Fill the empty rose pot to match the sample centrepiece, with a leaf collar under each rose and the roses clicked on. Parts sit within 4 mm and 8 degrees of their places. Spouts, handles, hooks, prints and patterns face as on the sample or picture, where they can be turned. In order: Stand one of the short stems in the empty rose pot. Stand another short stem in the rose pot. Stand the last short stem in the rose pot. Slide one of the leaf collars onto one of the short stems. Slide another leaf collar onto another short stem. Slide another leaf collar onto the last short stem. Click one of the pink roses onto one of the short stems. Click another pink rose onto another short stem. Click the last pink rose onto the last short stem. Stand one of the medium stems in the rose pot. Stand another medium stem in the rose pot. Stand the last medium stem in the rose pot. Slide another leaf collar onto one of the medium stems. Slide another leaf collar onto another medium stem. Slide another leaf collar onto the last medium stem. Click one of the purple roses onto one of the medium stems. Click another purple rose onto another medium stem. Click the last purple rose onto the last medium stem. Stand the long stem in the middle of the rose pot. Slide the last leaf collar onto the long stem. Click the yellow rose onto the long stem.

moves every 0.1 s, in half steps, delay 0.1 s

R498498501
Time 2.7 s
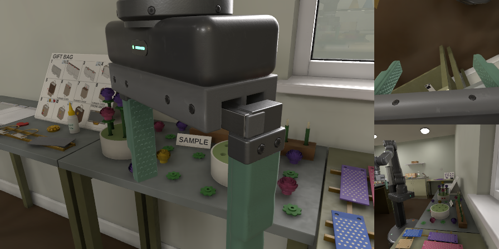C520 R499533293500600500442500581110e425423318

B503498504
B512491515
B523483530
B534475543
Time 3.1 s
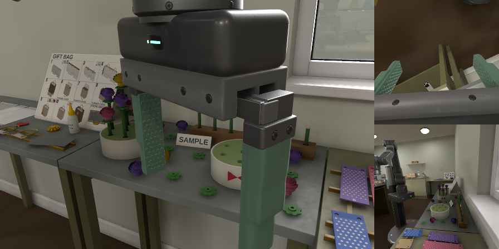C520 R502532296500600500439500580110e428423318

B542470553
B547467560
B549466563
B548467562
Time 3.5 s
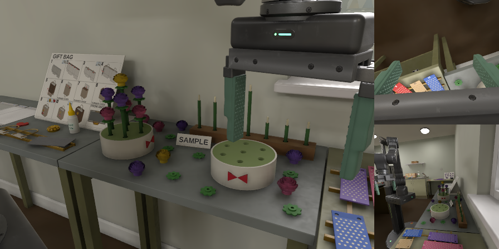C520 R530533322500600500425500567110e453423330

B544470556
B537474548
B528480536
B517488522
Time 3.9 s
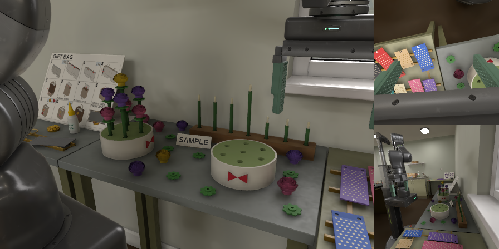C520 R547533343500600500417500556110e467423339

hold
hold
hold
hold
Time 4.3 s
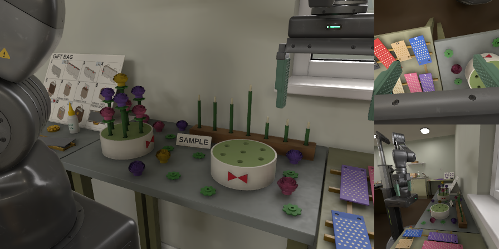C520 R548532347500600500416500554110e471423343

hold
R498500501
hold
hold
R505492517502500499460
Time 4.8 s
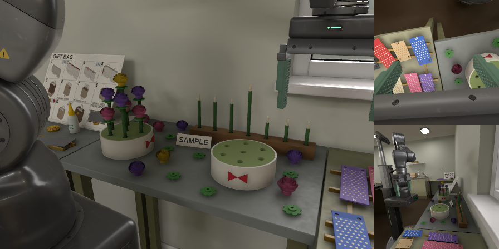C520 R549533347500600500416500554110e471423343

R513488538501500498460
R524496566503500497460
R532506586505500496460
R540512597507500496460
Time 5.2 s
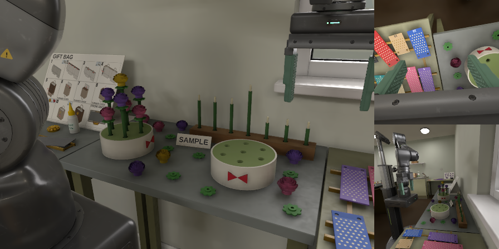C520 R553532357501600502416500554072e475425347

R540516597507500496462
R538518597507500496500
R538518597507500494500
R537520595507500494500
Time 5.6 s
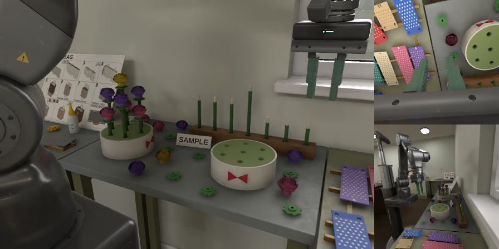C520 R561535376503600506416500554026e481429354

R537520595509500495500
R537522595509500495500
R536524593507500496500
R536526593507500496500
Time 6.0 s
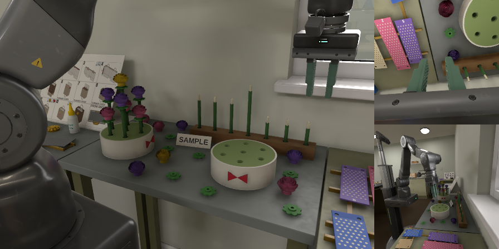C520 R571541400507599511416500554026e491438367

R536526593507500496500
R536530592507500494500
R535534590507500494500
R533542582507500496500
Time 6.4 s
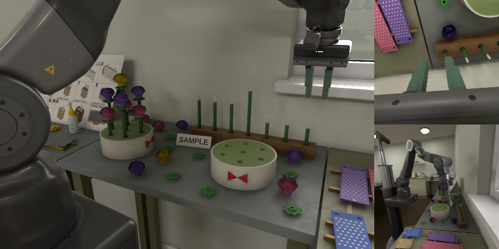C520 R578546418510598515416500554026e497446376

R528546573507500496500
R519542549507500496500
R507534525
R502518506
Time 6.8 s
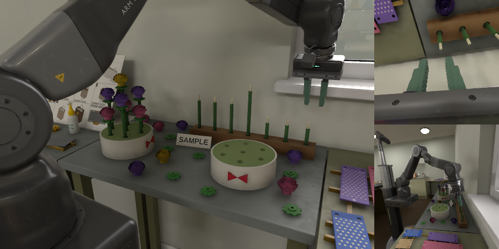C520 R584556434512597519416500554026e503457385

hold
hold
hold
hold
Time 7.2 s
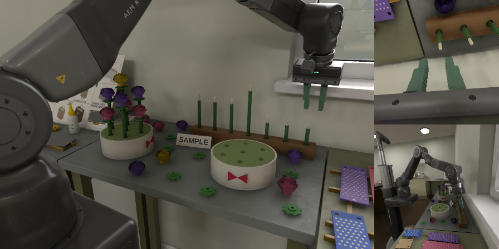C520 R585559434513597520416500554026e504458386

hold
R496496499
R493496498
hold
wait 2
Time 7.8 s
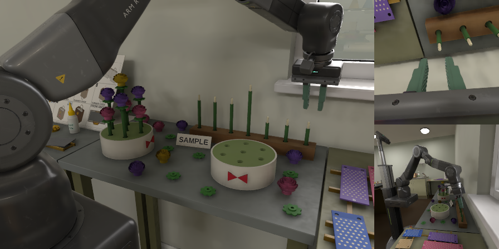C520 R584559434513597520416500554026e504458385

R498514507
R495532512
R495550512
R496558507
R497554503
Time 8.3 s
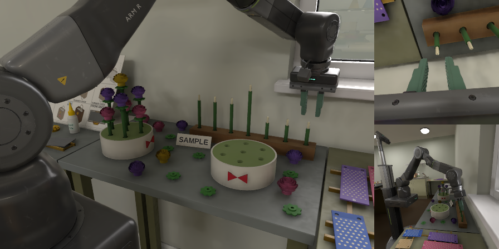C520 R584565436513597520416500554026e505461388

R496542501
R498532501
R498524499
R498512499
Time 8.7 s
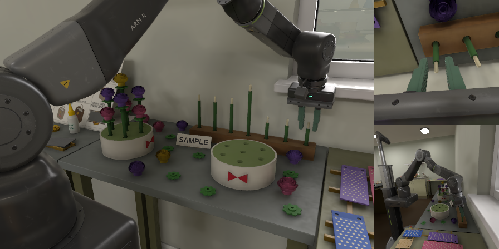C520 R584576437513597520416500554026e508466390

hold
hold
R498498499499500498481
hold
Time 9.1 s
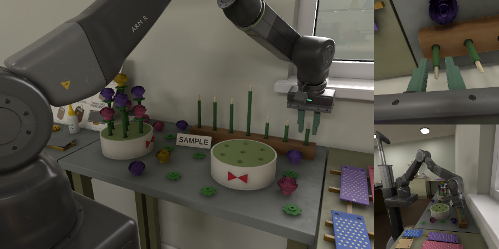C520 R584577437513597520416500554026e508467391

hold
R498498501
hold
hold
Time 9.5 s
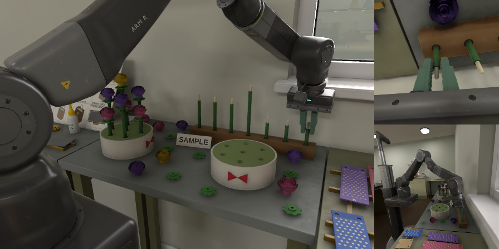C520 R584577437513597520416500554009e508467391

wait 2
R498474499
R495450497
R484440490
R467446481500498500500
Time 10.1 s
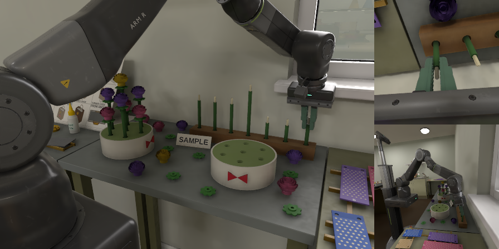C520 R584572437513597520416500554009e507464389

R441454463
R420462449500498500500
R411468441
R409472442500498500500
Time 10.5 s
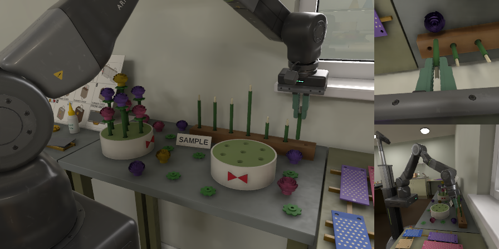C520 R570562428513597521415501553009e494447381

R409476442
R407480440501498502500
R406482438
R409484440498498501500
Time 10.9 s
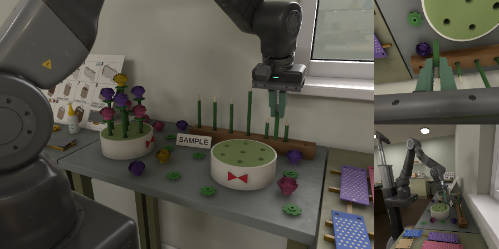C520 R550557415513597521414500552009e481434371

R409488442498498501500
R415496446
R437506458500498500500
R461512474
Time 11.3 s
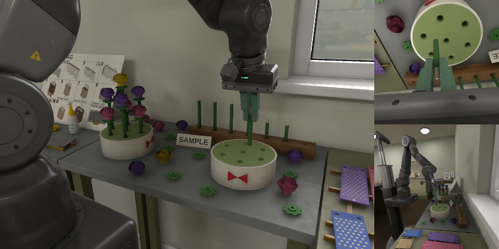C520 R534555404513597521414500551009e472428365

R481510487
hold
hold
hold
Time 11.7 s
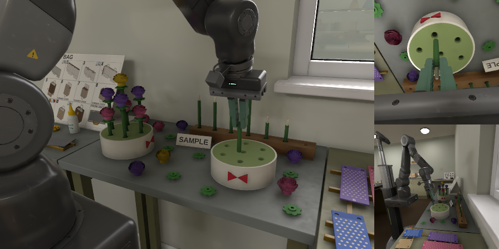C520 R528557400513597521414500550009e470427363

hold
hold
R500500500
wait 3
R500518500
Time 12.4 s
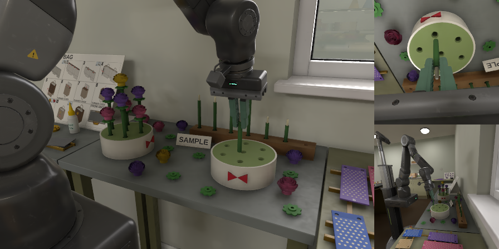C520 R529557401513597521414500550009e470427363

R504536499
R504540499
R500536500
R498534499
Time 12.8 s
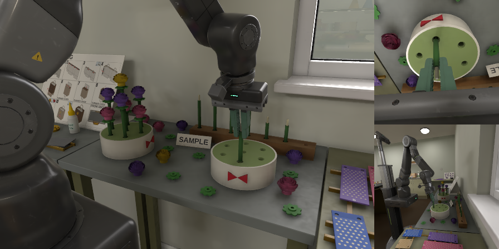C520 R529565401512597521414500550009e476431368

R498534499
R499532498
R499526498
R498514499
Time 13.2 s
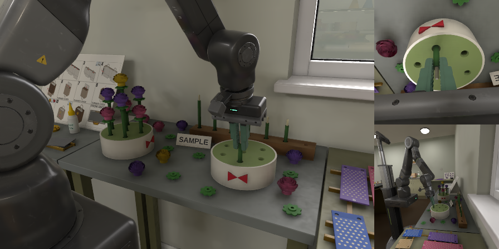C520 R529572401512597521414500550009e479433371

hold
hold
R498500499501500502517
hold
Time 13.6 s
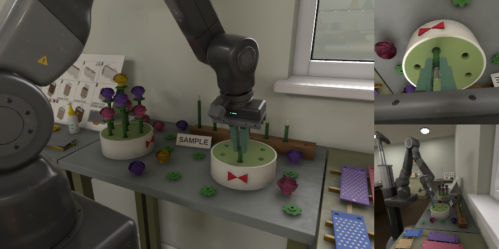C520 R529573401513597521414500550009e481434372

hold
hold
hold
hold
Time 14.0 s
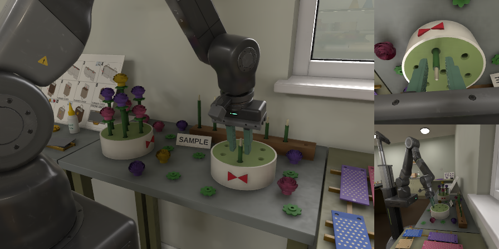C520 R529573400512597521414500550026e481434372

hold
R500474500
R500450500
R503442503498500501500
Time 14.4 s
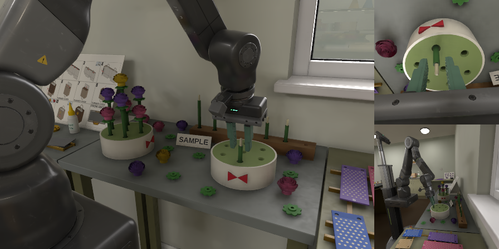C520 R530568401512597521414500550026e478432369

R510446512
R531460534496500501500
R555476557496500501500
R568492572495500504500
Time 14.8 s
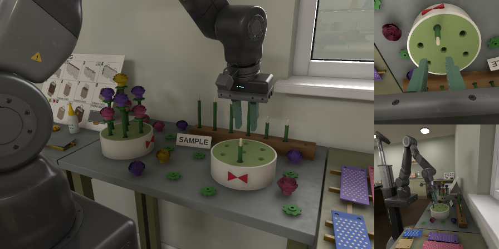C520 R535560406511598519414500550026e475430368

R570498573495500504500
R571500575496500501500
R572502574496500501500
R572504572496500501500
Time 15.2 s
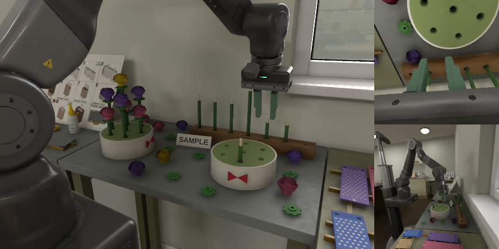C520 R550559422509598515414500550026e484438377

R569508571497500503500
R567512570497500503500
R563516564496500501500
R545520547
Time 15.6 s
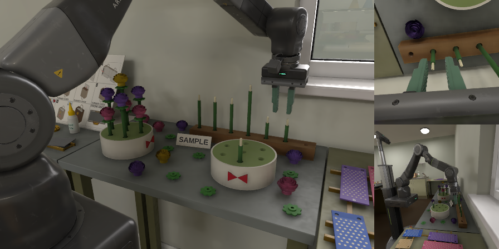C520 R566562438506599512414499550026e494452388

R525520526498500501500
R509512510
hold
R498498501
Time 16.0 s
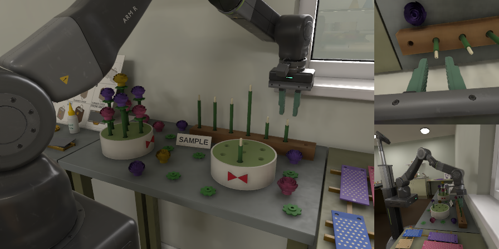C520 R571566443506599510414500550026e500461394

hold
R498502501
R498516499
R498530499
R498538499
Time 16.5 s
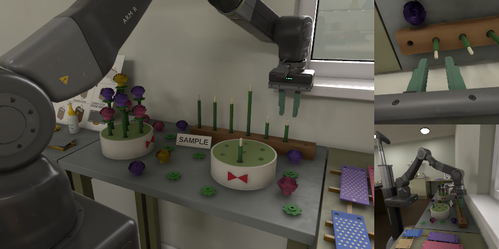C520 R571567443506599510414500550026e500462394

R498538499
R498534499
R498526499
R498512499
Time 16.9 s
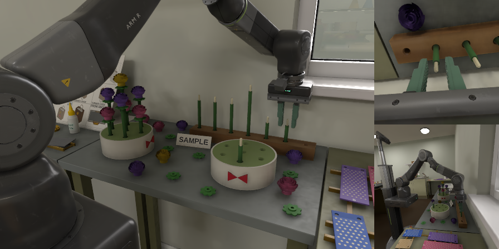C520 R571576443506599510414500550026e502466396

R498502499
hold
R500498500502500499481
hold
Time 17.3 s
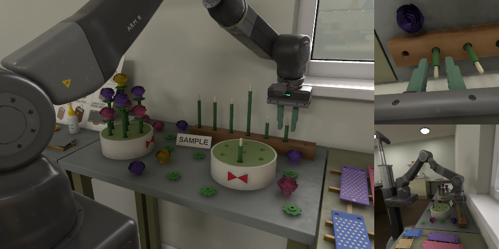C520 R571577443506599510414500550026e502467397

R498498499
R498498499
hold
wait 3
R498476499
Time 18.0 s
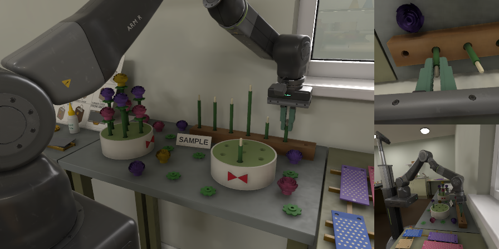C520 R571577443506599511414499550009e502466396

R497452497499498498500
R491438490499494498500
R479440479500492500500
R460444458500490500500
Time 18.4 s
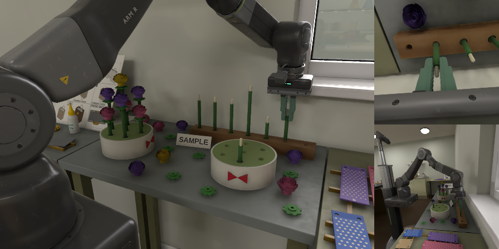C520 R569566441506599511412500547009e499459392

R444452440500486500500
R435460430500484500500
R434468426498486501500
R437476429498488501500
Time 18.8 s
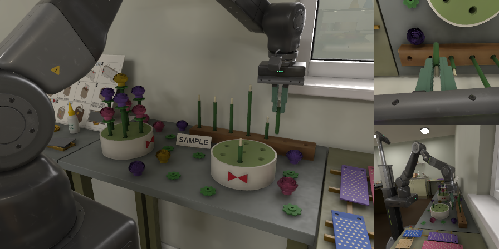C520 R556557427505599512407500537009e489444382

R441486436500488500500
R456500453501490502500
R473512473499494502500
R488512489498496501500
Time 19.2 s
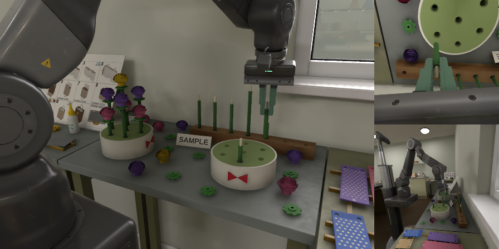C520 R548556417504599512405500531009e484438376

hold
hold
hold
R498516499
R498532499
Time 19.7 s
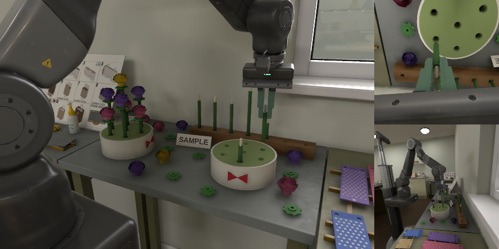C520 R547559416504599512405500530009e484438376

R500538500
R499536498
R498536499
R498532499
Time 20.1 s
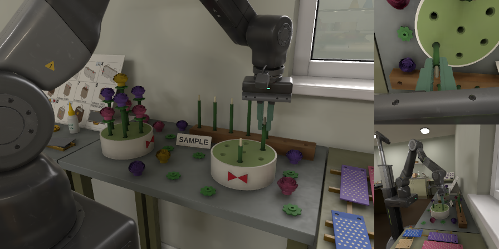C520 R547568416504599512405500530009e488442380

R498530499
R498524499
R498514499
R498504499
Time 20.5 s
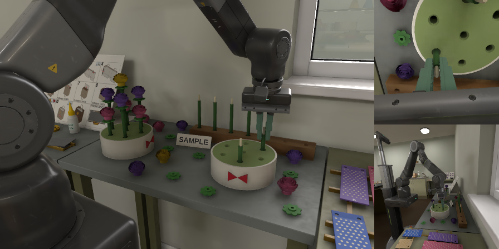C520 R547573416504599512405500530009e490444381

hold
hold
R498500499500500500517
hold
hold
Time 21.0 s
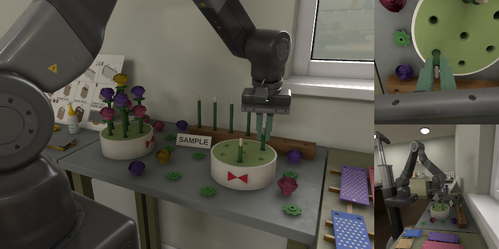C520 R547573416504599512405500530009e490444382

hold
hold
hold
hold
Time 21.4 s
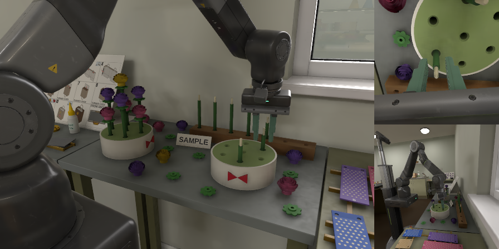C520 R547573416504599512405500530026e490445382

hold
R500474500
R500452500
R499442504502496499500
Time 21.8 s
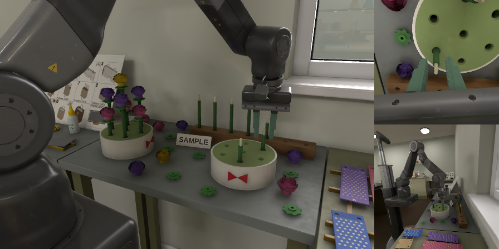C520 R547568416504599512405500530026e488442380

R503444518504492499500
R514458546506488498500
R524476574508484498500
R530494591508482498500
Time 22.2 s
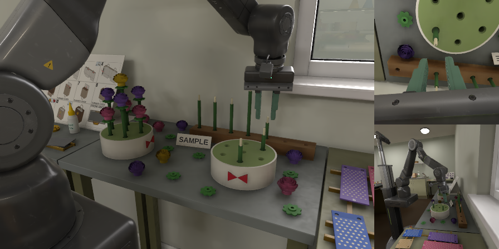C520 R549560423504599515403500523026e486440379

R531502595508482500500
R530510591508482500500
R527516584510484497500
R518522559508488498500
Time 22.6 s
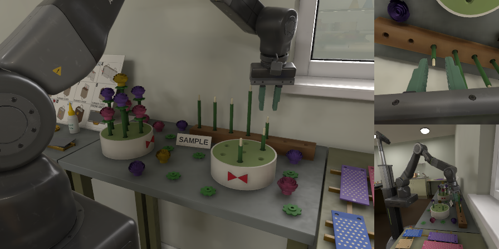C520 R557562446502598522400500508026e492451390

R509522531506492498500
R503514511
hold
R498498499500500500500
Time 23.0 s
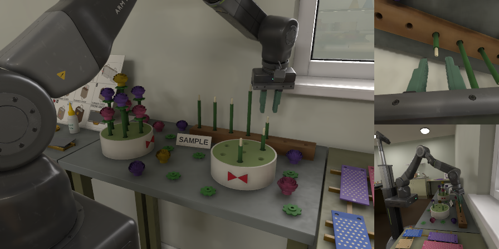C520 R558565450502597524400500505026e494455393

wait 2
R498516499
R498534499
R498542499
R499540498
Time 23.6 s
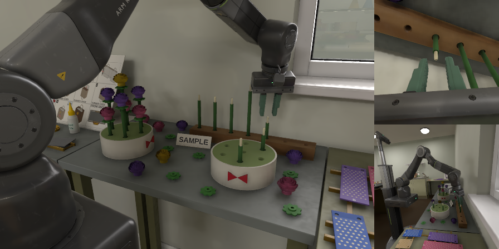C520 R558569450501597524400500505026e495457394

R499532498
R498526499
R498514499
hold
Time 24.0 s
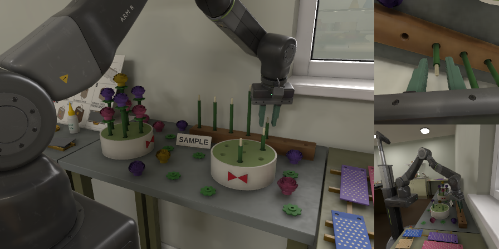C520 R558577450501597524400500505026e497461396

hold
R498496501500500500481
hold
hold
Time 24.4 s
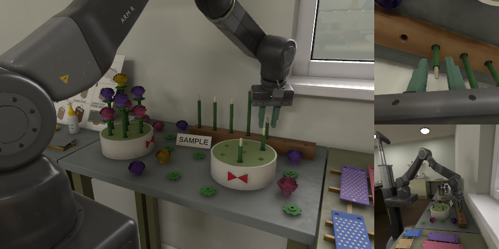C520 R558577450501597524400500505026e497461396

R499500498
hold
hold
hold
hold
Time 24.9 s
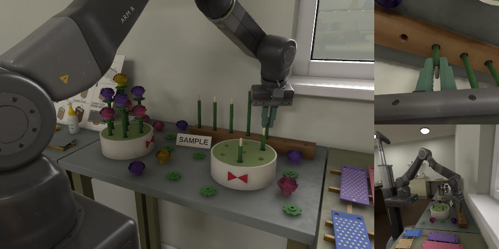C520 R558577450501597524400500505009e497461396

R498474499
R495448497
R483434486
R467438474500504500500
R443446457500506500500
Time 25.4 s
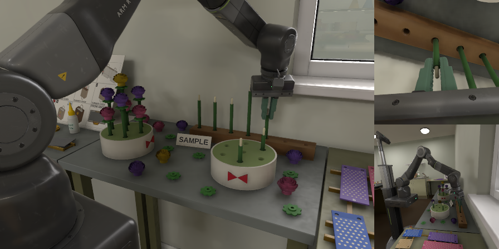C520 R557569449501597524400500505010e494455393

R424456441500504500500
R416462436500504500500
R415470434500506500500
R415478434500506500500
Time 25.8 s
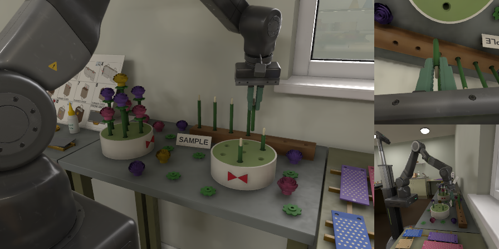C520 R542558438502597524400500509009e483441383

R419486439499504502500
R440500453499504502500
R464512471
R483512486
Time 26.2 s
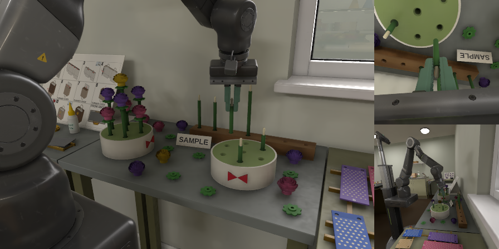C520 R525556424503597524401500513009e472431374

R494502495500500500500
hold
hold
R500518500
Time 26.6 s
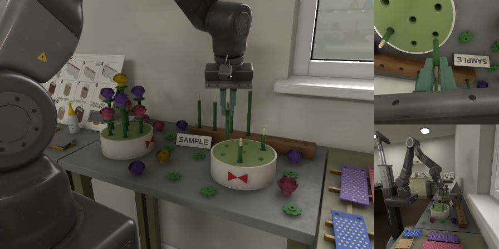C520 R524557423503597524401500513009e471431374

R500534500
R500540500
R498536499
R498534499
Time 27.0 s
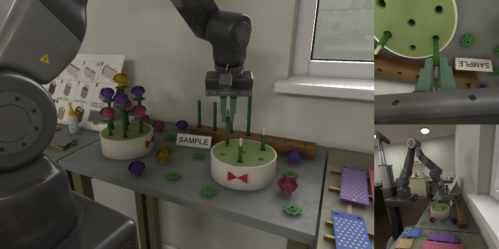C520 R524563424503597524401500513009e474434377

R498534499
R499532498
R499526496
R498512499
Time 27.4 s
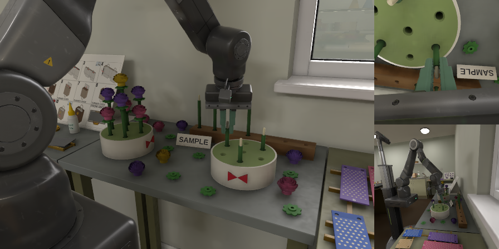C520 R524572424503597524401500513009e479438382

R498502499
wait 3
R499500498500500500517
hold
hold
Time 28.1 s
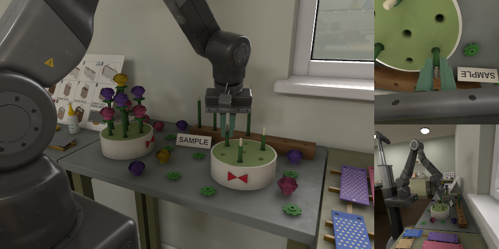C520 R524573424503597524401500513009e479438382

hold
hold
hold
hold
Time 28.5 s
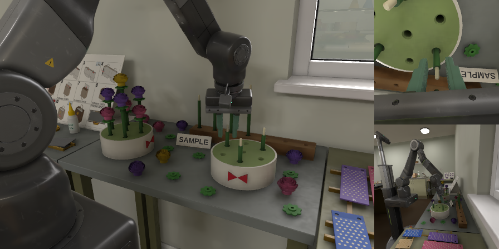C520 R524573424503597524401500513026e479438382

hold
hold
hold
R498472501
R498446499499498498500
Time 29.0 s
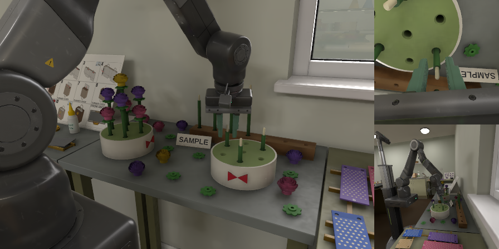C520 R524572424503597524401500513026e479438382

R490428495498488499500
R478424490494476500500
R454446480492470500500
R429476471492468500500
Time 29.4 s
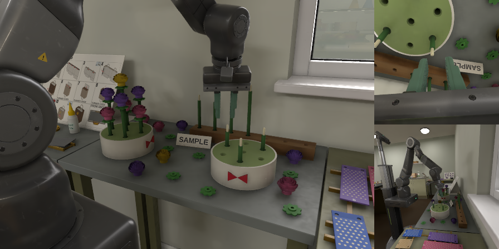C520 R521557422501598522400501501026e472431374

R412506478492468500500
R407524497491466498500
R416534527491464498500
R426536554491464498500
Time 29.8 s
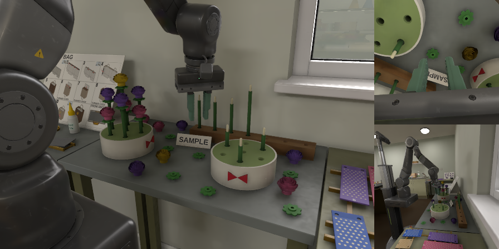C520 R501561421497599514404501472026e462429375

R436538572491464498500
R444538577491464497500
R451540580493464496500
R455544578494464495500
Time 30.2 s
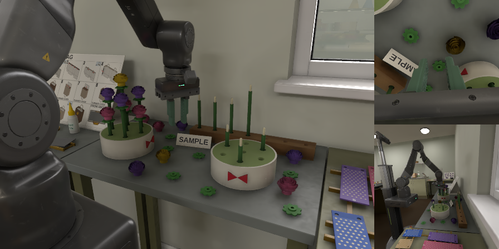C520 R489568436496600506413500450026e459434386

R460554568494466495500
R467560558494468495500
R479554535497474497500
R490540516499484496500
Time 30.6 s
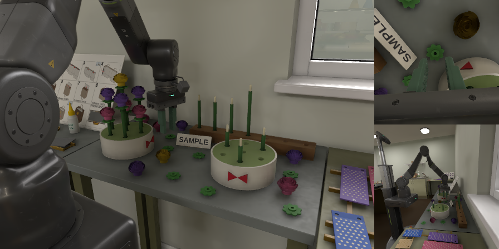C520 R481582451499600500430499429026e454447405

R499520502499492498500
R499506498
hold
hold
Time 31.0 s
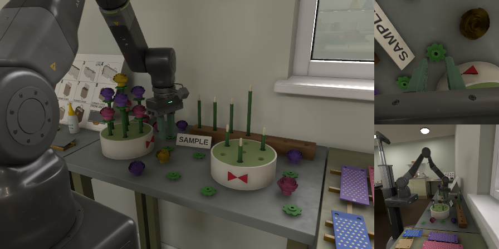C520 R481585451500600500433500426026e454449408

hold
hold
R501498498
hold
R501498498
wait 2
R499516498
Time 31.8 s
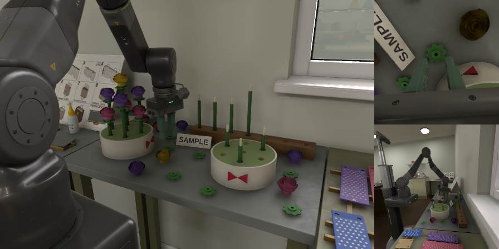C520 R481585451500600500432500426026e454449407

R500532500
R500536500
R499530498
R499524498
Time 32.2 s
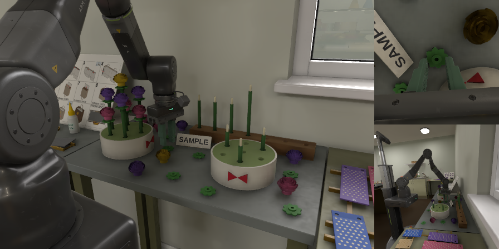C520 R481591451500600500432500426026e455452411

R499516498
hold
hold
R501498498500500500486
hold
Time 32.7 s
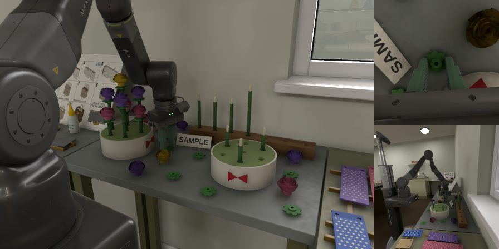C520 R481594451500600500432500426026e456455413

hold
hold
hold
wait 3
R501478496502502499500
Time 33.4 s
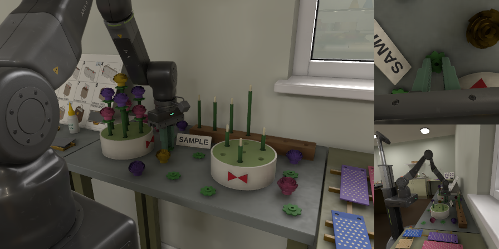C520 R481594451500600500432500426016e456455413

R506454492502506499500
R522436475500510500500
R538430459500514500500
R550434445500516500500
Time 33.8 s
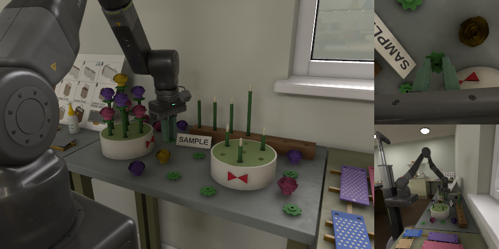C520 R484584448500600500428500430016e456449407

R555440440498516501500
R558446437498516501500
R560450436500518500500
R561452433500518500500
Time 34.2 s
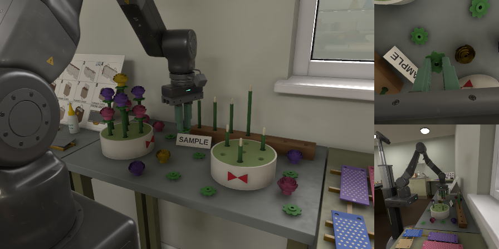C520 R498570433500600500419500441016e462437390

R561454433499516498500
R563456433499516498500
R563458433500516500500
R563458433500516500500
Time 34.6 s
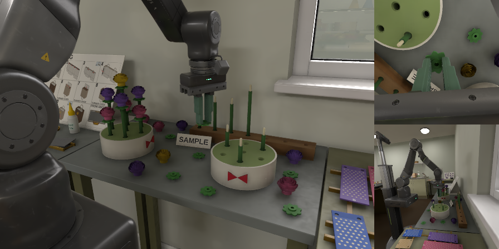C520 R512560419500600501412500452016e467432378

R561460433498516499500
R560466434498516499500
R555474440500514500500
R539488457500510500500
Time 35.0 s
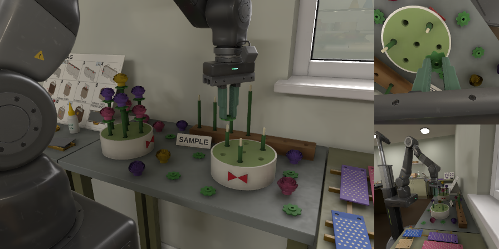C520 R524554406500600500408500461016e469429371

R524502474499508498500
R511506488
hold
R498498499
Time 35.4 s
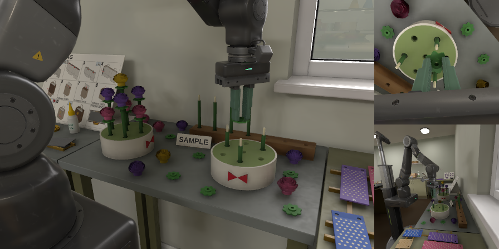C520 R529554401500600500406500466016e472429368

hold
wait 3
R496500501
hold
hold
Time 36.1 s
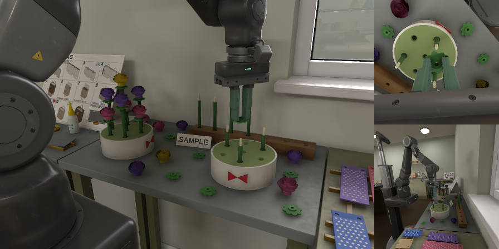C520 R528554402500600500406500465016e472429368

hold
R502520491
R504538486
R503542489
R498534494
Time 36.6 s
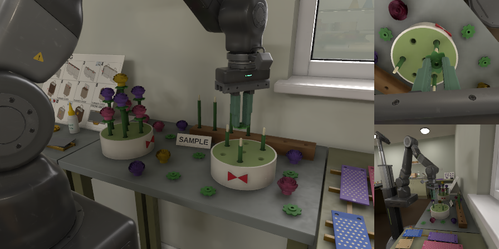C520 R529558400500600500406500465016e474431370

R498524499500500500500
R498516499
R500508500
hold
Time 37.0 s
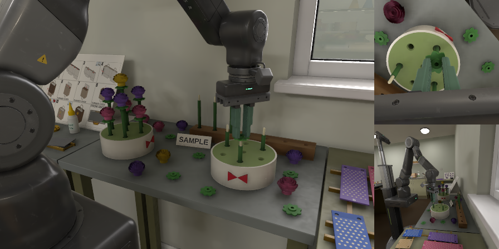C520 R529564400500600500406500465016e478433373

R498498499
hold
hold
hold
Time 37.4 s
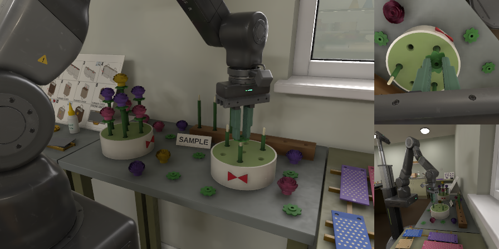C520 R529564400500600500406500466016e478433373

R499510498
R499518498
R498516499
R498508501500500500510
hold
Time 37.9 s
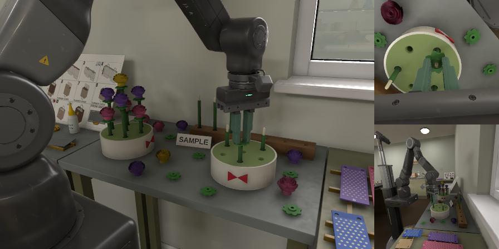C520 R529567400500600500406500466016e480435374

R498500499
hold
hold
hold
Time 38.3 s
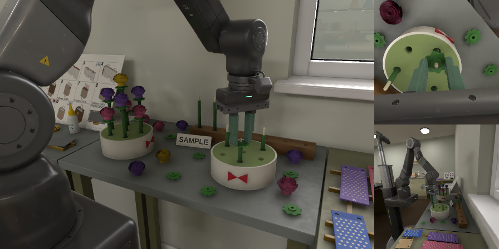C520 R529568400500600500406500465026e480435375

hold
hold
R498476501
R497454505500502500500
R495448525500506500500
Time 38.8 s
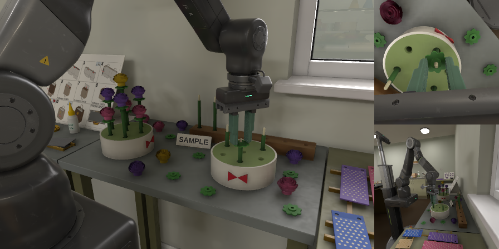C520 R529565400500600500406500466026e477433372

R491458553500510500500
R486478579500510500500
R485496594500512500500
R482512601500512500500
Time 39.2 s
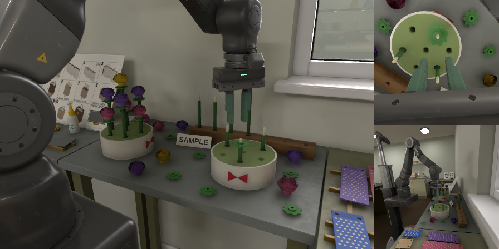C520 R527558413500600500404500472026e474434377

R481518602500512500500
R476520599502512499500
R468520595502512499500
R456522590502512499500
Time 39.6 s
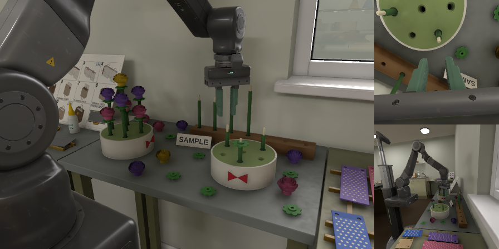C520 R524561433500600500402500480026e473439387

R449522586500512500500
R439522581501512502500
R431522575502512501500
R424522567502512499500
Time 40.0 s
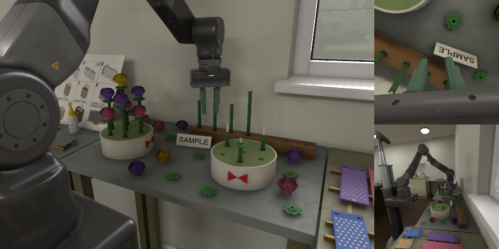C520 R511567455500600499400500491026e467447401

R418522560502512499500
R417524556500512500500
R417530552500512500500
R425542548502512501500
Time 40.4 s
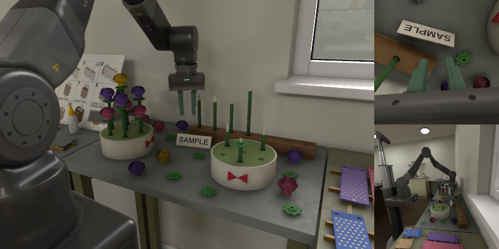C520 R495572467500600499400500499026e460450408

R437552540502512501500
R461548524500508500500
R482538510500504500500
R494520502
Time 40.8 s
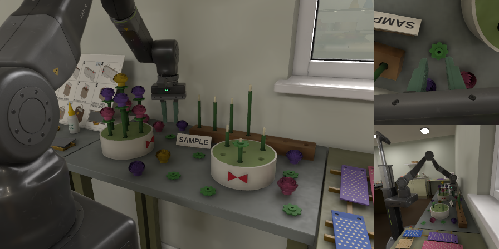C520 R482582475500600500400501507026e454458416

hold
hold
hold
hold
R501498498
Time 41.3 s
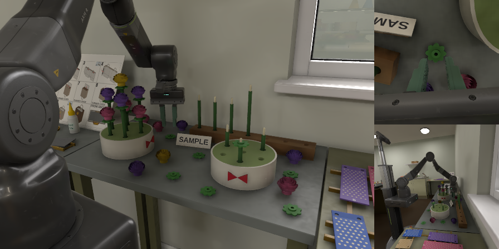C520 R481585476500600500400500508026e453459417

R503498497
hold
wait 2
R499514498500502500500
R499532498
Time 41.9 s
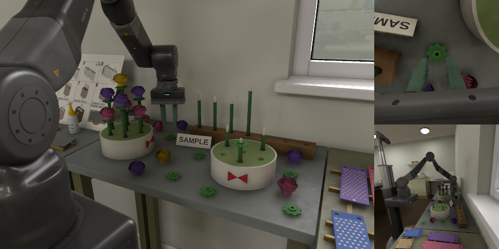C520 R481585476500600500400500508026e454460418

R499536498
R501530498
R501522498
R499516498
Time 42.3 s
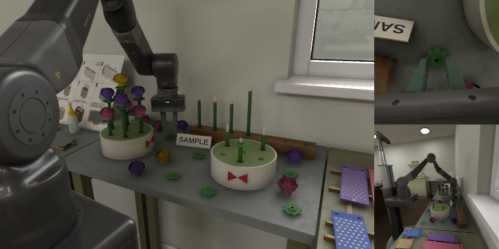C520 R481592476500600500400500509026e454464420

hold
R499500498
R501498498502500499486
hold
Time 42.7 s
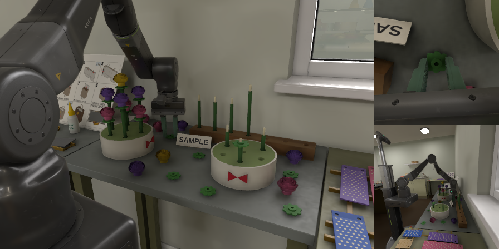C520 R481594476500600500400500509026e454465421

hold
hold
hold
hold
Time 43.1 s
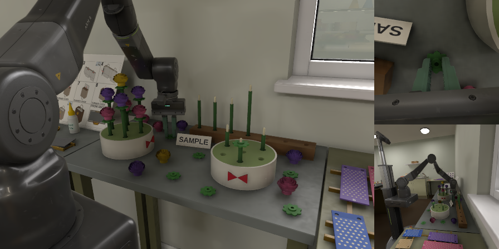C520 R481594476500600500400500509016e454465421

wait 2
R501474498
R505448494
R517424487500502500500
R532412480
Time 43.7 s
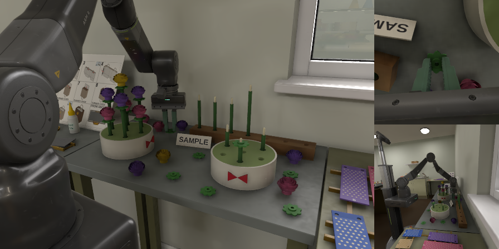C520 R483584475501600500400501509016e454459417

R551416470499502502500
R566430461498502501500
R577444456500504500500
R582452452
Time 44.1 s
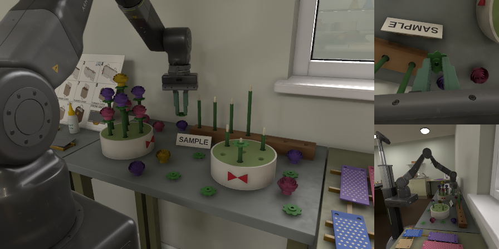C520 R494570469500600500401500510016e459451409

R585460449500502500500
R584464446500502500500
R580464440499504498500
R577464435
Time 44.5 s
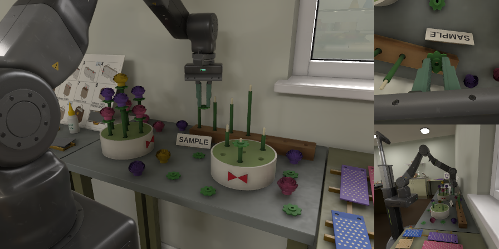C520 R515561456500600500401500513016e469445398

R572466432500502500500
R569466429500502500500
R565464424500504500500
R562464421
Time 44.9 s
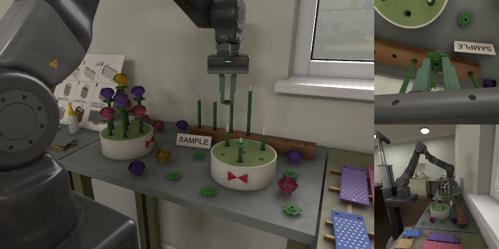C520 R528554443500600501401500515016e474442391

R559468419499502498500
R557476418498502499500
R552490424498504501500
R547508434
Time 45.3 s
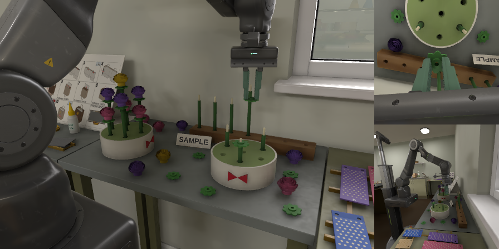C520 R541548425500600500401500517016e479438381

R530522455
R512528478499502498500
R502518493
R498506499
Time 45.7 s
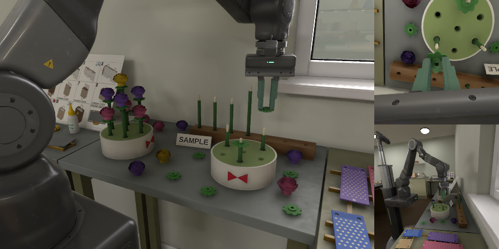C520 R547553417500600500402500518016e484439378

hold
hold
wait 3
R496498499
hold
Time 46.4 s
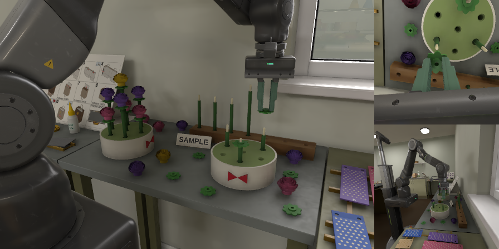C520 R547554417500600500402500518016e484439379

hold
R498498501
hold
R497510497
R497530489
R498542488
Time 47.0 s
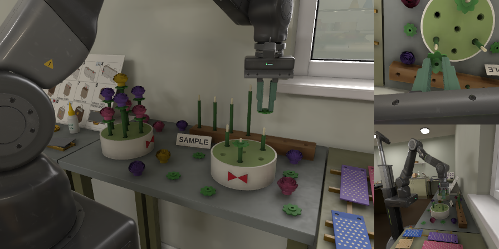C520 R547554417500600500402500518016e484439379

R498538492
R497528497
R498520499
R498512499
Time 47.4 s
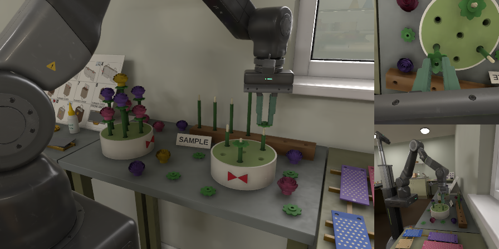C520 R547562416500600500402500518016e487442381

hold
hold
hold
R499510498
R499520498
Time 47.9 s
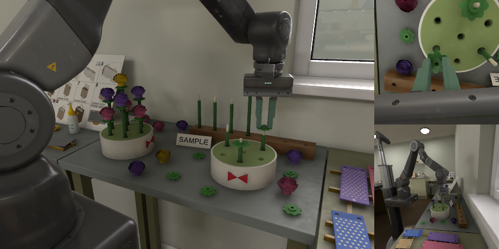C520 R547564416500600500402500518016e487443382

R498516499
R498508499500500500510
hold
hold
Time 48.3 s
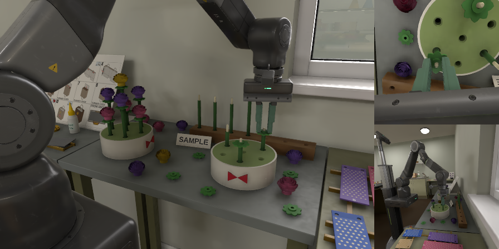C520 R547568416500600500402500518016e489444383

hold
hold
hold
hold
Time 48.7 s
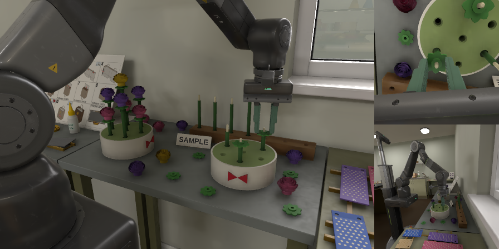C520 R547568416500600500402500518026e489444383

hold
R498472501500504500500
R499444498500512500500
R501416496500524500500
R509402495500532500500
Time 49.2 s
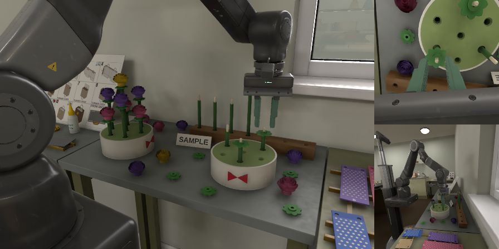C520 R547560415500600500403500525026e485440379

R524400489500536500500
R538406480500538500500
R547420477500536500500
R549436477500532500500
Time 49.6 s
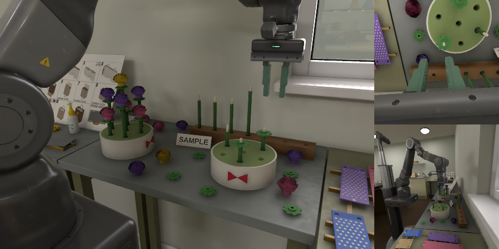C520 R552541413500600500412500547026e482436373

R540470480500524500500
R526506484500520500500
R518550490500524500500
R513584494499532498500
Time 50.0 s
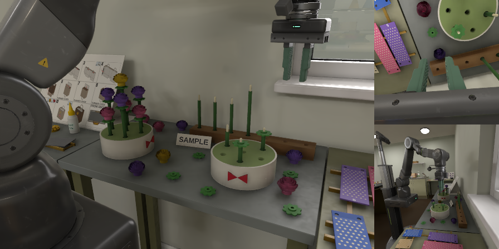C520 R561534409500600500423500564026e486437371

R507602494499536498500
R503604495500536500500
R499604498500538500500
R500604500502538499500
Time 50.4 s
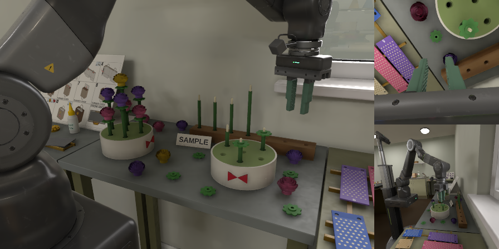C520 R563558408500600500445500583026e496446378

R499602498501536498500
R499596498499534498500
R498574499500526500500
R498548499500518500500
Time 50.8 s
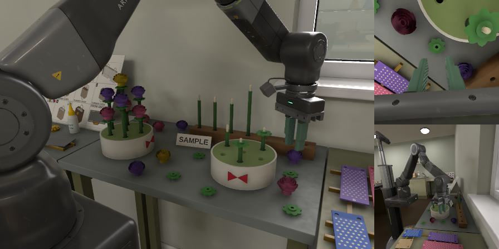C520 R564578408500600500466500594026e502454382

R498522499500510500500
hold
hold
hold
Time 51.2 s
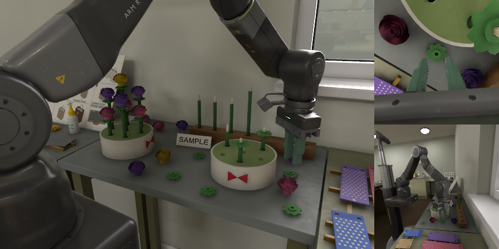C520 R564585408500600500475500597026e505458384

R498516499
R498532499
R498536501
R498530501
R498522499
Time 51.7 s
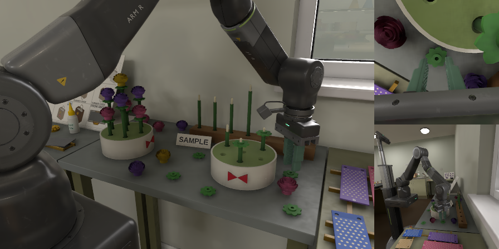C520 R564590408500600500475500597026e507461386

R498514499
R498506499
hold
hold
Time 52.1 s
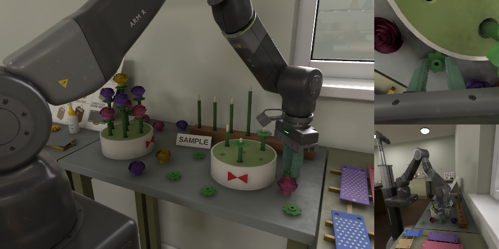C520 R564594408500600500475500597026e508464387

R498498501502500499486
hold
hold
hold
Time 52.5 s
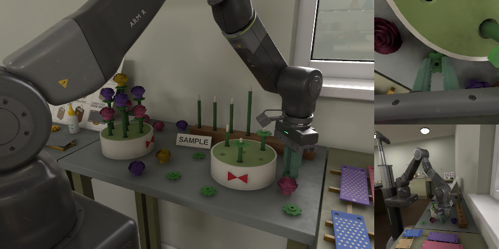C520 R564594408500600501475499597015e508464387

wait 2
R499472502
R499446511
R501430537
R503432566498498501500
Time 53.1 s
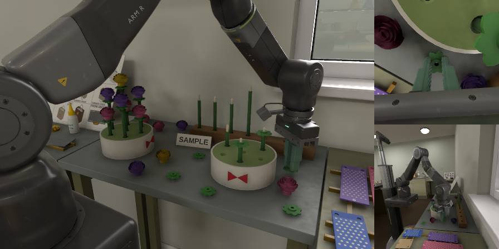C520 R564588409500600501475499597015e506460385

R502442589498490499500
R495456595500480500500
R474454581502474499500
R452446556502472499500
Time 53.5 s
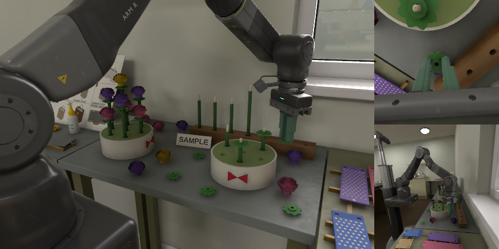C520 R564576426500600500467500594015e501460391

R427438522500470500500
R411436497500468500500
R406438478500468500500
R407444468500468500500
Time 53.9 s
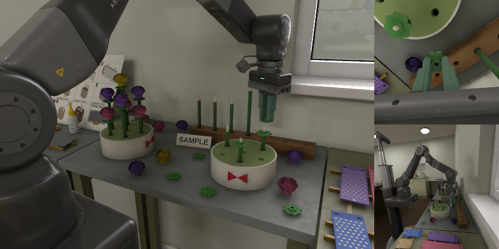C520 R547562433501600500444500583015e485445388

R410452464501470502500
R415460469501472502500
R436482475498478501500
R459500483498486501500
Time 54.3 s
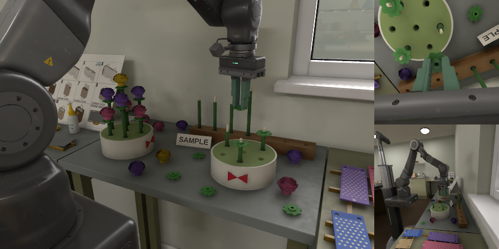C520 R531553426500600501429500570015e475436381

R481506493
R493502498500498500500
hold
hold
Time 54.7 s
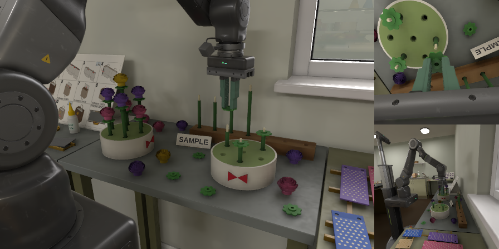C520 R525554425500600500424500565015e472434380

R496518493
R492538488
R493542492
R496534495
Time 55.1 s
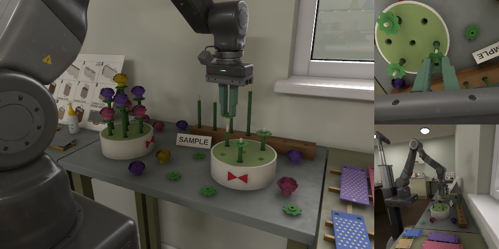C520 R524560423500600500424500565015e473436382

R497526497
R498516499
R498506499
hold
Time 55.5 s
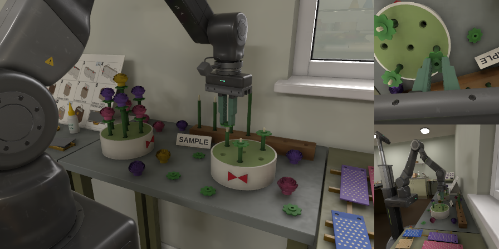C520 R524564423500600500424500565015e475437384

R499500498
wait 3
R498508499
R498518499
R499518498
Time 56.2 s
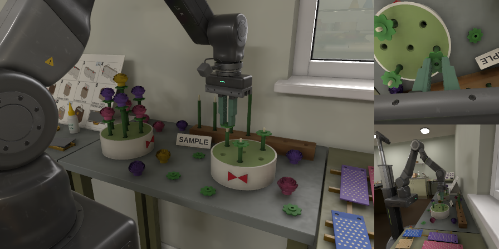C520 R524565423500600500424500565015e475438384

R499508498501500502511
hold
hold
hold
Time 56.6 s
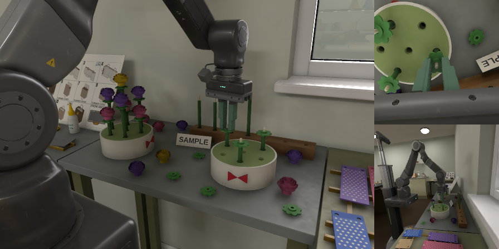C520 R524568423499600500424499565015e476439385

R500500500
hold
hold
R498498499
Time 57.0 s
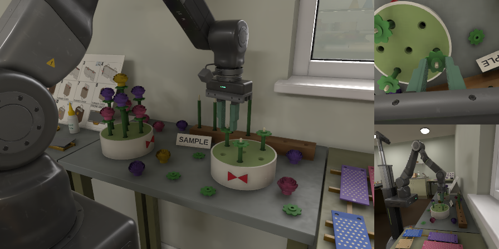C520 R524568423499600500424500565026e476439386

hold
R498494499
R499476498499496498500
R501452496499490498530
R506430484500480500500
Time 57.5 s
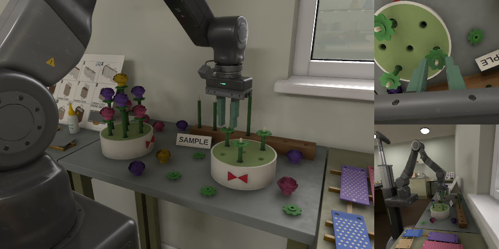C520 R524564423500600500423500564026e475438385

R514422469500472500500
R526440446500468500500
R536468426500466500500
R544498416500466500500
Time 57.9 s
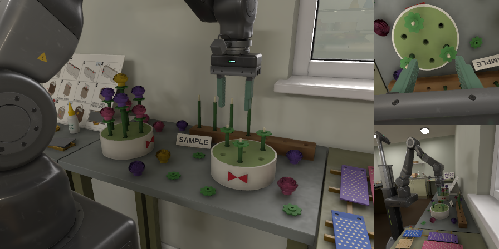C520 R528551414500600500411500546056e472432375

R547516413500466500500
R554524415500466500500
R562524423500466500500
R567524446498468501500
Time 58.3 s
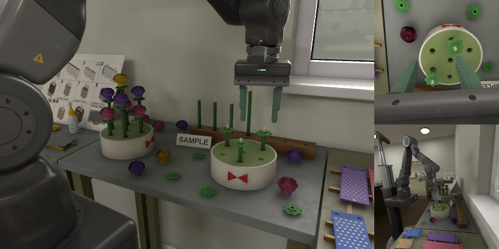C520 R540554396500600501402499521056e478431368

R566530470498470499500
R552552486499470498500
R536576493499468498500
R520590498499468498500
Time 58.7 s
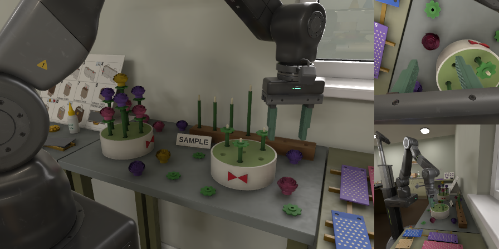C520 R553564390499600500400499498056e490438368

R510590499500470500500
R504570499502476499500
R500544500501484498500
R498520499499492498500
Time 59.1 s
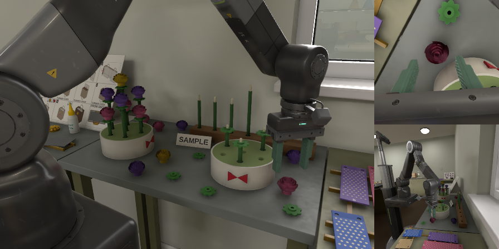C520 R556581390499600500403499478056e501448374

hold
hold
hold
R496512501
R496528501
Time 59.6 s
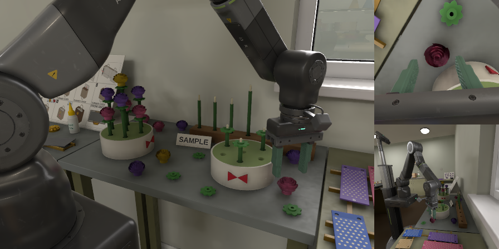C520 R556583390500600500403500476056e502450375

R496536499
R498534499
R498528499
R498524499
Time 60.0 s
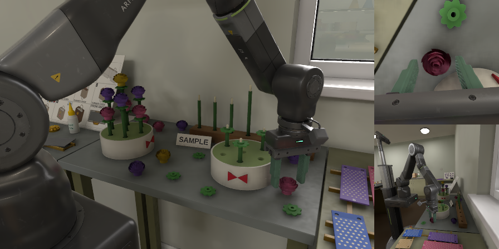C520 R555591390500600500403499476056e506454377

R498512501
hold
hold
R498498499502500499480
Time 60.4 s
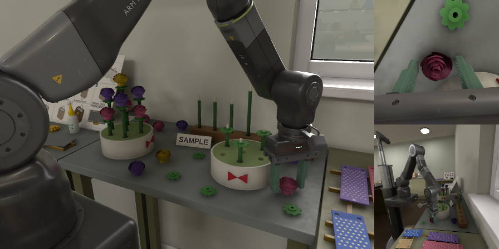C520 R555593390500600500403500476056e507456378

hold
hold
hold
hold
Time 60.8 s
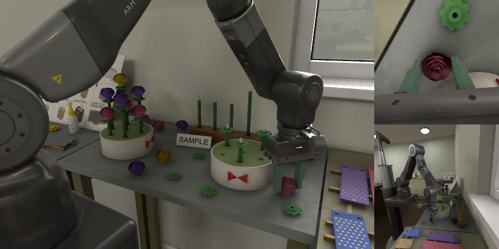C520 R555593390500600501403500476041e507456378

hold
hold
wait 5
R498476499
R498452499
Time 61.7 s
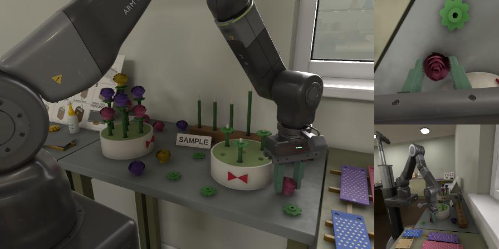C520 R555593390500600501403500476037e507456378

R494424500
R492408502498502501500
R485400507498512501500
R476404509500520500500
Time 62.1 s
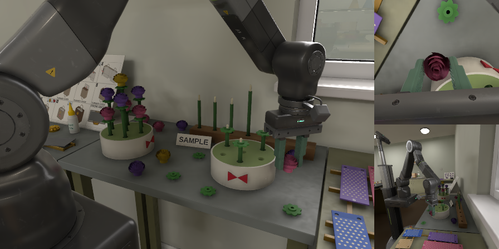C520 R554576390500600500403500477037e500447374

R459418517500524500500
R444432523500524500500
R431442527500526500500
R423446529500526500500
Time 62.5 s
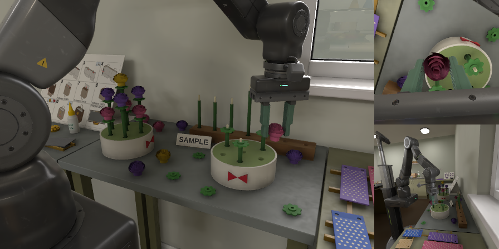C520 R545559394500600500400500495037e486436369

R427458528500522500500
R440472524501518502500
R461494516501514502500
R477512507500510500500
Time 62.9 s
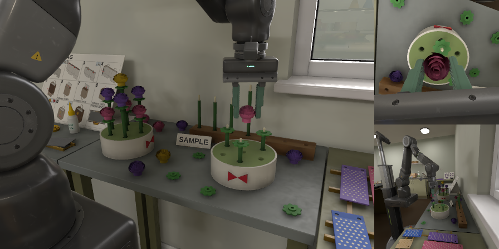C520 R531552400500600500401500511037e473429367

R490514501
hold
hold
hold
R499518496
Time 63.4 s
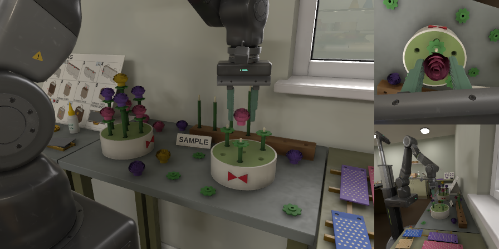C520 R529554401500600500401500514037e473429368

R498536494
R499538496
R498530499
R498520499
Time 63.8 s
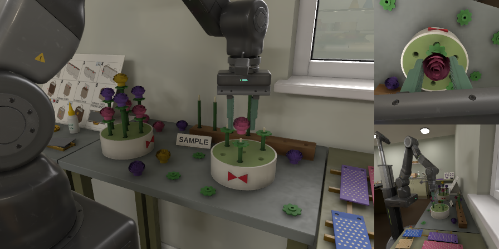C520 R529560400500600500401500514038e476431371

R498514499
hold
hold
hold
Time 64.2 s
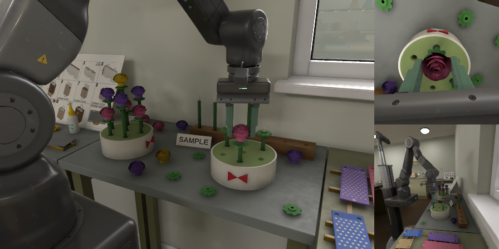C520 R529563400500600500401500514041e477433372

R499506498
R499512498
R500512500
R498510499
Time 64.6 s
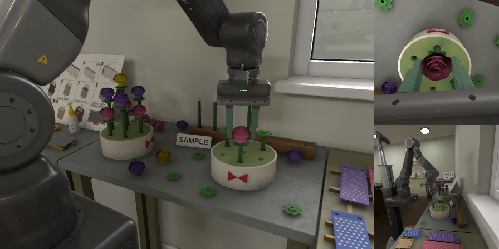C520 R529564400500600500401500514042e478433373

R498512499
R498510499
R498502499
R498490499
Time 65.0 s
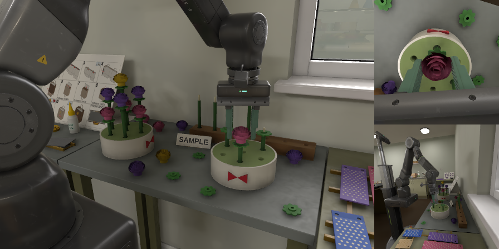C520 R529565400500600500401500514042e478434373

R498486499
R498486499
hold
hold
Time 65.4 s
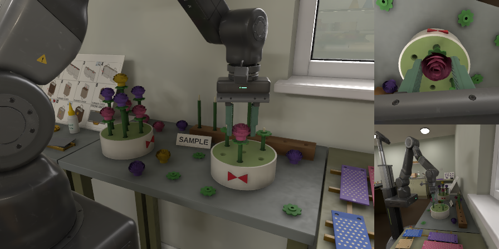C520 R529563400500600500401500514042e477433372

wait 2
R499504498
R499510498
R498508501
R498504501500500500512
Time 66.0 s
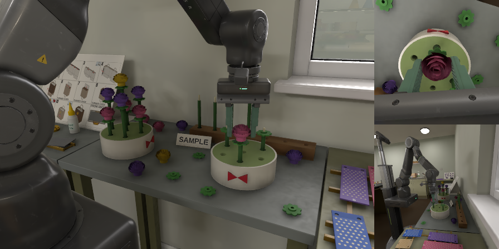C520 R529564400500600500401500514042e478433373

hold
R499500498
hold
hold
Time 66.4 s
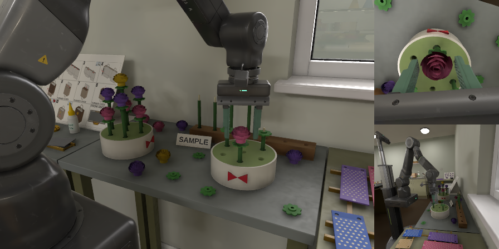C520 R529565400500600500401500514054e478434373

hold
hold
hold
R498476499
R496452501500500500503
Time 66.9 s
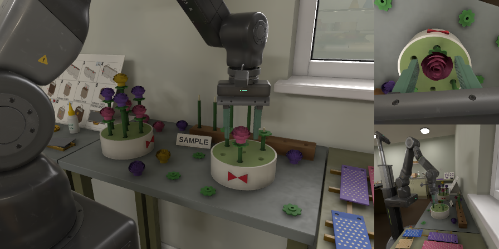C520 R529565400500600500401500514054e478434373

R493440511
R487444525
R476462553
R467482577
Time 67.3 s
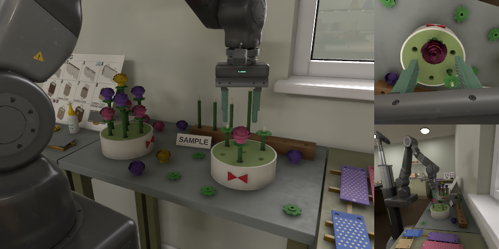C520 R528553403500600500401500514057e472429369

R461500591
R459512594
R459518594
R459520592
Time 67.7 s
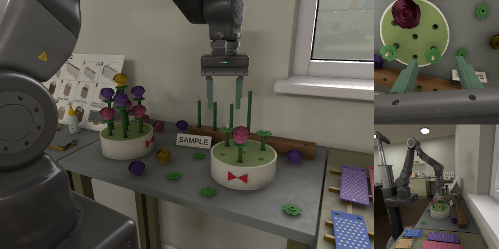C520 R520553422500600499401500514057e468432377

R456522590
R451524588
R449522586502492499500
R446522585502486499500
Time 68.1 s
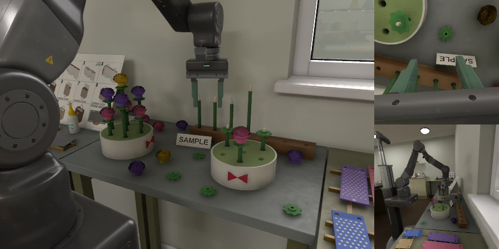C520 R509558444500600499401500514057e465439392

R443522582502480501500
R443522580502478501500
R440522577502478499500
R435522576500478500500
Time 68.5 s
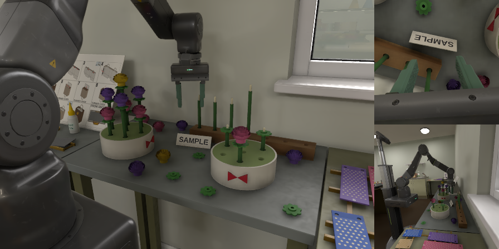C520 R499563461500600500400500501057e461444401

R433522575500476500500
R432524573501476502500
R433528570502478501500
R435534568502478499500
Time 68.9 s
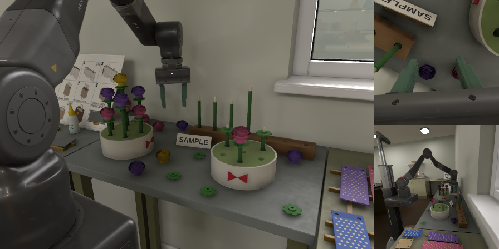C520 R484568477500600499401500483057e454452411

R441544562500478500500
R449552553501480502500
R468548533502486501500
R485536513502490499500
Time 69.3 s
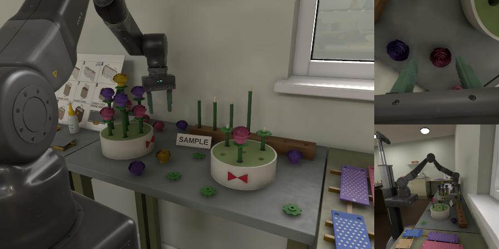C520 R471578491500600499405500467057e447463421

R496518501
hold
R501498498
hold
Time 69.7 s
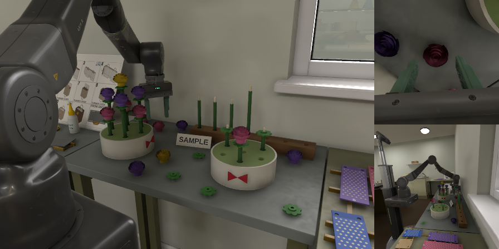C520 R469583493500600500407500463057e446467424

hold
hold
R501498498
R503498497
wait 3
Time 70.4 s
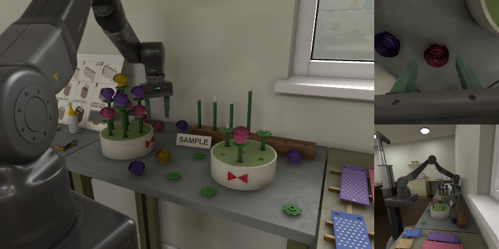C520 R470583493500600500407500463057e446467424

R499512498
R499528498
R500536500
R500532500
R499528498
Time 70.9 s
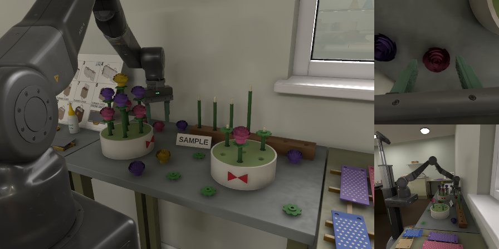C520 R469588494500600500407500463057e446470426

R499522496
R501512498
hold
R501498498
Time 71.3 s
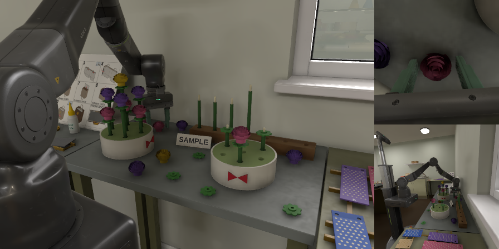C520 R469594493500600500407500463057e447473428

R499498496500498500479
hold
hold
hold
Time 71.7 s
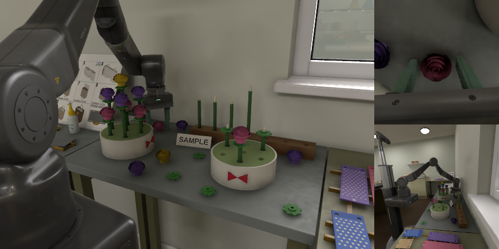C520 R469594493500600500407500462057e447473428

hold
hold
hold
hold
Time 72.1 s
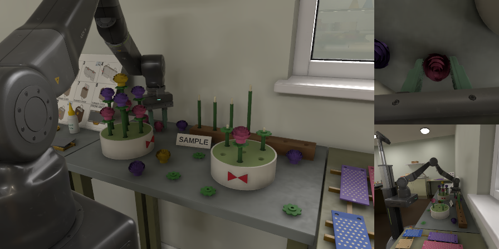C520 R469594493500600500407500462037e447473428

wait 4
R503474497
R508448491
R522430477
R538424459
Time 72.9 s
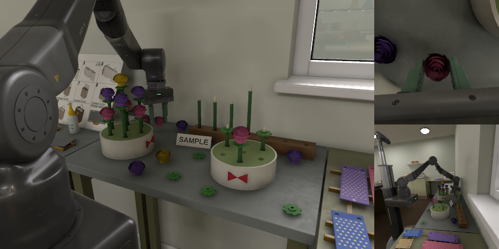C520 R470587492500600500407500462037e447470426

R553430446500504500500
R563442437500506500500
R567452432500512500500
R568456429500518500500
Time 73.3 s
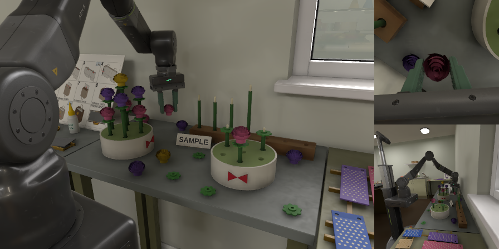C520 R482573481500600500406500466037e452457416

R569462429500522500500
R570466429498522501500
R572470426498520501500
R572472426500520500500
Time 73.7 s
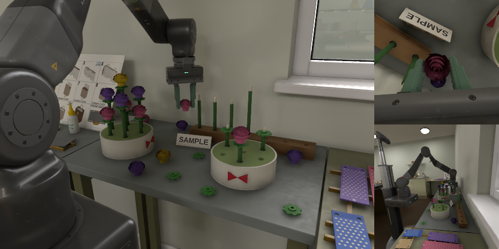C520 R498565465500600500402500481037e460448405

R572474426500522500500
R572476426499522498500
R572476426499522498500
R570476427500522500500
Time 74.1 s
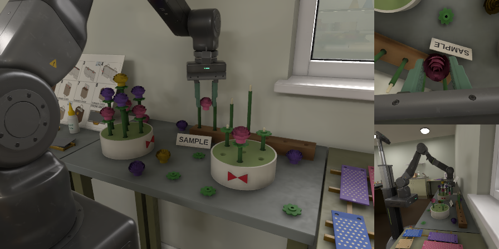C520 R516559448500600501400500499037e469441393

R572478426500522500500
R572478426498520501500
R572480426498512501500
R572482428499506498500
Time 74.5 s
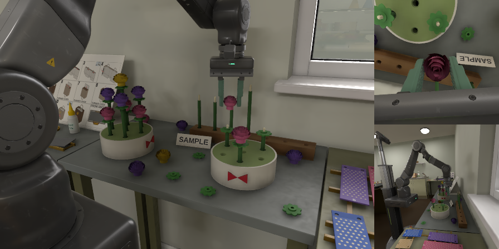C520 R532554432499600500401499513037e476438385

R570486429
R563490433
R548500450
R530508468
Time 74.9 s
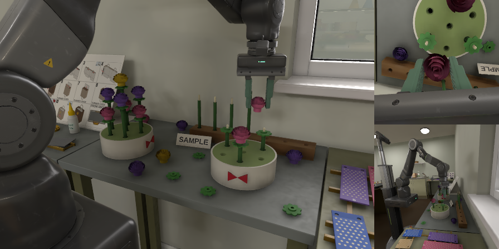C520 R545553418500600500401500514037e483438378

R512506486
R503500495
hold
hold
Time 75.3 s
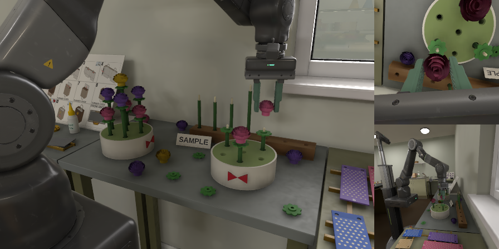C520 R547554416500600500401500514037e484439378

hold
hold
R496498501
R494498502
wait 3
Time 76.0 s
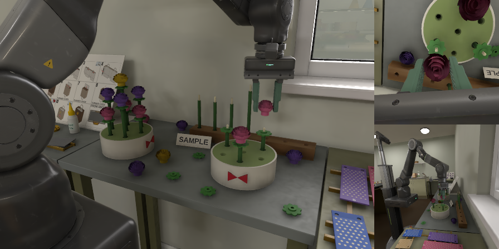C520 R547554416500600500401500514037e484439378

R499518496
R498536492
R496538493
R497530497
R498520499
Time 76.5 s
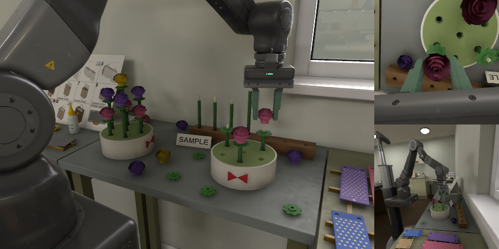C520 R547560416500600500401500514038e486441380

R498514499
R499508498
hold
hold
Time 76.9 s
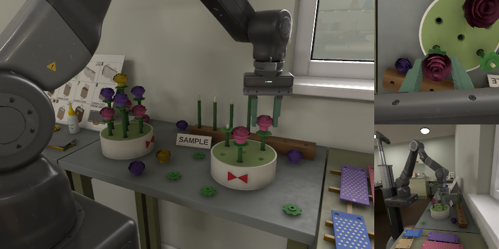C520 R547564415500600500401500514041e487442381

hold
hold
R498504501
R498512499
R498512499
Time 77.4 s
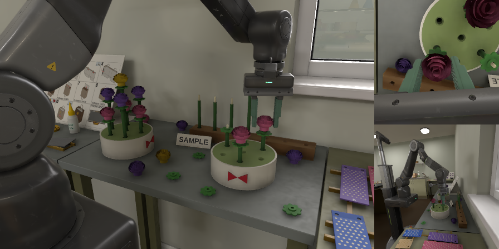C520 R547564416500600500401500514041e487443381

R498512499
hold
R498510499
R498502499
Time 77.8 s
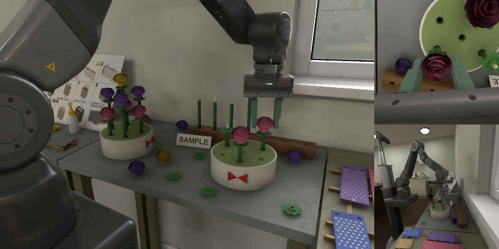C520 R547565416500600500401500514042e488443382

R497494497
R498488499
R498486499
hold
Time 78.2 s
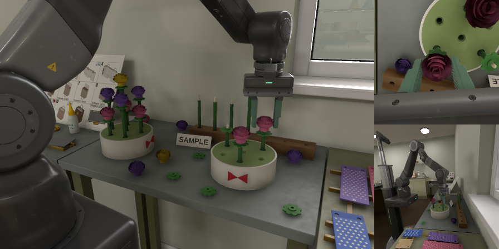C520 R547563416500600500401500514042e487442381

hold
hold
R498508499
R498518499
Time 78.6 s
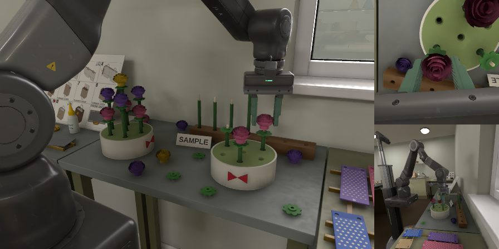C520 R547563416500600500401500514042e487442381

R498522499
R498518499
R498520499
R498516499
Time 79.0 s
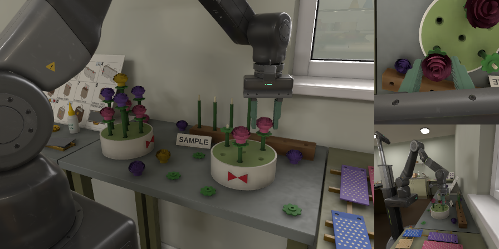C520 R547565416500600500401500514042e488443382

R497504497
R497492497
R498486499
R498484499
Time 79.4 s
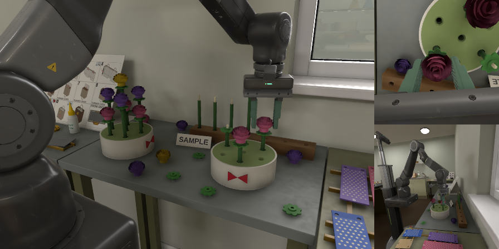C520 R547564416500600500401500514042e488443381

hold
hold
R499498498
hold
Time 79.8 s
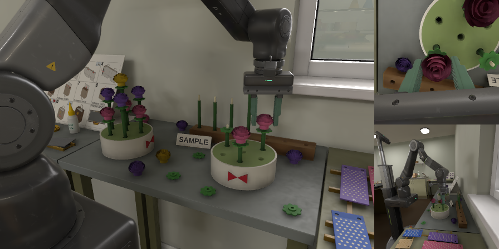C520 R547563416500600500401500514042e487442381

hold
hold
hold
R498504499
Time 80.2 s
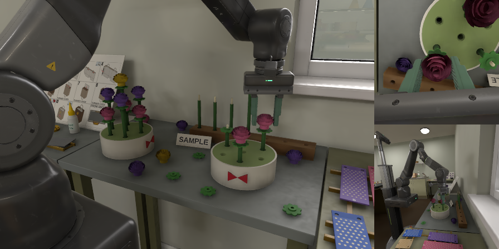C520 R547563416500600500401500514042e487442381

R498510499
R498510499
R498504499500500500513
R498500499
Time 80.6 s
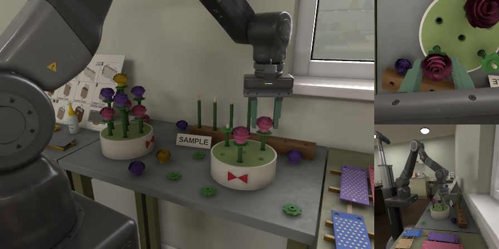C520 R547565416500600500401500514042e488443381

hold
hold
hold
hold
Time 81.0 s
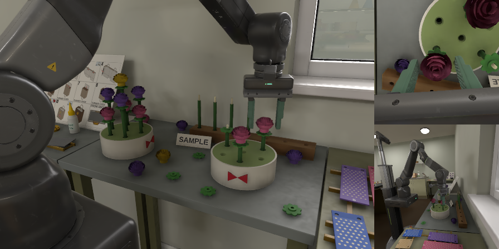C520 R547565415500600500401500514055e488443381

hold
hold
R498476499
R496454501500500500503
R486450508502498499500
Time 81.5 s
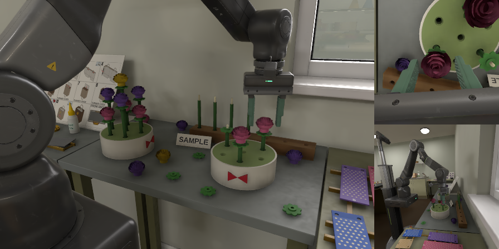C520 R547561416500600500401500514055e487442381

R473460521502496499500
R448476541502494499500
R426488558504494501500
R415498565504494501500
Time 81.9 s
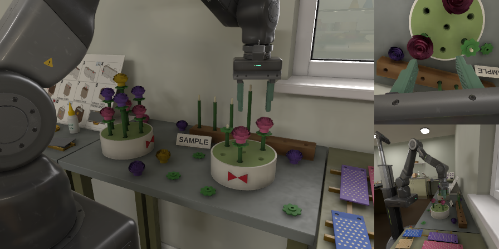C520 R538554422500600502401500511058e480438379

R416502567504492499500
R414506568504492499500
R413508566506494500500
R418508567506494500500
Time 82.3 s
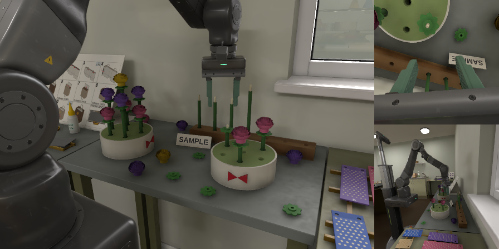C520 R518556439501600506400500505058e468436386

R418510568504492501500
R419510570504492501500
R421508572504494501500
R424508575506494500500
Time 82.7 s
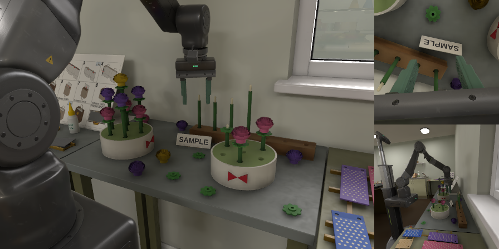C520 R502558453500600508400500500058e462437391

R425510577506492500500
R427508578505492503500
R429508578505492503500
R432508581506492500500
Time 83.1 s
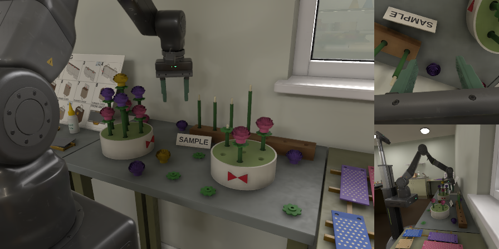C520 R484560472499599512400500494058e453443401

R435510582506494500500
R437510584504494501500
R437510584504492501500
R438514586504492501500
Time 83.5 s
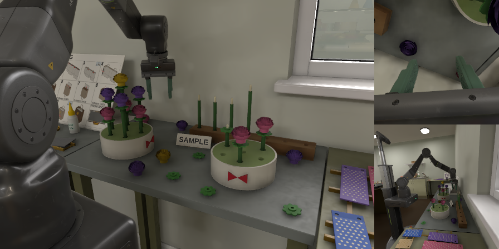C520 R472562489499599514401500490058e448448408

R439518583506492500500
R443528582507494502500
R446540577505494503500
R454556564504492501500
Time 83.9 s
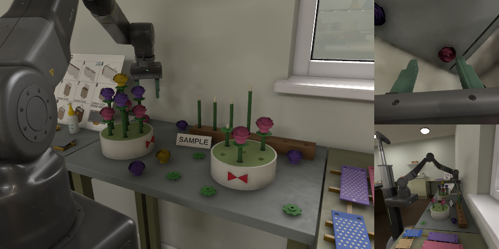C520 R459568507497598517401500485058e442459419

R464566548506492500500
R481558529
R493542511502498501500
R498522501502498501500
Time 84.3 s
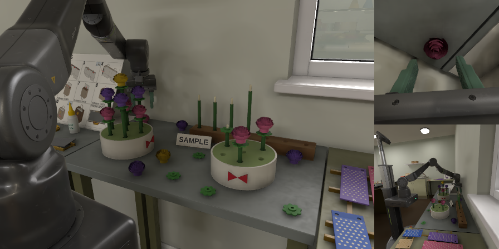C520 R452581517496598520402500480058e438473428

hold
hold
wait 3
R503496497
hold
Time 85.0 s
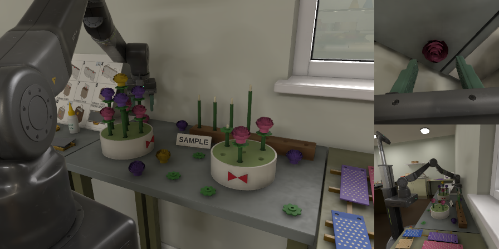C520 R452583517495598520402500479058e438475429

hold
hold
R499512498
R500528500
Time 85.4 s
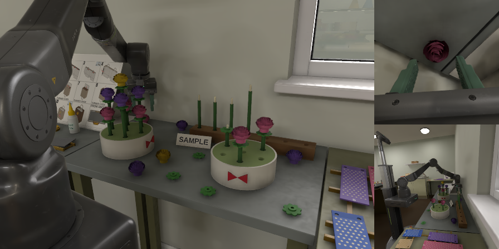C520 R452583517495598520402500479058e438474429

R500536500
R499534498
R499528498
R501522498
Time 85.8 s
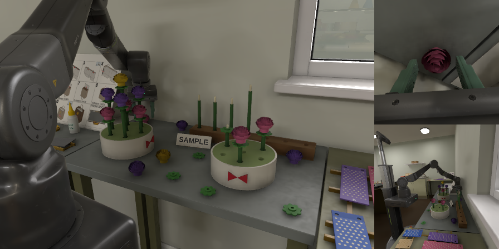C520 R452591517495598520402500479058e438479431

R501512498
hold
hold
R499498498500500500479
hold
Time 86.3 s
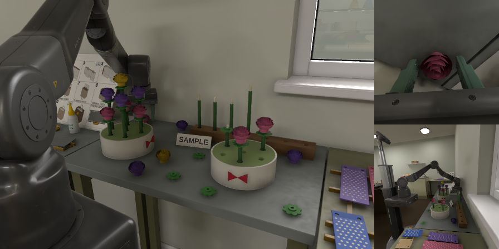C520 R452593517495598520402500479058e438481432

hold
hold
hold
hold
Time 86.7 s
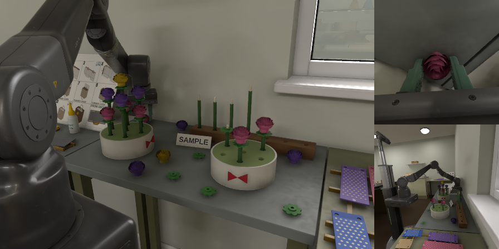C520 R452593517495598520402500479038e438481432

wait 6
R501472496
R503444495
R509416487
R518406476
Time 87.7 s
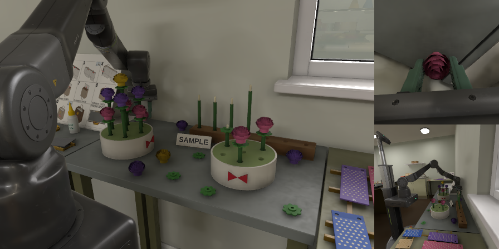C520 R452588517495598520402500479037e438477430

R530404460
R539412449
R548426437500502500500
R554438429500504500500
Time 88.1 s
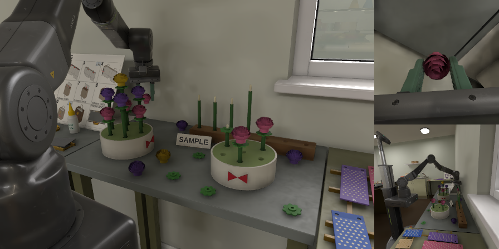C520 R458568509495598521402500480037e441462421

R560450423500508500500
R563460418500510500500
R564468416499510498500
R564474416498510499500
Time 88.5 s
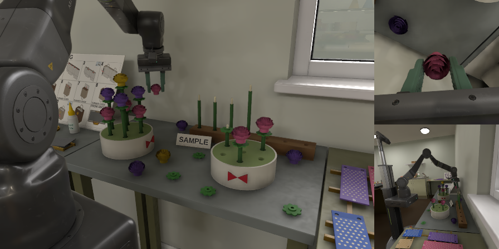C520 R471557493496598521401500485037e447448408

R566480413498510501500
R566486413500510500500
R566488413500512500500
R566490413500512500500
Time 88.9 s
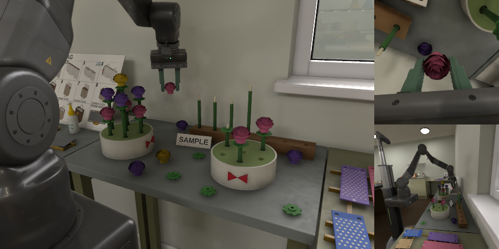C520 R485553475498598521400500492037e453439396

R566494413500510500500
R566494413499510498500
R568494413498510499500
R566496413498510501500
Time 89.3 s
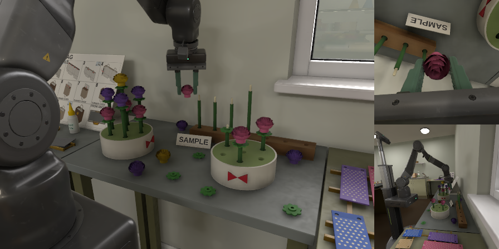C520 R500551456500598522400500500037e459433386

R566498415500510500500
R566498413500510500500
R564500416499510498500
R558506422499510498500
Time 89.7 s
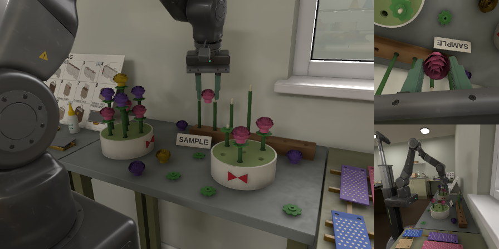C520 R514551438501598521400499508037e465431377

R543512441500508500500
R526514463498506501500
R512510484
hold
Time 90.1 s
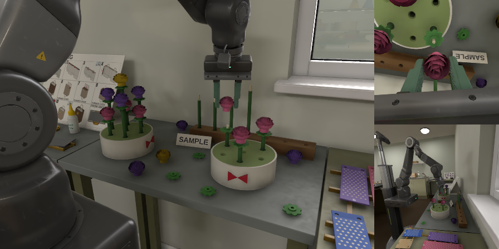C520 R524553425502598521401499514037e470430373

hold
R498498499
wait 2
R498498499
R496498499
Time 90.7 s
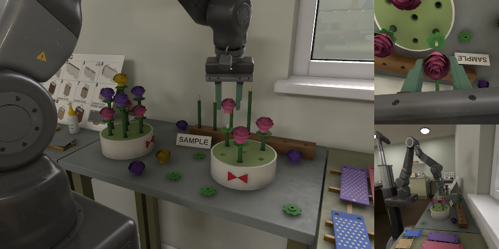C520 R525554424503598520401500514037e470431373

hold
hold
hold
R499518496
R498536494
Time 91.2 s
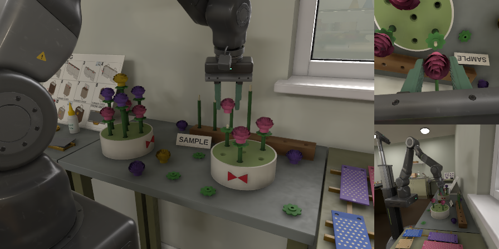C520 R524555424503598521401500514037e471431374

R498538494
R499528496
R498520499
R498514499
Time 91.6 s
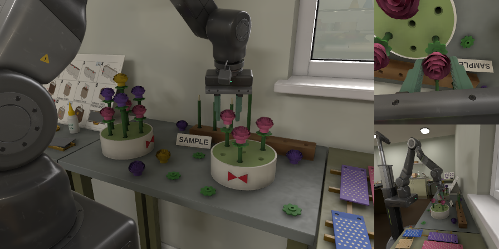C520 R524562424503598520401500514039e473433377

R499508498
R499502498
hold
hold
R498504501
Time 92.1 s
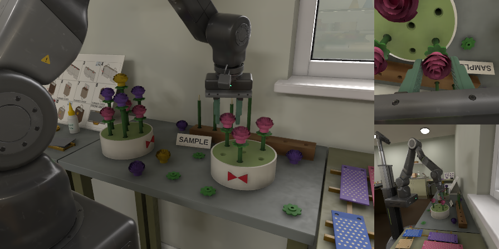C520 R524564424503598520401500514041e474434378

R500512500
R499516498
R497518497
R497520497500500500500
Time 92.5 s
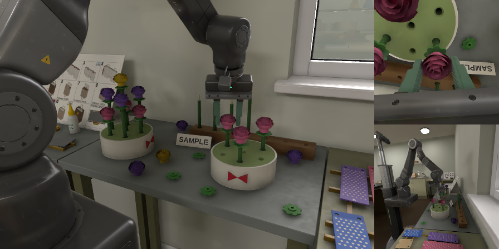C520 R525565424503598521401500514042e475435379

R498516499
R498502499
R498490499
R498484499
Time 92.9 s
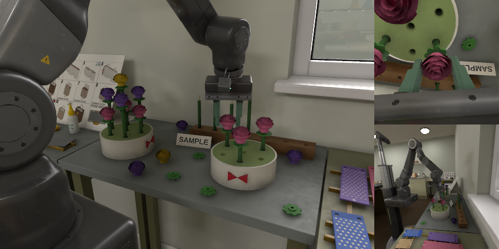C520 R524565424503598521401500514042e475435379

R498484499
hold
hold
hold
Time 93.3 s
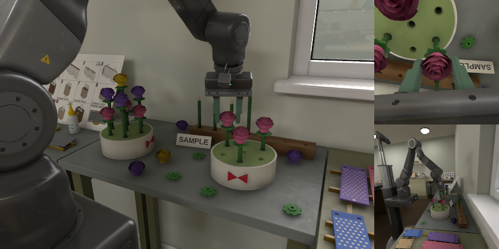C520 R524563424503598521401500514042e474434378

R499504498
R498508499
R498508499
R497504497500500500513
hold
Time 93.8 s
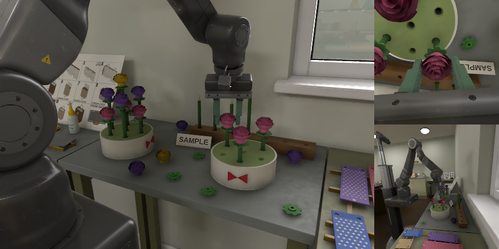C520 R524564424503598521401500514042e474434378

hold
hold
hold
hold
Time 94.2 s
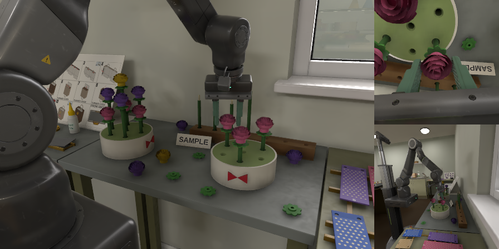C520 R524565424503598521401500514055e474434378

R500500500
hold
hold
hold
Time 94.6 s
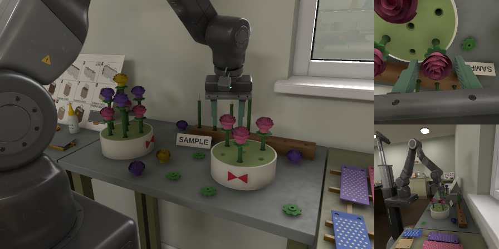C520 R524565424503598521401500514055e475435379

R498476499
R498454501500500500471
R498446507498500501500
R496452522494500500500
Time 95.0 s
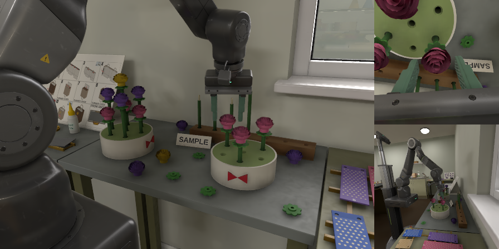C520 R524560424503598521401500514055e473433376

R493464552490500501500
R491472580490500501500
R490482591490500501500
R491488595490500501500
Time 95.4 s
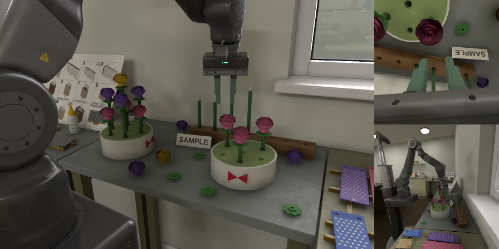C520 R523551437502599514401500515026e469434382

R489492595490500503500
R489496595490500503500
R490502591490500501500
R491508582490500501500
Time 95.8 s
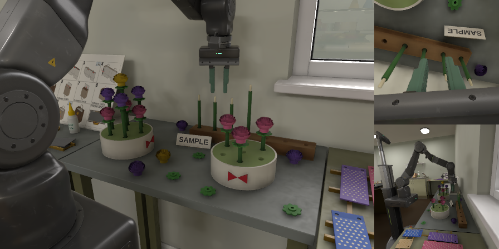C520 R521550456501600506401500515026e470441393

R493516559494500502500
R495520531496500501500
R497512511
hold
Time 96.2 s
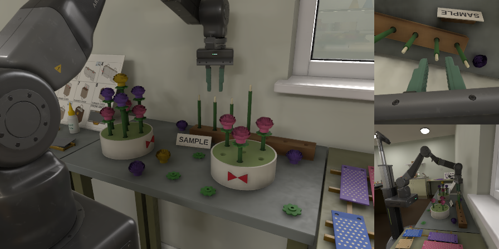C520 R520554470500600500401500515026e471451404

hold
hold
hold
hold
R501516498
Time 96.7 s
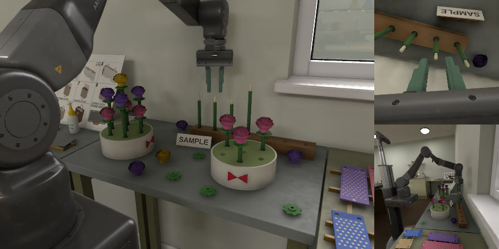C520 R520554470500600500401500515026e471451404

R501534498
R499542498
R499538498
R499532498
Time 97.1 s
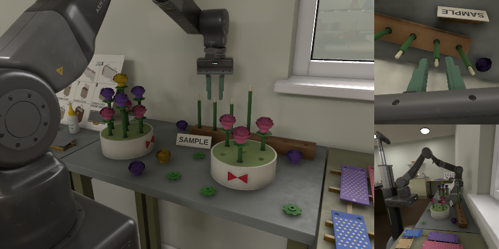C520 R520562470500600500401500515026e472454407

R499526498
R499514498
hold
hold
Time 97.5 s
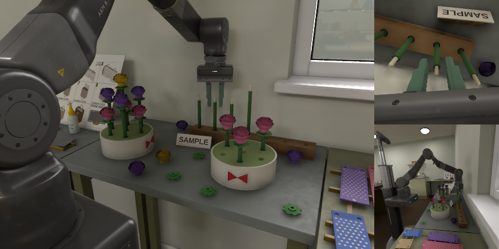C520 R520566470500600500401500515026e473456408

R499498498500500500481
hold
hold
hold
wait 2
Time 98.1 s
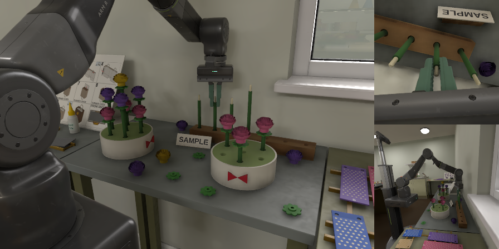C520 R520566470500600500401500515009e473456408

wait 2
R499472498
R499444496
R503424482500506500500
R510418464500510500500
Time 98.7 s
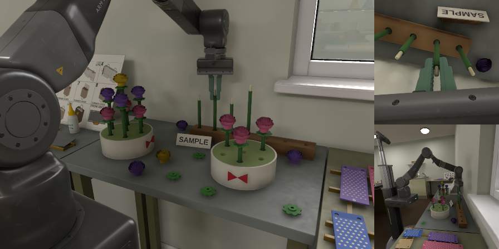C520 R520556468500600500401500516009e471451404

R519422440500512500500
R526430421500512500500
R530438412500512500500
R529444410500512500500
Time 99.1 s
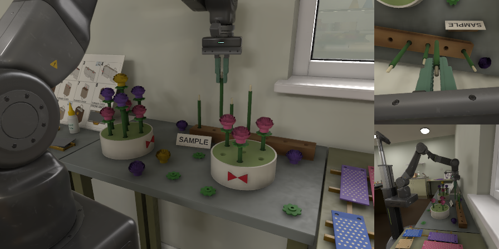C520 R525542455500600500403500524009e471443394

R531450407500512500500
R530452405500514500500
R531454403500514500500
R531456403498512501500
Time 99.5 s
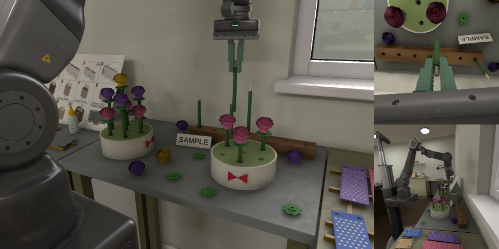C520 R533530433500600501406500535009e470432376

R531460403498512501500
R531464403499512498500
R529476403499512498500
R526490413498512501500
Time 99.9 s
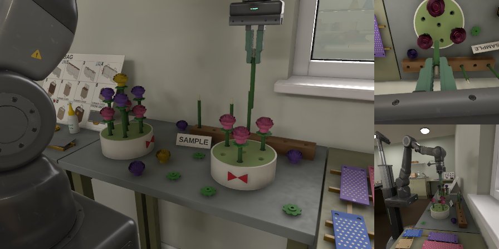C520 R540523411500600501410500543009e469427364

R519508440498508501500
R509520468500506500500
R502518487
hold
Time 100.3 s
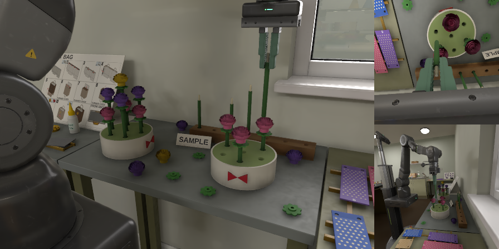C520 R543526403500600501412499548009e470426361

hold
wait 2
R498520499
R498546499
R498572501
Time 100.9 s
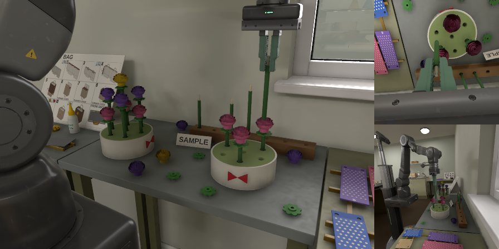C520 R543528403500600501412500547009e471427362

R498586501
R498586499
R498574499499500498500
R498556499
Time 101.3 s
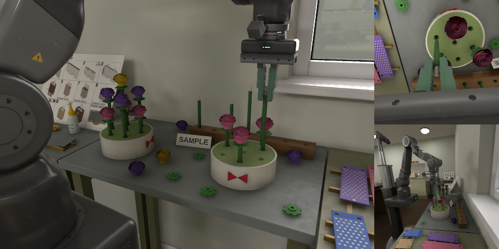C520 R543545403500600500412499547009e477431368

R498540499
R498534499
R498534499
R498532499
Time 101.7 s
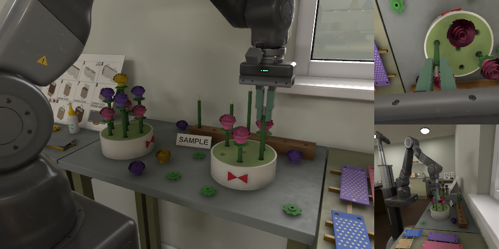C520 R543556403500600500412500547009e482434372

R498524499
R498514499
hold
hold
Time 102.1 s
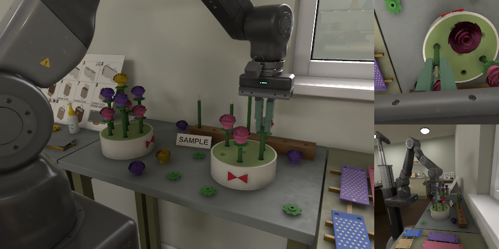C520 R542561403500600500412500547009e484437374

R499500498500500500517
hold
hold
hold
hold
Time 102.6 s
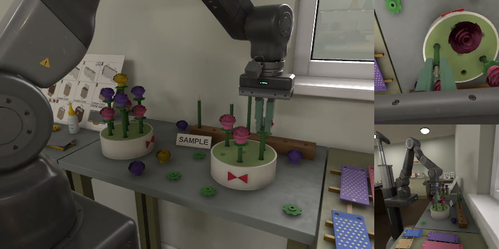C520 R543561403500600500412500547010e484437374

hold
hold
hold
hold
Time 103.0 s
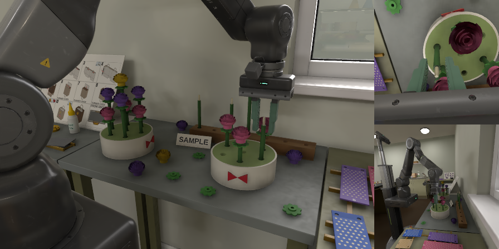C520 R543562403500600500412500547026e484437374

R498476501
R498452501
R493444506
R488450516
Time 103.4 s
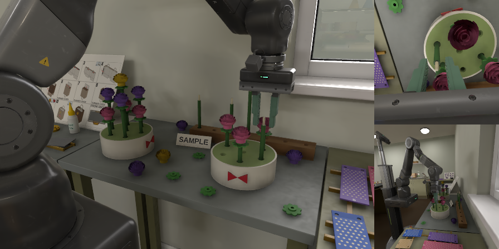C520 R543555403500600500412500547026e480434371

R478464544
R464478569
R456488584
R454492591
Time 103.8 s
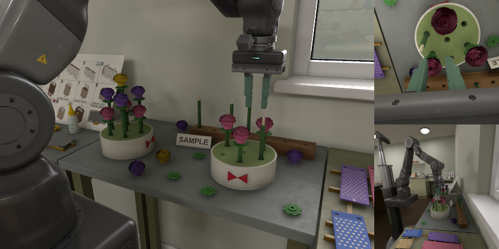C520 R538549412500600500412500547026e476433373

R454496591
R454498591
R454498591
R452500592
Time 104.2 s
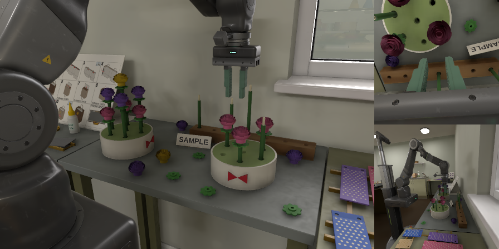C520 R529548432500600500412501547026e472435382

R452502592
R454502591
R456504590
R456508590
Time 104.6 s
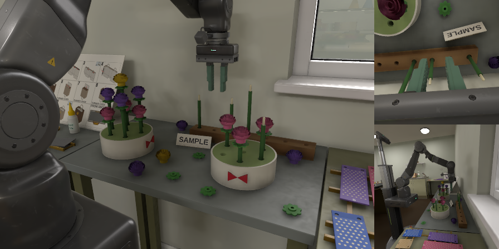C520 R517548455501600500412501547026e467442395

R457512586
R459514579
R471516557
R483518532
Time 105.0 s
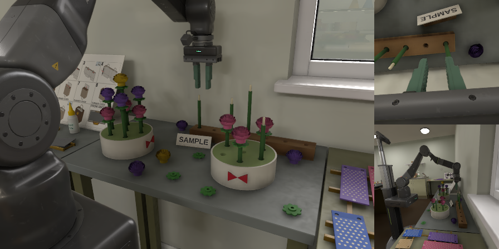C520 R509551472500600500412501547026e465448403

R493512512
hold
R499498498
hold
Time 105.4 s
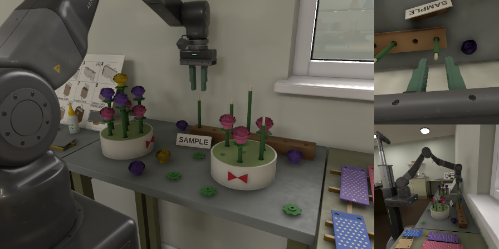C520 R507554476500600500412500547026e464451407

hold
hold
hold
R501498498
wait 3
R499516498
R501534498
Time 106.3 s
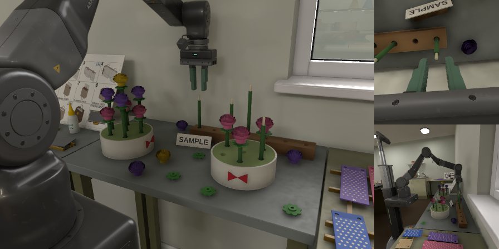C520 R507554476500600500412500547026e464451407

R501542498
R499538498
R499534498
R499526498
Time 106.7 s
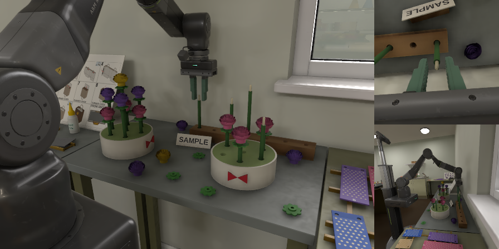C520 R507564476500600500412500547026e466455410

R499514498
hold
hold
R499498498500500500481
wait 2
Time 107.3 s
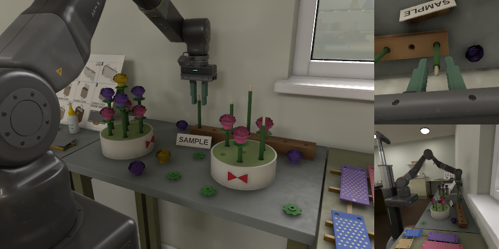C520 R507566476500600500412500547026e466456411

hold
hold
hold
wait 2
R499474498
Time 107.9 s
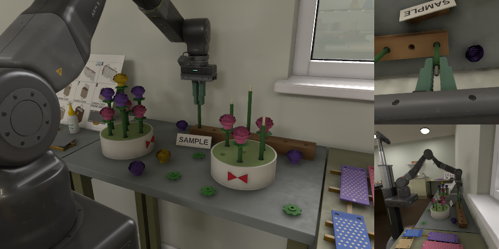C520 R507566476500600500412500547009e466456411

R501446496
R507424483500502500500
R518418470500506500500
R531420449500508500500
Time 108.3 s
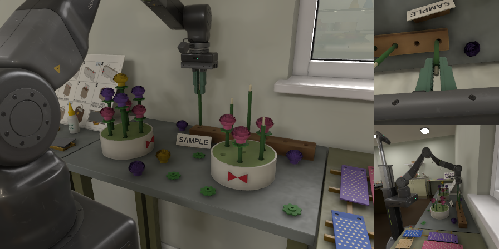C520 R508554474500600500412500548009e465451407

R540430432500508500500
R545438422500508500500
R549446419500506500500
R548450417500506500500
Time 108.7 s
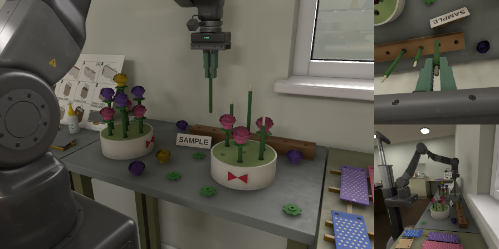C520 R517539460500600500416500554009e466441395

R549454414500508500500
R549456414498508501500
R549458414498508501500
R550464416500508500500
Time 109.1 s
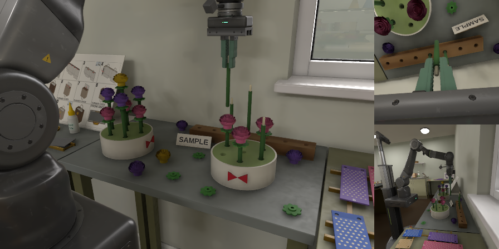C520 R528529442500600500419500558009e468434382

R545472422500506500500
R533490442
R520502463499502498500
R509506483
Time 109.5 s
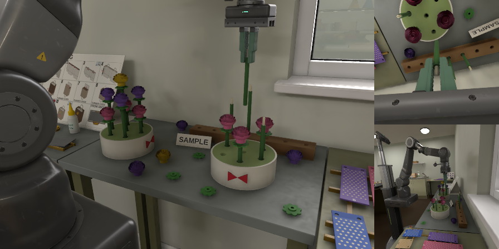C520 R538526426500600500421500561009e471431373

R500500494500502500500
hold
hold
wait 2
R498500501
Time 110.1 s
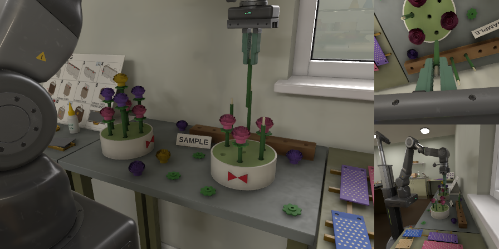C520 R538526426500600500422500562009e471430373

R496500501
hold
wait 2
R499520498
R499546498
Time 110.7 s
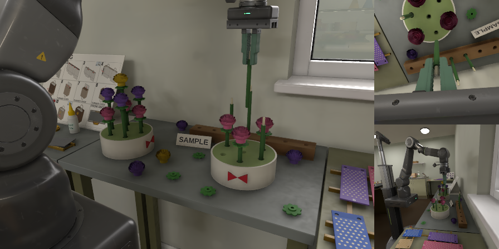C520 R538526426500600500422500562009e471431373

R499572498
R499586498
R498586499
R498574499
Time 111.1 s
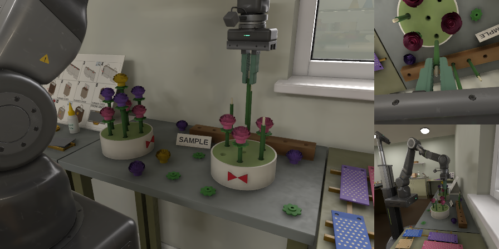C520 R538541426500600500422500562009e475434377

R498554499
R499540498
R498534499
R498534499
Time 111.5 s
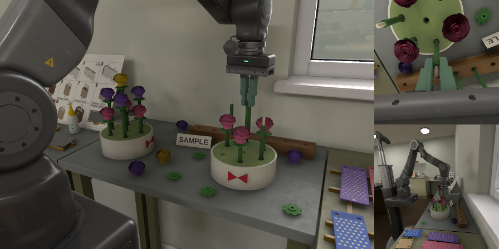C520 R538554426500600500422500562009e479438382

R498530499
R499526498
R500514500
hold
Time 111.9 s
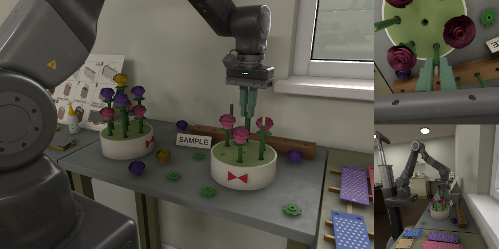C520 R538561426500600500422500562009e482441385

R498500499
hold
R498500499500500500517
hold
hold
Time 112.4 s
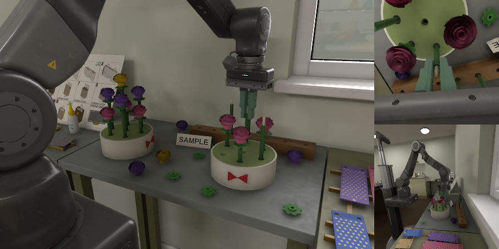C520 R538561426500600500422500562009e481441385

hold
hold
hold
hold
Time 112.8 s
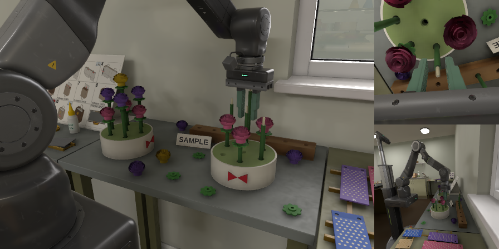C520 R538562426500600500422500562026e482441385

R499474498
R498452501
R498442507503502497500
R496446520507506494500
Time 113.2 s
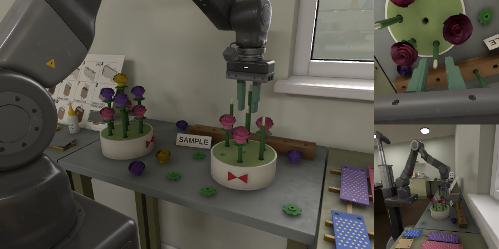C520 R538555426500600501422500562026e480439383

R493460552508508491500
R487478583510510491500
R486492600512512490500
R484500601513512488500
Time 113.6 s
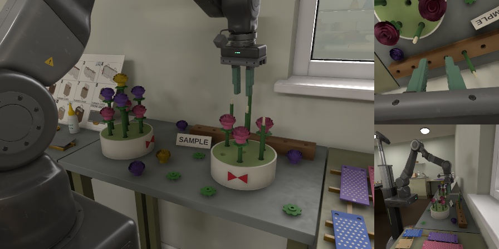C520 R536548440507600507426500567026e475437384

R483508597513512488500
R485516590513510488500
R492522563510508491500
R494524535507506494500
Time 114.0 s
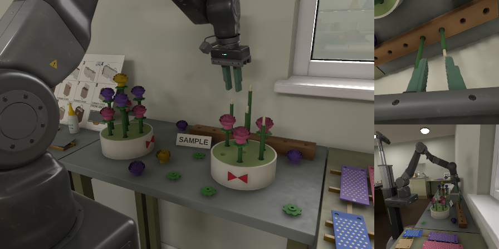C520 R533551460516598514432501573026e472442393

R498514513
hold
hold
hold
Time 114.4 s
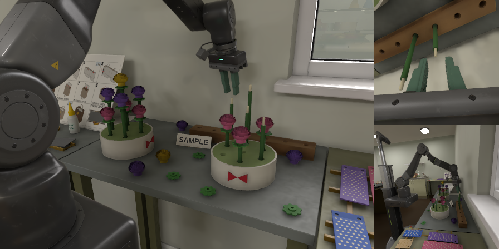C520 R533553463518597516433500575026e472445396

hold
hold
R501498498
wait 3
R499516498
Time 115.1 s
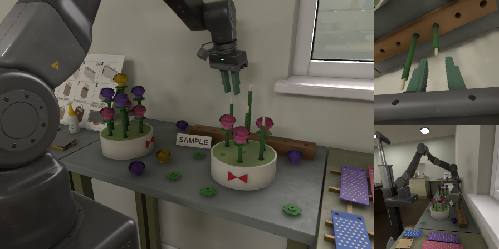C520 R533553463518597516433500575026e472444396

R499534498
R499542498
R498538499
R497532497
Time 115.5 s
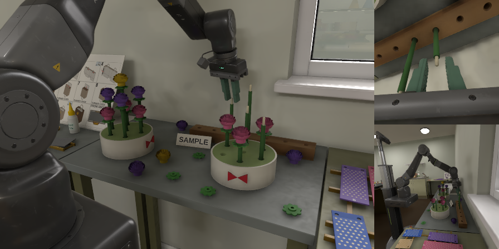C520 R533561463518597516433500575026e473447398

R499526498
R499514498
hold
hold
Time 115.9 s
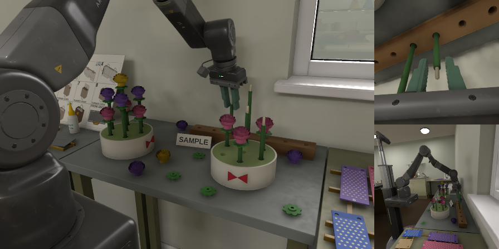C520 R533565463518597516433500575026e475449401

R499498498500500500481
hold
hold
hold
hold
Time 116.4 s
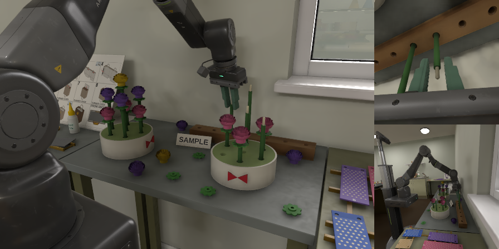C520 R533565463518597516433500575009e475450401

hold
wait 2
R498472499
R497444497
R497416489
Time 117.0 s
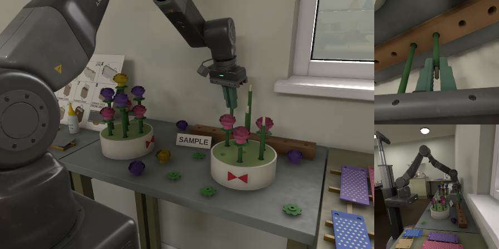C520 R533563463518597516433500575009e474449400

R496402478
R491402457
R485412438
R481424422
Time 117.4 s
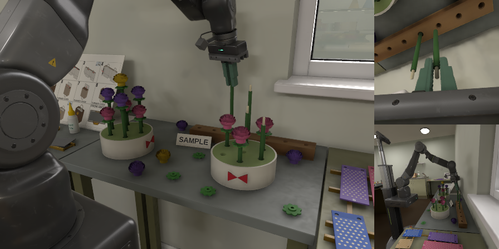C520 R532542456518597516433500575009e467435385

R478434413
R476444407
R475450403
R476458401
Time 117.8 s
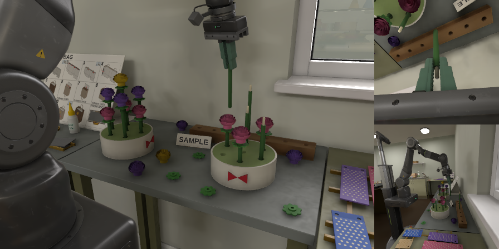C520 R527529440518597516433500575009e461427372

R476464399
R477478403
R478492413
R485512442
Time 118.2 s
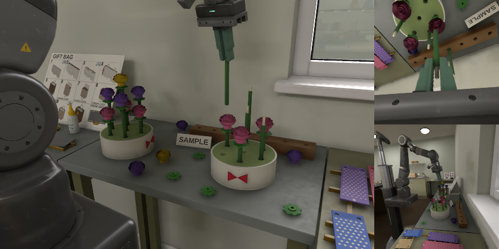C520 R522522419518597516433500575009e452420354

R491526471
R497520490
hold
R499500498
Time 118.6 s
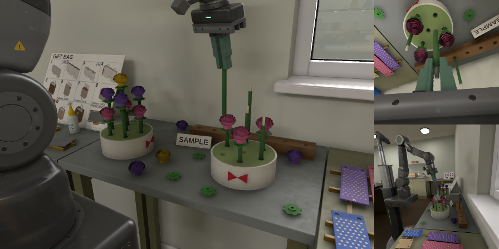C520 R520525410518597516433500575009e450419350

hold
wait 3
R499500502
hold
hold
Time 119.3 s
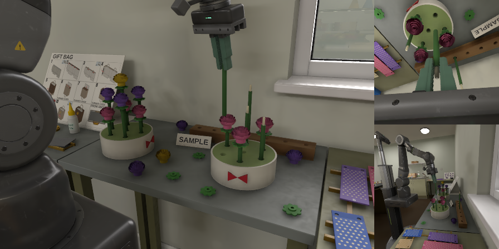C520 R520526411518597516433500575009e450419350

R499498498
hold
R499510498
R498532499
R498558499
R500582500
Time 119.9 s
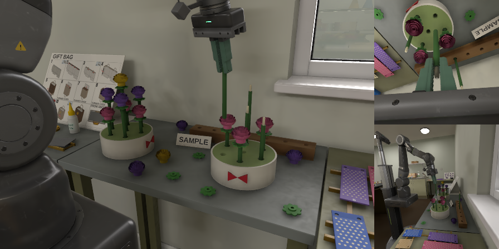C520 R520529410518597516433500575009e451420352

R499590498
R499582498
R498564499
R498546499
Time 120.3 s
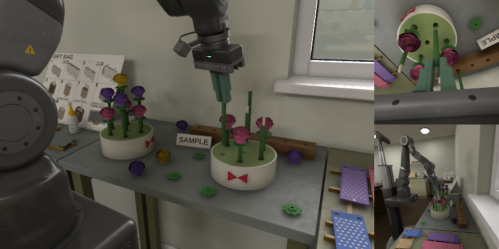C520 R520547410518597516433500575009e459423362

R498538499
R499536498
R500532500
R499528498
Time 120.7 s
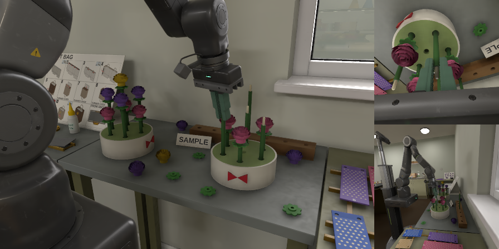C520 R520558410518597516433500575009e465427369

R498520499
hold
hold
hold
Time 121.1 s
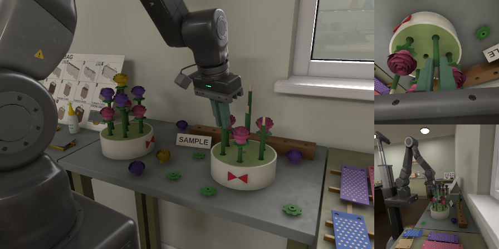C520 R520561410518597516433500575009e466428371

R499500498500500500517
hold
hold
hold
hold
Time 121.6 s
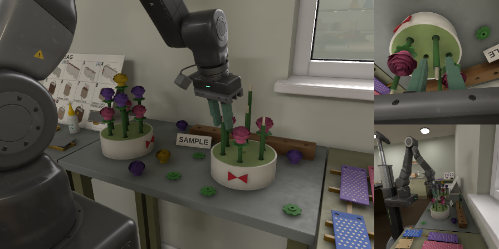C520 R520561410518597516433500575026e466428371

hold
hold
hold
hold
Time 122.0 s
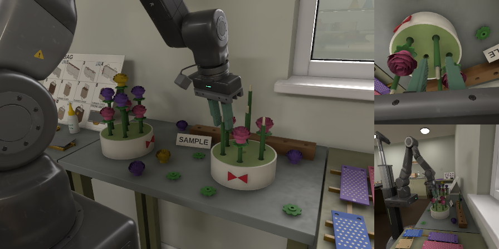C520 R520561410518597516433500575026e466428371

hold
R498474499
R498450499
R491444498499500502500
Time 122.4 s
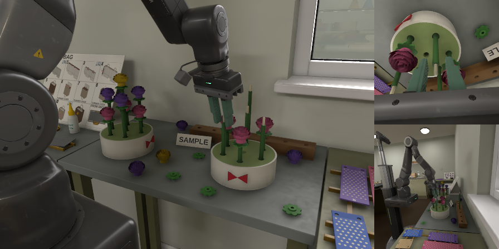C520 R520556410518597516433500575026e463426367

R480458498495500506500
R456488499492500509500
R430520498491500511500
R413542497489500514500
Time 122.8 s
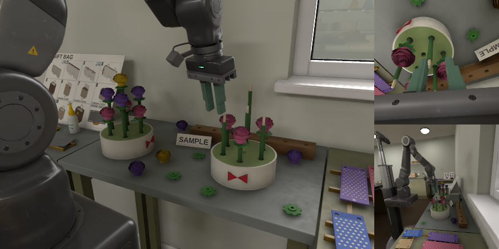C520 R511553410513599511433500575026e459424365

R407556497488500514500
R413570497488500514500
R426580497489500514500
R444588496493500511500
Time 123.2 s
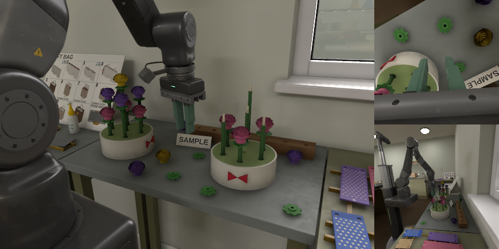C520 R493568410503600502433500575026e458429377

R461590497495500506500
R480572498
R491548498
R498524499
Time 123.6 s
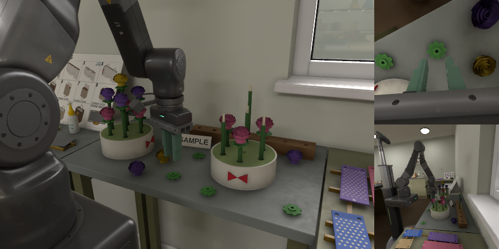C520 R488583409500600499433501575026e461436390

hold
hold
hold
hold
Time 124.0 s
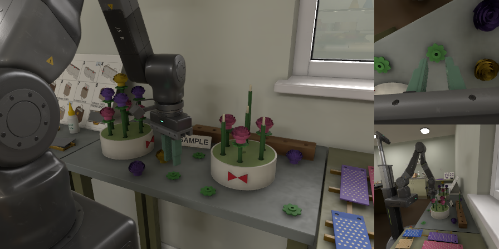C520 R487585410500600500433500575026e462438392

R499516498
R501532498
R501536498
R500532500
R499524498
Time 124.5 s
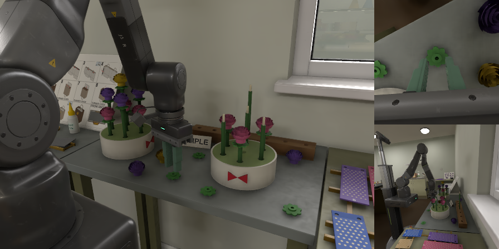C520 R488590409500600500433500575026e465443397

R499514498
R499506498
hold
hold
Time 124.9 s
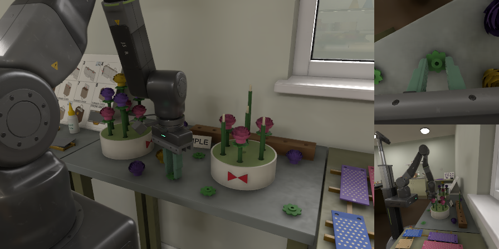C520 R488594409500600500433500575026e466446401

R499498498500500500486
hold
hold
hold
hold
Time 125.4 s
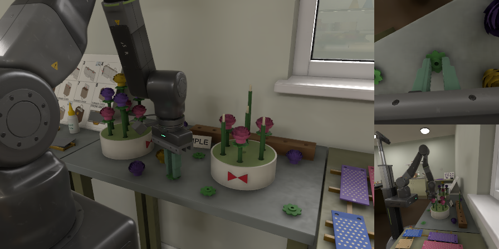C520 R488594409500600500433500575016e466446401

hold
R499474498502496499500
R501446498502494499500
R512418490500490500500
R525404486498486501500
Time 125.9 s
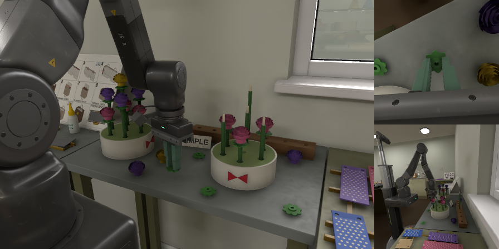C520 R488586409500600500431500572016e464441396

R540404480500484500500
R555412473500484500500
R568422469500484500500
R578430468500484500500
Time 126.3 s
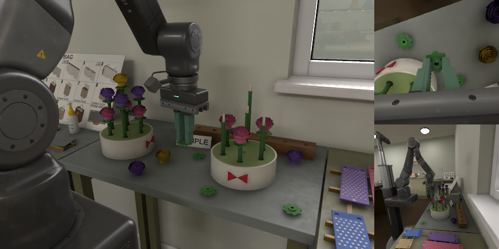C520 R498566405500600501423499564016e461429376

R581434471498484499500
R584434481498484499500
R585436491500484500500
R586436501500484500500
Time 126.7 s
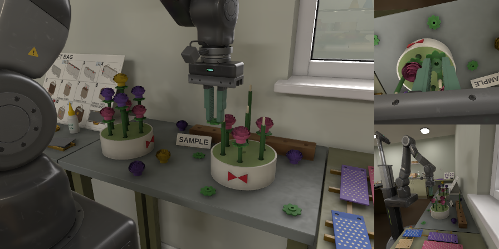C520 R516551400500600500416500554016e464425365

R587438511499484498500
R585442518499484498500
R577462519500486500500
R565486516500488500500
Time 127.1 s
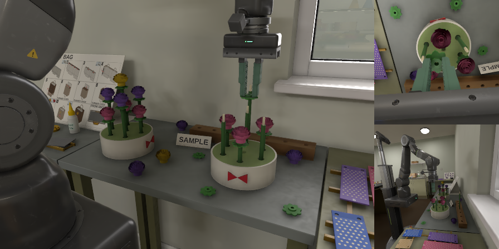C520 R535539402500600500410500543016e469426363

R541512511499492498500
R518526505499494498500
R504518501
hold
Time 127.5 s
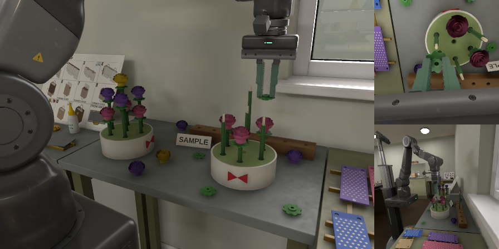C520 R543541404500600500407500537016e476430367

hold
hold
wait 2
R496500499
hold
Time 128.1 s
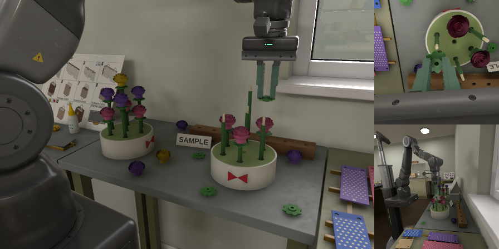C520 R543542404500600500407500537016e476431367

hold
hold
R496518493
R494538487
R495542491
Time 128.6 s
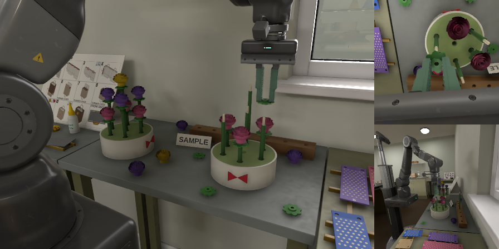C520 R543545403500600500407500537016e477431368

R496534495
R498524499
R498516499
R498506499
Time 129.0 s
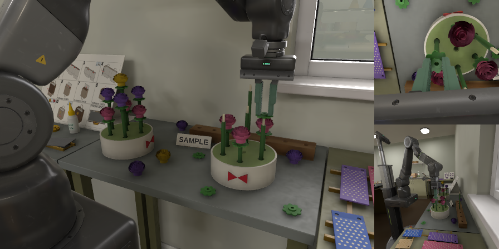C520 R543552403500600500407500537016e480433370

hold
hold
R499510498
R498518499
R498516499
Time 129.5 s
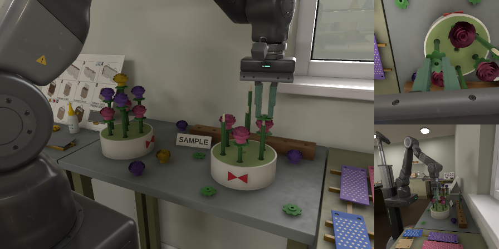C520 R543554403500600500407500537016e481434371

R498508499500500500510
hold
hold
hold
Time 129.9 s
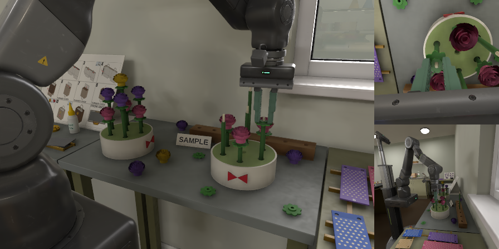C520 R543556403500600500407500537026e482435372

hold
hold
hold
R498480499
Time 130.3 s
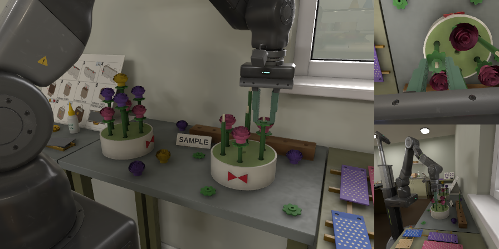C520 R543556403500600500407500537026e482435372

R500464494
R505468475
R511486455
R517508430
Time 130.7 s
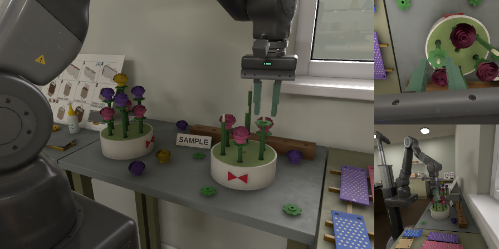C520 R544550399500600500407500537026e480432367

R521526416
R520544415
R517558424
R513574440
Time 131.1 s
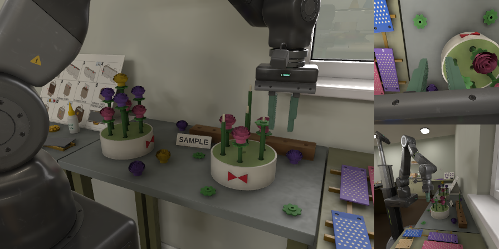C520 R548558382500600500407500537026e487434363

R510584455
R506588471
R504584484
R500566492
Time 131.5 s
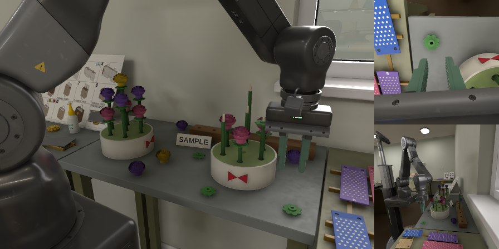C520 R551576374499600500407499537026e500443365

R497542497
R498518499
R498504501
hold
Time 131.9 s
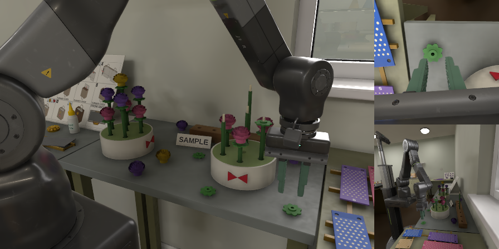C520 R551584373500600500407500537026e503447367

hold
R503514497
R507530494
R507536494
R501532498
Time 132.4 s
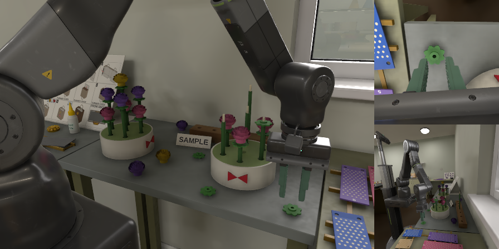C520 R552589372500600500407500537026e507450368

R498524499
R498516501
hold
R498500499
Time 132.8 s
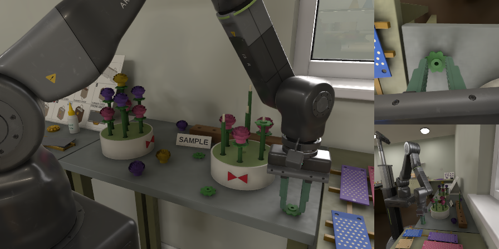C520 R552594372500600500407500537026e509453369

R498498499502500499486
hold
hold
hold
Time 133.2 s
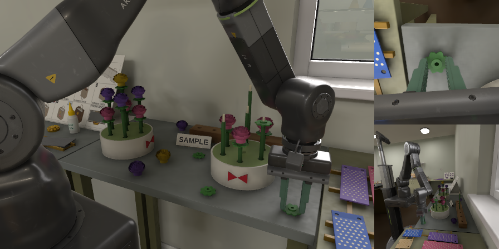C520 R552594372500600501407500537026e510453369

hold
hold
hold
hold
R498472499
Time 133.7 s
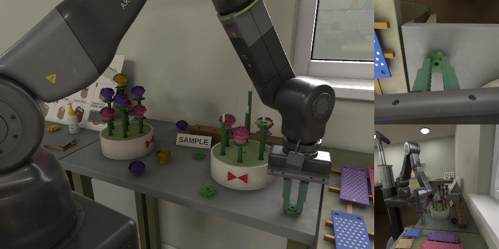C520 R552594372500600501407500537015e510453369

R496442501500504500500
R495414506500508500500
R494400514500508500500
R492394523500510500500
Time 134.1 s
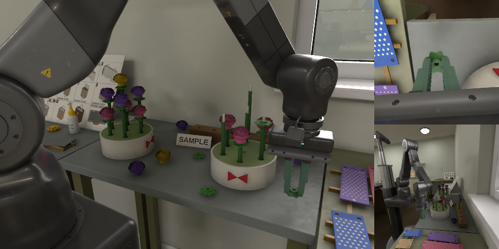C520 R552577374500600501409500542015e499443365

R490396534498510501500
R487402548500510500500
R482410560500510500500
R480420571500510500500
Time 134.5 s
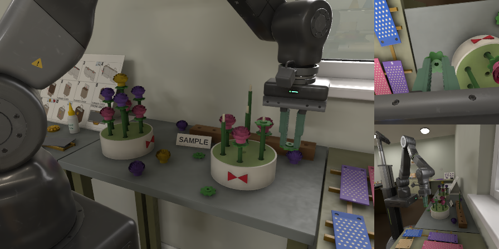C520 R550559382500600500412500548015e489435363

R478430580500510500500
R477440589500512500500
R474450594501512502500
R475458597502510501500
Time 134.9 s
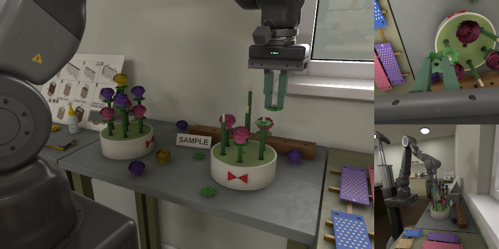C520 R545544400500600500417501555015e479431366

R475466597502510499500
R474478595500510500500
R476492587500508500500
R484512557502506499500
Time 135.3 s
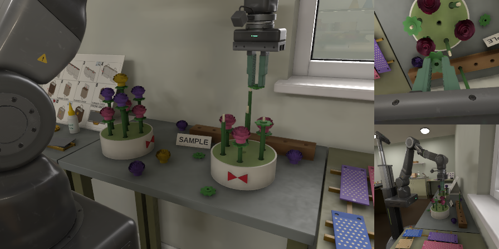C520 R540538421500600499421500561015e475432373

R492524528502504499500
R496520507
hold
hold
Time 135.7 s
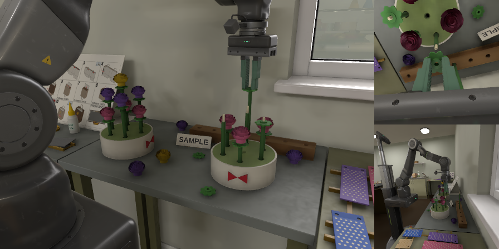C520 R539542427500600500422500563015e476435379

R499498498
hold
hold
hold
R499498498
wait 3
R494520493
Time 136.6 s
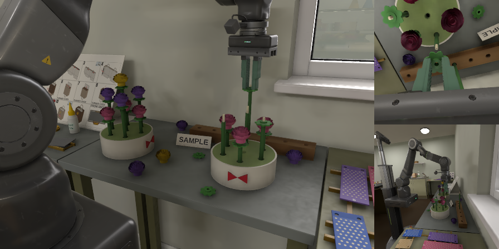C520 R539542427500600500422500563015e476435379

R491540490
R493542492
R497534497
R498524499
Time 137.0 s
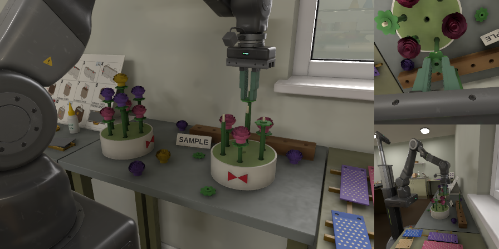C520 R538549426500600500422500563015e477436380

R498516499
hold
R499502498
hold
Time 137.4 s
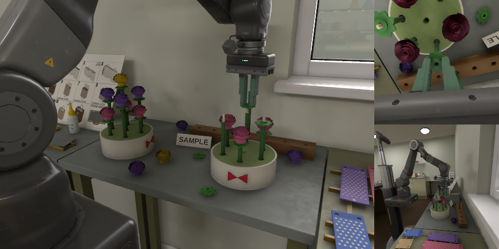C520 R538553426500600500422500563015e478438382

hold
R498508499
R498518499
R498516499
R499508498500500500511
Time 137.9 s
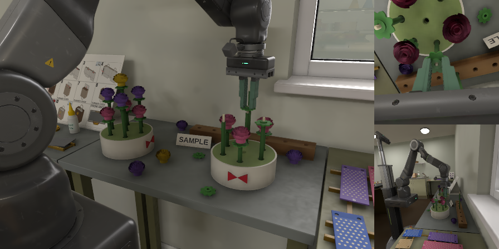C520 R538555426500600500422500563015e479439383

hold
hold
R498498501
hold
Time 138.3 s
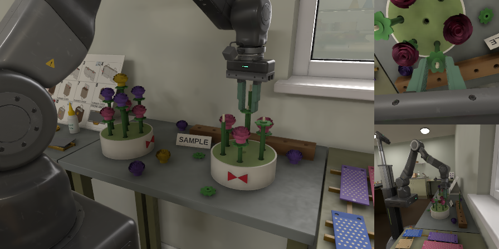C520 R538556426500600500422500563026e480439383

hold
hold
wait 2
R498476499
R494454500
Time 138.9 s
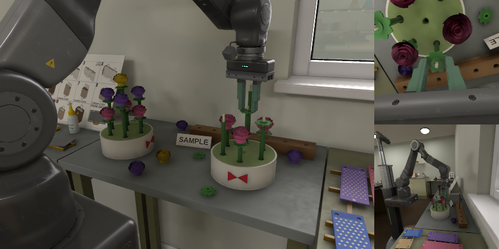C520 R538556426500600500422500563026e479438382

R475452506
R453470516
R426498526
R411526531
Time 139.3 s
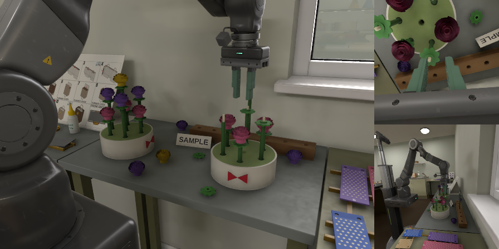C520 R533548428500600500422500563026e474435380

R409548532
R418562527
R434578522
R446588516
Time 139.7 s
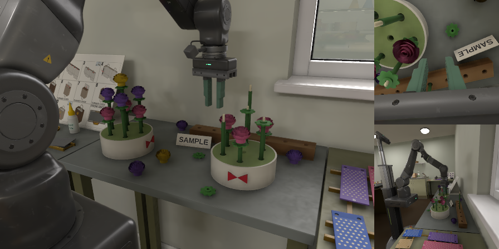C520 R512559435500600500422501563026e467437388

R464596511
R477594507
R488574502
R494548500
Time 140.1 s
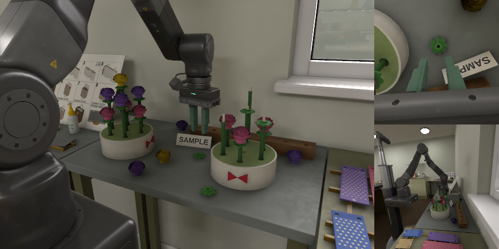C520 R506578438500600500422500563026e468444398

R498522499
R499506498
hold
hold
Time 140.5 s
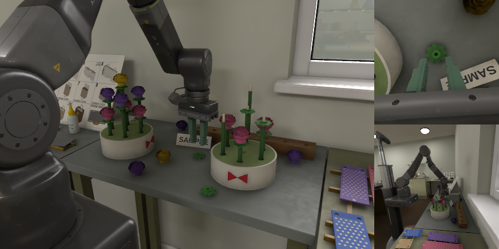C520 R505585438500600500422500563026e470448402

R499516498
R501532498
R502536499
R500530500
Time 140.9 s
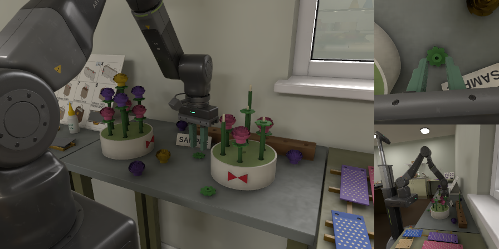C520 R505589438500600500422500563026e471450404

R498522499
R499514498
R499508498
hold
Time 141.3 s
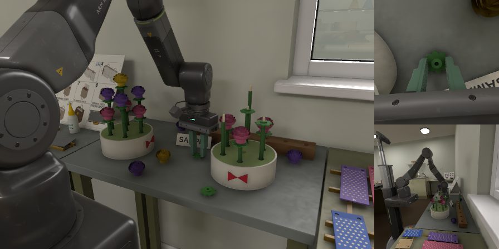C520 R505594438500600500422500563026e472454407

hold
R499498498500502500486
hold
hold
hold
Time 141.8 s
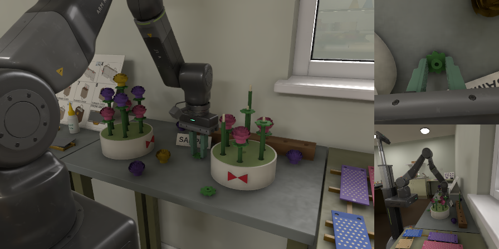C520 R505594438500600500423500564025e472454407

hold
hold
R496482495502496499500
R488466489502494499500
R470460469500490500500
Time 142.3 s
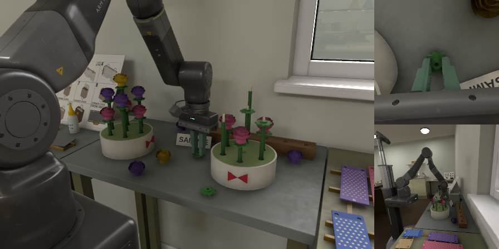C520 R504591437500600501421500562016e471451404

R451458450498484501500
R442456438500482500500
R443452436500482500500
R463442438500482500500
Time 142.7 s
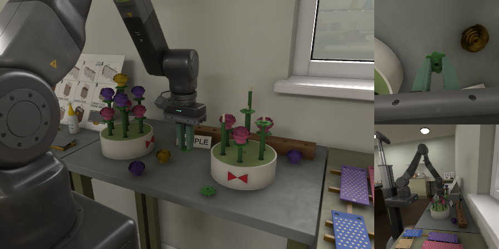C520 R494583426500600501415500553016e465443398

R490430445499482502500
R518420457499482502500
R541418469500484500500
R556420479499490498500
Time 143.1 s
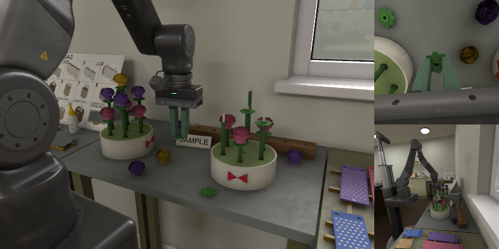C520 R494567416500600501409499541016e460431382

R565422487
R568426490
R568430490
R566438491
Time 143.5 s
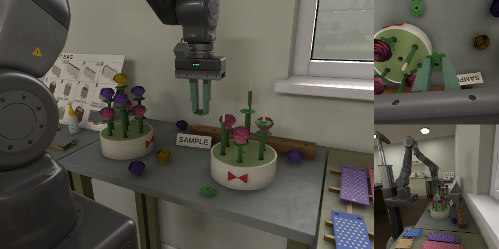C520 R508550413500600500408500538016e460426370

R560448492500500500500
R544470495
R528492496
R512502498
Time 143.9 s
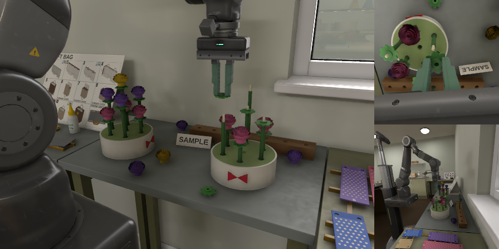C520 R520542412500600500408500538016e463426366

hold
hold
hold
R495520491
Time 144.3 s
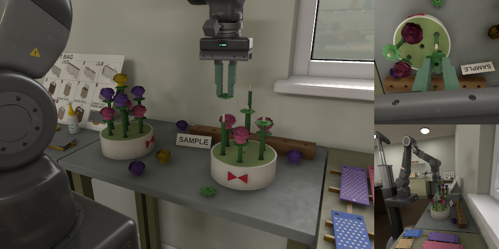C520 R521542412500600500408500538016e464426366

R493540485
R495542489
R497534497
R498526499
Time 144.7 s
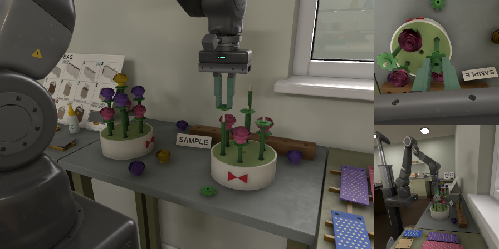C520 R520549410500600500408500538016e466427368

R498516499
R499506498
hold
hold
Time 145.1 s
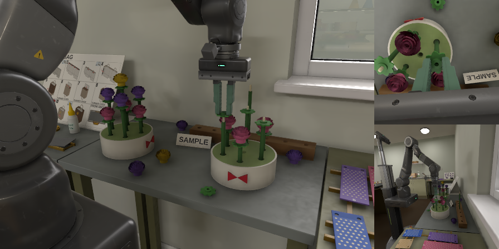C520 R520553410500600500408500538016e467428370

hold
R498510499
R498520499
R498516499
R499508498500500500510
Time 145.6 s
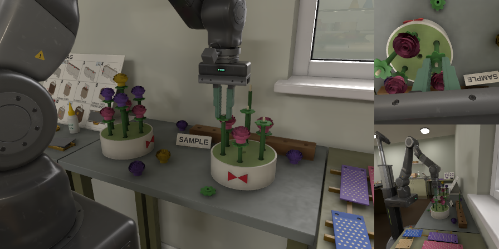C520 R520555410500600500408500538016e468429372

hold
hold
hold
hold
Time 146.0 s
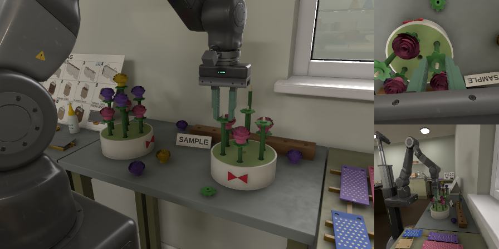C520 R520556410500600500408500538026e469430372

hold
R498476499
R492456500500500500530
R467456502
R439472504
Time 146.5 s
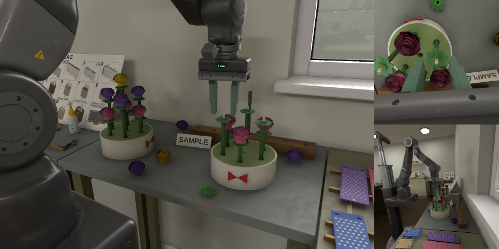C520 R520551410500600500408500538047e467428370

R412496506
R398518508
R393532507
R395538506
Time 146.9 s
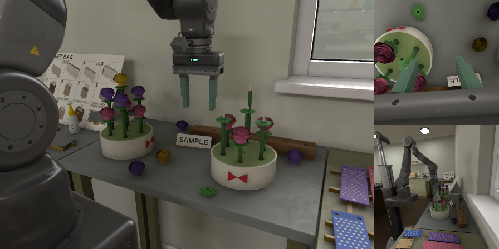C520 R502550411500600500408500538056e457424366

R398542508
R402548507
R406558507
R414568507
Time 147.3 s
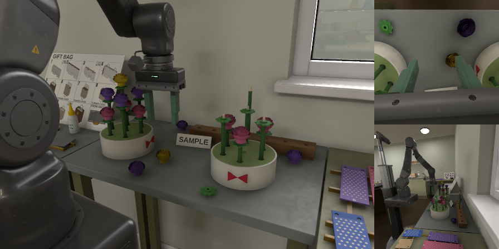C520 R480559413500600500408500538056e449425371

R430580504
R447584504
R469570501
R487550500
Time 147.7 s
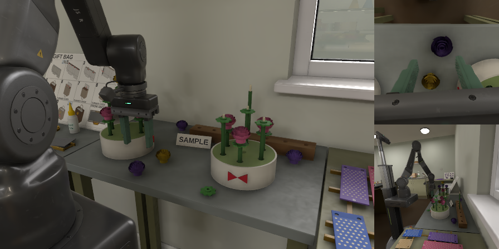C520 R465576414500600500408500538056e444432387

R498526499
hold
hold
hold
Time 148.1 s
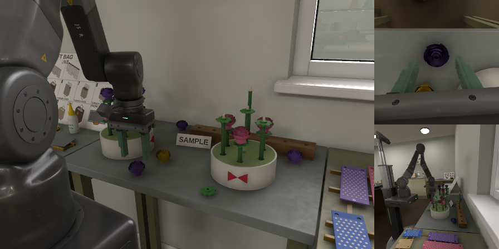C520 R463583415500600500408500538056e444436394

R499514498
R500528500
R502536499
R502536499
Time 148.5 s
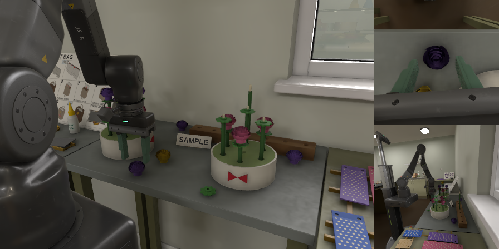C520 R463586415500600500408500538056e445438397

R499530498
R499522498
R499512498
hold
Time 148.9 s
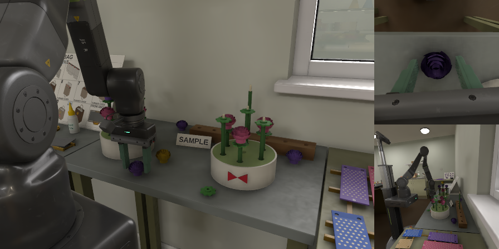C520 R463593415500600500408500538056e445444404

hold
R501498498500500500480
hold
hold
hold
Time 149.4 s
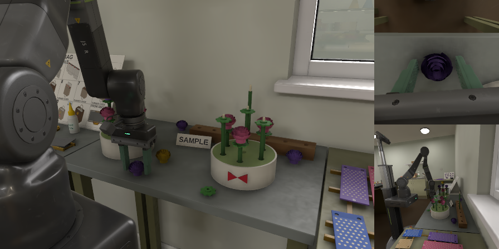C520 R463594415500600500408500538050e446445405

hold
hold
hold
hold
hold
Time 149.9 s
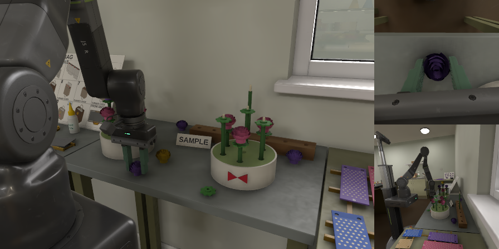C520 R463593415500600500408500538037e446445405

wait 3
R500472500
R504442499
R517418495
R535404492500502500500
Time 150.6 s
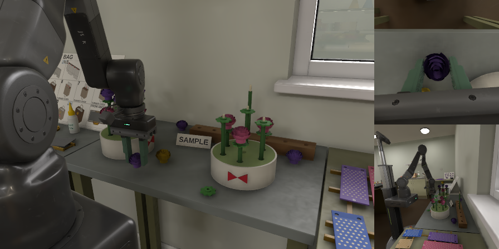C520 R465583415500600500408500538037e445436394

R552404491
R566412489
R578422487
R586430487500502500500
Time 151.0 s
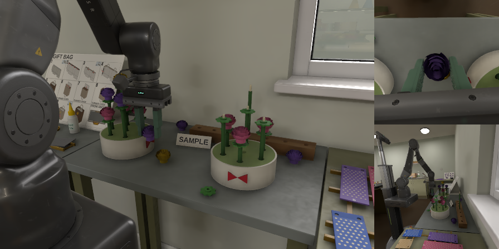C520 R478563412500600500408499539037e450426373

R592438487
R596444486499502498500
R600450485
R600454485
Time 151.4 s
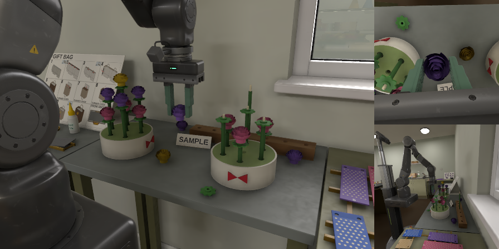C520 R499551409500600501408499540037e455424365

R602458486
R602460486499502498500
R604464485
R604468483500502500500
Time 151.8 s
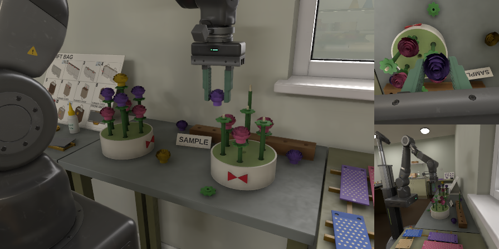C520 R519543407500600500409500541037e461424364

R602478484
R594490486
R566508491
R534520494
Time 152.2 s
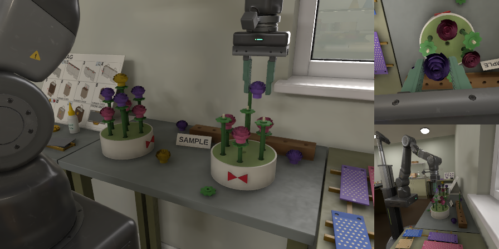C520 R540539404499600501409499542037e472428365

R511516497499502498500
hold
hold
hold
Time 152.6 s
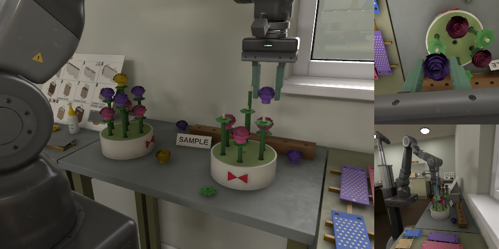C520 R543542403500600500409500542037e476430367

hold
hold
R496498499
hold
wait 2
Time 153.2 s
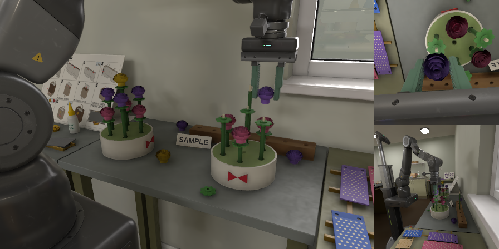C520 R543542403500600500409500542037e476430367

R497518497
R494536493
R496538495
R498528499
R498520499
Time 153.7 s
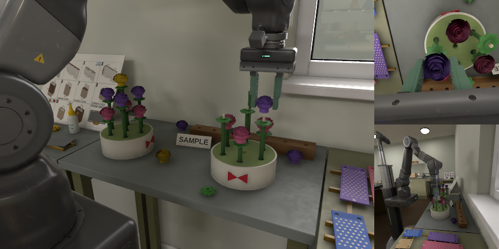C520 R542548403500600500409500542038e478432369

R498514499
hold
R498500499
hold
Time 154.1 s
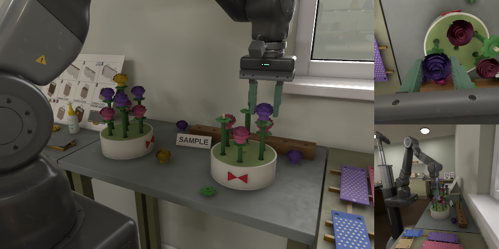C520 R542552403500600500409500542041e480433370

hold
R499506498
R499512498
R498514499
R498518499
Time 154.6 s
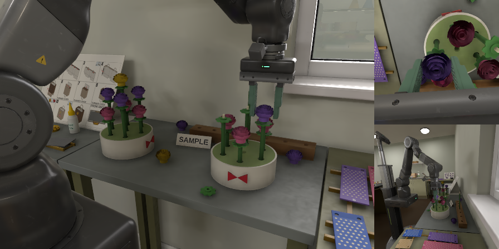C520 R543553403500600500409500542042e480433370

R498518499
R498514499
R498504499
R498492499
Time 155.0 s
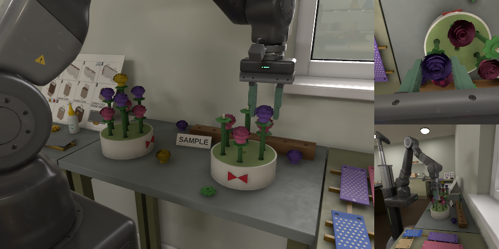C520 R543553403500600501409500542042e481434371

R498486499
R498486499
R498492499
R498496499
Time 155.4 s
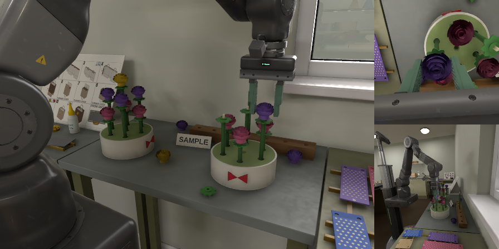C520 R543551403500600500409500542042e480433370

hold
hold
hold
R498504499
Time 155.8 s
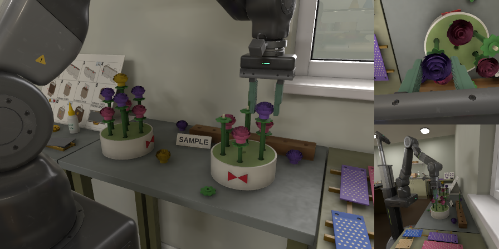C520 R543551403500600500409500542042e479433370

R498508499
R498508499
R498504499500500500513
R498502499
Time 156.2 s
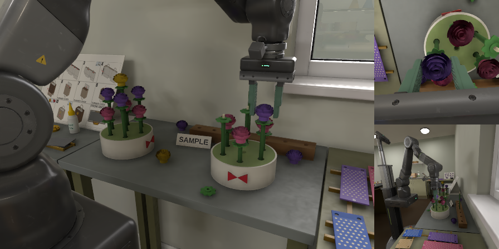C520 R542553403500600500409500542042e480433370

hold
hold
hold
hold
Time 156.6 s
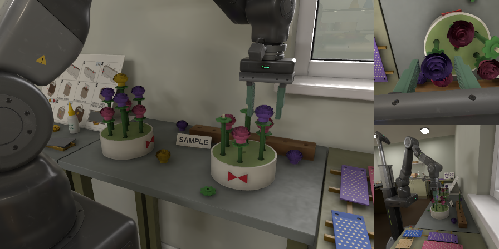C520 R542553403500600500409500542055e480433370

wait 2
R498476499
R500456500500500500503
R506452505
R517466514
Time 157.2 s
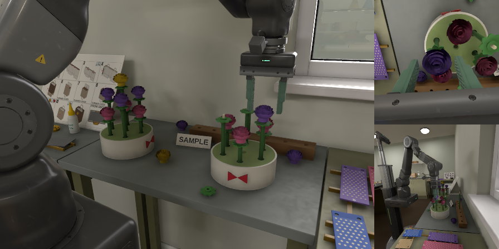C520 R543548403500600500409500542055e478432369

R539490532
R558516547
R569534555
R571542556
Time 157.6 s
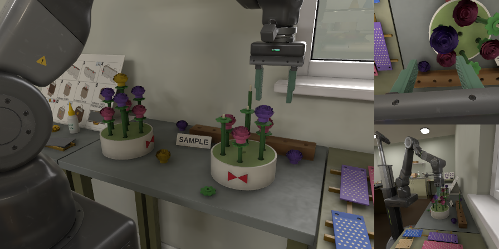C520 R551546409499600500409499542058e483436373

R566552551
R560564547
R549576537
R536586529
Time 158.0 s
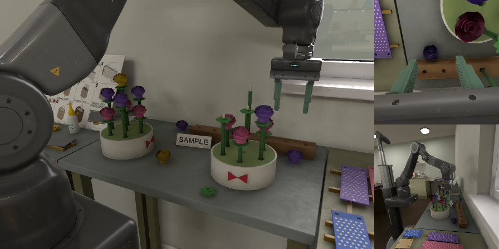C520 R566557421499600500409499542058e496450383

R525590520
R514586512
R506566507
R501544502
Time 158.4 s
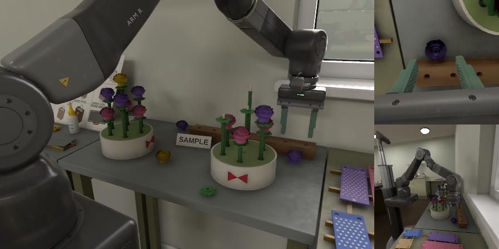C520 R572579426499600500409499542058e506466392

R498520499
hold
R498498499
hold
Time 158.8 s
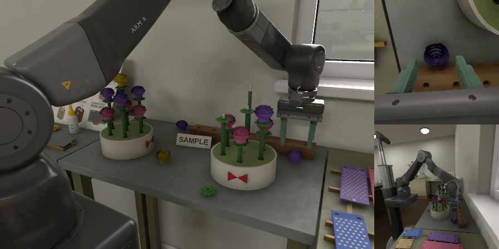C520 R572583426500600500409500542058e507467392

R498500499
R498512499
R498526499
R498534501
R498534501
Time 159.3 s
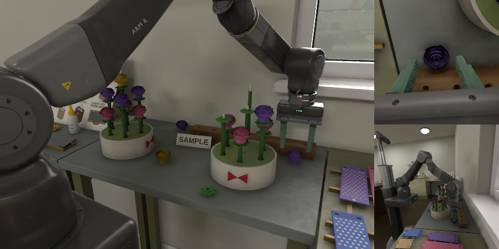C520 R572586426499600500409500542058e508469393

R498530499
R498522499
R498512499
hold
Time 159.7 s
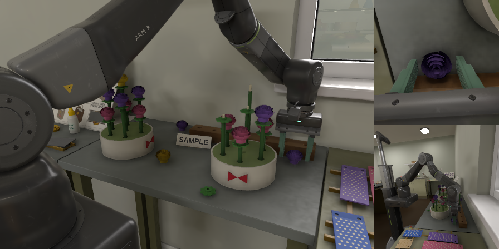C520 R572593426499600500409500542058e510474395

hold
R499498498499500498479
hold
R498498501
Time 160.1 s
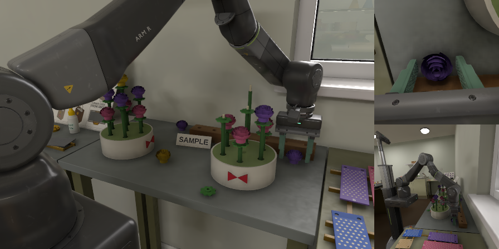C520 R572594426500600500409500542058e510474395

hold
hold
hold
hold
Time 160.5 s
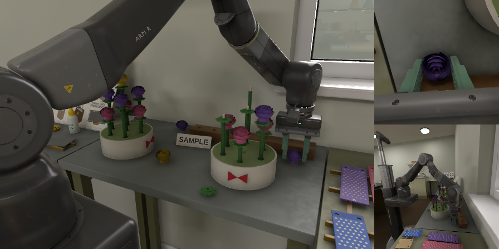C520 R572594426500600500409500542039e510474395

hold
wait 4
R498472499
R498444499
R494416500
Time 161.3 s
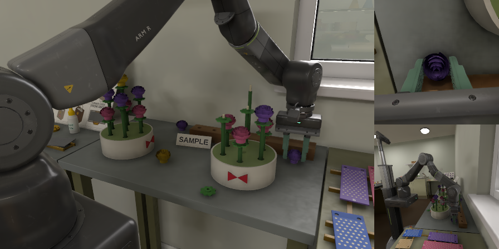C520 R572592426500600500409500542037e509472394

R489400499500502500500
R481392499
R473394500500502500500
R461398501
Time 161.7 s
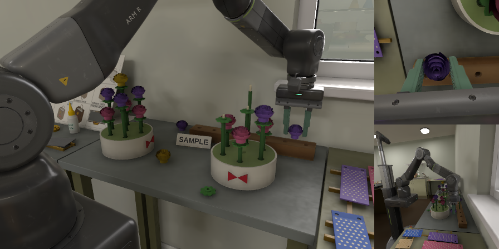C520 R570572426500600500410500543037e503460390

R446406502500502500500
R429420500
R415434501501502502500
R406448501
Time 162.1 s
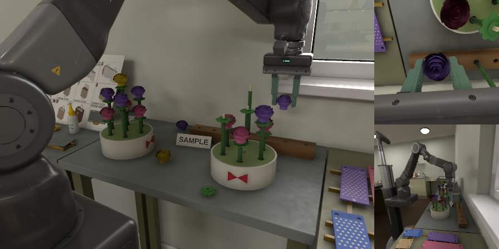C520 R559552426501600500410501544037e491446384

R408460500498502501500
R429474499
R451486498
R477496499
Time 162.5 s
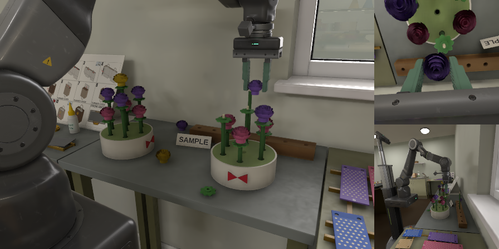C520 R541543427501600500411501546037e477436379

hold
hold
R498498499
R498500499
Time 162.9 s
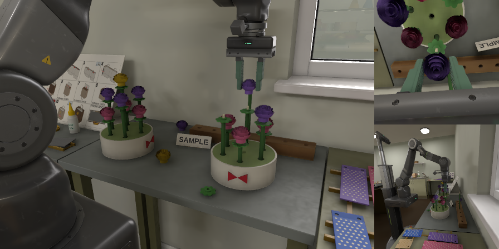C520 R538542427500600500411500546037e476435378

R497516497
R496534495502502499500
R497536497
R498528499500500500500
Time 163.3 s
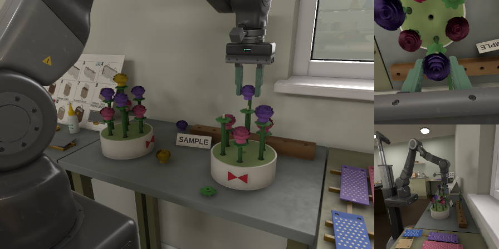C520 R538547426500600500411500546038e476436379

R499520498
R499514498
R498508499
R498502499
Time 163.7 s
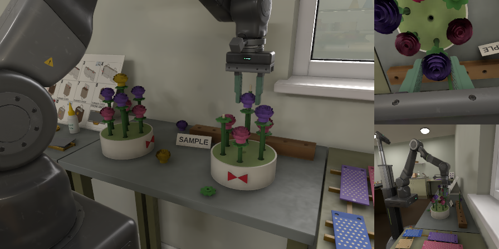C520 R538552426500600500411500546041e478438381

hold
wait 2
R499506498
R498512499
R498516499
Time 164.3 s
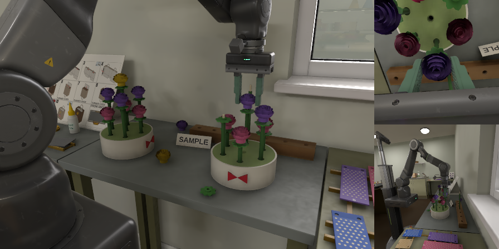C520 R538552426500600500411500546042e478438381

R498518499
hold
R498514499
R497502497
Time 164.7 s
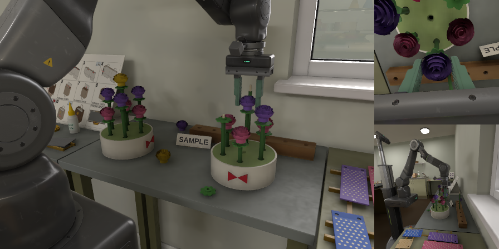C520 R538553426501600500411500546042e479438382

R497490497
R498486499
R498486499
R498492499
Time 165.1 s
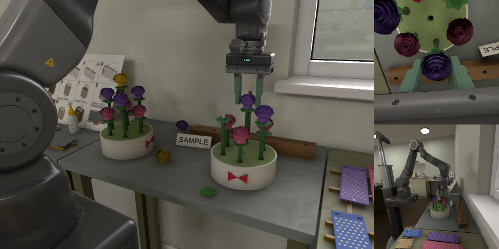C520 R538552426500600500411500546042e478438381

hold
hold
R499504498
R499508498
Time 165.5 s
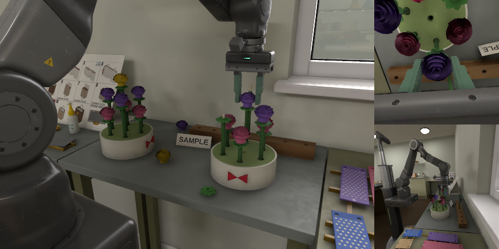C520 R538551426500600500411500546042e478437381

R498508499
R498504499500500500513
hold
R499500498
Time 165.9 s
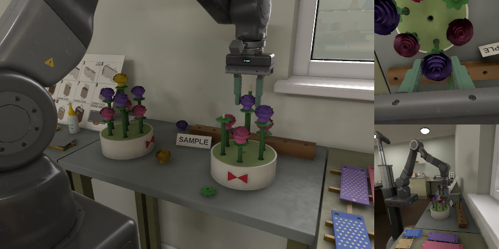C520 R538553426500600500411500546042e478438382

hold
hold
hold
hold
R498476499
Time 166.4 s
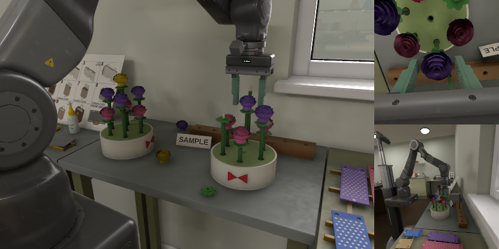C520 R538553426500600500411500546055e479438382

R496452501500500500503
R490444509
R482452524
R466474548
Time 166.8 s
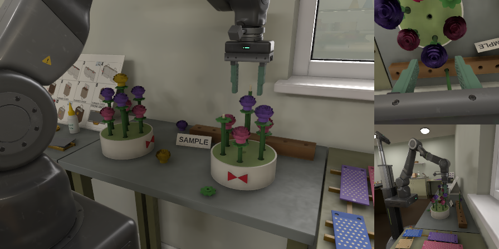C520 R536543429500600500411500546058e475435379

R450496571
R441514582
R441522582
R443526580
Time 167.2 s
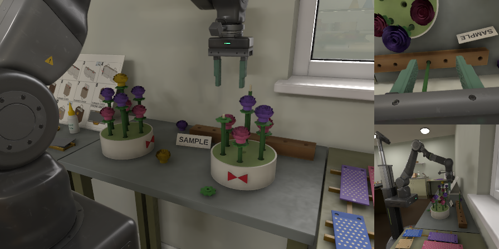C520 R526544443500600500411500546058e471437385

R443530582
R443532582
R443534580
R444536577
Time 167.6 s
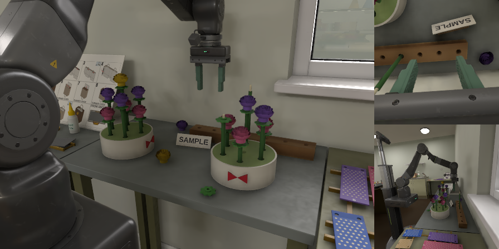C520 R514551462500600499411500546058e467443396

R446540577
R448544576
R447548574
R450554571
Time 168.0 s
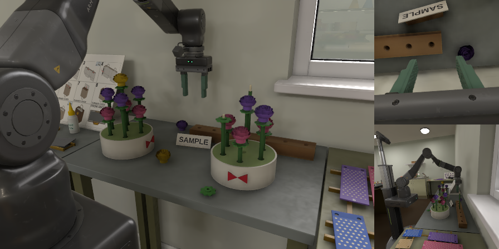C520 R501562481500600499411500546058e462455412

R455562566
R462570555
R469574543
R482562524
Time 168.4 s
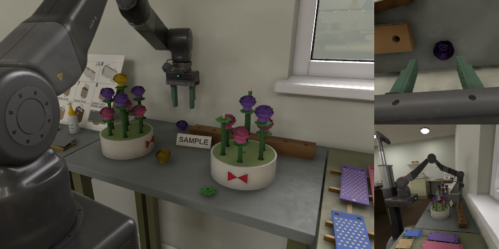C520 R492577494500600499411500546058e458469423

R492542509
R498520501
hold
hold
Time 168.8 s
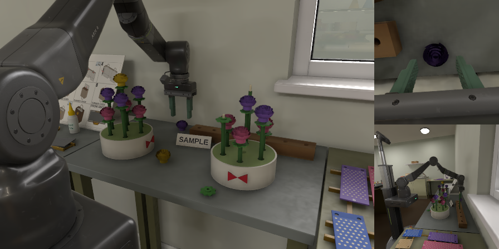C520 R491583495500600500411500546058e458473425

hold
hold
hold
R503496495
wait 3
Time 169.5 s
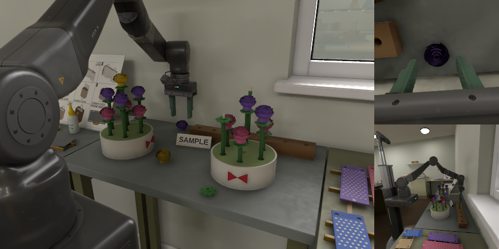C520 R491583495500600500411500546058e459472425

R499514498
R499528498
R501536498
R502534499
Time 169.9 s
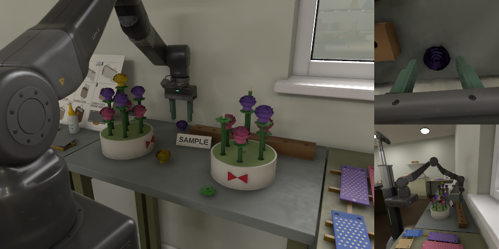C520 R491588495500600500411500546058e459475427

R499530498
R499524496
hold
R501502498
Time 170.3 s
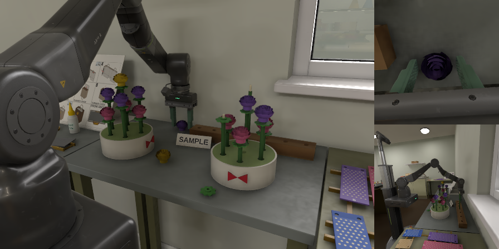C520 R491593495500600500411500546058e459478428

R501498498502500499478
hold
R499498498500500500500
hold
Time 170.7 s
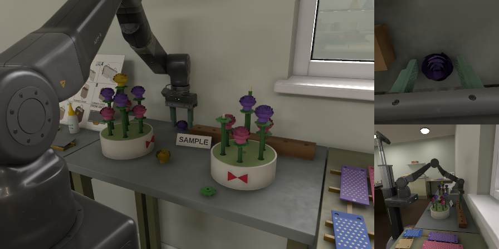C520 R491593495500600500411500546043e459478428

hold
hold
hold
hold
hold
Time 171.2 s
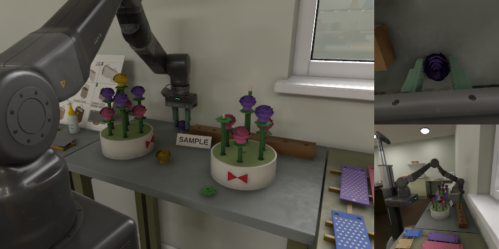C520 R491594495500600500411500546036e459478428

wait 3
R502474493
R506448486
R513430461
R522426433
R528426419
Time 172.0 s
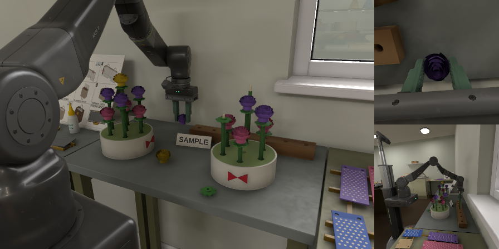C520 R493585491500600500411500546036e459470424

R530434414
R531442409
R532444407
R532444407
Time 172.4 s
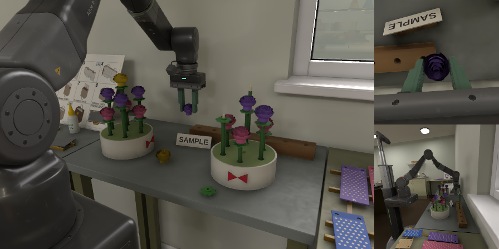C520 R500569470500600501411500546036e463450406

R532446405
R532448405
R532450405
R532452405
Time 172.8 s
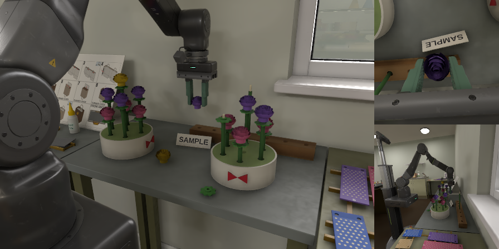C520 R506559452500600501411500546036e464440395

R532452405
R534452404
R533454402
R532460405
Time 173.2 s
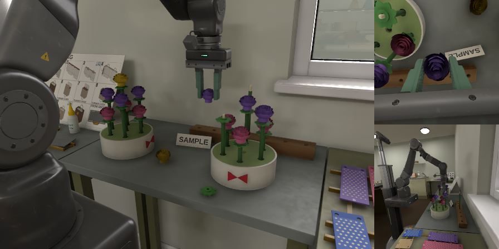C520 R514547429500600501411500546036e464429375

R530466412
R522482433
R512496457
R506502479
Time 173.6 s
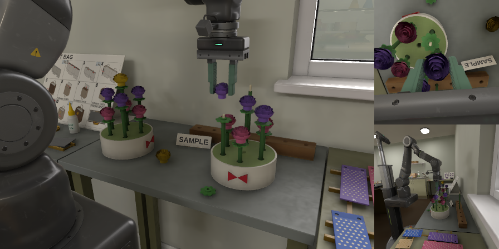C520 R520542412500600501411500546036e463426366

hold
hold
hold
R498500499
R498502499
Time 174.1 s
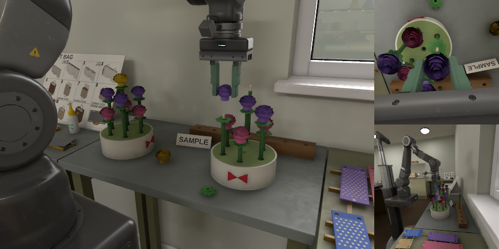C520 R521542411500600500411500546036e464426366

R497518497
R496534495
R496538495
R497530497
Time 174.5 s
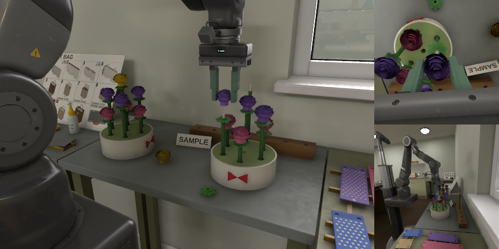C520 R520546410500600500411500546036e465427367

R497520497
R498514499
R500508500
hold
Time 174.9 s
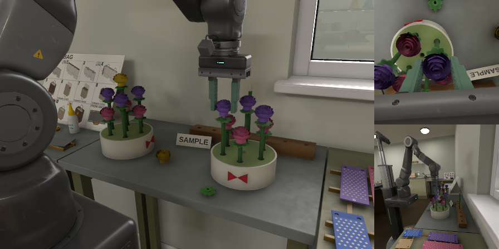C520 R520551410500600500411500546040e467428370

R499498498
hold
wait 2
R498498499
R496498501
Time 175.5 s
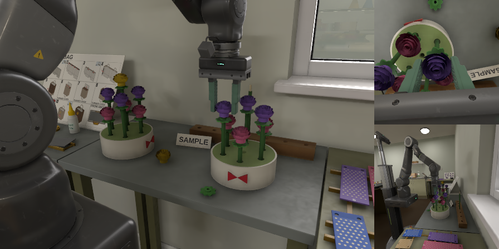C520 R520552410500600500411500546042e467428370

hold
hold
hold
R499506498
R499514498
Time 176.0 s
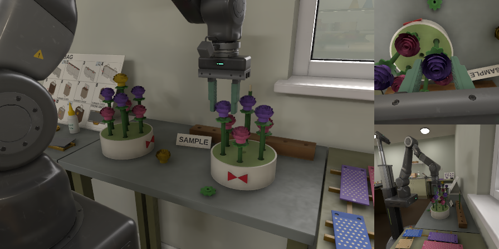C520 R520552410500600500411500546042e467428371

R498516499
R497518497
R497520497
R498516499
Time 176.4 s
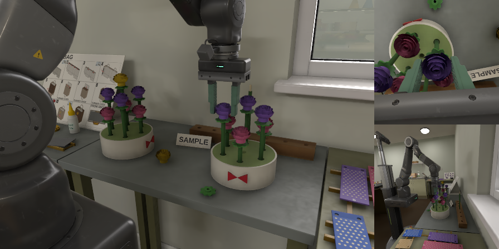C520 R520553410501600501411500546042e468429371

R498504499
R498492499
R498488499
R499486498
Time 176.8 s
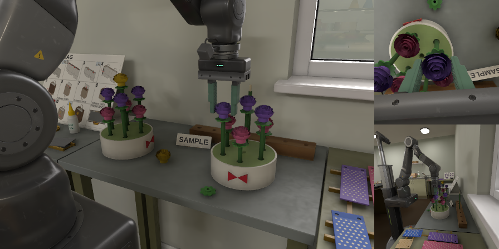C520 R520552410500600500411500546042e467429371

hold
hold
R498498499
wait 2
R499504498
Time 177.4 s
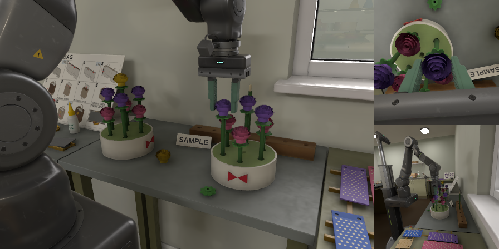C520 R520551410500600500411500546042e467428370

R499510498
R498510499
R498504499500500500513
hold
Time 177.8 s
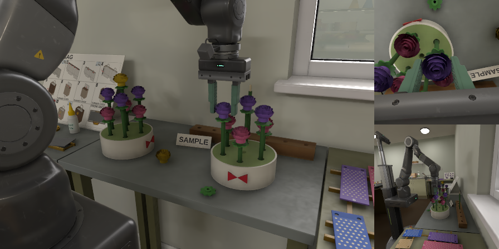C520 R520553410500600500411500546042e467429371

hold
hold
hold
hold
hold
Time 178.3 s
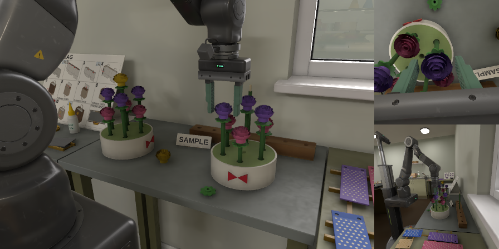C520 R520553410500600500411500546055e467429371

R499476498
R500454500500500500471
R506446513
R516454531
R532464557
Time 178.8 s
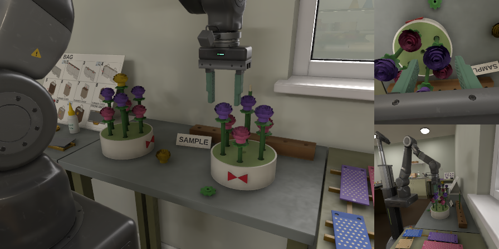C520 R521544412500600500411500546049e465427368

R543474579
R548484590
R549490592
R550494591
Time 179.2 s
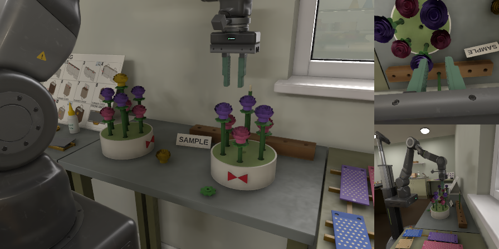C520 R529539427500600500411500546026e470431376

R550496591
R547500588
R543506581
R532514559
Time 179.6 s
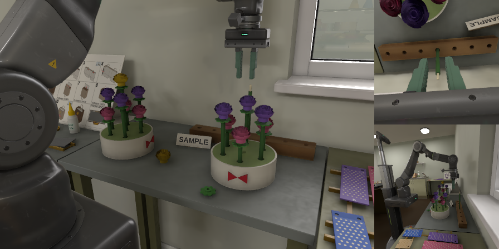C520 R540539447500600500411500546026e478443389

R519518534
R506512513
hold
hold
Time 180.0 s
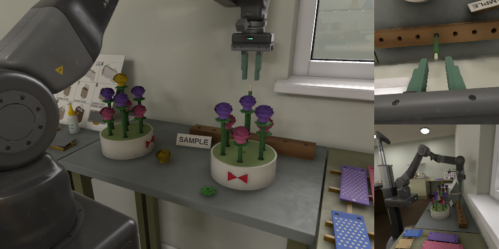C520 R545542457500600500411500546026e482450396

R499498498
R499502498
R499516498
R499532498
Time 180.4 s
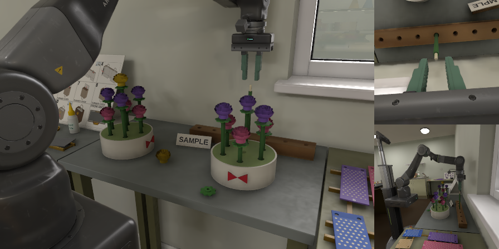C520 R545543456500600500411500546026e483451397

R499538498
R499538498
R499534498
R499526498
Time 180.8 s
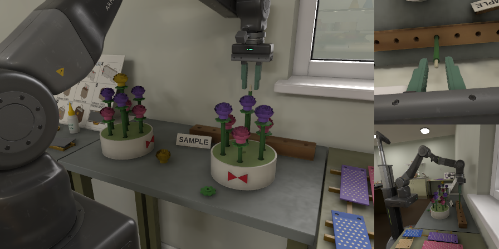C520 R546551456500600500411500546026e484453399

R498514499
hold
hold
R499498498500500500481
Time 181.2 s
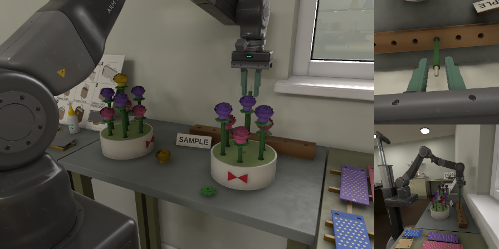C520 R545554456500600500411500546026e485454399

hold
hold
hold
hold
hold
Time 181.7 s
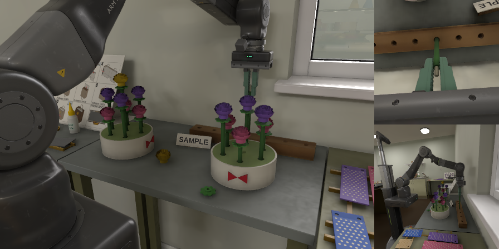C520 R546554456500600500411500546009e485454399

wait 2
R498474501
R498448499
R499420496
R498404494
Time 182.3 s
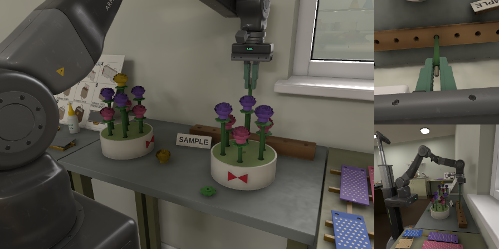C520 R545547456500600500411500546009e484452398

R497396489
R494396481
R491400471
R487404462
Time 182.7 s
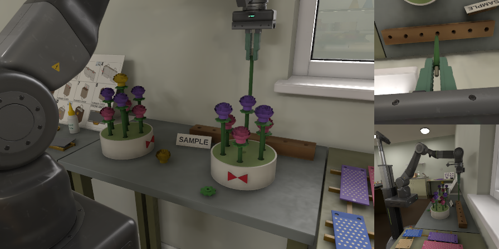C520 R545524453500600500411500546009e480445392

R485410450
R482420439
R478434425
R474446414
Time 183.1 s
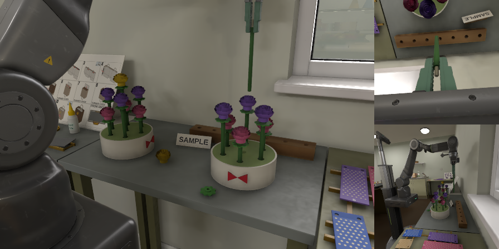C520 R541505440500600500411500546009e472433378

R474456408
R472468406
R473486412
R477502423
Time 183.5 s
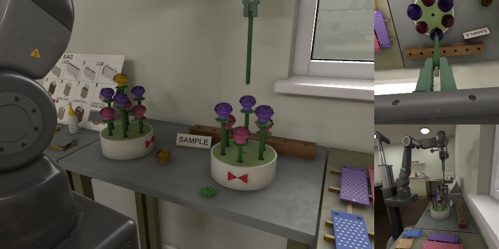C520 R536498422500600500411500546009e465426366

R485518450
R493526475
R498520492
hold
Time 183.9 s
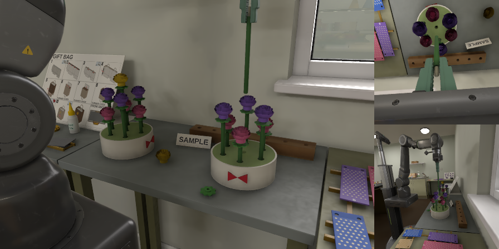C520 R534502413500600500411500546009e461423359

hold
hold
R498520499
R498546501
R498574501
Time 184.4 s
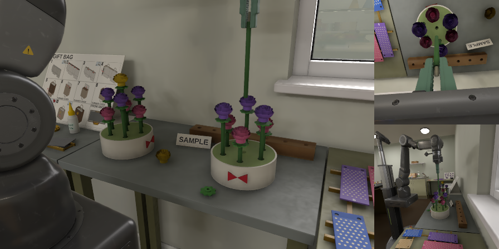C520 R533506413500600500411500546009e461423359

R500590500
R499598498
R498598499
R498588499
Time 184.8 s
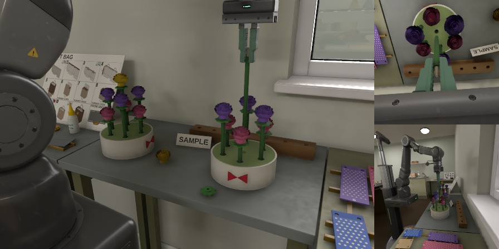C520 R534526413500600500411500546009e466426364

R498576499
R499558498
R499542498
R498534499
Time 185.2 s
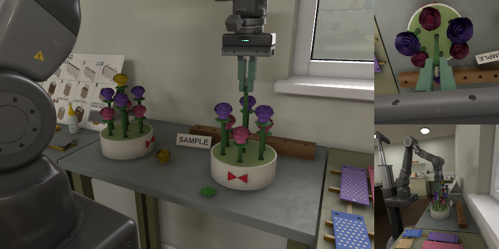C520 R534542413500600500411500546009e472430370

R498532499
R498532499
R498526499
R498514499
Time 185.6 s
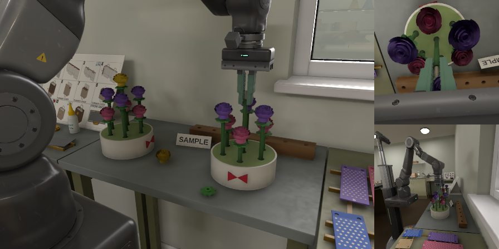C520 R534549413500600500411500546009e474431373

hold
hold
R499500498500500500517
hold
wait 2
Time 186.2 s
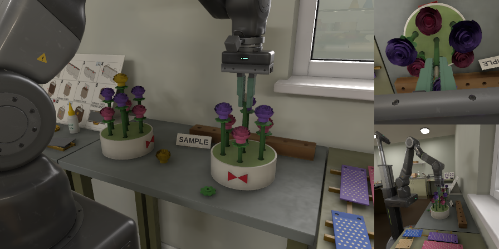C520 R534550413500600500411500546013e474432373

hold
hold
hold
hold
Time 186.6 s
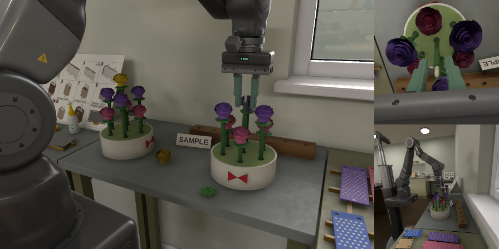C520 R534550413500600500411500546026e474432373

hold
hold
R498494499
R498474499
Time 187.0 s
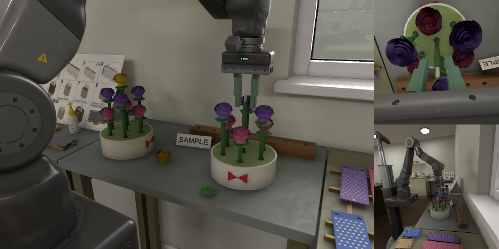C520 R534550413500600500411500546026e474432373

R498452499
R495444491
R490452480
R478478454
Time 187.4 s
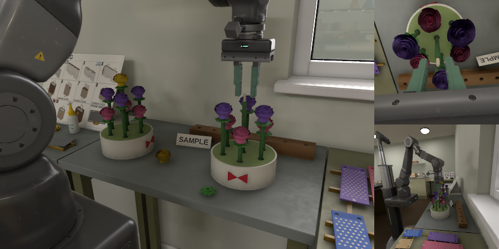C520 R533540412500600500411500546026e470428368

R464508429
R454526416
R446534418
R438536439
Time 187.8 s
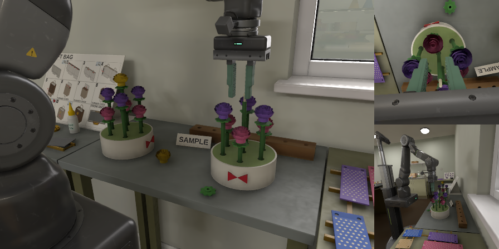C520 R527542399500600500411500546026e465425361

R433536464
R442552486
R458572500
R474590504
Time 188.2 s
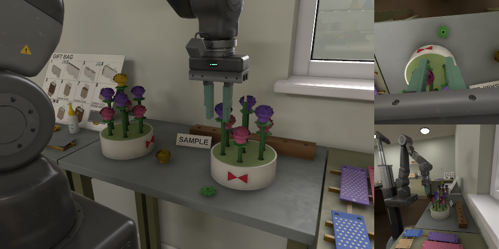C520 R513551390500600500411500546026e461423358

R484600503
R490604501
R494598500
R498574499
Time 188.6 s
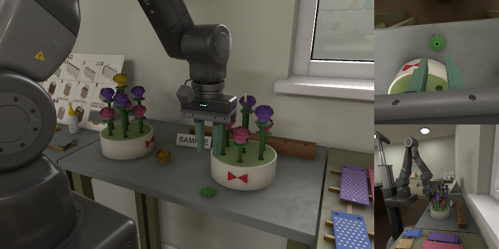C520 R509572391500600500411500546026e472431373

R498548499
R498524499
hold
hold
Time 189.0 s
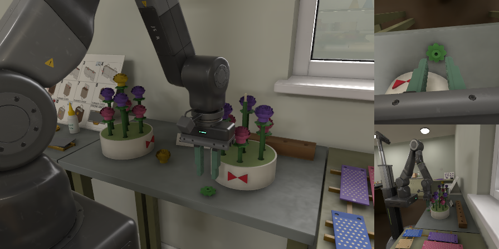C520 R509585391500600500411500546026e480439382

hold
R499516498
R499532498
R500536500
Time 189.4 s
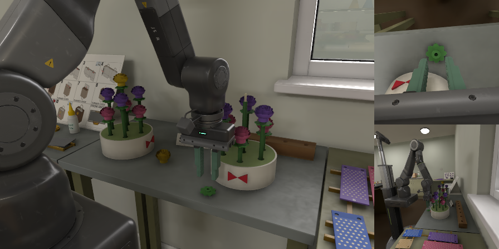C520 R509586391500600500411500546026e480440383

R500530500
R499524498
R499516498
hold
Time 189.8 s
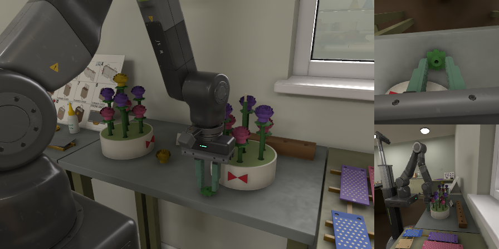C520 R509593391500600500411500546026e485446388

R498500499
R498500499500500500486
hold
hold
hold
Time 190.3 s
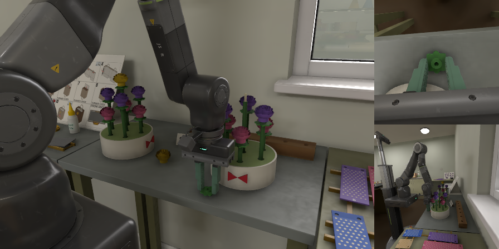C520 R509594391500600500411500546022e485446389

hold
hold
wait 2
R499472498
R499444498
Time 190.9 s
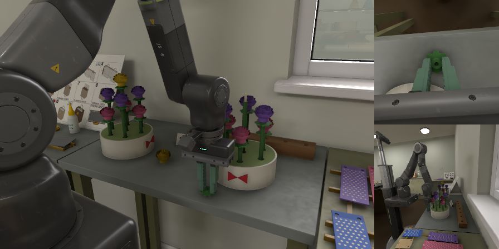C520 R509592391500600500411500546016e484444387

R499416498
R500398500
R502390499500498500500
R506392498500494500500
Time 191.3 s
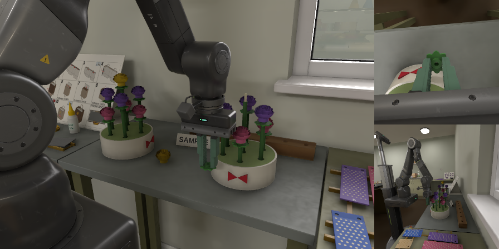C520 R510574391500600500411500546016e475434377

R510392497500492500500
R514394498500492500500
R522406497500492500500
R535422500500492500500
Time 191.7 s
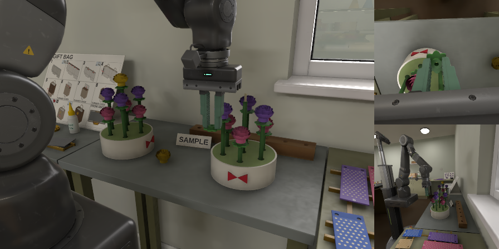C520 R512551391500600501409500541016e461423360

R552438514500492500500
R562448533498490501500
R559450557498490501500
R549448573500490500500
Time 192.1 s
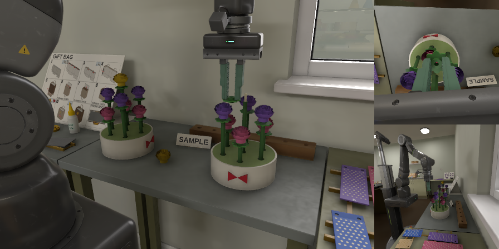C520 R524538395500600500406500534016e461422356

R541452580502490499500
R535462575502492499500
R524486553500494500500
R514506531500496500500
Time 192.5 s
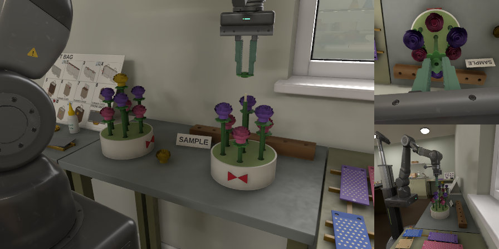C520 R533529412500600500404500528016e466426363

R506508513
hold
hold
R498500499
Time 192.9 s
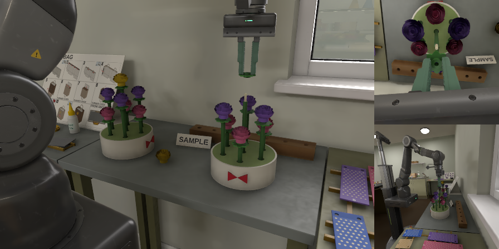C520 R534530415500600500404500527016e468427367

hold
hold
R498500499
hold
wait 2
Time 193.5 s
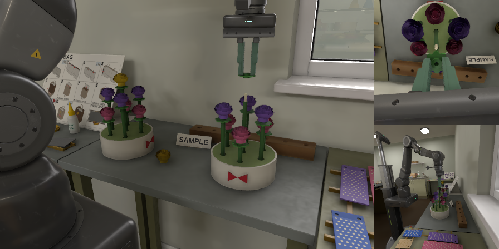C520 R534530415500600500404499527016e468427367

R496520493
R494538487
R495542489
R496532495
R499524498
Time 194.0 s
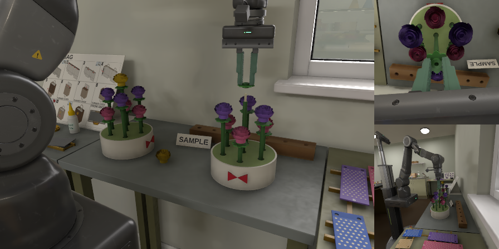C520 R533537413499600500404499527016e470428368

R499516498
R498508499
hold
hold
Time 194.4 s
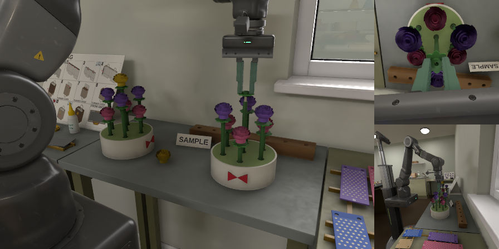C520 R533541413499600500404499527016e471429370

hold
hold
hold
R499496498
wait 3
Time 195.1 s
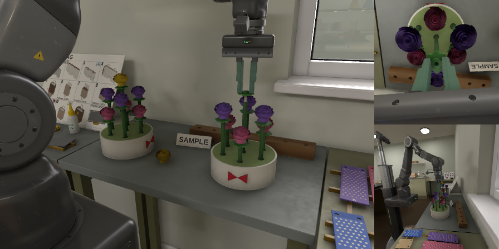C520 R533541413500600500404500527016e471429370

R498508499
R498518499
R498516499
R499508498499500498510
hold
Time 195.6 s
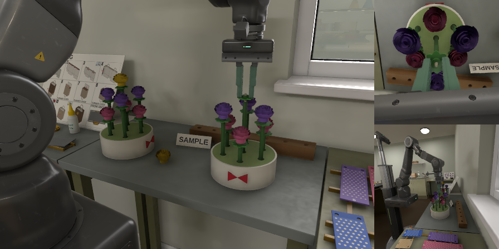C520 R533544413500600500404500527016e472430371

R498500499
R498500499
hold
hold
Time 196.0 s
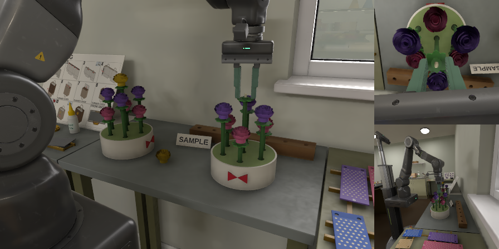C520 R533544413500600500404500527026e472430371

hold
hold
hold
R498478499
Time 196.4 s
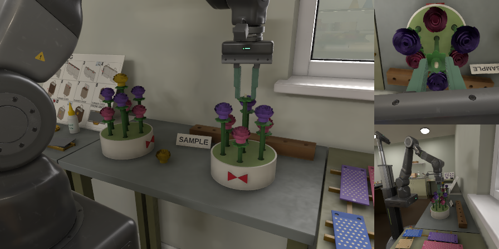C520 R533544413500600500404500527026e472430371

R490462501502500499530
R463466509
R437484519
R415500530
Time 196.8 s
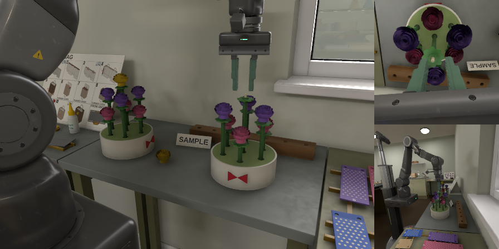C520 R530539414500600501404500527032e468428368

R402510534
R397516533
R399524532
R403532531
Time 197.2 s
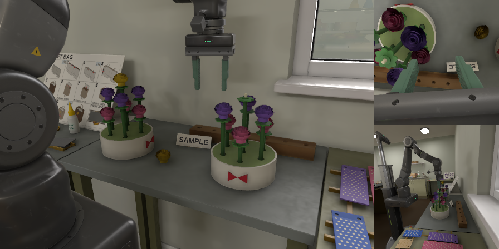C520 R507541422501600500404501527056e457425369

R407544530
R416560527
R428572524
R443586517
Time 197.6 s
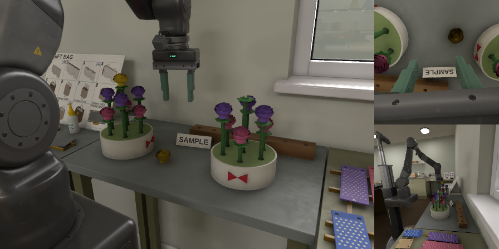C520 R488553428501600500404501527056e452428377

R456594513
R471598509
R483594505
R490574501
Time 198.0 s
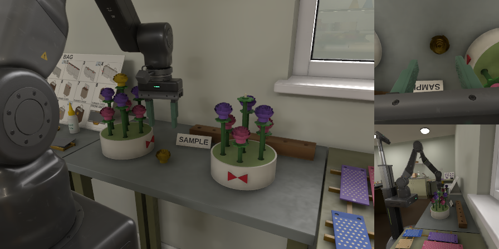C520 R480573431501600500404501527056e453437394

R496550499
R499524498
hold
hold
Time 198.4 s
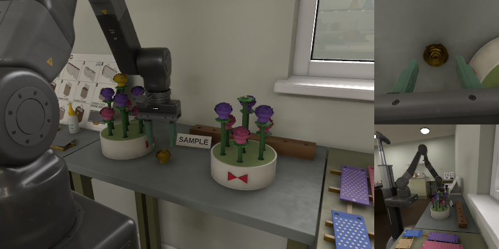C520 R479583432500600500404500527056e454441399

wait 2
R501498498
hold
R501498498
hold
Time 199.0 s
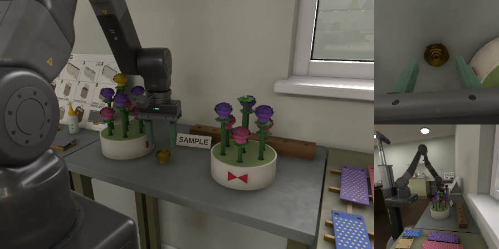C520 R479583432500600500404500527056e454441399

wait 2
R499514498
R500530500
R500536500
R499534498500498500500
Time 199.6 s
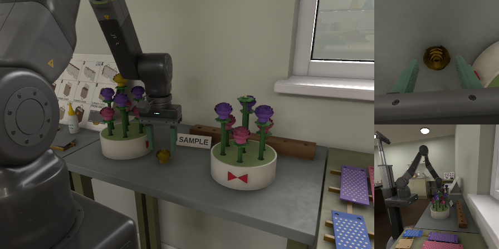C520 R479587432500600500404500527056e455443402

R499530498
R499524498
R499512498
hold
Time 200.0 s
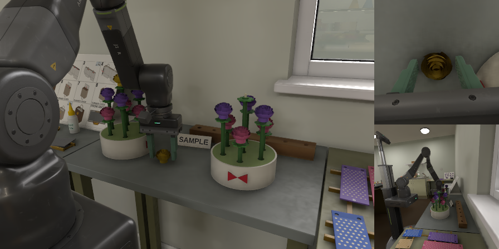C520 R479593432500600500403500526056e456448407

hold
R499498498500500500480
hold
hold
hold
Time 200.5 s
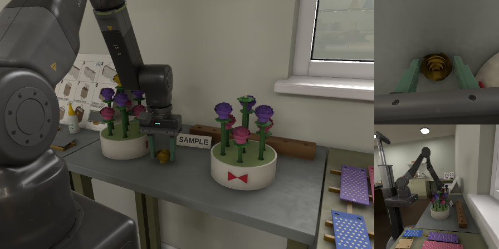C520 R479593432500600500403500526042e456448407

hold
hold
hold
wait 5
R502474499
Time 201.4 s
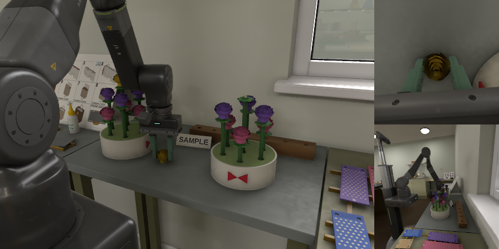C520 R479593432500600500403500526037e456448407

R508446500
R527422498
R546412499
R560412499
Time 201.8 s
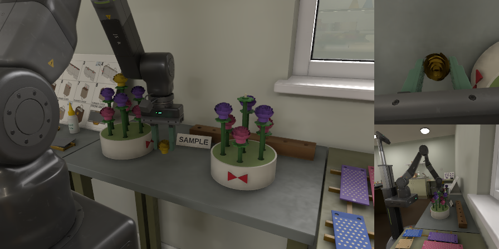C520 R483581432500600500403500526037e456439396

R568418498
R574422496
R577424493
R578424487
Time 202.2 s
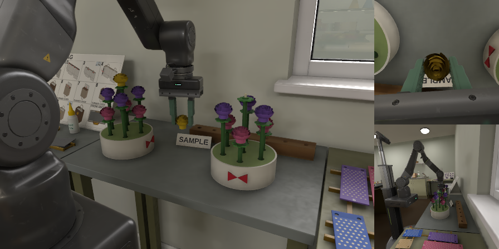C520 R496565432500600500404500526037e460434387

R575424479
R571424472
R569424467
R567426459
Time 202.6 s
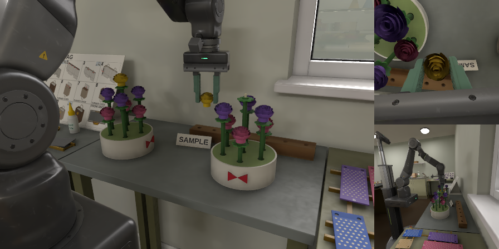C520 R513549428500600500403500526037e463430377

R565428453
R561434452
R553446455
R540472465
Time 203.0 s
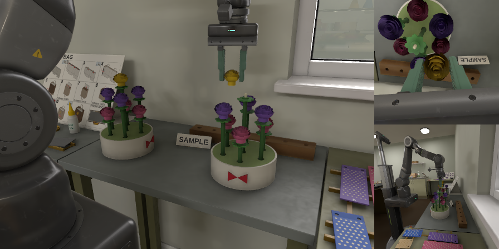C520 R527533419500600501403500526037e466427368

R525494478
R510504491
R501502498
hold
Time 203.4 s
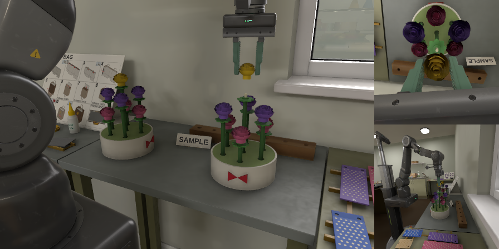C520 R534530414500600500403500526037e468427366

hold
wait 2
R496498499
hold
hold
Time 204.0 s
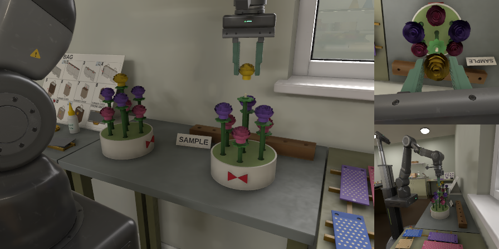C520 R533530414500600500403500526037e467427366

hold
R498518494
R496536493
R496538495
R497530497
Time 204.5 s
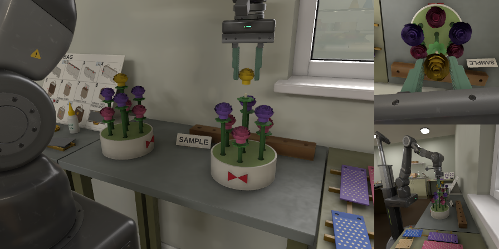C520 R533534413500600500403500526037e468428367

R499520498
R499514498
hold
R498502499
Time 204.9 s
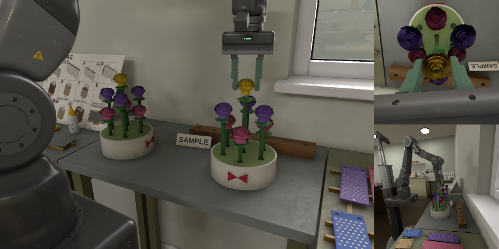C520 R533540413500600500403500526040e470429369

hold
hold
R498504499
R498512499
R498516499
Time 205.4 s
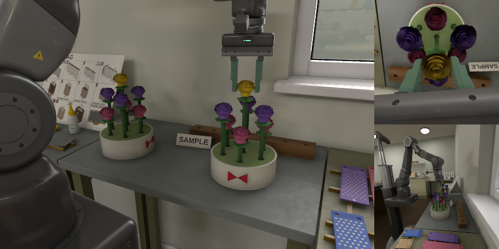C520 R533541413500600500403500526042e471429369

R498518499
R499518498
R499514498
R498504499
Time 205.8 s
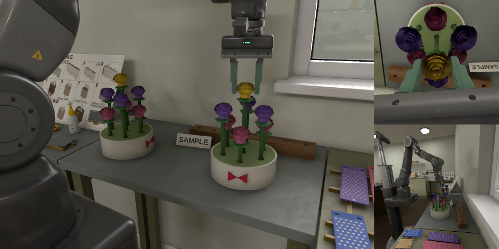C520 R533541413501600501403501526042e471429370

R498492499
R498486499
R498486499
R498492499
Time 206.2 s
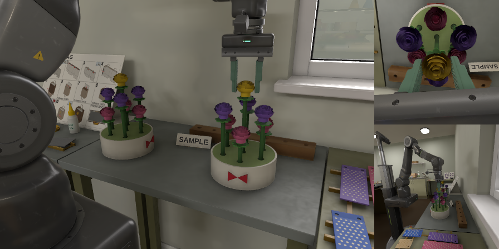C520 R533540413500600500403500526042e470429369

hold
hold
hold
R499504498
R499508498
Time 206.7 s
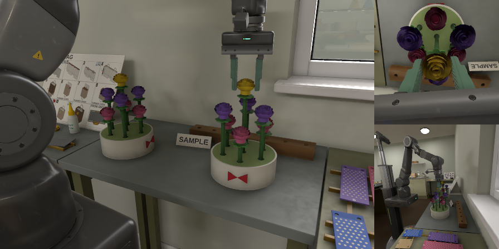C520 R533539413500600500403500526042e470429369

R498508499
R498506499500502500513
hold
hold
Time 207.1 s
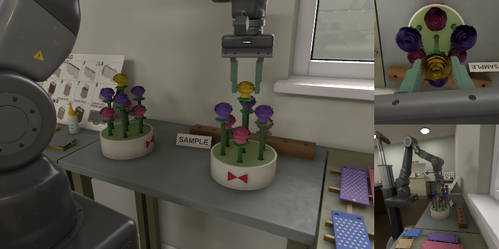C520 R533541413500600500404500527042e471429369

hold
hold
hold
R498478499
R497456497
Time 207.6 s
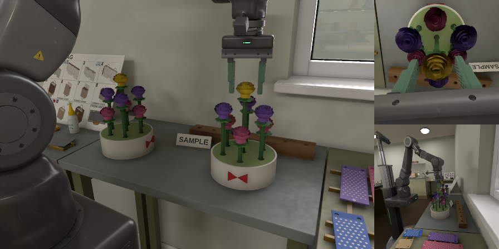C520 R533540413500600500404500527055e470429369

R495438489
R494432479
R488436462
R484448448
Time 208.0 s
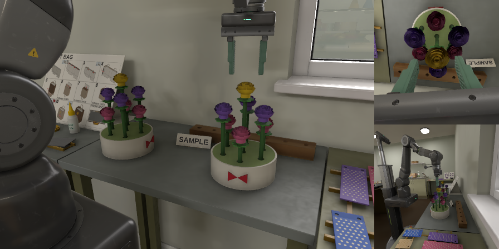C520 R532527410500600500404500527055e466426364

R486466452
R490482466
R495492483
R496496495
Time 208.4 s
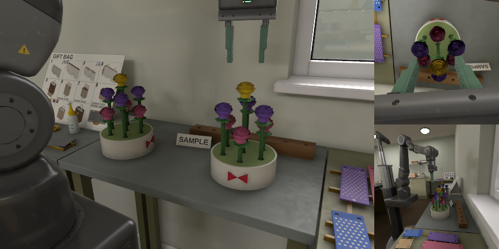C520 R530521401500600500404500527055e460422355

R498498499
hold
hold
hold
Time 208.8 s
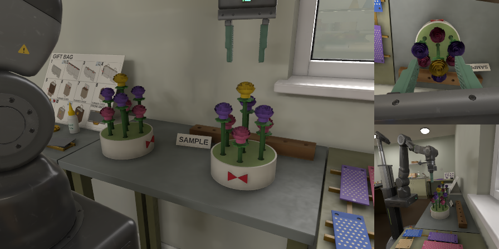C520 R530521401500600500404500527055e460422355

hold
hold
hold
hold
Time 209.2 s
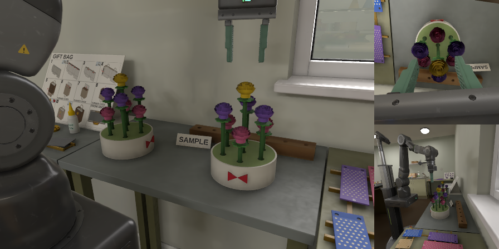C520 R530521401500600500404500527055e460422355

done
